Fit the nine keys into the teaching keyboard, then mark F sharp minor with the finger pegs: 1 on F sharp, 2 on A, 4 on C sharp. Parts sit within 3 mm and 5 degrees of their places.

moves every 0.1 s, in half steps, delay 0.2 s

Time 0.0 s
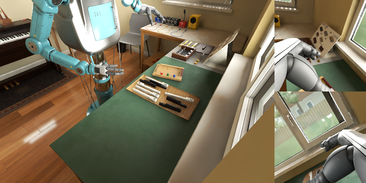C541 R476613433591516537540477411096t515488623i521606624m504606625e360586453 L536565495558564450435500424096t515512623i521394624m504394625e534496536

hold
B501498496
B504492487
B509485474
B513477461
B516470450
B518465441
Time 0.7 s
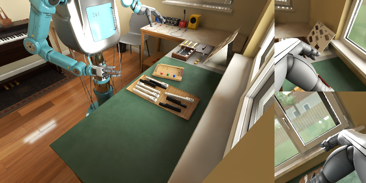C541 R472613426593516532535476409096t515488623i521606624m504606625e357586452 L535565484555564447431500428096t515512623i521394624m504394625e534496528

B520461434
B521457429
B522455427
B522456426
B521457428
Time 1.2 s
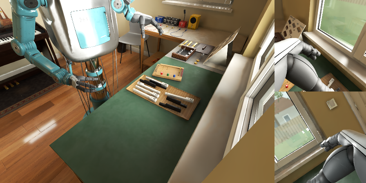C541 R446613393598516508512477404096t515488623i521606624m504606625e342586448 L522565435541564435415500447096t515512623i521394624m504394625e532496480

B520460433
B519464440
B516470448
B513476458
B509483470
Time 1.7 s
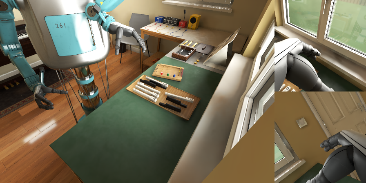C541 R411613367597516483487477404096t515488623i521606624m504606625e324586446 L495565388523564427405501470096t515512623i521394624m504394625e516496428

B505490483
hold
hold
hold
hold
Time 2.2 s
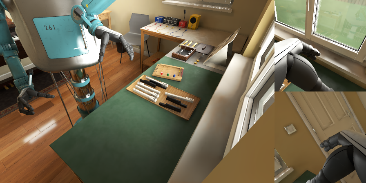C541 R400613362596516475480477405096t515488623i521606624m504606625e318586447 L484565376517564425402501478096t515512623i521394624m504394625e507496410

hold
hold
hold
hold
R500508500e497506497 L500508500e499504498
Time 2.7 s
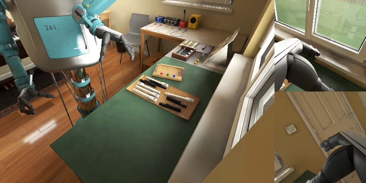C541 R400613362596516475480477405096t515488623i521606624m504606625e318586448 L485565376517564425402500478096t515512623i521394624m504394625e507496410

R500522500e494518492 L500522500e495512497
R500536500e491532489 L500536500e494526492
R499548498e492540488 L500548497e492538488
R500554500e494542487 L502556499e491542486
R500552500e495540488 L500552500e491542486
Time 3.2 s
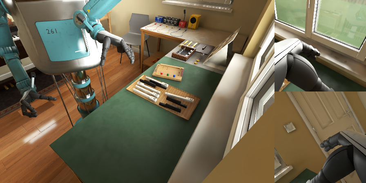C541 R400619362596516475479477405096t515488623i521606624m504606625e317590446 L485570376517564425402500478096t515512623i521394624m504394625e506499409

R500544500e496538493 L499544498e491534489
R500540500e495538494 L500542497e488526489
R500542500e494538492 L500548497503500500500e491534489
R500542500e494538492 L500550494504500502500e498542488
R500532500e492536494 L502542496e505540493
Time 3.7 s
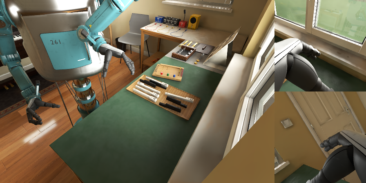C541 R400631362596516475480477405096t515488623i521606624m504606625e316600443 L485584375517564425402500478096t515512623i521394624m504394625e503508406

R500516500e492524496 L502524499e506528498
Re495510497
R500500500
hold
hold
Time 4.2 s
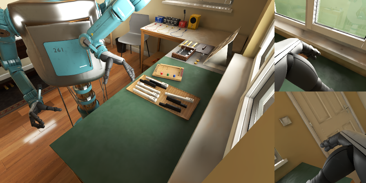C541 R400637362596516475480476405096t515488623i521606624m504606625e314607442 L485591375517565426402500478096t515512623i521394624m504394625e504516404

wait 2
Li499500500m500508500
Li497500500m500530494
Li495500500m501553474
Li495500500m502551453
Lm501530457
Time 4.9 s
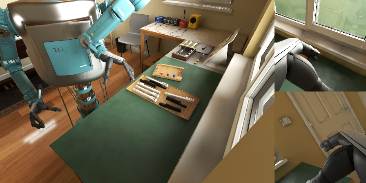C541 R400637362596516475480477405096t515488623i521606624m504606625e314607442 L485591375517566426402500478096t515512623i520394624m504405625e504516404

hold
hold
hold
L502502499t500499501i500506502
L504504499t500493502i500513502
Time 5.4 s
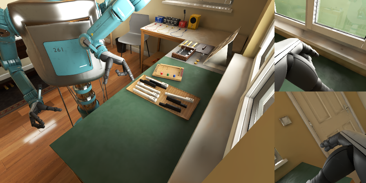C541 R400637362596516475480477405096t515488623i521606624m504606625e314607442 L485591375517566426402500478072t515512623i515395624m506456575e504516404

Lt500489501i500516501
Lt500488501i500512500
Lt500490500i500509500
Lt500490500i500511500
Lt500490500i500511500
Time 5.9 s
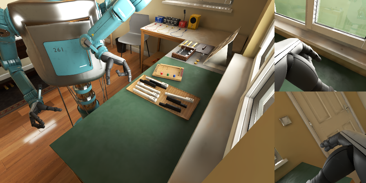C541 R400637362596516475480477405096t515488623i521606624m504606625e314607442 L485591375517566426402500478051t515500625i515412625m506456575e504517404

Lt500490500i500511500
Lt500490500i500512500
Lt500491500i500513500
L495500497500498503500t500491500i500507500
L488502492498498507500t500490500i500506500
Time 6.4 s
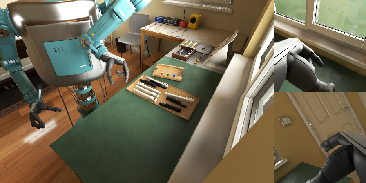C541 R400637362596516475480477405096t515488623i521606624m504606625e314607442 L485591375517566426402500478028t515486625i515429626m506456575e504517404

L481504487496496511500t500489500e503516495
L476506481494496515500t500498499i500505499m500500499e509522495
L471506478491494521500t501495498i501507498m501500497e512524495
L464506473491492526500t500496500i499500500m501500500e512528495
L459502467489490530500t500495500i500501500m500501500e510536494
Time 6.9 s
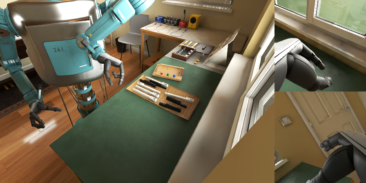C541 R400637362596516476480477405096t515488623i521606624m504606625e314607442 L481592372513565425404490475012t515474624i516438625m506456574e505519404

L458502462488486536500t500493499i500504499m500500498e517542496
L458498460488482539500t500499500i500498500m500500501e519546497
L458494457486478543500m500500501e519552497
L463490453486474546500e517556499
L473488449487470550500e518560503
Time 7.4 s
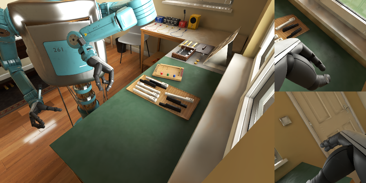C541 R400637362596516476480477405096t515488623i521606624m504606625e314607442 L470592362504559420416459465005t515468624i516440625m507456573e508529402

L485486448489466552500e522562508
L496482446490462553500e523564512
L512484446491456555500e520568514
L531488447492452556500e524572522
L551492449494446558500e522572526
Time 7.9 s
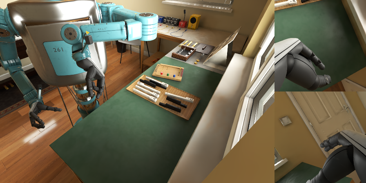C541 R400637362596516475480477405096t515488623i521606624m504606625e314607442 L465588348505552415457424451007t515469624i516437625m506457574e513545403

L572500455497442558500e521570532
L588512462501440557500e520568536
L606524473502436556500e516570541
L622538486504432554500e516570547
L632550501507430552500e515566552
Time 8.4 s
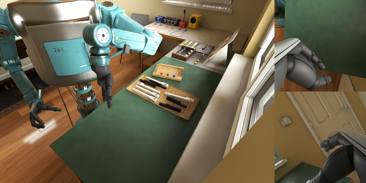C541 R400637362596516475480477405096t515488623i521606624m504606625e314607442 L483589336520558421528419448007t515469624i516437625m506457574e518563410

L639562519509430550500e515562555
L643572536510430549500e513558559
L643582555512430545500e512552563
L640586573513430544500e510546565
L632588588514430541500e509542566
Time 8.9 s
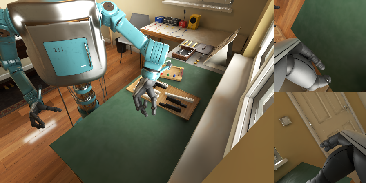C541 R400637362596516476480477405096t515488623i521606624m504606625e314607442 L519605342532576444585451481007t515469624i516437625m506457574e522580423

L624590600514432538500e507536567
L614588610513436534500e506530566
L601582619513438531500e503526566
L588574622513440528500e503522563
L576568621513444525500e503516560
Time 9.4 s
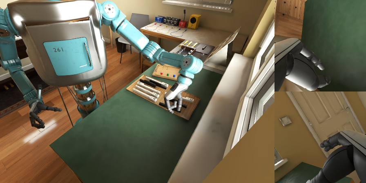C541 R400637362596516476480477405096t515488623i521606624m504606625e314607442 L552630368526593474593484534007t515469624i516437625m506457574e524590441

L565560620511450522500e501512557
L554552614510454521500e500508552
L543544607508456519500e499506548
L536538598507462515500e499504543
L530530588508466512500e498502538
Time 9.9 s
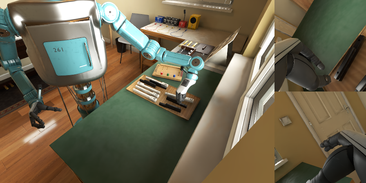C541 R400637362596516476480477405096t515488623i521606624m504606625e314607442 L569646401512599492569497572007t515469624i516437625m506457574e524594456

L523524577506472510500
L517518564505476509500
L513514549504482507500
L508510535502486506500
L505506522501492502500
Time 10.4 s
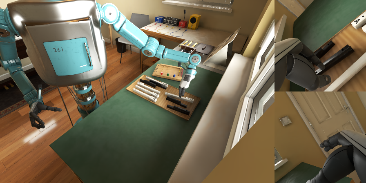C541 R400637362596516476480477405096t515488623i521606624m504606625e314607442 L575653422502600499547500588007t515469624i516437625m506457574e524595466

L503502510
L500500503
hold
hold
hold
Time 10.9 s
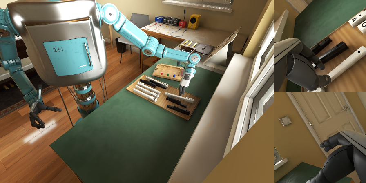C541 R400637362596516475480477405096t515488623i521606624m504606625e314607442 L576654426500600500542500591007t515469624i516437625m506457574e524594468

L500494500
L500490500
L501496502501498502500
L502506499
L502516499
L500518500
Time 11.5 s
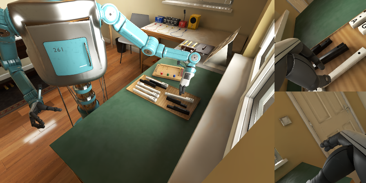C541 R400637362596516475480477405096t515488623i521606624m504606625e314607442 L576653426500600500542500591007t515469624i516437625m506457574e524594469

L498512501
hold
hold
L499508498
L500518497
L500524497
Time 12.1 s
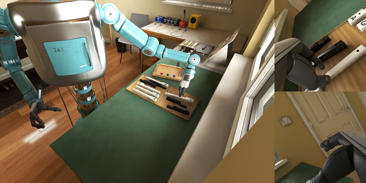C541 R400637362596516475480477405096t515488623i521606624m504606625e314607442 L576656426500600500542500591007t515469624i516437625m506457574e525594467

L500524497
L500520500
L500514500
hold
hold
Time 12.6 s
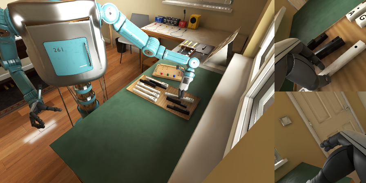C541 R400637362596516475480477405096t515488623i521606624m504606625e314607442 L576661425500600500542500591007t515469624i516437625m506457574e525594464

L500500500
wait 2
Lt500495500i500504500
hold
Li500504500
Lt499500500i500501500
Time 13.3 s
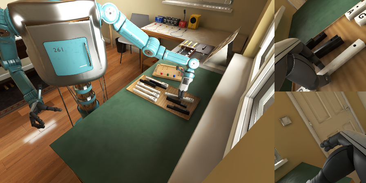C541 R400637362596516475480477405096t515488623i521606624m504606625e314607442 L576662425500600500542500591005t515467624i516439625m506457574e525594464

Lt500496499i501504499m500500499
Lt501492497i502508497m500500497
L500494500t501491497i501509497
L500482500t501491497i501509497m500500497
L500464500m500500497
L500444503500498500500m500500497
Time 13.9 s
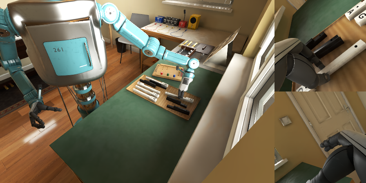C541 R400637362596516475480477405096t515488623i521606624m504606625e314607442 L576662425500600500542500591002t515465624i516441625m506456572e525594464

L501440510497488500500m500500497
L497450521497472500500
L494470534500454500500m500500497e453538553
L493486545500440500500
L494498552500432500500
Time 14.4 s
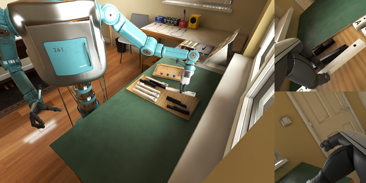C541 R400637362596516476480477405096t515488623i521606624m504606625e314607442 L576650427500600500533500594001t515465624i516441625m507456568e522597474

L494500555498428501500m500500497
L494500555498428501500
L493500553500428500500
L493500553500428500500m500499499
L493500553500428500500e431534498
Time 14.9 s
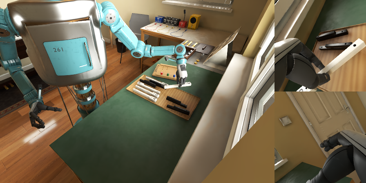C541 R400637362596516476480477405096t515488623i521606624m504606625e314607442 L574648441500600499473501596002t515465624i516441625m507456564e504608486

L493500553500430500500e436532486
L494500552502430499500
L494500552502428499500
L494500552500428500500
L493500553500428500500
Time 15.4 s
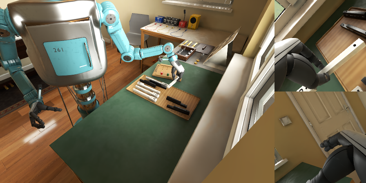C541 R400637362596516475480477405096t515488623i521606624m504606625e314607442 L572648455501600500420501560002t515465624i516441625m507455563e486616485

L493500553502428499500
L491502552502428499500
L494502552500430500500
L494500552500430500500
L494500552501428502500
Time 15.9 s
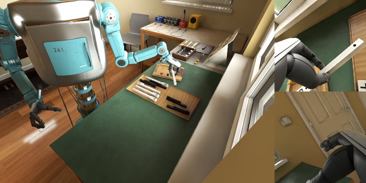C541 R400637362596516475480477405096t515488623i521606624m504606625e314607442 L570648469501600500400502498002t515465624i516441625m507455563e477621475

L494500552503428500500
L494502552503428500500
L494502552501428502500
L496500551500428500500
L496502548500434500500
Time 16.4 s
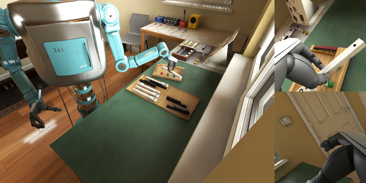C541 R400637362596516475480477405096t515488623i521606624m504606625e314607442 L569648483501600501422502438002t515465624i516441625m507455563e479621461

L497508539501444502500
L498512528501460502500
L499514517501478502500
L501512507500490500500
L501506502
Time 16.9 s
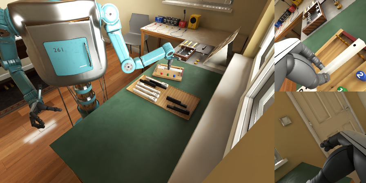C541 R400637362596516475480477405096t515488623i521606624m504606625e314607442 L567649495500600501465501406002t515465624i516441625m507455563e489619454

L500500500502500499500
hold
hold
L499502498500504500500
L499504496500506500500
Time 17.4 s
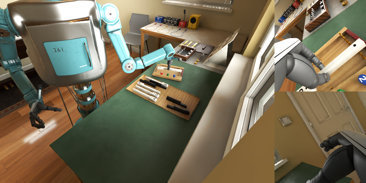C541 R400637362596516475480477405096t515488623i521606624m504606625e314607442 L567651496500600502469502405002t515465624i516441625m507455563e490618454

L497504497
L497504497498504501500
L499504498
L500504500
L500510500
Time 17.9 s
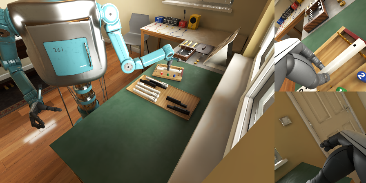C541 R400637362596516475480477405096t515488623i521606624m504606625e314607442 L567652495500600502466502406002t515465624i516441625m507455563e488619454

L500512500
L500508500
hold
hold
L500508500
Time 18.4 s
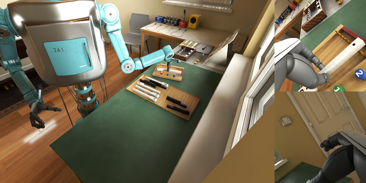C541 R400637362596516475480477405096t515488623i521606624m504606625e314607442 L567654495500600502466501406002t515465624i516441625m507455563e488619454

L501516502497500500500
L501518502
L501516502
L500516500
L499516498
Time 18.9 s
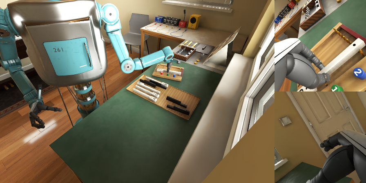C541 R400637362596516475480477405096t515488623i521606624m504606625e314607442 L567656495500600500466500406002t515465624i516441625m507455563e488619455

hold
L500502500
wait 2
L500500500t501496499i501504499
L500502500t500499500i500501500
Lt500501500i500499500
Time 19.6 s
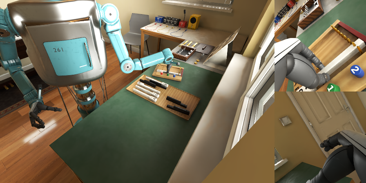C541 R400637362596516475480477405096t515488623i521606624m504606625e314607442 L567659495500600500466500406002t515465624i516441625m507455563e487619455

Lt500502500i500498500
Lt500503500i500498500
Lt500504500i500498500
L497498500
L494492502t500505501
L496482501
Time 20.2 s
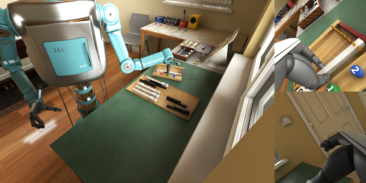C541 R400637362596516475480477405096t515488623i521606624m504606625e314607442 L567659495500600500466500406004t516466623i516438625m507455563e487619455

L497472500500502500500t499504501
L500462494501512502500t500501500m500501503
L502458490503524503500i500499500m500502504
L503468485502542506500m500501507
L503482479504558507500m500500505
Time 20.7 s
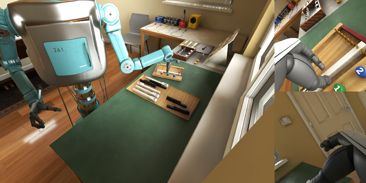C541 R400637362596516475480477405096t515488623i521606624m504606625e314607442 L566654495500600501463501407009t515471624i516437625m507455564e487619455

L502494475506568508500i499499500m500500503
L501498470508572506500m500500502
L499500467508574506500m499500502
L494500465508574506500m499500502
L490500464510574505500m500500502
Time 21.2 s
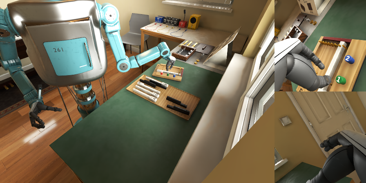C541 R400637362596516475480477405096t515488623i521606624m504606625e314607442 L567649489496600507421501438009t516470624i515436626m507457570e480621463

L489500462510574502500m500500502e466494568
L485502460508574501500m500500502
L482502460508574501500m500499502
L479500457510574499500
L477500457510574497500
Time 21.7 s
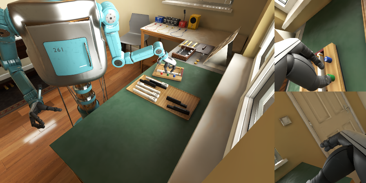C541 R400637362596516475480477405096t515488623i521606624m504606625e314607442 L564649480501598518400501501009t516470624i515435626m506457573e471621479

L472500458509574495500
L468500459506574495500
L465500459506574495500
L461502460506574492500
L455502459505574490500
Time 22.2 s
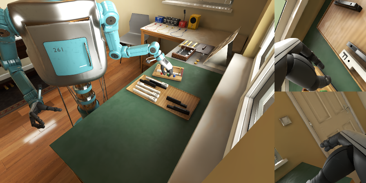C541 R400637362596516476480477405096t515488623i521606624m504606625e314607442 L558649469518596521423500564010t516470624i515435626m506456575e465614497

L452500462504574492500
L449500464502576490500
L446502467501576492500
L443502470499574490500
L441502471499574490500e519464531
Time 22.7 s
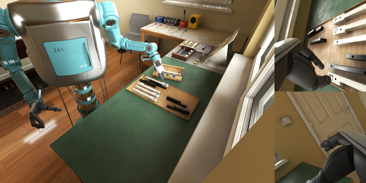C541 R400637362596516476480477405096t515488623i521606624m504606625e314607442 L546649458536593507480500598010t516470624i515435626m506456575e465602514

L441504477498572491500e518472521
L442508481496566493500e517480514
L454518486498552494500
L471526490496534495500
L486528496499518498500
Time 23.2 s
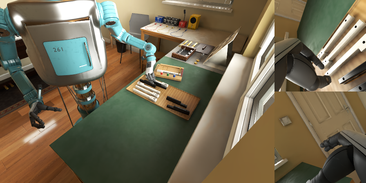C541 R400637362596516475480477405096t515488623i521606624m504606625e314607442 L531650450540589480544500590010t516470624i515435626m506456575e470593522

L494524500
L500514500
hold
hold
hold
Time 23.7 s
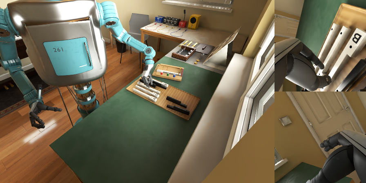C541 R400637362596516475480477405096t515488623i521606624m504606625e314607442 L527656449538588473558500582010t516470624i515435626m506456575e471594521

L500508500
L499516498
L499524498
L499528498
L500524500
L500514500
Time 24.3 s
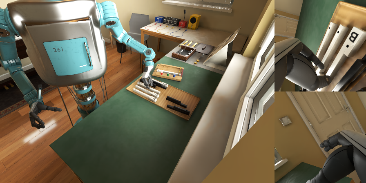C541 R400637362596516475480477405096t515488623i521606624m504606625e314607442 L527659448538588473558500582010t516470624i515435626m506456575e471595520

L500508500
L500502500
hold
hold
hold
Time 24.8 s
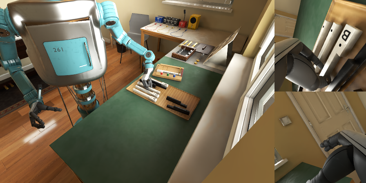C541 R400637362596516475480477405096t515488623i521606624m504606625e314607442 L527662448538588473558500582010t516470624i515435626m506456575e471597519

Lt500496500i501506500
hold
Li501506500
Lt499497500i500506500
Lt500499501i500501500
Lt500497499i501504498m500500499
Lt501493498i501507497m500500497
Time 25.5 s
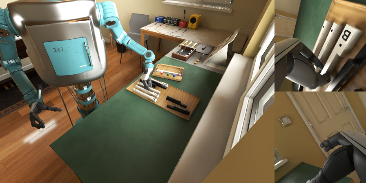C541 R400637362596516475480477405096t515488623i521606624m504606625e314607442 L527662448538588473558500582003t515467624i516441626m506456575e471597519

Lt501491497i501509497
Lt501491497m500500497
Lm500500497
L500494500i502509497m500500497
L500480500m500500497
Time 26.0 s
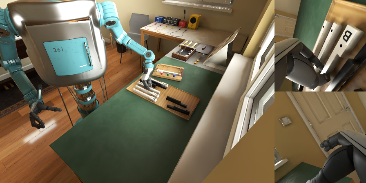C541 R400637362596516475480477405096t515488623i521606624m504606625e314607442 L527662448538588473558500582002t515466624i516443625m506456572e471597519

L501462502
L504444505i501509497m500500497
L517440517500498500500
L534452534498494501500m500500497
L552470555500490503500
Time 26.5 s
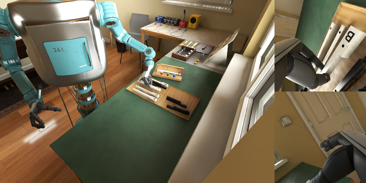C541 R400637362596516475480477405096t515488623i521606624m504606625e314607442 L527655449538588473558500582002t516466624i517443625m507456568e471594521

L568488571501488504500m500500497
L577498579503486503500
L580500582501484502500
L581500583501484502500
L581500583501486504500
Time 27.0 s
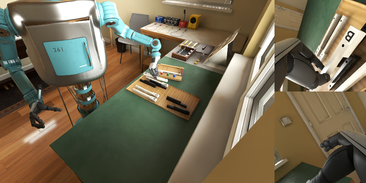C541 R400637362596516476480477405096t515488623i521606624m504606625e314607442 L541648464538589477550501586002t516466624i516443625m507456564e476589524

L580498582501486504500
L580498582503484503500
L573502577503484503500
L564508566501488502500
L547514549501492502500
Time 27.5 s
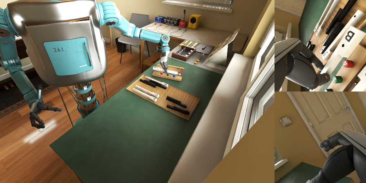C541 R400637362596516476480477405096t515488623i521606624m504606625e314607442 L562648486538591482538502592002t516466624i516443625m507456563e489587522

L526516528503494500500
L510512512
hold
hold
hold
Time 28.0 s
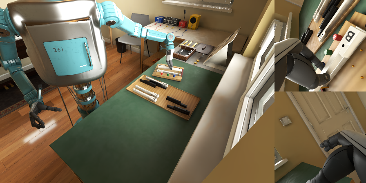C541 R400637362596516476480477405096t515488623i521606624m504606625e314607442 L573651497538591485532502595002t516466624i516443625m507456563e499586518

hold
L498506501500504503500
L498508501498508504500
L500506500498508501500
L500504500500504500500
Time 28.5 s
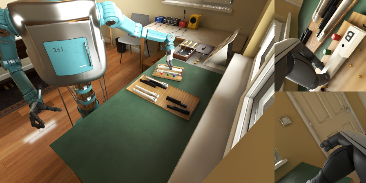C541 R400637362596516475480477405096t515488623i521606624m504606625e314607442 L573651497537592485533502594002t516466624i516443625m507456563e500586517

L499508498
L500512500
L500510500
hold
hold
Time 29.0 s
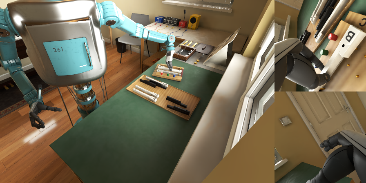C541 R400637362596516475480477405096t515488623i521606624m504606625e314607442 L573654497536592483536503593002t516466624i516443625m507456563e503586515

hold
L500506500496498498500
L498510501493498495500
L498510501495498494500
L498508501498496494500
L499506498
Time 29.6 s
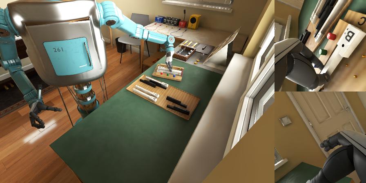C541 R400637362596516475480477405096t515488623i521606624m504606625e314607442 L573655497538591481535505594002t516466624i516443625m507456563e502587515

L499504498499498496500
hold
hold
Li501507498m500499500
Lt501496499i501503499
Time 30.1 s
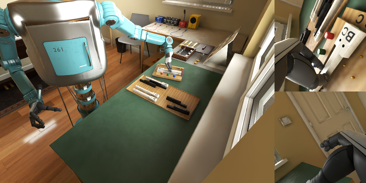C541 R400637362596516475480477405096t515488623i521606624m504606625e314607442 L572656497542589481533505594002t516466624i516443625m507456563e500589515

Lt500501500i500499500m500501500
Lm500501500
L500502497t500502500i500498500
L499502498t500502500i500497500
L497500500t500503500i499496500
L494496502i499495501
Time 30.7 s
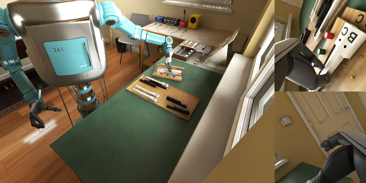C541 R400637362596516475480477405096t515488623i521606624m504606625e314607442 L572656497542589481533505594004t516468624i516442625m507456563e500589515

L494486500t500500499
L492476494500502500500t500499500i500497500m500500502
L481470477500504503500t500499500m500501507
L467470457501506504500t500500501m500500506e465490527
L449480436502508506500t500501500m500500504e454494526
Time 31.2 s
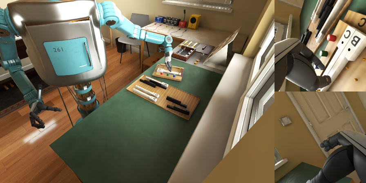C541 R400637362596516475480477405096t515488623i521606624m504606625e314607442 L571653496542589481534504594009t516470624i515437626m507456563e497589517

L434492419505510506500m500500502e454500520
L428498412505512506500m499500502e459502514
L427500410504512507500m499500502e468502509
L427500410504512507500m500500502e477502507
L425500409504512507500m500500502
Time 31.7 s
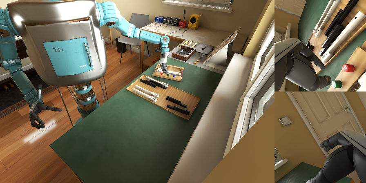C541 R400637362596516475480477405096t515488623i521606624m504606625e314607442 L557649479536592482540503591010t515471624i516436625m507457570e486588523

L427498407504514507500m500500502
L428498409504514507500m500500502
L427500410505512506500
L427500410505512506500
L431502412504512507500
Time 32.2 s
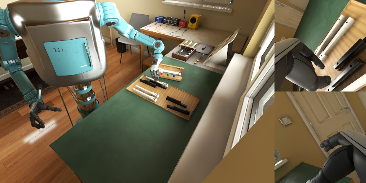C541 R400637362596516475480476405096t515488623i521606624m504606625e314608442 L537649455528594482550501586010t515471624i516435625m506457573e483588523

L436506418504510507500
L450516438504508505500
L466526460503506503500
L483528480
L495524494
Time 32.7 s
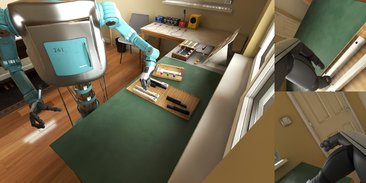C541 R400637362596516475480477405096t515488623i521606624m504606625e314607442 L520651434522596485558500582010t515471624i516435625m506457574e489593518

hold
hold
L500500500
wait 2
L500508500
L500518500
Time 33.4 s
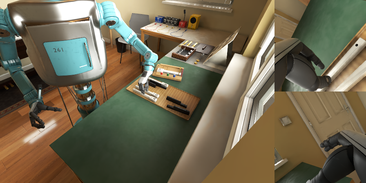C541 R400637362596516475480477405096t515488623i521606624m504606625e314607442 L518656431521597485559500581010t515471624i516435625m506457574e489595516

L500526500
L500528500
L500522500
L500514500
L500508500
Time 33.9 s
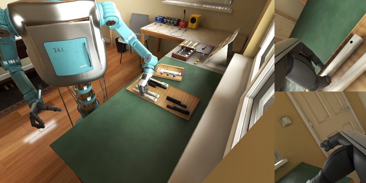C541 R400637362596516475480477405096t515488623i521606624m504606625e314607442 L518661431521597485559500581010t515471624i516435625m506457574e488597515

hold
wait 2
Lt500496500i500504500
hold
Li500504500
Lt499497500i500504500
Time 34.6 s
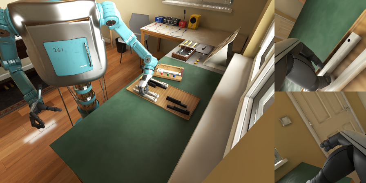C541 R400637362596516475480477405096t515488623i521606624m504606625e314607442 L518662431521597485559500581009t515470624i516436625m506457574e488597514

Lt499497500i500504500
Li501505500
Lt500499500i500502499
Lt501495499i501506498m500500498
Lt501491497i501508497m500500497
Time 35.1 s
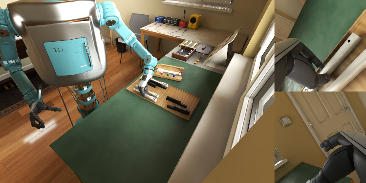C541 R400637362596516475480477405096t515488623i521606624m504606625e314607442 L518662431521597485559500581002t515466624i516441626m506457574e488597514

Lm500500497
L500492500t501491497i501509497m500500497
L500480500m500500497
L501462502499498498500m500500497
L504442502499496498500m500500497
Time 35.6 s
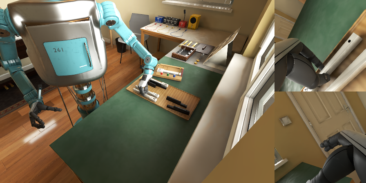C541 R400637362596516475480477405096t515488623i521606624m504606625e314608442 L518662431521597485559500581001t515466624i516442625m506457571e488597514

L514440507500484500500
L527452514500468500500m500500497
L541472523500450500500e455506509
L553488531498436501500m500500497
L559496536497426500500
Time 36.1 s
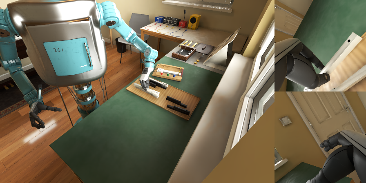C541 R400637362596516475480477405096t515488623i521606624m504606625e314607442 L521650433523596487549500587001t515465624i516442625m507456566e487593518

L563500541499424498500
L561500545502424499500m500499499
L560500549502424499500e457532474
L559500552500424500500e473520484
L558500553499426498500e491508492
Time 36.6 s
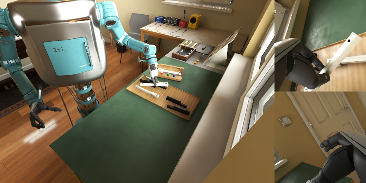C541 R400637362596516476480477405096t515488623i521606624m504606625e314607442 L536648444526597503487501599001t515465624i516442625m507456563e472600516

L556500557500426497500e500506494
L552500558502424499500e503514485
L549500561502424499500e508520478
L547500562500424497500e501536455
L544500565502424499500e501548436
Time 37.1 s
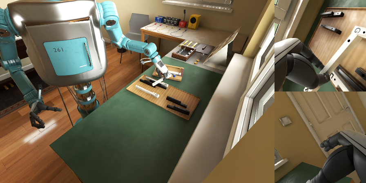C541 R400637362596516475480477405096t515488623i521606624m504606625e314607442 L551648459518597518427501568002t515465624i516442625m507455563e469603513

L541500565502424499500
L537500566502426499500
L533500564502426499500
L530500564501424502500
L529500562501424502500
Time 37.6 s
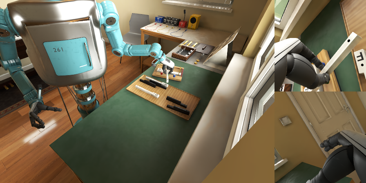C541 R400637362596516475480477405096t515488623i521606624m504606625e314607442 L561648476503596526400502506002t515465624i516442625m507455563e472613499

L525498560502424499500
L522498560502426499500
L519500557503426500500e567492464
L518500555501424502500
L516502550501430502500
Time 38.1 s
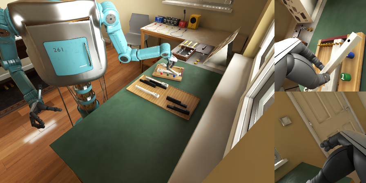C541 R400637362596516475480477405096t515488623i521606624m504606625e314607442 L567648493486597522419502441002t515465624i516442625m507455563e484617484

L512506539502440499500
L509510529502456499500
L506512516500476500500
L502510506500490500500
L501506502
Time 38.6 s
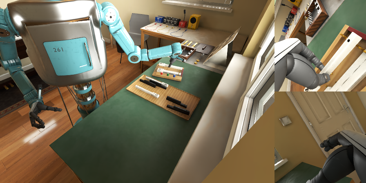C541 R400637362596516476480477405096t515488623i521606624m504606625e314607442 L570650504476596511464502407002t515465624i516442625m507455563e500612477

hold
hold
hold
L498504501501504502500
L498506501501508502500
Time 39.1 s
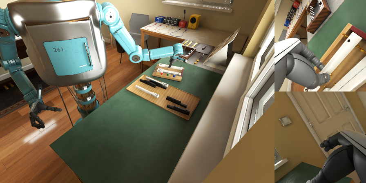C541 R400637362596516475480477405096t515488623i521606624m504606625e314607442 L571651505475596510469502405002t515465624i516442625m507455563e502612477

L498506501
L500506500
L500510500
L500512500
L500510500
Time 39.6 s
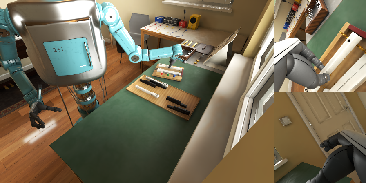C541 R400637362596516475480477405096t515488623i521606624m504606625e314607442 L571653505475596512465502406002t515465624i516442625m507455563e501612477

hold
Lt502491498
hold
hold
L500508500499500498500
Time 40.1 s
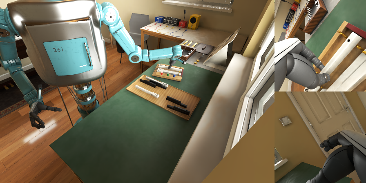C541 R400637362596516475480477405096t515488623i521606624m504606625e314607442 L571654505475596512465502406002t515465624i516442625m507455563e501612477

L500514500496500498500
L500516500497498500500
L500514500
L500512500499498498500
L499510498
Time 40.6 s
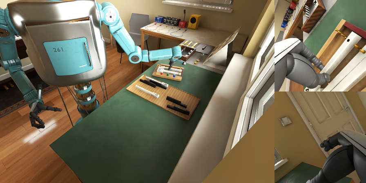C541 R400637362596516475480477405096t515488623i521606624m504606625e314607442 L571657505475596510466501406002t516465624i516442625m507455563e500613477

hold
hold
L500500500
hold
hold
L501500502t501496499i501504499
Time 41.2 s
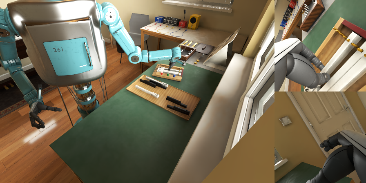C541 R400637362596516475480477405096t515488623i521606624m504606625e314607442 L571659505476597509467501406001t516465624i516442625m507455563e500613476

Lt500499500i500501500
Lt500501500i500499500
Lt500502500i500498500
L500500503t500502500
Lt500503500i499497500
L503498500t500505500i499496500
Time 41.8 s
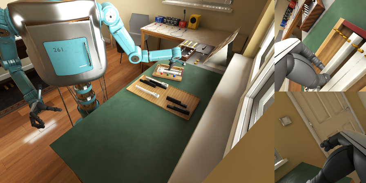C541 R400637362596516475480477405096t515488623i521606624m504606625e314607442 L571659505476597509467501406004t515467624i516440626m507455563e500613476

L506494498t500505500
L506484498t500505500
L500474497499502498500
L498464494500512497500m500500501
L497460490499524496500t500499500m500502504
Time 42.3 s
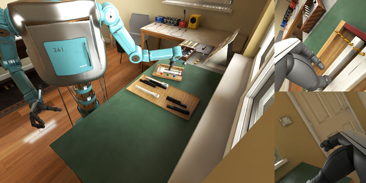C541 R400637362596516475480477405096t515488623i521606624m504606625e314607442 L572656505476597509466501406011t515472624i515436626m507455563e501612477

L499470483498542494500m500501507
L498484476495558494500t500498500m500500505e445516534
L496494467494568492500m500500503e435514541
L493498464492570494500m500500502e432508544
L488500461490572495500
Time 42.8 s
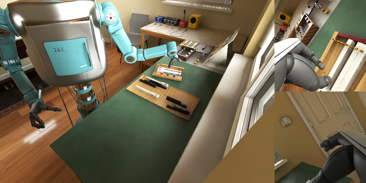C541 R400637362596516475480477405096t515488623i521606624m504606625e314607442 L572649501485598514436501423010t515471624i515436626m507457569e493615481

L486500459490572495500m499500502
L482502457489572496500m499500502
L480502454487572498500m500500502
L475500455487572498500m500500502
L470500455487572500500m500500502
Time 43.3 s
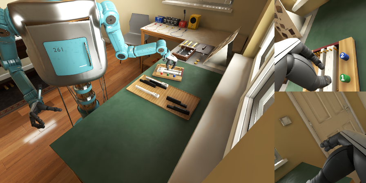C541 R400637362596516475480477405096t515488623i521606624m504606625e314607442 L568649490498599511402501478009t515471624i515436626m506457572e477615493

L467500455487572503500m500499502
L464502454488574505500
L460502458488574505500
L456500461490572506500
L453500463491572508500
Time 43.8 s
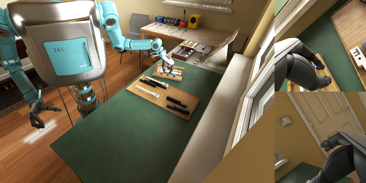C541 R400637362596516475480477405096t515488623i521606624m504606625e314607442 L560649477501600501410500543010t515471624i515436626m506456574e470606509

L450502466491572511500e529468528
L449502470492572512500e534476518
L447500474495574512500e539478512
L447500477496574511500
L446502483498572513500
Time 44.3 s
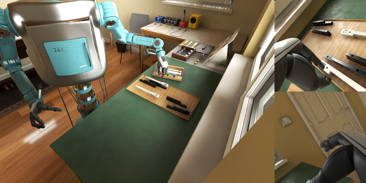C541 R400637362596516476480476405096t515488623i521606624m504606625e314607442 L546649468492600496455500589010t515471624i515436626m506456574e475597518

L446502485500572513500
L447500490500574513500
L448500494502572512500
L451502497503570510500
L459508498503560510500
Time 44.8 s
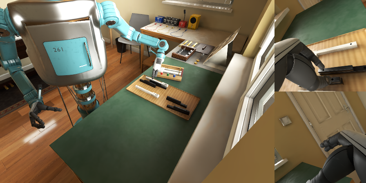C541 R400637362596516475480477405096t515488623i521606624m504606625e314607442 L531649465481598504520500598010t515471624i515436626m506456574e487592519

L469514500504548507500
L480516501504530505500
L490514501503514503500
L497510500
L500504500
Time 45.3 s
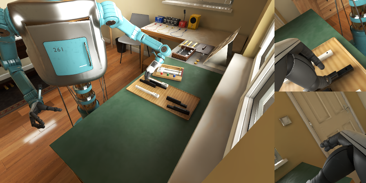C541 R400637362596516475480477405096t515488623i521606624m504606625e314607442 L523652465479597515560500580010t515471624i515436626m507456574e496589517

hold
hold
L500508500
L500518500
L500526500499502498500
L500526500
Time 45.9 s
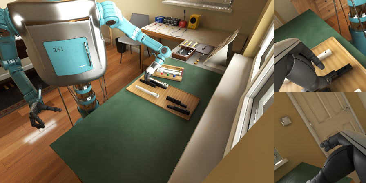C541 R400637362596516475480477405096t515488623i521606624m504606625e314607442 L523654465479596516560500580010t515471624i515436626m506456574e497590516

L500522500500500500500
L500516500
hold
hold
hold
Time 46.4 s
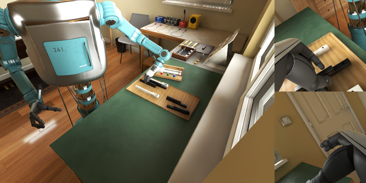C541 R400637362596516475480477405096t515488623i521606624m504606625e314607442 L523659465479597515560500580010t515471624i515436626m506456574e497592515

Lt500496500i501506500
hold
Lt500496500i501506500
Lt500496500i501506500
Lt499496500i500506500
Lt500498500i500502500
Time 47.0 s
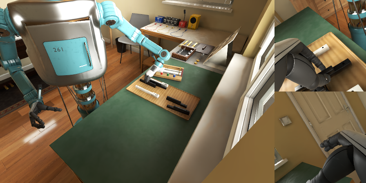C541 R400637362596516475480477405096t515488623i521606624m504606625e314607442 L523659465479597515560500580003t516467624i516442626m506456574e497592514

Lt500497499i501505498m500500499
Lt501493497i502508496m500500497
Lt501491497i502510496
Lt501490497m500500497
Lm500500497
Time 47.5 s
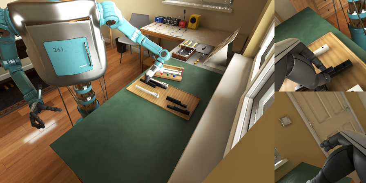C541 R400637362596516475480477405096t515488623i521606624m504606625e314607442 L523659465479597515560500580001t515466624i517445625m506456573e497592515

Lm500500497
L500494500m500500497
L500482500
L500464500m500500497
L501444502500498500500
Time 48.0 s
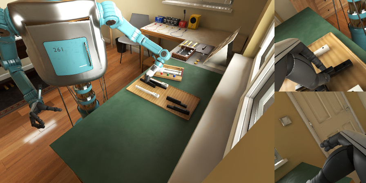C541 R400637362596516475480477405096t515488623i521606624m504606625e314607442 L523658465479597515560500580000t515466624i517445625m507456568e497592515

L507440505500488500500
L516450510500472500500m500500497
L525468518500456500500
L532486523498442501500
L538498526498432501500
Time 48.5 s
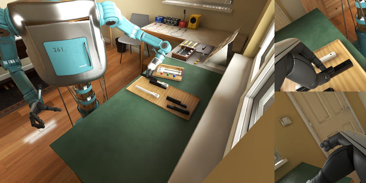C541 R400637362596516475480477405096t515488623i521606624m504606625e314607442 L525646466478597512549500587000t515466624i517445625m507456564e495588519

L540500526500430500500
L540500526500430497500
L539500527500430497500
L537500529499430498500
L539500527499430498500
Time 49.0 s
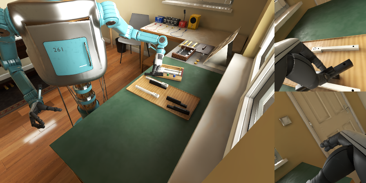C541 R400637362596516475480477405096t515488623i521606624m504606625e314607442 L535645472475597497489501599000t515465624i517445625m507456563e483590522

L538500526502428499500
L538500526502428499500
L538500526499430498500
L536500524499430498500
L536500524502430499500
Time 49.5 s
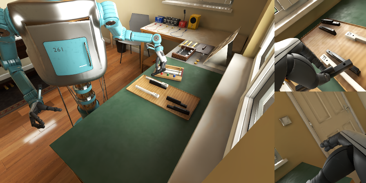C541 R400637362596516475480477405096t515488623i521606624m504606625e314607442 L545645479482597482431501573000t515465624i517445625m507456563e471593522

L536500524502430499500
L536500524500430497500t503491497i501509497m500499499
L537500522499428498500
L538498523500428500500
L536500524502428499500e505556435
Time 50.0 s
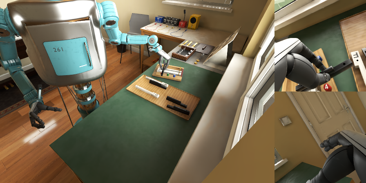C541 R400637362596516475480477405096t515488623i521606624m504606625e314607442 L555645485497597476402502517000t516465624i517444626m507455563e463599517

L536500524502428499500
L537500522502428499500t500491498
L537500522503430500500
L537500522501430502500
L537500522501428502500
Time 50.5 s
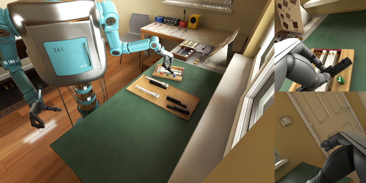C541 R400637362596516475480477405096t515488623i521606624m504606625e314607442 L566645491513597479411502454001t517465624i517444626m507455562e465612501

L539500522501428502500
L537504519501434502500
L531510515503444500500
L522514510503460500500
L512514505501476502500
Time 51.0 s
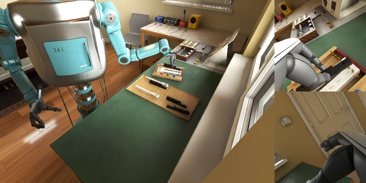C541 R400637362596516475480477405096t515488623i521606624m504606625e314607442 L576645497522597491454502411000t516465624i516444626m507455562e481618482

L505510503
hold
L500502500502500499500
hold
L499500498500500500500
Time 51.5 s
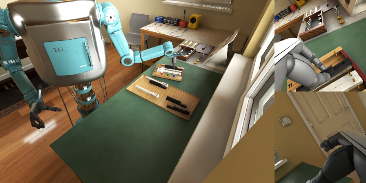C541 R400637362596516475480477405096t515488623i521606624m504606625e314607442 L578648499523597495469502405000t516465624i516444626m507455562e487618477

L500500500
L498502501497506503500
L497504503497510503500
L497506503
L498506501497502500500
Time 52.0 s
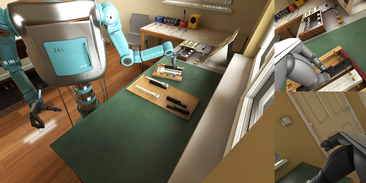C541 R400637362596516475480477405096t515488623i521606624m504606625e314607442 L578648499522597494466501406000t516465624i516444626m507455562e487618477

L501510502494500500500
L501512502493498501500
hold
L500502500498500501500
L500500500
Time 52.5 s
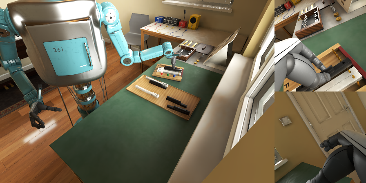C541 R400637362596516475480477405096t515488623i521606624m504606625e314607442 L578651499521597489465497406000t516465624i516444626m507455562e486618478

hold
hold
L500502500499500498500
L498504501496502493500e485502507
L497504503498504491500
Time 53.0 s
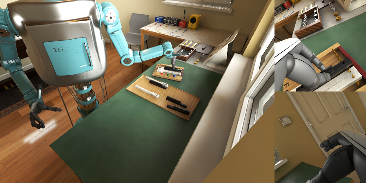C541 R400637362596516475480477405096t515488623i521606624m504606625e314607442 L578651499521597489465497406000t516465624i516444626m507455562e487618478

L500502503499504493500
L501502504500506497500
L501502504502506499500
L501504502504504499500
L499506496507498499500
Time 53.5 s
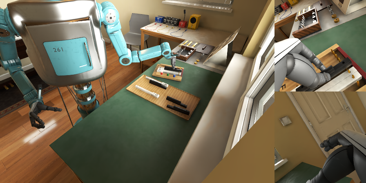C541 R400637362596516475480477405096t515488623i521606624m504606625e314607442 L578651500525596487461498408000t516465624i516444626m507455562e484618479

L499508493510494499500
L499510493510496502500
L500510494508496504500
L500510497505498503500
L502510499503498503500
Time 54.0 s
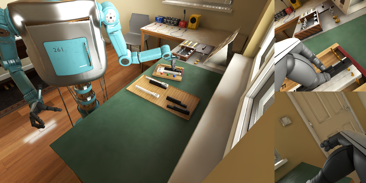C541 R400637362596516475480477405096t515488623i521606624m504606625e314607442 L578653499525597494463504407000t516465624i516444626m507455562e483619478

L502510499501500504500
L500506500
L500502500t499491497
hold
hold
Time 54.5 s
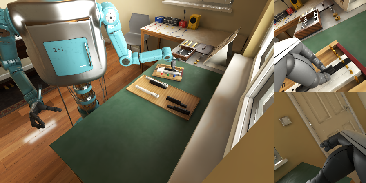C541 R400637362596516475480477405096t515488623i521606624m504606625e314607442 L578656499522597496463505407000t516465624i516444626m507455562e485619477

L500502500t500492498i501509497
Lt500497499i500504499
Lt500501500i500499500
Lt500501500
Lt500502500i500499500
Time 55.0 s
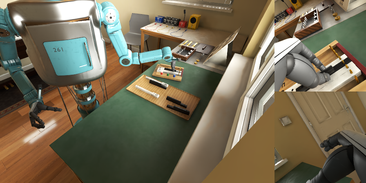C541 R400637362596516475480477405096t515488623i521606624m504606625e314607442 L578656499522597496463505407001t516465624i516443626m507455562e485619477

Lt500502500i500498500
L496498501t500504500i500496500
L494494502t500505500
L496484501t500503500i499496500m500500502
L499476496500506500500t499500500m500501505
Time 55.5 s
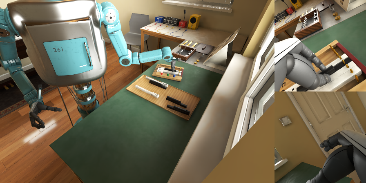C541 R400637362596516475480477405096t515488623i521606624m504606625e314607442 L577656499522597496463505407006t516469624i516440626m507455562e484619477

L499472480501520502500t500499500m500503506
L497472463501534502500m500500505
L496482446501550504500m500500503
L496494430501564504500i500501499m500500502e475494542
L494500424501572504500m500500502
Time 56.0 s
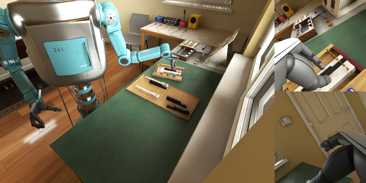C541 R400637362596516475480477405096t515488623i521606624m504606625e314607442 L577649493521598493448505415008t515470624i515436626m507457569e482619479

L494500421501574504500m500500502
L495500423504572505500m499500502
L497500422503572503500m499500502
L495500420503574503500m500500502
L495500420504574502500m500500502
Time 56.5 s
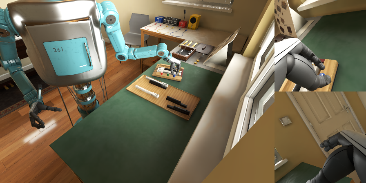C541 R400637362596516475480477405096t515488623i521606624m504606625e314607442 L575649473509599487407504463008t515470624i515437625m506457572e478616490

L495500420504574502500
L495500420504572502500
L495500420503572500500
L495500420504574499500
L494500421504574499500
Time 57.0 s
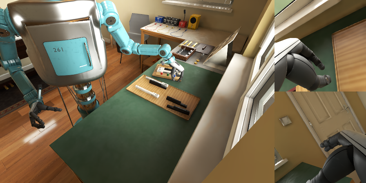C541 R400637362596516476480477405096t515488623i521606624m504606625e314607442 L573649452499599488404502529008t515470624i515437625m506457574e486609501

L495500420504572499500
L495500420503572497500
L494498419503572497500
L493498420503572497500
L493500420502572496500
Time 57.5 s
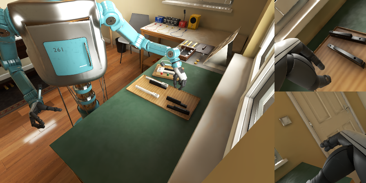C541 R400637362596516475480477405096t515488623i521606624m504606625e314607442 L571649431495600495443501582008t515470624i515437625m506457574e504599501

L494500421502572496500
L494500421500572494500
L494500421500572494500
L494500424499572496500
L494504434499562496500
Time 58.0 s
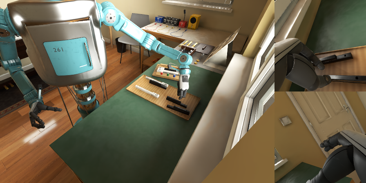C541 R400637362596516475480477405096t515488623i521606624m504606625e314607442 L569649411497600500505500600008t515470624i515437625m506457574e521593484

L495512447499548496500
L497516469500528497500
L497514484499514498500
L499508496
hold
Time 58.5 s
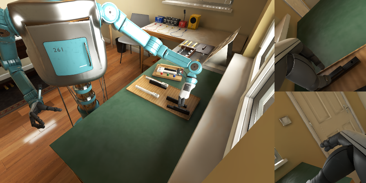C541 R400637362596516475480477405096t515488623i521606624m504606625e314607442 L568652397500600500546500589008t515470624i515437625m506457574e528590460

hold
L500510500
L500520500
L501526502
L503526500500502500500
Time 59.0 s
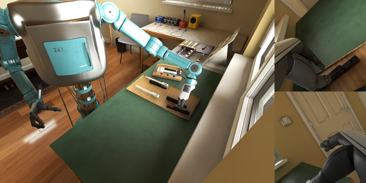C541 R400637362596516475480477405096t515488623i521606624m504606625e314607442 L568654397500600500547500588008t515470624i515437625m506457574e528590458

L502522499
L499516498
hold
hold
hold
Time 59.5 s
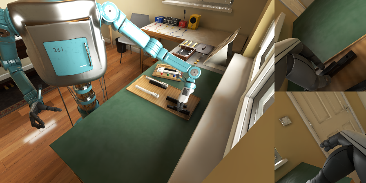C541 R400637362596516475480477405096t515488623i521606624m504606625e314607442 L568659397500600500548500588008t515470624i515437625m506457574e527591454

hold
Lt500498500i500502500
Lt499496500i500504500
hold
Lt500496500i501504500
Lt500496500i500504500
Lt500496500i500504500
Lt500499499i500502499
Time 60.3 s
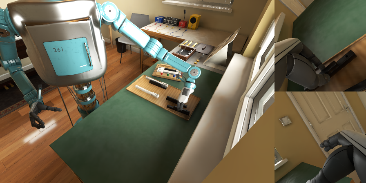C541 R400637362596516475480477405096t515488623i521606624m504606625e314607442 L568659397500600500548500588002t515466624i516441625m506457574e527591454

Lt501495498i501505498m500500499
L500500500t501491497i501508497m500500497
L500488500
L500472500m500500497
L500452503500498500500m500500497
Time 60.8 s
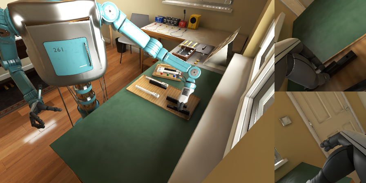C541 R400637362596516475480477405096t515488623i521606624m504606625e314607442 L568659397500600500548500588000t515465624i516443625m506457573e527591454

L501440507500492500500m500500497
L502444521500478500500m500500497
L503460537501462502500
L501478554500446503500i501508497m500500497
L502492564498434501500
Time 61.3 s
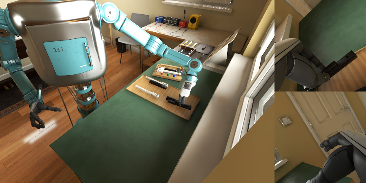C541 R400637362596516476480477405096t515488623i521606624m504606625e314607442 L568648399501600500541500591000t515464624i516443625m506456568e528590465

L501498570497428500500e454514604
L503500571500428500500m500500497e446516590
L503502571500428500500
L503502571500428500500
L503500571498426501500m500499499
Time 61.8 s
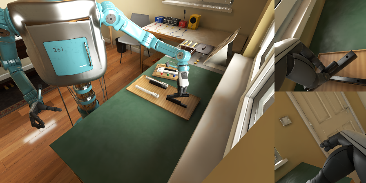C541 R400637362596516476480476405096t515488623i521606624m504606625e314607442 L569645415500600500484500599000t515464624i516443625m506456565e519592491

L503500571500426500500
L503500571500426500500
L503502571500428500500
L503502571500428500500
L503502568500426500500
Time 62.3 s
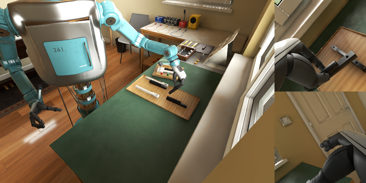C541 R400637362596516476480477405096t515488623i521606624m504606625e314607442 L570645434501600499427501568000t515464624i516443625m506455563e502599503

L503500568500426500500
L503502568501428502500
L503502568503428500500
L503502568502426499500
L501502567500426500500
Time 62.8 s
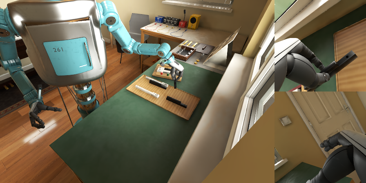C541 R400637362596516475480477405096t515488623i521606624m504606625e314607442 L570645453501600499400501508000t515464624i516443625m506455563e488608500

L503502568501428502500
L503502568501428502500
L503502568501428502500
L501502567501426502500
L503502566501428502500
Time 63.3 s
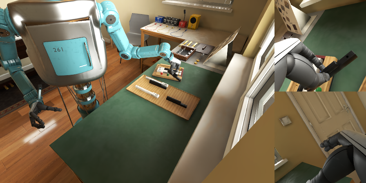C541 R400637362596516475480477405096t515488623i521606624m504606625e314607442 L571645472502600500416502445000t515464624i516443625m506455563e486614490

L504508557501438502500
L505512546500450500500e529496481
L503514529500468500500
L500514513501484502500
L498508504501494502500
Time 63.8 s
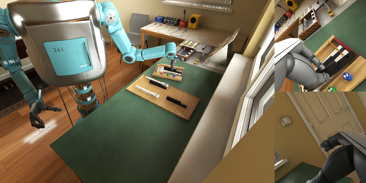C541 R400637362596516475480477405096t515488623i521606624m504606625e314607442 L572646488501600501461502408000t515464624i516443625m506455563e492615482

L500502500
hold
hold
L499504498497502500500
L499506498493502498500
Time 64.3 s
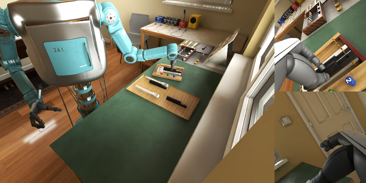C541 R400637362596516475480477405096t515488623i521606624m504606625e314607442 L572648490500600502469502405000t515464624i516443625m506455563e493615481

L497506500
L498506501497500500500
L501510502496500501500
L501512502491500502500
hold
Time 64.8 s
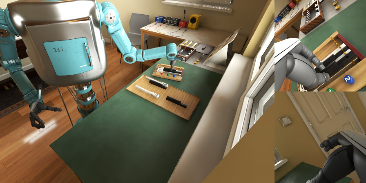C541 R400637362596516475480477405096t515488623i521606624m504606625e314607442 L571649490501600498468499405000t515464624i516443625m506455563e492615481

L500502500
hold
hold
L500500500
L498504501497500497500
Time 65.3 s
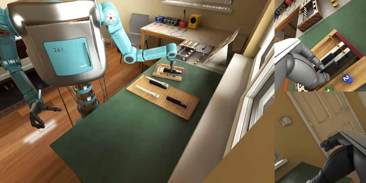C541 R400637362596516475480477405096t515488623i521606624m504606625e314607442 L572651490500600495468495405000t515464624i516443625m506455563e492615481

L497506503496500493500
L498504504496502493500
L501502504499504496500
L501502504500506497500
L501502504502506499500
L500504500507502499500
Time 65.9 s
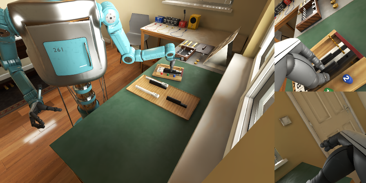C541 R400637362596516475480477405096t515488623i521606624m504606625e314607442 L572652491504600492466494406000t515464624i516443625m506455563e489616481

L500508494510496499500
L499510493510494499500
L500510494507496502500
L503512495507496505500
L502512496
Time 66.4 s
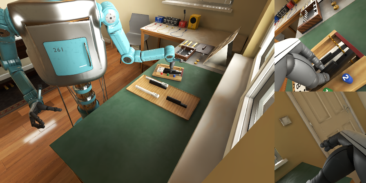C541 R400637362596516475480477405096t515488623i521606624m504606625e314607442 L571653490505600498466500406000t515464624i516443625m506455563e489617481

L500510497503500503500
L500508500
hold
L500500500
hold
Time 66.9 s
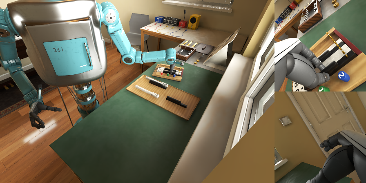C541 R400637362596516475480477405096t515488623i521606624m504606625e314607442 L572656490502600502468502405000t515464624i516443625m506455563e491616479

hold
L500502500t501496499i501504499
Lt499500500i500501500
Lt500501500i500499500
Lt500502500i500498500
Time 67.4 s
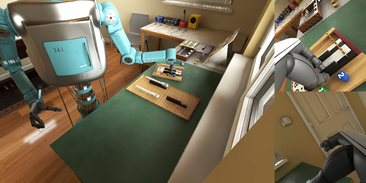C541 R400637362596516475480477405096t515488623i521606624m504606625e314607442 L572656490502600502468502405000t515464624i516443625m506455563e491616479

Lt500502500i499498500
Lt500502500i499497500
L496498501
L494494502
L496488501i500499500m500501504
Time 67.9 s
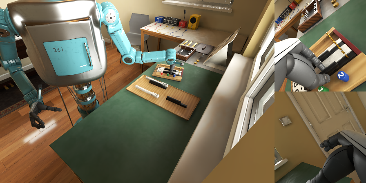C541 R400637362596516475480477405096t515488623i521606624m504606625e314607442 L572656490502600502468502405004t515467624i516441625m506455563e491616479

L498484501t501501500i500499500
L500478500i500499500m500501508
L500472500i500499500
L500474500t500501500
L500482500m500500502
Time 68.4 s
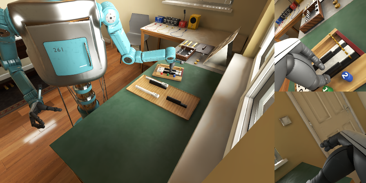C541 R400637362596516475480477405096t515488623i521606624m504606625e314607442 L571653490502600502467502405006t515468624i515438625m507457567e490616480

L500490500m500500502
Lm500500502
Lm500500502
hold
hold
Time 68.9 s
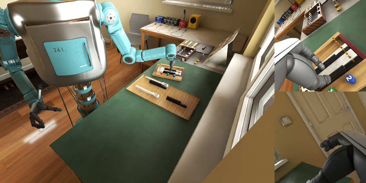C541 R400637362596516475480477405096t515488623i521606624m504606625e314607442 L571648490502600502468502405007t515469624i516437625m507457573e491616480

B502497503
B507487511
B515473522
B522462532
B526455537
B527454538
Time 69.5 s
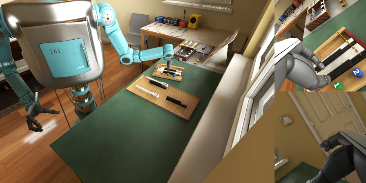C541 R399637355597516480484476404096t515488623i521606624m504606625e310607434 L563649491502600501472502404007t515469624i516437625m507457574e486616478

B524459534
B518469526
B511482516
hold
hold
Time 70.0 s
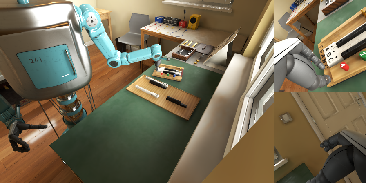C541 R395637334598516492496477403096t515488623i521606624m504606625e298607401 L542648490502600502484502401007t515469624i516437625m507457574e466616468

hold
L500500500
hold
hold
hold
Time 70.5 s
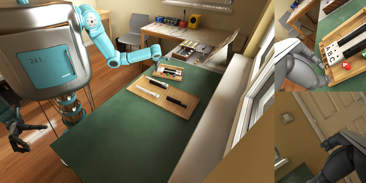C541 R396637335598516492496477403096t515488623i521606624m504606625e297607399 L542649490502600502484502401007t515469624i516437625m507457574e465616467

L500490500
L500480500
L500466500
L500458500
L500462500
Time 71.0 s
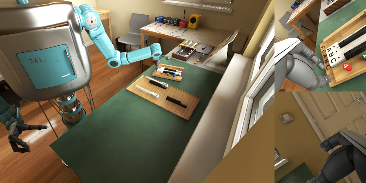C541 R396637335598516492496477403096t515488623i521606624m504606625e297607399 L542645490502600502484502401007t515469624i516437625m507457574e466616467

L500474500
L500486500
hold
hold
hold
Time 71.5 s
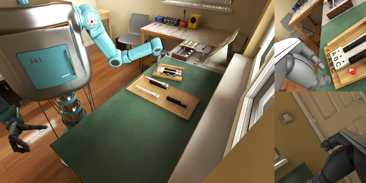C541 R396637335598516492496477403096t515488623i521606624m504606625e297607399 L542639490502600502484502401007t515469624i516437625m507457574e468615468

hold
L502502496500506503500
L505506488496514508500
L508510478493526514500
L510512468491536518500
L510514460491548523500
L511516451489558527500
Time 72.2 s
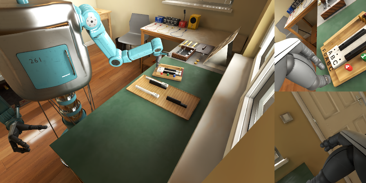C541 R396637335598516492496477403096t515488623i521606624m504606625e297607399 L543640488497600500474499403007t515469624i516437625m507457574e469614469

L509518445487566532500e517484520
L502520441486576536500e519482523
L497518440486584536500
L492518438484592537500
L487516438483598538500
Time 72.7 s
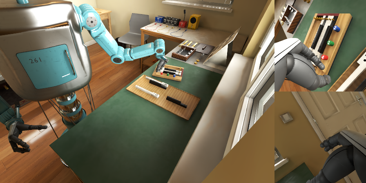C541 R396637335598516492496477403096t515488623i521606624m504606625e297607399 L544644475469595500431477432007t515469624i516437625m507457574e472611473

L481516440481602537500
L475512445477604535500e524476522
L472510451476604533500e523472525
L470508455472604532500e525472521
L468506459469602529500e524474516
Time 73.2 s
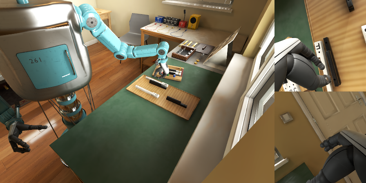C541 R396637335598516492496477403096t515488623i521606624m504606625e297607399 L539648460449582525417445512007t515469624i516437625m507457574e478606477

L468504465467598526500e521474516
L469502466463592524500e523472515
L470500470460586521500e522474513
L472500474459578516500e519476513
L474498475459570514500e517476511
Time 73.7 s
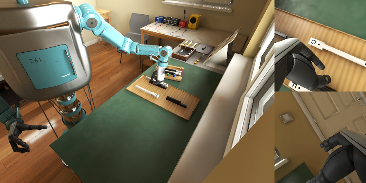C541 R396637335598516492496477403096t515488623i521606624m504606625e297607399 L531649450462581545478445581007t515469624i516437625m507457574e484599482

L476496478461560512500e515476508
L479494481461552509500e515480506
L483494483465544508500e512482505
L486494486468536506500e511486504
L490494488474528503500e510486505
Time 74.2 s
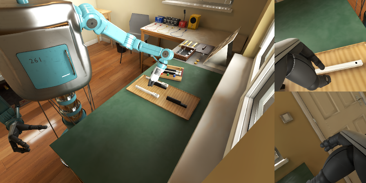C541 R396637335598516492496477403096t515488623i521606624m504606625e297607399 L525649444477592532537478590007t515469624i516437625m507457574e489592485

L491496489480520504500e507490502
L495498494486514502500e506494500
L497498497493508501500e503496500
hold
hold
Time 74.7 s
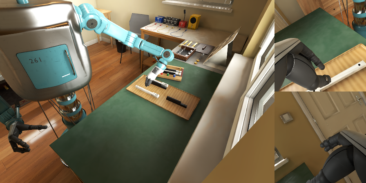C541 R396637335598516492496477403096t515488623i521606624m504606625e297607399 L523648440479596516559499581007t515469624i516437625m507457574e491589486

L500502500
L500508500
L500518500
L502528499
L500534500
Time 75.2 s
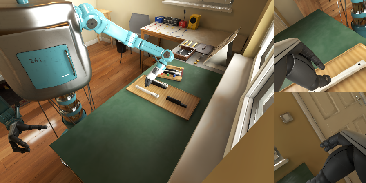C541 R396637335598516492496477403096t515488623i521606624m504606625e297607399 L522649440479597516560500580007t515469624i516437625m507457574e491589485

L500528500
L500520500
L500510500
L500504500
hold
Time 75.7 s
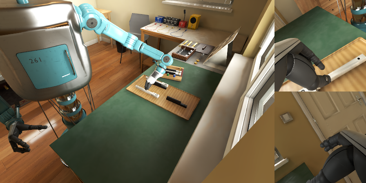C541 R396637335598516492496477403096t515488623i521606624m504606625e297607399 L522655440479597516560500580007t515469624i516437625m507457574e491592483

hold
L500502500
L500504500
L500510500
L500516500498500501500
L500522500
L500524500
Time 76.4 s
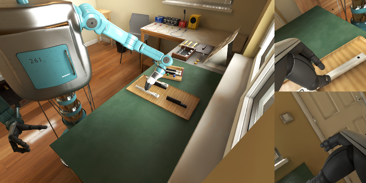C541 R396637335598516492496477403096t515488623i521606624m504606625e297607399 L522657440479597516560500580007t515469624i516437625m507457574e491592482

L499522498
L500516500
hold
hold
L500500500
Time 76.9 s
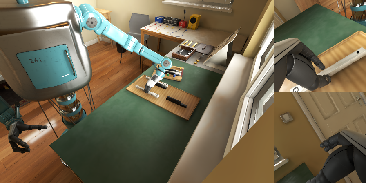C541 R396637335598516492496477403096t515488623i521606624m504606625e297607399 L522662440479597515560501580007t515469624i516437625m507457574e491594480

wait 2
Lt500495500i500504500
hold
Li500505500
Li501505500
Lt500497499i500503499
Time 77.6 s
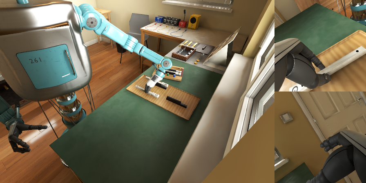C541 R396637335598516492496477403096t515488623i521606624m504606625e297607399 L522662440479597515560501580003t515466624i516440626m507457574e491594480

Lt500493498i501506498m500500498
Lt501490497i501508497m500500497
Lt501491497m500500497
L500494500t501491497i501509497m500500497
L500480500m500500497
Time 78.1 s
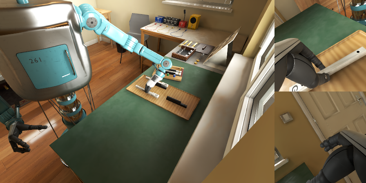C541 R396637335598516492496477403096t515488623i521606624m504606625e297607399 L522662440479597515560501580001t515465624i516442625m507457572e491594480

L501462502500498500500m500500497
L503442503500494500500
L508438512500484500500m500500497
L518452524500468500500
L527472538500450500500
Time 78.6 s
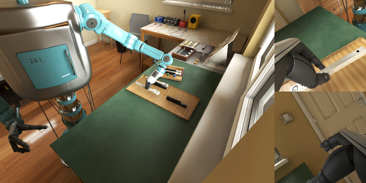C541 R396637335598516492496477403096t515488623i521606624m504606625e297607399 L523653440479597514557500582000t515465624i516442625m507457568e491592483

L533488548500436500500m500500497
L536496556497428500500
L538500557499426498500
L538502557500424500500m500499499
L538500557500424500500
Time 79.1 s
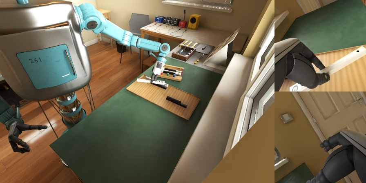C541 R396637335598516492496477403096t515488623i521606624m504606625e297607399 L531648451474597501508501600001t515465624i516442625m507456564e483591492

L536500558500426500500
L536500558502426499500
L535502557502426499500
L535500557500424497500
L535500554500424497500e457508511
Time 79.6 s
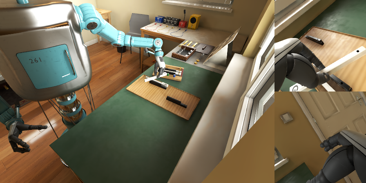C541 R396637335598516492496476403096t515488623i521606624m504606625e297607399 L541648466479597485443501582001t515465624i516442625m507455563e470594498

L535500554500426500500
L535500554500426500500
L535500554500424497500
L534500553500424497500
L534500553502426499500
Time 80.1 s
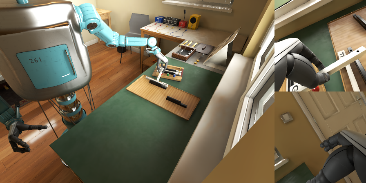C541 R396637335598516492496477403096t515488623i521606624m504606625e297607399 L551648480494597475404501527001t515464624i516442625m507455563e460596500

L535500551500426500500
L537500550500424500500
L535500551502424499500
L535500551503424500500
L537502550501424502500
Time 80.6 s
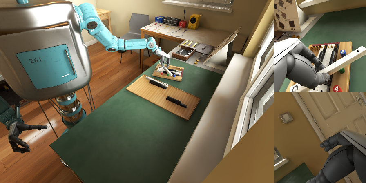C541 R396637335598516492496477403096t515488623i521606624m504606625e297607399 L560648494512597477408502460001t515465624i516441625m507455563e459602495

L537500550503424500500
L534502547503428500500
L531508539503438500500
L523512528501454502500
L513514515501474502500
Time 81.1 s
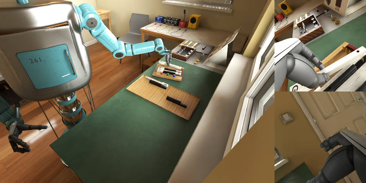C541 R396637335598516492496477403096t515488623i521606624m504606625e297607399 L570648508524597490453502412001t515465624i516441625m507455563e472606482

L505510506501488502500
hold
hold
hold
L500506500500502500500
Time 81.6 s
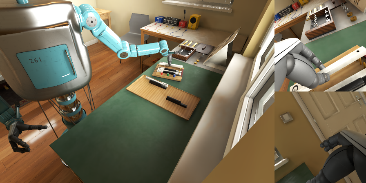C541 R396637335598516492496477403096t515488623i521606624m504606625e297607399 L572651512524597495469502405001t515465624i516441625m507455563e481604477

L500510500500504500500
L498508501
L498506501
L500510500
L500512497
L502508499
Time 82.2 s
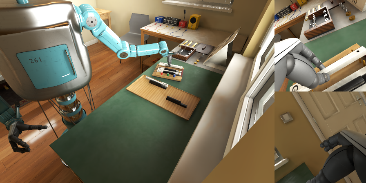C541 R396637335598516492496477403096t515488623i521606624m504606625e297607399 L572652512524597494467503406001t515465624i516441625m507455563e480605477

hold
hold
hold
L498510501499502498500
L498518501496500495500
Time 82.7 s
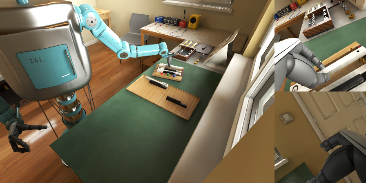C541 R396637335598516492496477403096t515488623i521606624m504606625e297607399 L573654512524597494467502406001t515465624i516441625m507455563e480605476

L497516500
L500508497499498498500
L499506498499498496500
L499506498498498494500
hold
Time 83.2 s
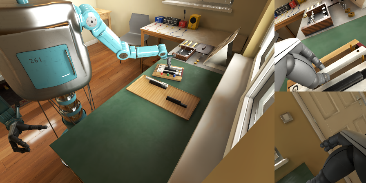C541 R396637335598516492496477403096t515488623i521606624m504606625e297607399 L572657511526596493468501405001t515464624i516441625m507455563e480605476

hold
L500500500
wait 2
L500502500t501496499i501505498
Lt500499500i500501500
Lt500501500i500499500
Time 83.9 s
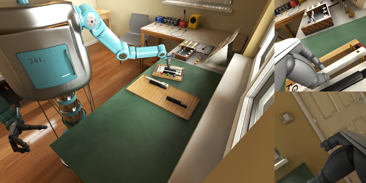C541 R396637335598516492496477403096t515488623i521606624m504606625e297607399 L572658511529595492469501405001t515464624i516441625m507455563e479606476

Lt500502500i500498500
L501500502t500503500i500498500
L501500504t500504500i500498500
L498496504t500505500i499497500
L494492502
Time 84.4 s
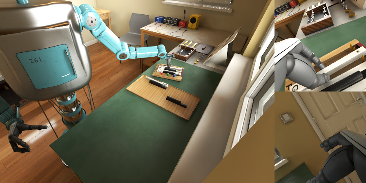C541 R396637335598516492496477403096t515488623i521606624m504606625e297607399 L572658511528596492469501405004t515466624i516439626m507455563e479606476

L493484501
L495474497
L489466483500502497500t500500501m500500503
L477464464499506496500m500501504
L462476440498510494500m499501508
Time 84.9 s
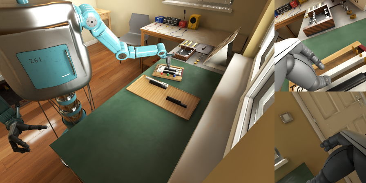C541 R396637335598516492496477403096t515488623i521606624m504606625e297607399 L571655512529595492469501405010t515471624i515436626m507455563e478606476

L451490421496514493500
L444498409495514491500e422536479
L443500404494514492500m500500502
L442502403494516492500m500500502
L442502403494516492500m500500502
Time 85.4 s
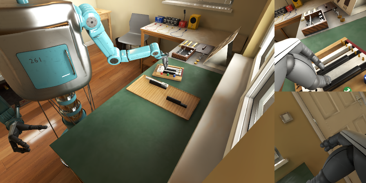C541 R396637335598516492496477403096t515488623i521606624m504606625e297607399 L561649495534593487460502408009t515470625i515435626m506457571e462615473

L441502406494516492500m500500502
L444504409494516492500e429512471
L451510421495514494500e440504485
L463516437496510495500e454496507
L479518463497506497500e473492518
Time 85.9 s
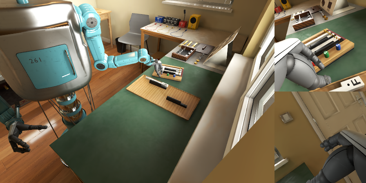C541 R396637335598516492496477403096t515488623i521606624m504606625e297607399 L546649470538590477448501415009t515470625i515435626m506457574e442620464

L490518485e489494517
L496512495e496496511
Le500500506
hold
hold
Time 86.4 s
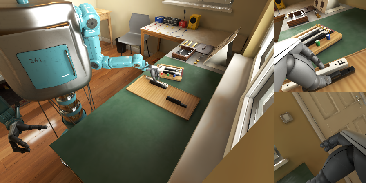C541 R396637335598516492496477403096t515488623i521606624m504606625e297607399 L540653460539588474444500417009t515470625i515435626m506457574e436619466

hold
hold
L500508500
L503518500e502494514
L503526500e503492526
L501528502e505490530
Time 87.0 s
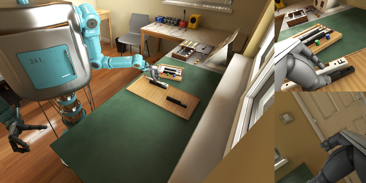C541 R396637335598516492496477403096t515488623i521606624m504606625e297607399 L541654460539588474444500417009t515470625i515435626m506457574e436619467

L500524500e504492523
L500516500e504494517
hold
L500502500
hold
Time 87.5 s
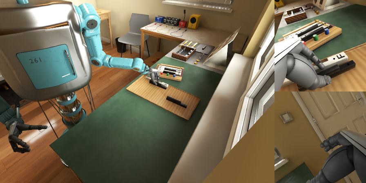C541 R396637335598516492496477403096t515488623i521606624m504606625e297607399 L541660460539588474444500417009t515470625i515436626m506457574e437617472

hold
Lt500494500i501506500
hold
Lt500494500i501507500
Lt500494500i500506500
Lt500497499i500504499
Lt501495498i501505498
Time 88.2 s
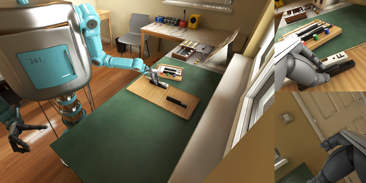C541 R396637335598516492496477403096t515488623i521606624m504606625e297607399 L541660460539588474444500417001t515465625i516441626m506457574e437617473

Lt501491496i502508496m500500497
Lt501489496i502509496
Lt501490497i501509497m500500497
Lm500500497
L500494500m500500497
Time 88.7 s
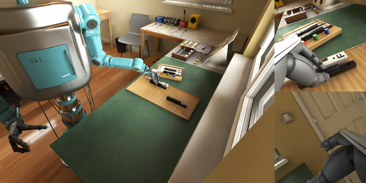C541 R396637335598516492496477403096t515488623i521606624m504606625e297607399 L541660460539588474444500417000t515463624i517443625m506457571e437617473

L500482500m500500497e503492516
L501464502e510484536
L501446502m500500497e520476554
L509442511e530470564
L522450526500496500500e535472551
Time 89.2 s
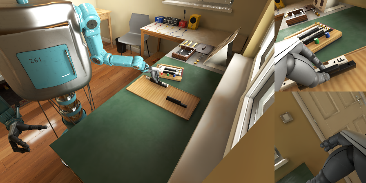C541 R396637335598516492496477403096t515488623i521606624m504606625e297607399 L541655461539588474444500417000t515464624i516443625m506457568e438615476

L537466547500492500500m500500497e537480532
L551482564500488500500e541486518
L562494576500486500500e547488513
L564498582500484500500m500499499e550488510
L564500582502484499500e552488509
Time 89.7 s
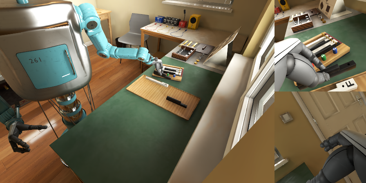C541 R396637335598516492496477403096t515488623i521606624m504606625e297607399 L550645472541588477449500414000t515464624i516443625m507456564e448609487

L563498581502486499500e554486505
L564498579502486499500e557482502
L564498582502484499500e561478501
L559504576502486499500e560478499
L550510562502488499500e551480496
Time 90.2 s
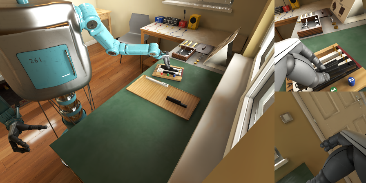C541 R396637335598516492496477403096t515488623i521606624m504606625e297607399 L567645494544588482461501408000t515464624i516443625m507456563e462606489

L535512544502492499500
L518512524503494500500
L506510510
L503506503
hold
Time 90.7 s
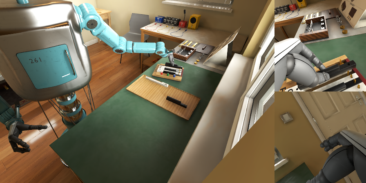C541 R396637335598516492496477403096t515488623i521606624m504606625e297607399 L577648506545588487469502405000t515464624i516443625m507456563e474601488

hold
hold
L500504500493500501500
L498508501488500502500
L498508501491500502500
L498506501496500501500
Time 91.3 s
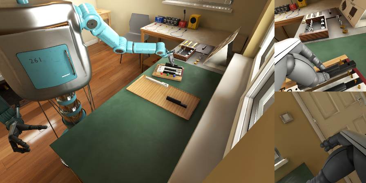C541 R396637335598516492496477403096t515488623i521606624m504606625e297607399 L577648506545588486469500405000t515464624i516443625m507456563e474601488

L500508500496498501500
L501512502494498502500
hold
L500502500497500500500
hold
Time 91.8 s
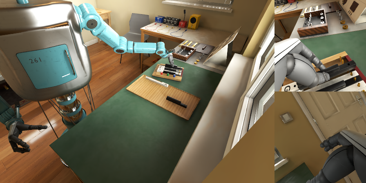C541 R396637335598516492496477403096t515488623i521606624m504606625e297607399 L577651506543588481470494405000t515464624i516443625m507456563e475601487

hold
hold
L500504500499500498500
L498506501495502494500
L498506504494504492500
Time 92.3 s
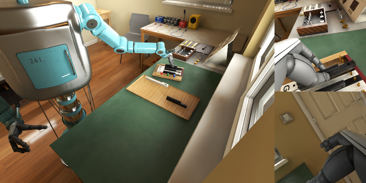C541 R396637335598516492496477403096t515488623i521606624m504606625e297607399 L577651506544588479470493405000t515464624i516443625m507456563e475601487

L500504506496504495500
L501502504500506497500
L501502504502506499500
L500504503504504499500
L500506497509498498500
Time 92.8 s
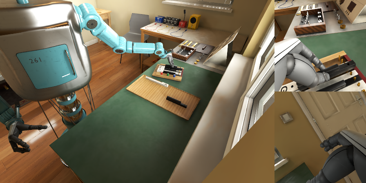C541 R396637335598516492496477403096t515488623i521606624m504606625e297607399 L577652507546585475466491406000t515464624i516443625m507456563e474601488

L499508493510496499500
L499510493510496502500
L500510494508496504500
L499510496504496505500
L502508499502498506500
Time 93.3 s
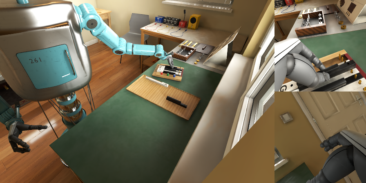C541 R396637335598516492496477403096t515488623i521606624m504606625e297607399 L577654506546587482467498406000t515463624i516443625m507456563e474602486

L502506499
hold
hold
hold
L500500503t500496499i501505499
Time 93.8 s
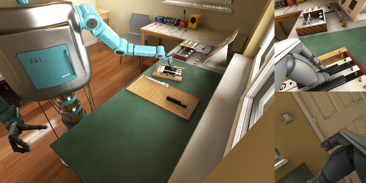C541 R396637335598516492496477403096t515488623i521606624m504606625e297607399 L577656506544588484469499405000t515463624i516443625m507456563e475603485

Lt501500500i500501500
Lt500501500i500499500
Lt500502500i500498500
Lt500502500
Lt500503500i499497500
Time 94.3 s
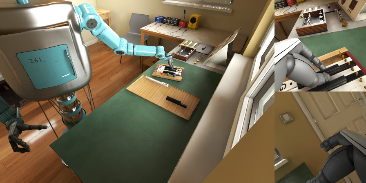C541 R396637335598516492496477403096t515488623i521606624m504606625e297607399 L577656506544588484469499405002t515465625i516441626m507456563e475602485

L498498501t500503500i499497500
L494494502
L494486500500502500500
L499478496501506502500
L503472485503518503500m500500501
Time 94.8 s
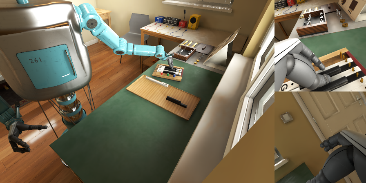C541 R396637335598516492496477403096t515488623i521606624m504606625e297607399 L576655507544588484468499405007t515468624i515438626m507456563e475602485

L507472471503534503500m500499503
L508480457502552506500m500501504
L509490445505566509500m500501508e503458544
L505496441506572508500e509450545
L499500440508574506500
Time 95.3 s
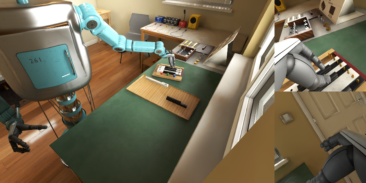C541 R396637335598516492496477403096t515488623i521606624m504606625e297607399 L577649499535590475442499419007t515469624i515437626m507456566e473599491

L492500441508574506500m500500502
L488500442510574505500m500500502
L483500446508574504500
L479500450510574502500m499500502
L474498454508576501500
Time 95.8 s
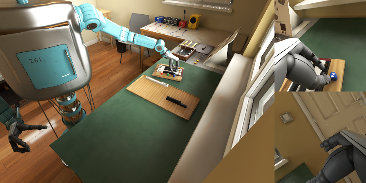C541 R396637335598516492496477403096t515488623i521606624m504606625e297607399 L575649483509594468404500472007t515469624i515437626m507457573e477586500

L470500455510576499500
L468498459509574498500
L465500464510574497500
L464500470509574495500
L464500473508576494500
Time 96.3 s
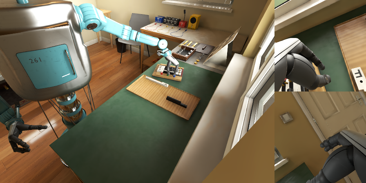C541 R396637335598516492496477403096t515488623i521606624m504606625e297607399 L566649472490597477407500538007t515469624i515437626m506457574e481583500

L462500477508576494500
L462500483506574492500
L461500488506574492500
L461500491505574490500
L464500494502574490500
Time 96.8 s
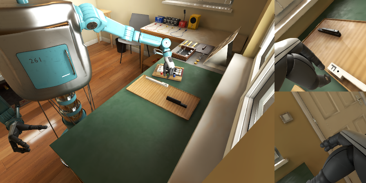C541 R396637335598516492496477403096t515488623i521606624m504606625e297607399 L556649466486599492452500588007t515469624i515437626m506457574e486584496

L465500498501574492500
L466500503501574492500
L468500506499572490500
L471502509498570491500
L474506509496566493500e518486490
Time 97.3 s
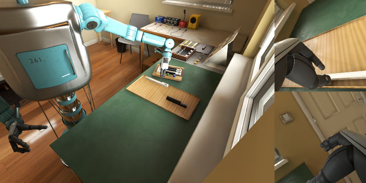C541 R396637335598516492496477403096t515488623i521606624m504606625e297607399 L547649466494600501517500599007t515469624i515437626m506457574e491582492

L482516507498552494500
L487526506499534496500
L494528502499516498500
L498524501500506500500
L500512500
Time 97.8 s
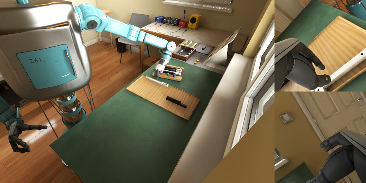C541 R396637335598516492496477403096t515488623i521606624m504606625e297607399 L542653468500600500559500581007t515469624i515437626m506457574e495580489

L500504500
hold
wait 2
L500508500
L500518500
L500526500
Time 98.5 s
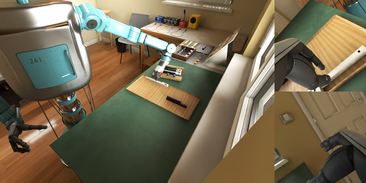C541 R396637335598516492496477403096t515488623i521606624m504606625e297607399 L542655468500600500560500580007t515469624i515437626m506457574e496582487

L500528500500498500500
L500524500
L500516500
hold
hold
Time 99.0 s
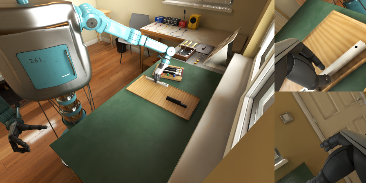C541 R396637335598516492496477403096t515488623i521606624m504606625e297607399 L542661468500600500559500580007t515469624i515437626m506457574e497584483

hold
Lt500495500i501507500
hold
Lt500495500i501508500
Lt500498499i500505498
Lt500494498i501508497m500500498
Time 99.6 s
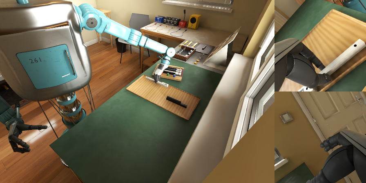C541 R396637335598516492496477403096t515488623i521606624m504606625e297607399 L542662468500600500559500580002t515466625i516441627m506457574e497585483

L500502500t501489496i502511495m501500497
L500494500i501509497
L500480500i501510497m500500497
L500460500t501490497i502510497m500500497
L501442502500496500500m500500497
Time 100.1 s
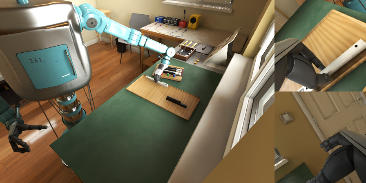C541 R396637335598516492496477403096t515488623i521606624m504606625e297607399 L542661468500600500559500580001t515466624i516443626m507457572e497585483

L505438509500484500500
L511450517500468500500m500500497
L515472524497450500500
L521488532497436500500
L524498537500428500500m500500497e461506531
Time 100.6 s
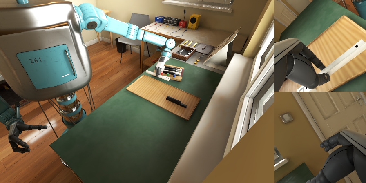C541 R396637335598516492496477403096t515488623i521606624m504606625e297607399 L544648470500600500546500589001t515465624i516443626m506456567e493579492

L525500539500424500500e456506532
L524500537499424498500e453508532
L524500537499424498500t502490497m500499498
L524500537500424500500
L527500538500424500500
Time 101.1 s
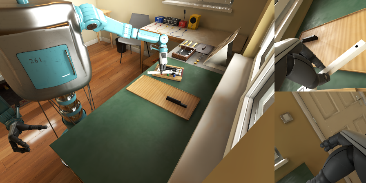C541 R396637335598516492496476403096t515488623i521606624m504606625e297607399 L550647480500600499481501598001t515465624i516443626m507456564e482581500

L527500538500424497500
L524500537500426497500
L523500536499426498500
L525500536500424500500e481482518
L525500536500424500500e485492510
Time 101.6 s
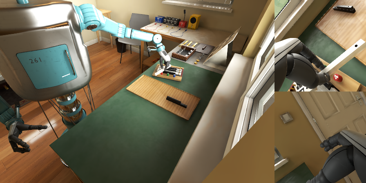C541 R396637335598516492496477403096t515488623i521606624m504606625e297607399 L557648490501600500423501564002t515465624i516443626m507455563e471583506

L525498536500424497500e490512498
L525500536500424497500e494526487
L525500536499424498500
L525500536500422500500
L525500539500422500500
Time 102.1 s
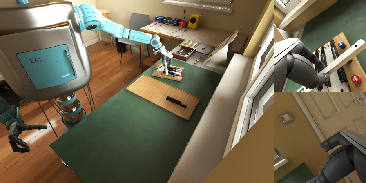C541 R396637335598516492496477403096t515488623i521606624m504606625e297607399 L563648500501600501400501500002t516465624i516443626m507455563e468583506

L525500539502422499500
L525500539501422502500
L525500536501422502500
L525502536501424502500
L521504534501428502500
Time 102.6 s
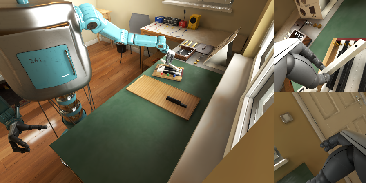C541 R396637335598516492496477403096t515488623i521606624m504606625e297607399 L570647510501600501423501436002t516465624i516443626m507455563e476591497

L519508531501438502500
L514512522501454502500
L508514512501474502500
L501510504500488500500
L498506501
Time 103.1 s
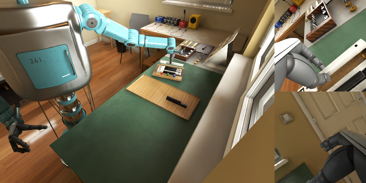C541 R396637335598516492496477403096t515488623i521606624m504606625e297607399 L575650517499600502466501406002t516465624i516443626m507455563e494587484

hold
L500500500
hold
L500500500502500499500
L498502501504504499500
L496506501506506498500
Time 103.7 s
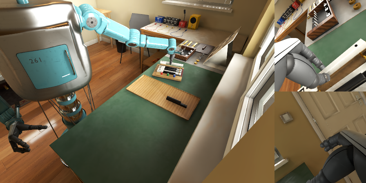C541 R396637335598516492496477403096t515488623i521606624m504606625e297607399 L575651518499600502469502405002t516465624i516443626m507455563e497586482

L497508500504504499500
L500506500
L502508499
L500512500
hold
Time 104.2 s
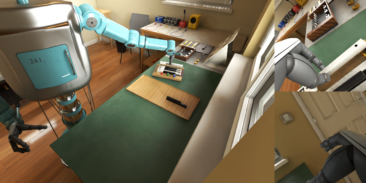C541 R396637335598516492496477403096t515488623i521606624m504606625e297607399 L575652518500600505466505406002t516465624i516443626m507455563e495588482

hold
L500500500
hold
hold
L501508502497500500500
L501514502494500500500
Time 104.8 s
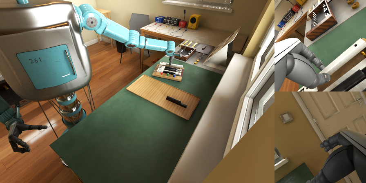C541 R396637335598516492496477403096t515488623i521606624m504606625e297607399 L575654518500600505467505406002t516465624i516443626m507455563e496588481

L500510500
L499506498499498498500
L499506498499496498500t502491497i501511496
L499508498497498497500
L498506501498500494500
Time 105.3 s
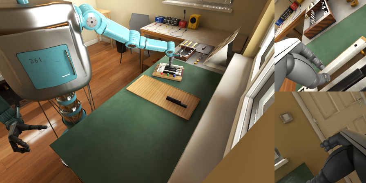C541 R396637335598516492496477403096t515488623i521606624m504606625e297607399 L575656518501600502467503406002t516465624i516443626m507455563e496588480

L498506501498500494500
L498504501499500496500
hold
hold
hold
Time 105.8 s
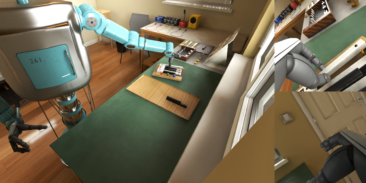C541 R396637335598516492496477403096t515488623i521606624m504606625e297607399 L575657518505600501468502405002t516466624i516443626m507455563e495589481

L500502500t501495499i501505499
Lt499500500i500501500
Lt500501500i500499500
Lt500502500i500498500
L501502502t500502500i499498500
L500500503t500503500i499497500
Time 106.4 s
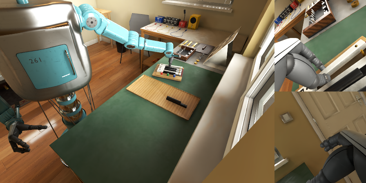C541 R396637335598516492496477403096t515488623i521606624m504606625e297607399 L575657518505600501468503405003t515467624i516442626m507455563e495589481

L497498503t500506500i499492499m500501504
L494494502t500506500
L496484501t500506500i500496499m500501508
L499474496499500498500t499505500
L499468480499502496500t499501500i500501500
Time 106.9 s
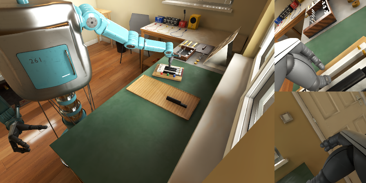C541 R396637335598516492496477403096t515488623i521606624m504606625e297607399 L574657519505600501468502405010t516471624i515436625m507456566e494590482

L495466460496504493500t500497500m500500502e465512527
L491474434494506487500m500500502
L489488412493506482500t500497500m500500502
L487498398490508479500m500500502
L491500393490510479500
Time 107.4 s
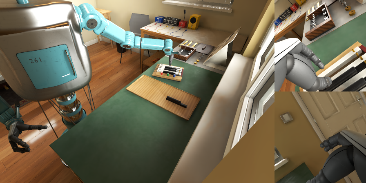C541 R396637335598516492496476403096t515488623i521606624m504606625e297607399 L573649510511599498466502406012t515473624i515435625m507457572e486593487

L491500393490510479500
L489502391489508481500e468534480
L488502393488508479500e469532479
L489502394488510479500e472532474
L489502394488510479500e474530469
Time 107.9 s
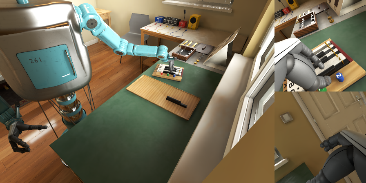C541 R396637335598516492496477403096t515488623i521606624m504606625e297607399 L571649482529595489459502409010t515471624i515435625m507457574e475603484

L491502393488508479500e477528464
L491502393488508479500e479528460
L488504393489510481500e481528459
L488504393489510481500e482526457
L489504394486510480500
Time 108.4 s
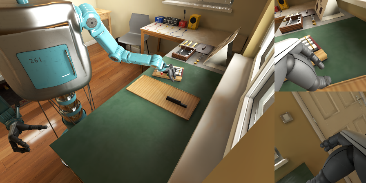C541 R396637335598516492496477403096t515488623i521606624m504606625e297607399 L569649454545586477453501412010t515471624i515435625m507457574e469611475

L490502396486510480500
L490504398487508482500
L492510413489506483500
L493518433490506488500e491508468
L495518460494504492500
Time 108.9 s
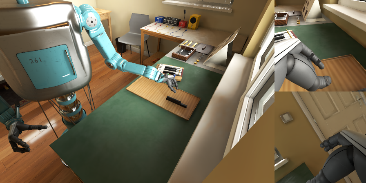C541 R396637335598516492496476403096t515488623i521606624m504606625e297607399 L566649425557574463445500416010t515471624i515435625m507457574e464618462

L499516483497502497500
L500510494
L500504500
hold
hold
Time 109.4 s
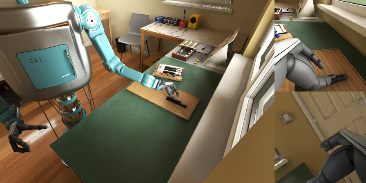C541 R396637335598516492496477403096t515488623i521606624m504606625e297607399 L566653415560568458443500418010t515471624i515435625m507457574e463619457

hold
hold
hold
L501500502
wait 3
L500508500
L501518502
L502526499
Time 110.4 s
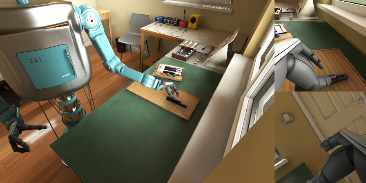C541 R396637335598516492496477403096t515488623i521606624m504606625e297607399 L566653415560568458443500418010t515471624i515435625m507457574e463619457

L502528499
L500524500
L498518501
L500508500
hold
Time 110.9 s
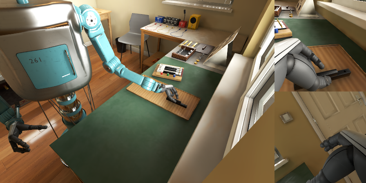C541 R396637335598516492496477403096t515488623i521606624m504606625e297607399 L566659415560568458443500418010t515471624i515435625m507457574e463619455

hold
hold
Lt500496500i500504500
hold
Lt500496500
Lt500496500i501504500
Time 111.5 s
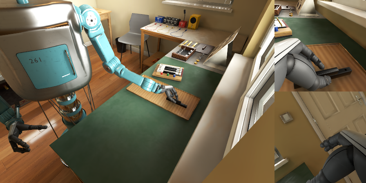C541 R396637335598516492496477403096t515488623i521606624m504606625e297607399 L566660415560568458443500418008t515470624i515437625m507457574e463619455

hold
Lt500497500i501504500
Lt500496500i500504500
Lt500499500i500501500
Lt500496498i500504498m500500499
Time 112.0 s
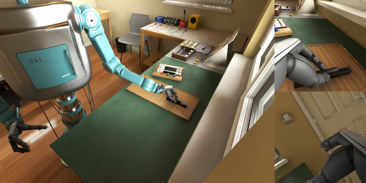C541 R396637335598516492496477403096t515488623i521606624m504606625e297607399 L566660415560568458443500418001t515465624i516442625m507457574e463619455

Lt500492497i501508497m500500497
Lt501492497
Lt501492498m500500497
L500494500m500500497
L500482500m500500497
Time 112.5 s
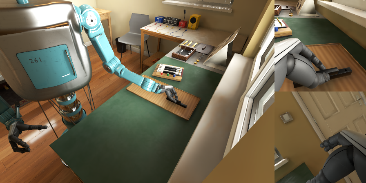C541 R396637335598516492496477403096t515488623i521606624m504606625e297607399 L566660415560568458443500418000t515464624i516443625m507457571e463619455

L500462503m500500497
L501444504e505496519
L503440519m500500497e508494528
L505450540500498500500e503492534
L509466566500494500500m500500497e498490541
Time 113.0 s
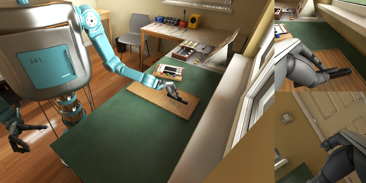C541 R396637335598516492496477403096t515488623i521606624m504606625e297607399 L566651416560568458443500418000t515464624i516443625m507457567e463619457

L514484591502492499500e496488551
L515496605502490499500e492486556
L514500609502490499500m500499499
L514498609500490500500
L514500609500490500500
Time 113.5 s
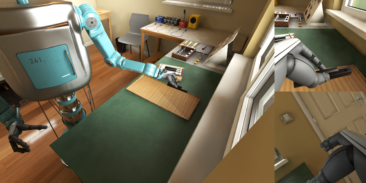C541 R396637335598516492496477403096t515488623i521606624m504606625e297607399 L569645438563568463448501414000t515464624i516443625m507457564e463616469

L515500608502490499500e496478548
L515500608502490499500
L515500611500490500500
L515500611500490500500
L514500609502490499500e505474537
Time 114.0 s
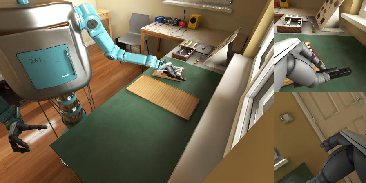C541 R396637335598516492496477403096t515488623i521606624m504606625e297607399 L573645467566568468456501410000t515464624i516443625m507456563e461611481

L514500606502490499500
L515498608500490500500
L514498609500490500500
L511502600503490500500
L511510585503492500500e521476516
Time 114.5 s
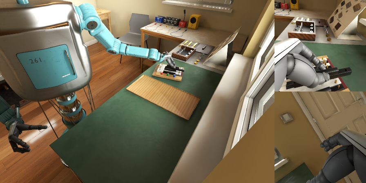C541 R396637335598516492496477403096t515488623i521606624m504606625e297607399 L577645496569568474464501407000t515464624i516443625m507456563e463604491

L509514560500494500500
L504514533
L500510513
L498506504
hold
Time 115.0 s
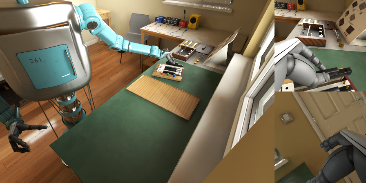C541 R396637335598516492496477403096t515488623i521606624m504606625e297607399 L579648512570568478468501405000t515464624i516443625m507456563e467599494

hold
hold
L500504500493500501500
L501506502487500503500
L500506503
L500506503496500501500
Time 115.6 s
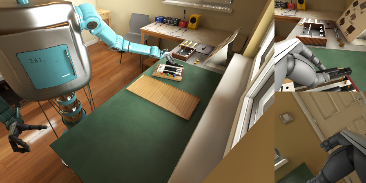C541 R396637335598516492496477403096t515488623i521606624m504606625e297607399 L579649513570568477469500405000t515464624i516443625m507456563e467599494

L500508500494500500500
L503510500493498501500
L501508502
hold
hold
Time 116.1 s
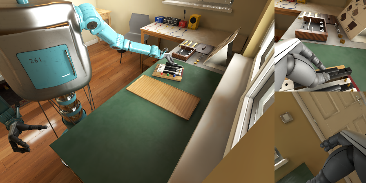C541 R396637335598516492496477403096t515488623i521606624m504606625e297607399 L579651513569567472469493405000t515464624i516443625m507456563e469598495

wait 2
L498502501496500498500
L498506501493500495500
L498508504495502494500
L501506504496506495500
L501502504499508498500
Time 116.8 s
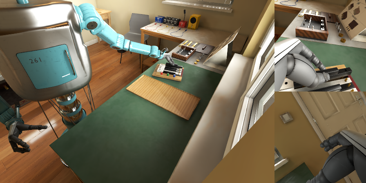C541 R396637335598516492496477403096t515488623i521606624m504606625e297607399 L579652513570565471469490405000t515464624i516443625m507456563e469598495

L501500504500506497500
L501502502503502497500
L500506497510498499500
L499510493513496500500
L498512494510494502500
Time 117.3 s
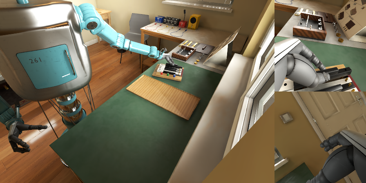C541 R396637335598516492496477403096t515488623i521606624m504606625e297607399 L579652514571563467465491407000t516464624i516443625m507456563e469597495

L499510496505496503500
L500508497504498505500
L500510497504498505500
hold
L500504500
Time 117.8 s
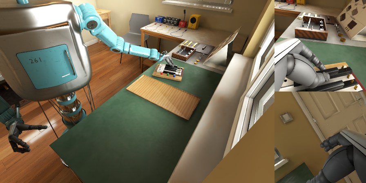C541 R396637335598516492496477403096t515488623i521606624m504606625e297607399 L579655513570567474468497405000t515464624i516443625m507456563e469601491

hold
hold
Lt500493498
Lt500497499i501504499
L501500502t501500500i500499500
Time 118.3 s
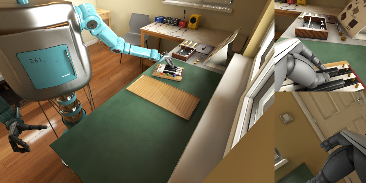C541 R396637335598516492496477403096t515488623i521606624m504606625e297607399 L579656513569568476469498405000t515464624i516443625m507456563e470602490

Lt500501500
Lt500502500i499498500
Lt500502500i500498500
L498498501t500503500i500497500
L497496503t500502500i500498500
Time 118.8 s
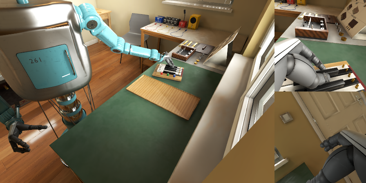C541 R396637335598516492496477403096t515488623i521606624m504606625e297607399 L579656513569568475469498405002t515466624i516441625m507456563e470602490

L494494502
L494488500
L496480495500498500500m500500502
L489474481501490502500t500501500m500501505
L479472463501480502500i500499500m500501504e472528479
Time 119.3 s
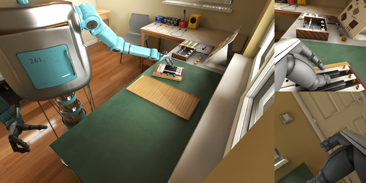C541 R396637335598516492496477403096t515488623i521606624m504606625e297607399 L578655513569568476469498405006t515468624i516439625m507456563e468601491

L467482442501466502500m499501507e472546451
L457492424501456502500e480558423
L452498415503450503500m499500505e490558404
L451500414503448503500e503546401
L454502418501450502500m500499502e512532406
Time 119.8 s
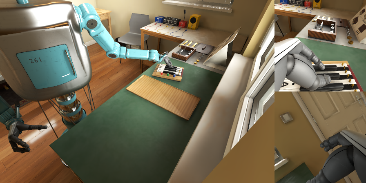C541 R396637335598516492496477403096t515488623i521606624m504606625e297607399 L572649502572569492491498400007t515469624i516437625m506457571e462610482

L462504427501458502500
L473506447500470503500
L484508469500482503500
L494506487
hold
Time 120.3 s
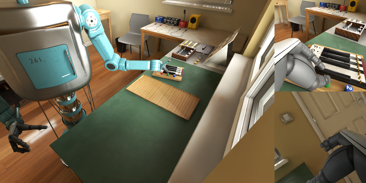C541 R396637335598516492496477403096t515488623i521606624m504606625e297607399 L561650484568570521530500405007t515469624i516437625m506456574e464618460

hold
L500500500500500500500
hold
L501502502t500502500i499498500
L503504500
L506508500
L510512502
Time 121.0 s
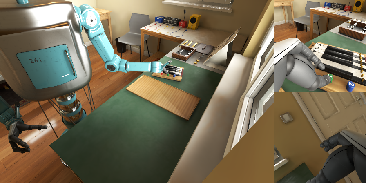C541 R396637335598516492496477403096t515488623i521606624m504606625e297607399 L560651483567571524533500406008t515470624i515437625m506456574e465618458

L512518505
L515522506
L512522505
L511516504
L507508502
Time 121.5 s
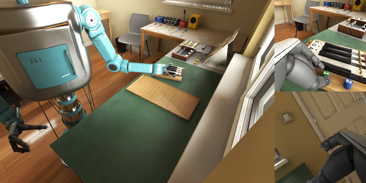C541 R396637335598516492496477403096t515488623i521606624m504606625e297607399 L563655484567571524533500406010t515471624i515436625m506456574e467618457

hold
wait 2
Lt500495500i500505500
hold
Li501505500
Lt500501500i500502500
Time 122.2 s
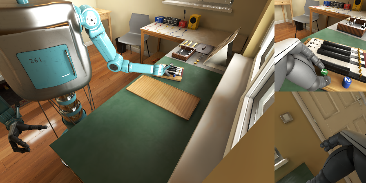C541 R396637335598516492496477403096t515488623i521606624m504606625e297607399 L564657484567571524533500406009t515470624i515436625m506456574e469617457

Lt501497499i501505499
Lt501492498i501508497m500500497
L500496500t501490497i501509497
L500484500m500500497
L501468504t500490497m500500497
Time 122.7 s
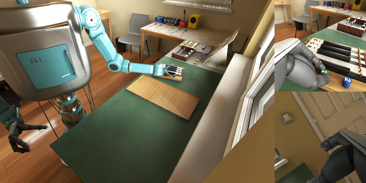C541 R396637335598516492496477403096t515488623i521606624m504606625e297607399 L564657484567571524533500406004t515468624i516441625m506456573e469617457

L502456514m500500497
L507458536500502500500m500500497
L510470562
L514484582t501491498m500500497e509486548
L516494594e511480553
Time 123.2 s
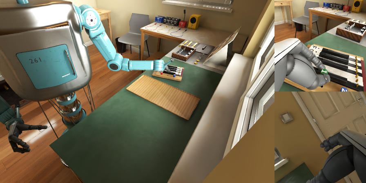C541 R396637335598516492496477403096t515488623i521606624m504606625e297607399 L564649488567571523533500406003t515467624i516441625m506456569e469617460

L513500593500502500500
L511504585m500500497
L509508563
L507510539
L503508519
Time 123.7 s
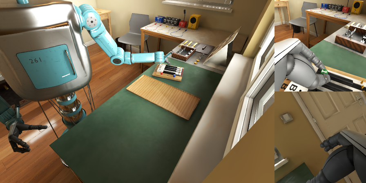C541 R396637335598516492496477403096t515488623i521606624m504606625e297607399 L568647511567571522532500405004t515467624i516441625m506456565e471612471

hold
hold
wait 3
L500502497
hold
hold
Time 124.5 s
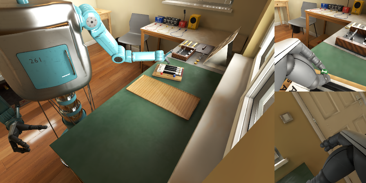C541 R396637335598516492496477403096t515488623i521606624m504606625e297607399 L569649516567571522532500405004t515467624i516441625m506456564e473611473

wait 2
L499504498498498501500
L499506498498496501500
L500506500
L500506500
L500504500
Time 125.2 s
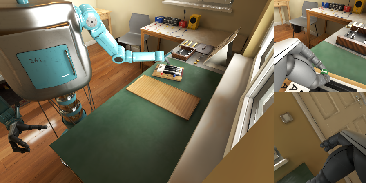C541 R396637335598516492496477403096t515488623i521606624m504606625e297607399 L569649515566571523533499406004t515467624i516441625m506456564e473611473

L500504500
L500506500
L500508500
L498510501
L500508500
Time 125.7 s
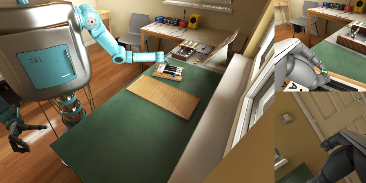C541 R396637335598516492496477403096t515488623i521606624m504606625e297607399 L569651516566571523533499406004t515467624i516441625m506456564e473611472

hold
hold
hold
L500502500t501495499i501504499
Lt500501500i500501500
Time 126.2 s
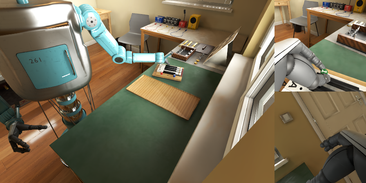C541 R396637335598516492496477403096t515488623i521606624m504606625e297607399 L569652516566571523533499406004t515467624i516441625m506456564e474611472

Li500499500
L500502500t500502500i500498500
Lt500502500i500498500
Lt500503500i500497500
L500496500t500504500i499496500m500500502
L500492500t500503500i499496500m500501507
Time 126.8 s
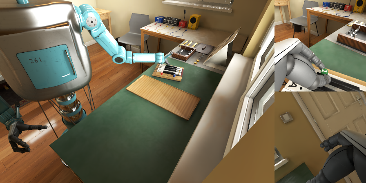C541 R396637335598516492496477403096t515488623i521606624m504606625e297607399 L569653516566571523533499406007t515469624i516438626m506456564e474611472

L499484498
L499476493500502497500m500500503
L501470470502504496500m500500502
L503470445502508493500m500500502
L503480414504512489500m500499503e476518478
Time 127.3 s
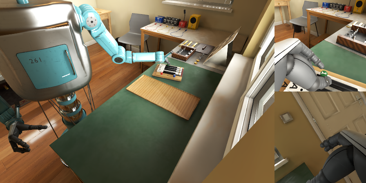C541 R396637335598516492496477403096t515488623i521606624m504606625e297607399 L569649515567571523533499406013t515473624i515434626m506457570e473611472

L503494395506514485500m500500502e471522469
L502504388504516483500m500500502e473522462
L503510392503514485500m500500502e478518461
L503520417502512487500
L503530445502508493500
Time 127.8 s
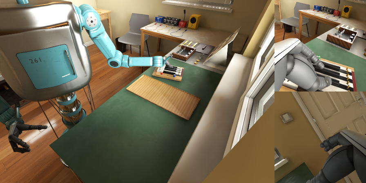C541 R396637335598516492496477403096t515488623i521606624m504606625e297607399 L570645492576563518523500403013t515473624i515433626m507457572e467616465

L502530475502504496500
L501524492
L497514500
L498506501
hold
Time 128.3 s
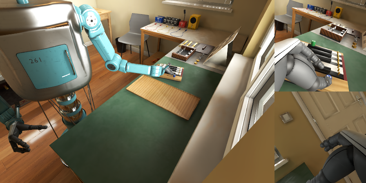C541 R396637335598516492496477403096t515488623i521606624m504606625e297607399 L570651479581557514517500401013t515473624i515433626m507456574e465618460

hold
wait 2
L503502500t500499500i500502500
L506504500t500498500
L508508501
L510512502
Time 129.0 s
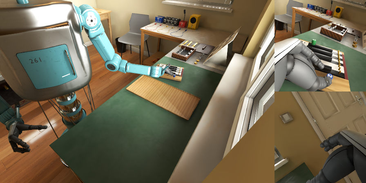C541 R396637335598516492496477403096t515488623i521606624m504606625e297607399 L570652479581557514517500401013t515473624i515434626m507456574e465618460

L515516503
L519518504
L518516503
L511512501
L506506500
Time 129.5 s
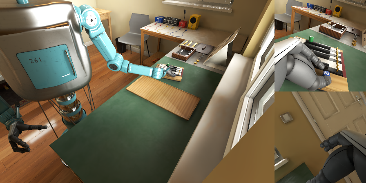C541 R396637335598516492496477403096t515488623i521606624m504606625e297607399 L574655480581557514517500401010t515471624i515435626m507456574e469617459

hold
hold
hold
Lt500495500i501506500
hold
Lt500495500i501507500
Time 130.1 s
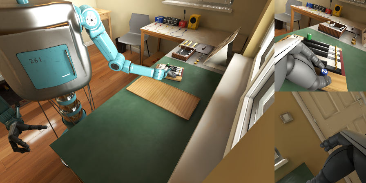C541 R396637335598516492496477403096t515488623i521606624m504606625e297607399 L576657480581557514517500401010t515471624i515435626m507456574e471616458

Lt500499499i500503499
Lt500495498i500506498m500500499
Lt500491497i501509496m500500497
L500494500t501490497i502509497
L500482500m500500497
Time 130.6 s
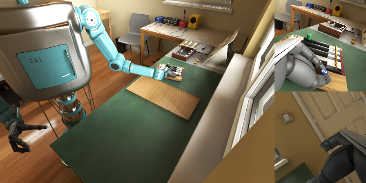C541 R396637335598516492496477403096t515488623i521606624m504606625e297607399 L575657480581557514517500401005t515468624i516441626m507456574e471616458

L498466501t501492498i501507498m500500497
L498448501t501495499i500504499m500500497
L492442512t501496499m500500497
L482450531500502500500e476500533
L469468553e463500547
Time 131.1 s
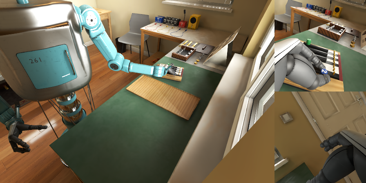C541 R396637335598516492496477403096t515488623i521606624m504606625e297607399 L575650480581557514517500401004t515467624i516441625m507456569e470617459

L456484571t500496499e451500554
L449496582500502500500
L447498586
L449506579
L459514566e457490536
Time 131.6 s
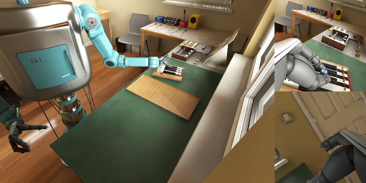C541 R396637335598516492496477403096t515488623i521606624m504606625e297607399 L566643495581557512515500401004t515468624i516441626m507456567e459617470

L472526544
L485538523
L494538508
L498530501
L500518500
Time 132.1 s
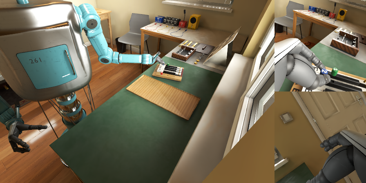C541 R396637335598516492496476403096t515488623i521606624m504606625e297607399 L557648510581557512515500401004t515468624i516441626m507456567e450615477

hold
hold
hold
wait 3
L501498502
hold
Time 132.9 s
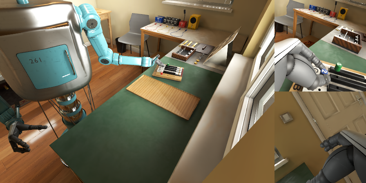C541 R396637335598516492496477403096t515488623i521606624m504606625e297607399 L557652510581557512515500401004t515468624i516441626m507456567e450616476

hold
hold
L500502500501498502500
L502506499501494504500
L502506499501492504500
L502506499500494503500
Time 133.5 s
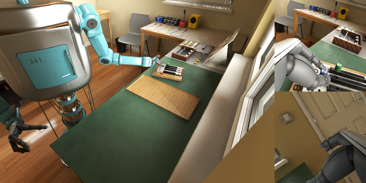C541 R396637335598516492496477403096t515488623i521606624m504606625e297607399 L557652510580558513516501401004t515468624i516441625m507456567e450616476

L500506500
L500506500
L500506500
L500506500
L500508500
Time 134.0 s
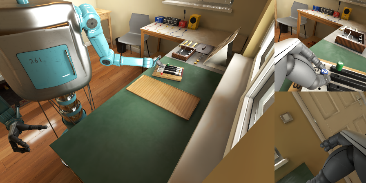C541 R396637335598516492496477403096t515488623i521606624m504606625e297607399 L557654510579559516520501402004t515468624i516441625m507456567e453616474

L500508500
L500508500
hold
hold
hold
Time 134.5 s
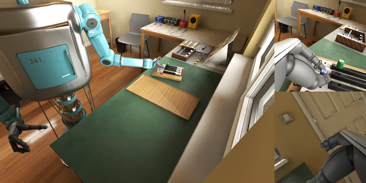C541 R396637335598516492496477403096t515488623i521606624m504606625e297607399 L557656510579559516520501402004t515468624i516441625m507456567e453616474

Lt500498500i500502500
L500502500t501500500i500501500
Lt500501500i500499500
Lt500502500i500498500
Lt500502500i500497500
L500500500t500503500i500497500
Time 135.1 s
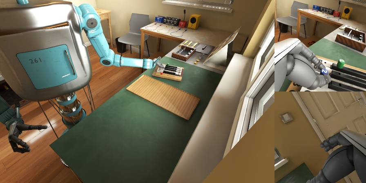C541 R396637335598516492496477403096t515488623i521606624m504606625e297607399 L557656510579559516519501402006t516469624i516440626m507456567e453616474

L500496500t500505500i500496500
L500492500t500506500
L500484500t500506500
L500474497500502500500e495494512
L497462490500506500500t500504500e484492519
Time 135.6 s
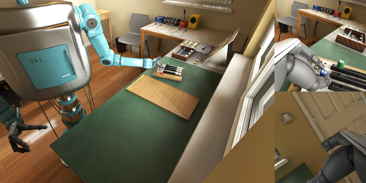C541 R396637335598516492496477403096t515488623i521606624m504606625e297607399 L557655510579559516520501402011t515472624i516435626m507456567e453616474

L490456479499512498500t500501500i499499499m500500502
L478466461499524498500t500498500m500501503
L468478443500536497500t500497501m500501504
L462496433500540497500i500499500m500501504
L464508436500538497500e437484522
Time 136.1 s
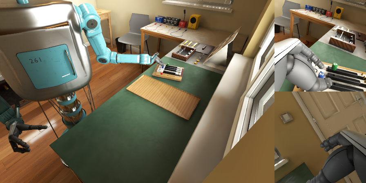C541 R396637335598516492496477403096t515488623i521606624m504606625e297607399 L554646503581559505507500400014t515475624i515434625m507457569e446615478

L474522454499526498500t500499500m499500502
L485532473499516498500m499499502
L494532487
L499524496
hold
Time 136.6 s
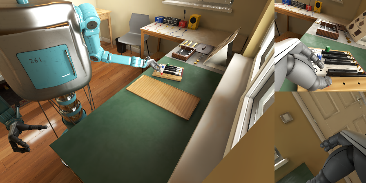C541 R396637335598516492496477403096t515488623i521606624m504606625e297607399 L547650490581557485482500402013t515473625i515433625m506457573e433613481

L500504503
hold
hold
hold
L506506498
L513514497
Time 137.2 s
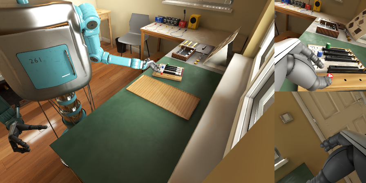C541 R396637335598516492496477403096t515488623i521606624m504606625e297607399 L547652490581557485482500402013t515473625i515433625m506457574e433613479

L520520496
L521522498
L517518499
L512512498
hold
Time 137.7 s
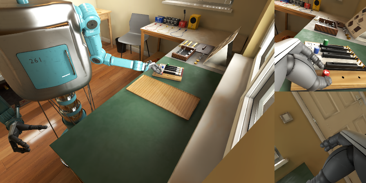C541 R396637335598516492496477403096t515488623i521606624m504606625e297607399 L551657490581557485482500402013t515473625i515433625m506457574e436615477

hold
L500500500
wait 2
Lt500494500i500504501
hold
Li500505500
Lt500495500i501508500
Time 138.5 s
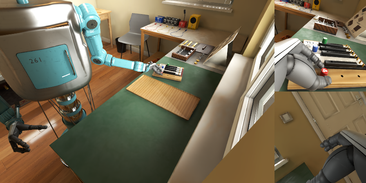C541 R396637335598516492496477403096t515488623i521606624m504606625e297607399 L552658489581557485482500402009t515470625i515434626m506457574e438616476

Lt500495500
Lt500498499i500503499
Lt500494497i500505497m500500499
Lt501490496i501509496m500500497
hold
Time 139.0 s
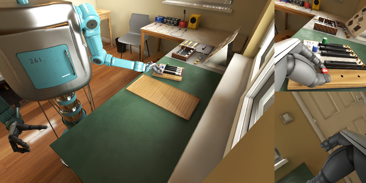C541 R396637335598516492496477403096t515488623i521606624m504606625e297607399 L552658489581557485482500402004t515467625i516439626m506456574e438616476

Lm500500497
L500494500m500500497
L500482500m500500497e499492517
L501464502m500500497
L504446502
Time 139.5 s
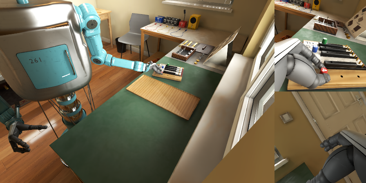C541 R396637335598516492496477403096t515488623i521606624m504606625e297607399 L552657489581557485482500402003t515466624i516440625m506456570e438616476

L514442507m500500497
L529454515500504500500
L538480520m500500497
L535510520
L524524513500502500500m500500497e525498505
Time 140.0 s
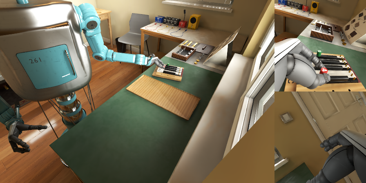C541 R396637335598516492496477403096t515488623i521606624m504606625e297607399 L556645492581557484481500402003t515466624i516440625m506456566e440612483

L511524507
L501516502
L499508498
hold
hold
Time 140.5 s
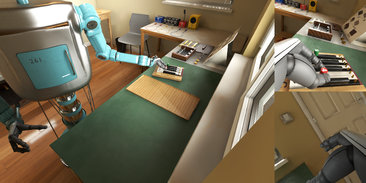C541 R396637335598516492496476403096t515488623i521606624m504606625e297607399 L560649494580557483480500402003t515466624i516440625m506456563e445612484

hold
L500502500497500503500
L502506499494498505500
L504506499495496504500
L502506499
L500506500
L498506501
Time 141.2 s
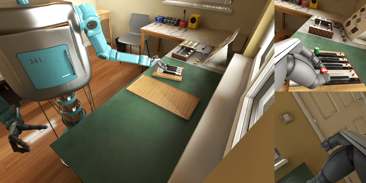C541 R396637335598516492496477403096t515488623i521606624m504606625e297607399 L561650494579558483481497402003t515466624i516440625m506456563e446612484

L500506500
L500506500
L500510500498500501500
L498514501
L500498500500500500500
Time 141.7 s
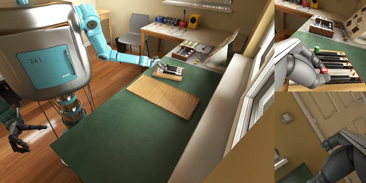C541 R396637335598516492496477403096t515488623i521606624m504606625e297607399 L561651494579558483481497402003t516466624i516440625m506456563e447612483

Li501507498m500499500
hold
hold
hold
hold
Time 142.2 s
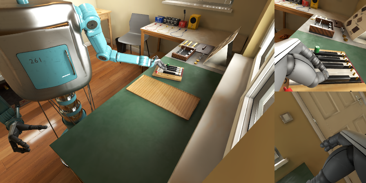C541 R396637335598516492496477403096t515488623i521606624m504606625e297607399 L561651494579558483481497402000t516459622i517447623m506455563e446612483

hold
Lt499503501i499498501m500500501
Lt499502502i500499502m500501512
hold
Lt499499502i500502501
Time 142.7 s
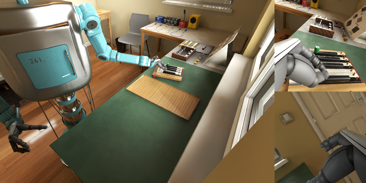C541 R396637335598516492496477403096t515488623i521606624m504606625e297607399 L561651494579558483481497402000t516459622i517446624m506455563e446612483

Li500503500
L500494500t500508500i499492500
L497482500498498501500t500510500i498487501
L486474493500486503500i499490500
L474470485501472504500t500505500
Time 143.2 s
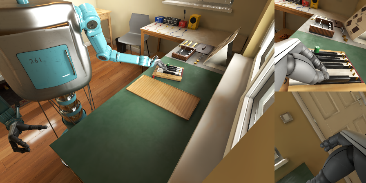C541 R396637335598516492496477403096t515488623i521606624m504606625e297607399 L561651494579558483481497402000t515462625i516446626m506456574e446612483

L458476475504454507500e501532433
L444488468503436510500e513538407
L437496462501426510500e529536392
L435498460499422511500e541526390
L438500464498424513500e550514398
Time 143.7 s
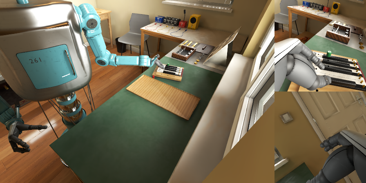C541 R396637335598516492496477403096t515488623i521606624m504606625e297607399 L552645490577563509513498401010t515470625i515436626m506456575e446618471

L440504467496428511500e553504411
L451516473496440508500
L468530480498458507500
L481544490498476504500
L492552496
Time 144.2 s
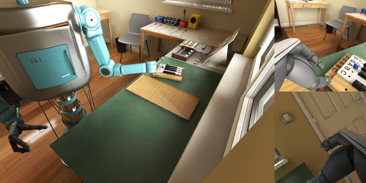C541 R396637335598516492496477403096t515488623i521606624m504606625e297607399 L535646483552570549569499428010t515471625i515436626m506456575e457621447

L497548500
L500534500500500500500
L500518500
hold
L500502500
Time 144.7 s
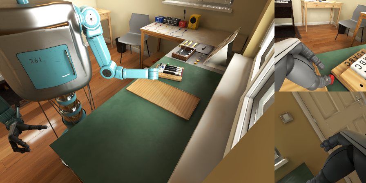C541 R396637335598516492496477403096t515488623i521606624m504606625e297607399 L533658482545571554577500436010t515471625i515436626m506456575e459621443

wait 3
L501502502
L504508505
L509514508
L513522512
L513526515
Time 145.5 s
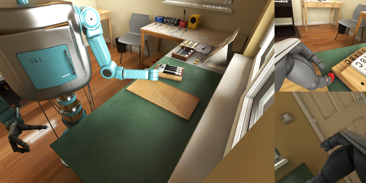C541 R396637335598516492496477403096t515488623i521606624m504606625e297607399 L533659482545571554577500436010t515471625i515436626m506456575e460621443

L510520512
L506514508
hold
hold
hold
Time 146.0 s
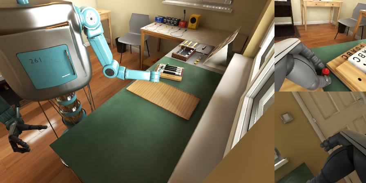C541 R396637335598516492496477403096t515488623i521606624m504606625e297607399 L536665485545571554577500436010t515471625i515436626m506456575e463620444

hold
hold
L500502500
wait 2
Lt499494500i500506500
hold
Li501507500
Lt500498499i501503499
Lt500494498i501507498m500501499
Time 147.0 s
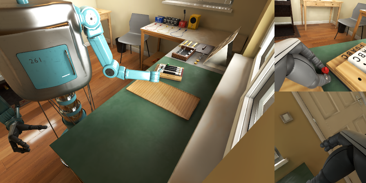C541 R396637335598516492496477403096t515488623i521606624m504606625e297607399 L536665485545571554577500436005t516468625i515439626m506456575e463620444

Lt500490496i501510496m500500497
L500494500t500492498i501507498
L500482500t500494498i501506498m500500497
L501460502t500495499i501504499m500500497
L500438500m500500497
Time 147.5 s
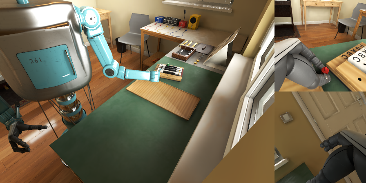C541 R396637335598516492496477403096t515488623i521606624m504606625e297607399 L536664485545571554577500436004t516467624i516441626m506456572e463620444

L500428500498504501500m500500497e493502511
L500432497495510504500i500505498e490502516
L502446493491522511500t500493498i500506498m500500498
L502466487484538519500t500495499i500505499
L504482483481552527500
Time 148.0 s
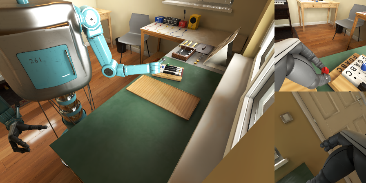C541 R396637335598516492496477403096t515488623i521606624m504606625e297607399 L536648485547573550573499432004t516467625i516441626m506456568e461621446

L507492481480558530500
L509496479483560533500e488498544
L509498479487562537500e497494549
L509498477491562539500e507492546
L511498475494562539500e514490541
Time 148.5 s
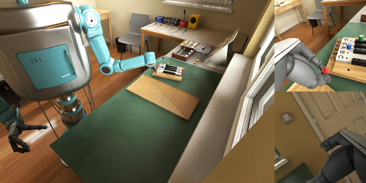C541 R396637335598516492496477403096t515488623i521606624m504606625e297607399 L537645478541590514533500406004t515467625i515440626m506456567e456621454

L511498475498560538500e521486540
L511498475502560540500
L511500473507562539500
L511500470511562538500
L511500470516560534500
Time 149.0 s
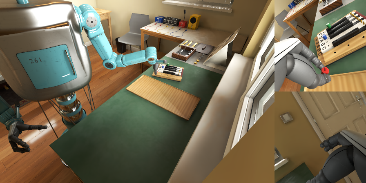C541 R396637335598516492496477403096t515488623i521606624m504606625e297607399 L539645471508600498477500403004t515467625i515440626m506456567e460618465

L510500468520560533500
L510502468521562532500e533476530
L508502467525562529500e533476530
L506502466529560525500t501494498i501505498m500500501e529478525
L504502465531560521500t501495498
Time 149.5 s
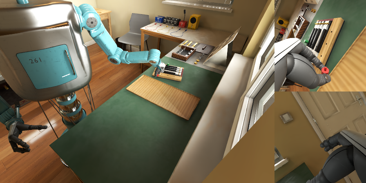C541 R396637335598516492496477403096t515488623i521606624m504606625e297607399 L540645464481596519428500430004t515467625i515440626m506456567e468613473

L503502466533560517500
L503502466536560514500
L501506467535558510500t500495499
L500512472531552505500
L499524477523540502500
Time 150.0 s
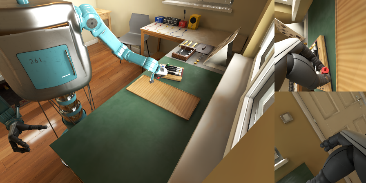C541 R396637335598516492496476403096t515488623i521606624m504606625e297608399 L541645456487581558402500478004t516467624i516441626m506456568e475607478

L500538487514524501500
L500548494507512499500
L500552497
L500546500e498506491
L500536500498500501500
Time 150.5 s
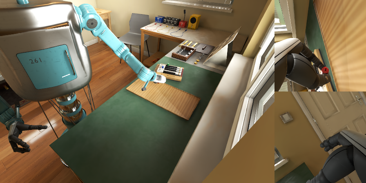C541 R396637335598516492496477403096t515488623i521606624m504606625e297608399 L542654453503570571400500505004t516467624i516441626m506456568e476606480

L500520500
hold
hold
hold
L501504502498496501500
L500508503500494503500
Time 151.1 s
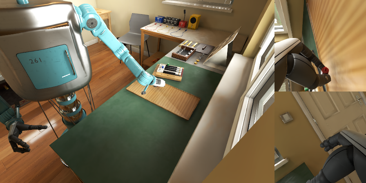C541 R396637335598516492496477403096t515488623i521606624m504606625e297608399 L542660453503571571400499505004t516467624i516441626m506456568e476607478

L500510503500492503500
L500510503498492504500
hold
L500502500
hold
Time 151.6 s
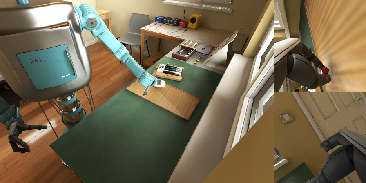C541 R396637335598516492496477403096t515488623i521606624m504606625e297608399 L542662453497571570400497499004t516467624i516441626m506456568e476608476

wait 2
L500504500
L500506500
L500508500
L500506500
L500504500
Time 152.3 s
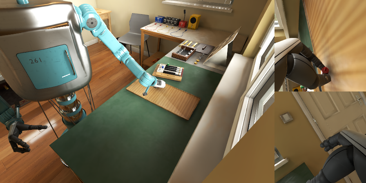C541 R396637335598516492496477403096t515488623i521606624m504606625e297608399 L542663453497571570400497499004t516467624i516441626m506456568e476608476

L500504500
Lt501494499
L500500500t502493499i501505499m500500499
Li501506498m500500498
Lt501493498
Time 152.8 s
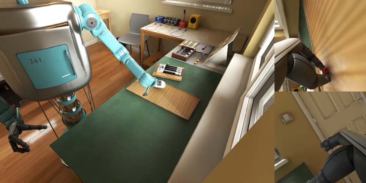C541 R396637335598516492496477403096t515488623i521606624m504606625e297608399 L542664453497571570400497499004t516468625i516441625m506456568e476608475

hold
Lm500500499
hold
Lt500495499i500504499
L500500500t500499500i500501500
L499498498t500501500i500499500
Lt500501500i500499500m500500501
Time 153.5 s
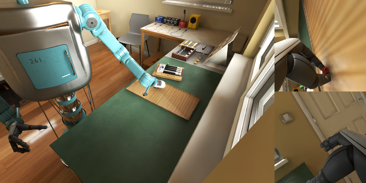C541 R396637335598516492496477403096t515488623i521606624m504606625e297608399 L542663453497571570400497499004t516467625i516440625m507456566e476608475

Lt500502500i500498500
Lt500503500i500497500
Lt500506500i500494500m500500501
Lt500506500i500493500m500501503
Lm500501504
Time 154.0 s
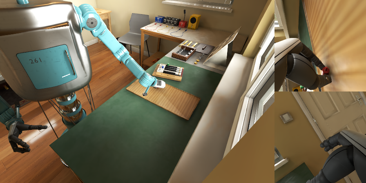C541 R396637335598516492496477403096t515488623i521606624m504606625e297608399 L542663453497571570400497499009t516471625i516437626m507456567e476608475

Lt499502500m500501504
Lm500501503
L500498497m500500502
L500494494m500500502
L501488489
L501482483m500499502
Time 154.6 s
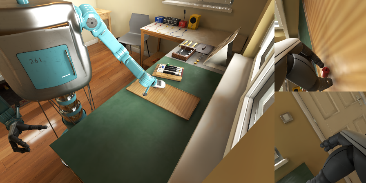C541 R396637335598516492496477403096t515488623i521606624m504606625e297608399 L542663453497571570400497499017t515476625i516431626m507457572e476608475

L502476475
L501474473
L502478477
L501484486
L499492493
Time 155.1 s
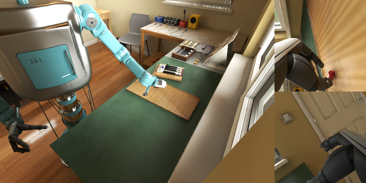C541 R396637335598516492496477403096t515488623i521606624m504606625e297608399 L542658448497571570400497499017t515476625i516431626m507456574e477609473

hold
hold
L500498500t500497500i499501500
L500488500t500497499i499502499
L501474502t500493499i500506499m500500499
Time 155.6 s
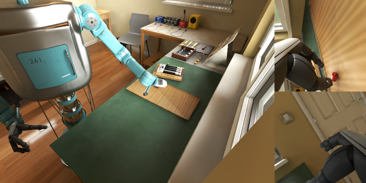C541 R396637335598516492496477403096t515488623i521606624m504606625e297608399 L542656446497571570400497499017t515476625i516431626m507456574e478609472

L501458504494500500500t500497500i500503500m499500500
L501448507483500499500t500498500i500501500
L499458514466504500500t501495499i501505499m500500498
L498474523450506500500t500501500i500501500m500500501
L499486530438506500500t500501500m500500501
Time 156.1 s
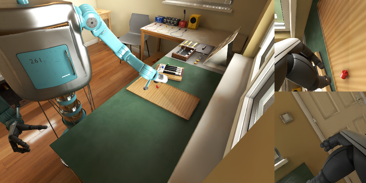C541 R396637335598516492496477403096t515488623i521606624m504606625e297608399 L542647446498577563400497500010t515470624i515435625m506456574e478607475

L501492533430508501500
L501496533429508503500
L501498536430508504500
L501500536429508505500
L501502533427508507500
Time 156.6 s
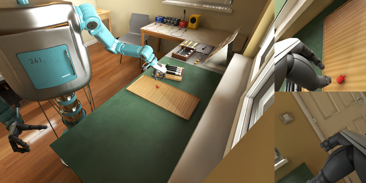C541 R396637335598516492496477403096t515488623i521606624m504606625e297608399 L542645452498600510400498508010t515471624i515436625m506456574e461604491

L503504531428506508500
L503508529433506507500
L504518523447504505500
L502528514461504504500
L500540506479502502500
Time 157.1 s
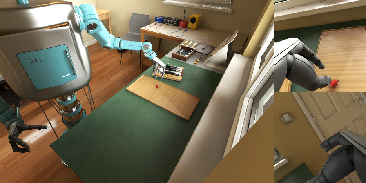C541 R396637335598516492496476403096t515488623i521606624m504606625e297608399 L542646459491587451401499516010t515471624i515436625m506456574e452599499

L500546500
L500540497498500501500
L499528498
L500514500
hold
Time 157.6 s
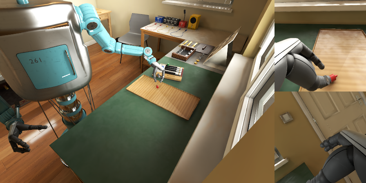C541 R396637335598516492496477403096t515488623i521606624m504606625e297608399 L542656459489579439401500517010t515471624i515436625m506456574e454604494

hold
L500488500
L500474500
L500458500500498500500
L497452500500494500500
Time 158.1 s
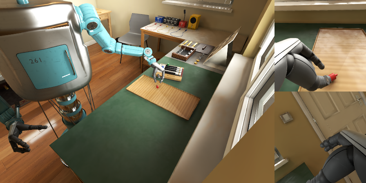C541 R396637335598516492496477403096t515488623i521606624m504606625e297608399 L542655459489579439401499517010t515471624i515436625m506456574e454604493

L494460500500482500500
L491478502500474500500
L491504502499474498500
L494526500499480498500
L497540500
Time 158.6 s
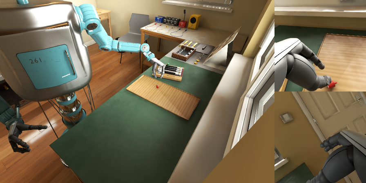C541 R396637335598516492496477403096t515488623i521606624m504606625e297608399 L542646460498579439400500503010t515471624i515436625m506456574e448602497

L500544500
L500536500
L500524500
hold
L500504500
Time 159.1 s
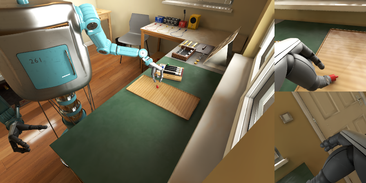C541 R396637335598516492496477403096t515488623i521606624m504606625e297608399 L541656460502579438400500497010t515471624i515436625m506456574e446605493

hold
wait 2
L499508496
L499516490
L500524484
L501528483
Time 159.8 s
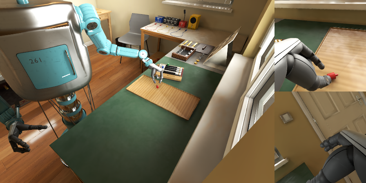C541 R396637335598516492496477403096t515488623i521606624m504606625e297608399 L541658459502579439400500497010t515471624i515436625m506456574e446606492

L500524487
L501514492
L499508496
hold
L500500500
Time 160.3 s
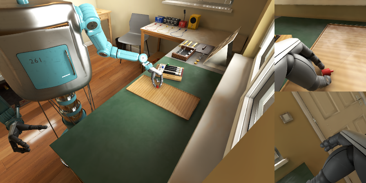C541 R396637335598516492496477403096t515488623i521606624m504606625e297608399 L541663456502579438400500497010t515471624i515436625m506456574e447608489

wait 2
Lt500496500i500504500
hold
Li500505500
Lt500496500i501505500
Lt500498499i501502499
Lt500494498i501505498m500500498
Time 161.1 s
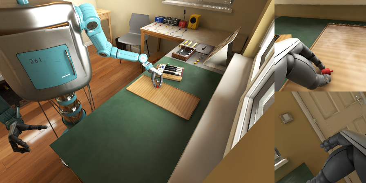C541 R396637335598516492496477403096t515488623i521606624m504606625e297608399 L541663456502579439400500497005t516468624i515439626m506456574e447609489

Lt501491497i501508497m500500497
hold
L500494500m500500497
L500482500m500500497
L500462500m500500497
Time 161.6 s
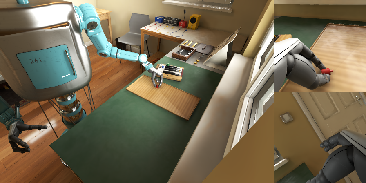C541 R396637335598516492496477403096t515488623i521606624m504606625e297608399 L541663456502579439400500497003t515466624i516440625m506456572e447609489

L500440500m500500497
L501430502503500500500
L504428505508502501500m500500497
L510440515521504500500
L518458527537508497500m500500497
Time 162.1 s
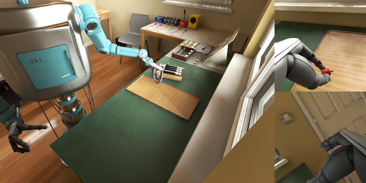C541 R396637335598516492496477403096t515488623i521606624m504606625e297608399 L541652456502579439400500497003t515466624i516440625m506456568e445605493

L525476536551512496500
L529490541561514495500m500500497
L530496545567514496500
L529498546569514492500
L529500546569514489500
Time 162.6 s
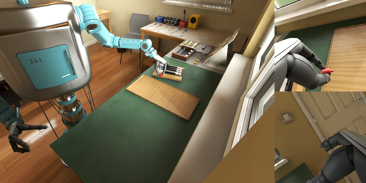C541 R396637335598516492496477403096t515488623i521606624m504606625e297608399 L546643465500596472400502505003t515466624i516440625m506456564e453597501

L529500546568516487500
L527502548568516484500
L526504549568514482500
L524506547564514480500
L525510545561514480500
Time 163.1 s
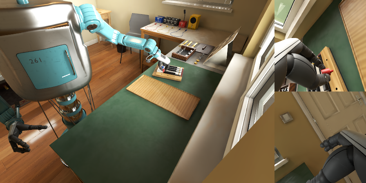C541 R396637335598516492496477403096t515488623i521606624m504606625e297608399 L554643479510594532402504520003t516466624i516440625m506456563e461592503

L522518539551512483500
L516526528537508487500
L507528518521504490500
L502526506509502495500
L498518501
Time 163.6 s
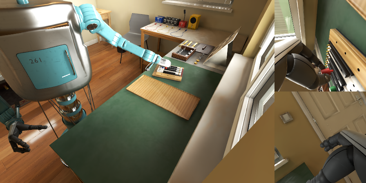C541 R396637335598516492496477403096t515488623i521606624m504606625e297608399 L561646492529565570406505533003t516466624i516440625m506456563e463595500

hold
L500502500
hold
hold
hold
L500500500500506500500
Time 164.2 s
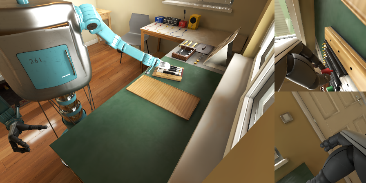C541 R396637335598516492496477403096t515488623i521606624m504606625e297608399 L561649493531562573406506534003t516466624i516440625m506456563e462598498

L497502500500510500500
L497504500502512499500
L498504501503510500500
L498504501501506502500
hold
L500502500
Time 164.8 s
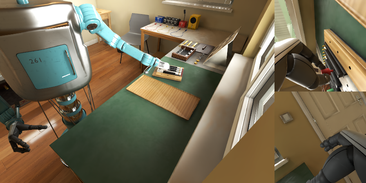C541 R396637335598516492496477403096t515488623i521606624m504606625e297608399 L561650493536561571409506541003t516466624i516440625m506456563e461596500

L500502500
hold
L500502500
L500502500
L500502500
L500502500
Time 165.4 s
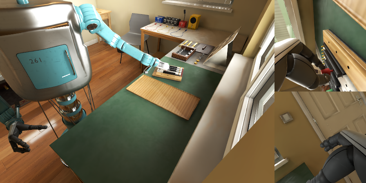C541 R396637335598516492496477403096t515488623i521606624m504606625e297608399 L561650493536561570409506542003t516466624i516440625m506456563e461596500

L500502500
L500502500
L500502500
L500504500
L500504500
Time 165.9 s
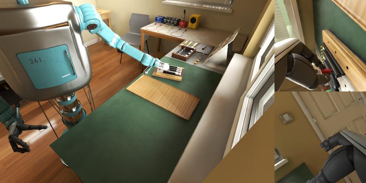C541 R396637335598516492496477403096t515488623i521606624m504606625e297608399 L561651492536561570409506542003t516466624i516440625m506456563e461596500

L500504500
L500504500
L500506500
L500506500t503492498m500499500
hold
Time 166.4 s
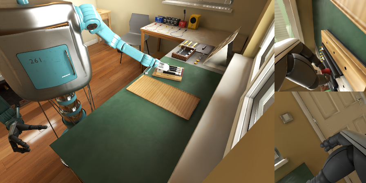C541 R396637335598516492496477403096t515488623i521606624m504606625e297608399 L561652493536561570409506542003t516466624i516440625m506456563e461597499

hold
hold
L500500500500508500500
L498500501500512500500e496484517
L498500501500510500500
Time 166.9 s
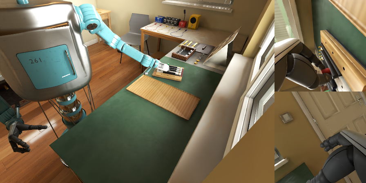C541 R396637335598516492496477403096t515488623i521606624m504606625e297608399 L561653493536561570409506542004t517466624i516440625m506455563e461597499

hold
Lt501492498
hold
hold
L500502500t501493498i501506498
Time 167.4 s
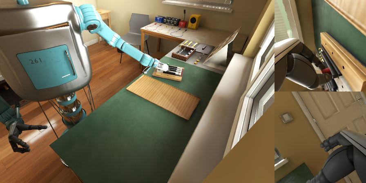C541 R396637335598516492496477403096t515488623i521606624m504606625e297608399 L561653492541561568412506548004t517466624i516440625m506455563e460595501

Lt500497499i500503499
Lt500501500i500499500
Li500499500
Lt501502500i500498500
Lt501502500i500498500
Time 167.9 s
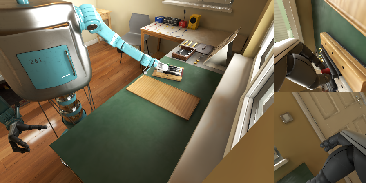C541 R396637335598516492496477403096t515488623i521606624m504606625e297608399 L561653492541561568412506548005t516467624i516439625m506455563e460595501

L500498500t500505500i500496500
L500494500t499510500i499490500m500499503
L500486500t499515500i500485500m500501507
L502476499t499518500i500482500m500500506
L500462494t499516500i500485500m500500506
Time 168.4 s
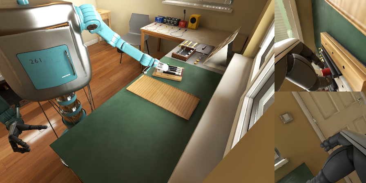C541 R396637335598516492496477403096t515488623i521606624m504606625e297608399 L561652493541561568412506548017t516475624i515432625m506454564e460595501

L498452486m500501505
L497446466
L498444444m500501503
L499444430i500499500e527494495
L498450426e531498490
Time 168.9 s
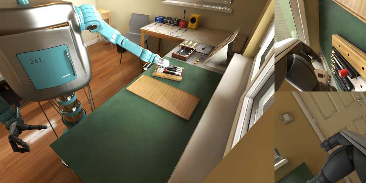C541 R396637335598516492496476403096t515488623i521606624m504606625e297608399 L560641487541561568412506548043t515493624i515414625m506456573e461591504

L497462440e527502488
L496476461e518502490
L500488482e509502495
Le504500499
hold
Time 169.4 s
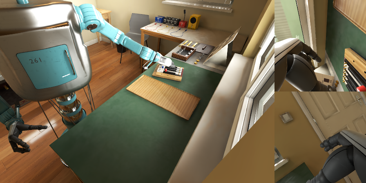C541 R396637335598516492496477403096t515488623i521606624m504606625e297607399 L560630473541561568412506548044t515493624i515413625m506456574e467590502

L500500500
hold
hold
hold
hold
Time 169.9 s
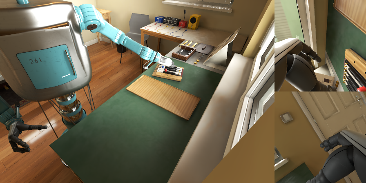C541 R396637335598516492496477403096t515488623i521606624m504606625e297608399 L560630473541561568412506548044t515493624i515413625m506456574e468590502

hold
hold
hold
hold
hold
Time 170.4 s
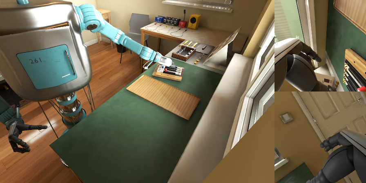C541 R396637335598516492496477403096t515488623i521606624m504606625e297608399 L560630473541561568412506548044t515493624i515413625m506456574e468590502

done
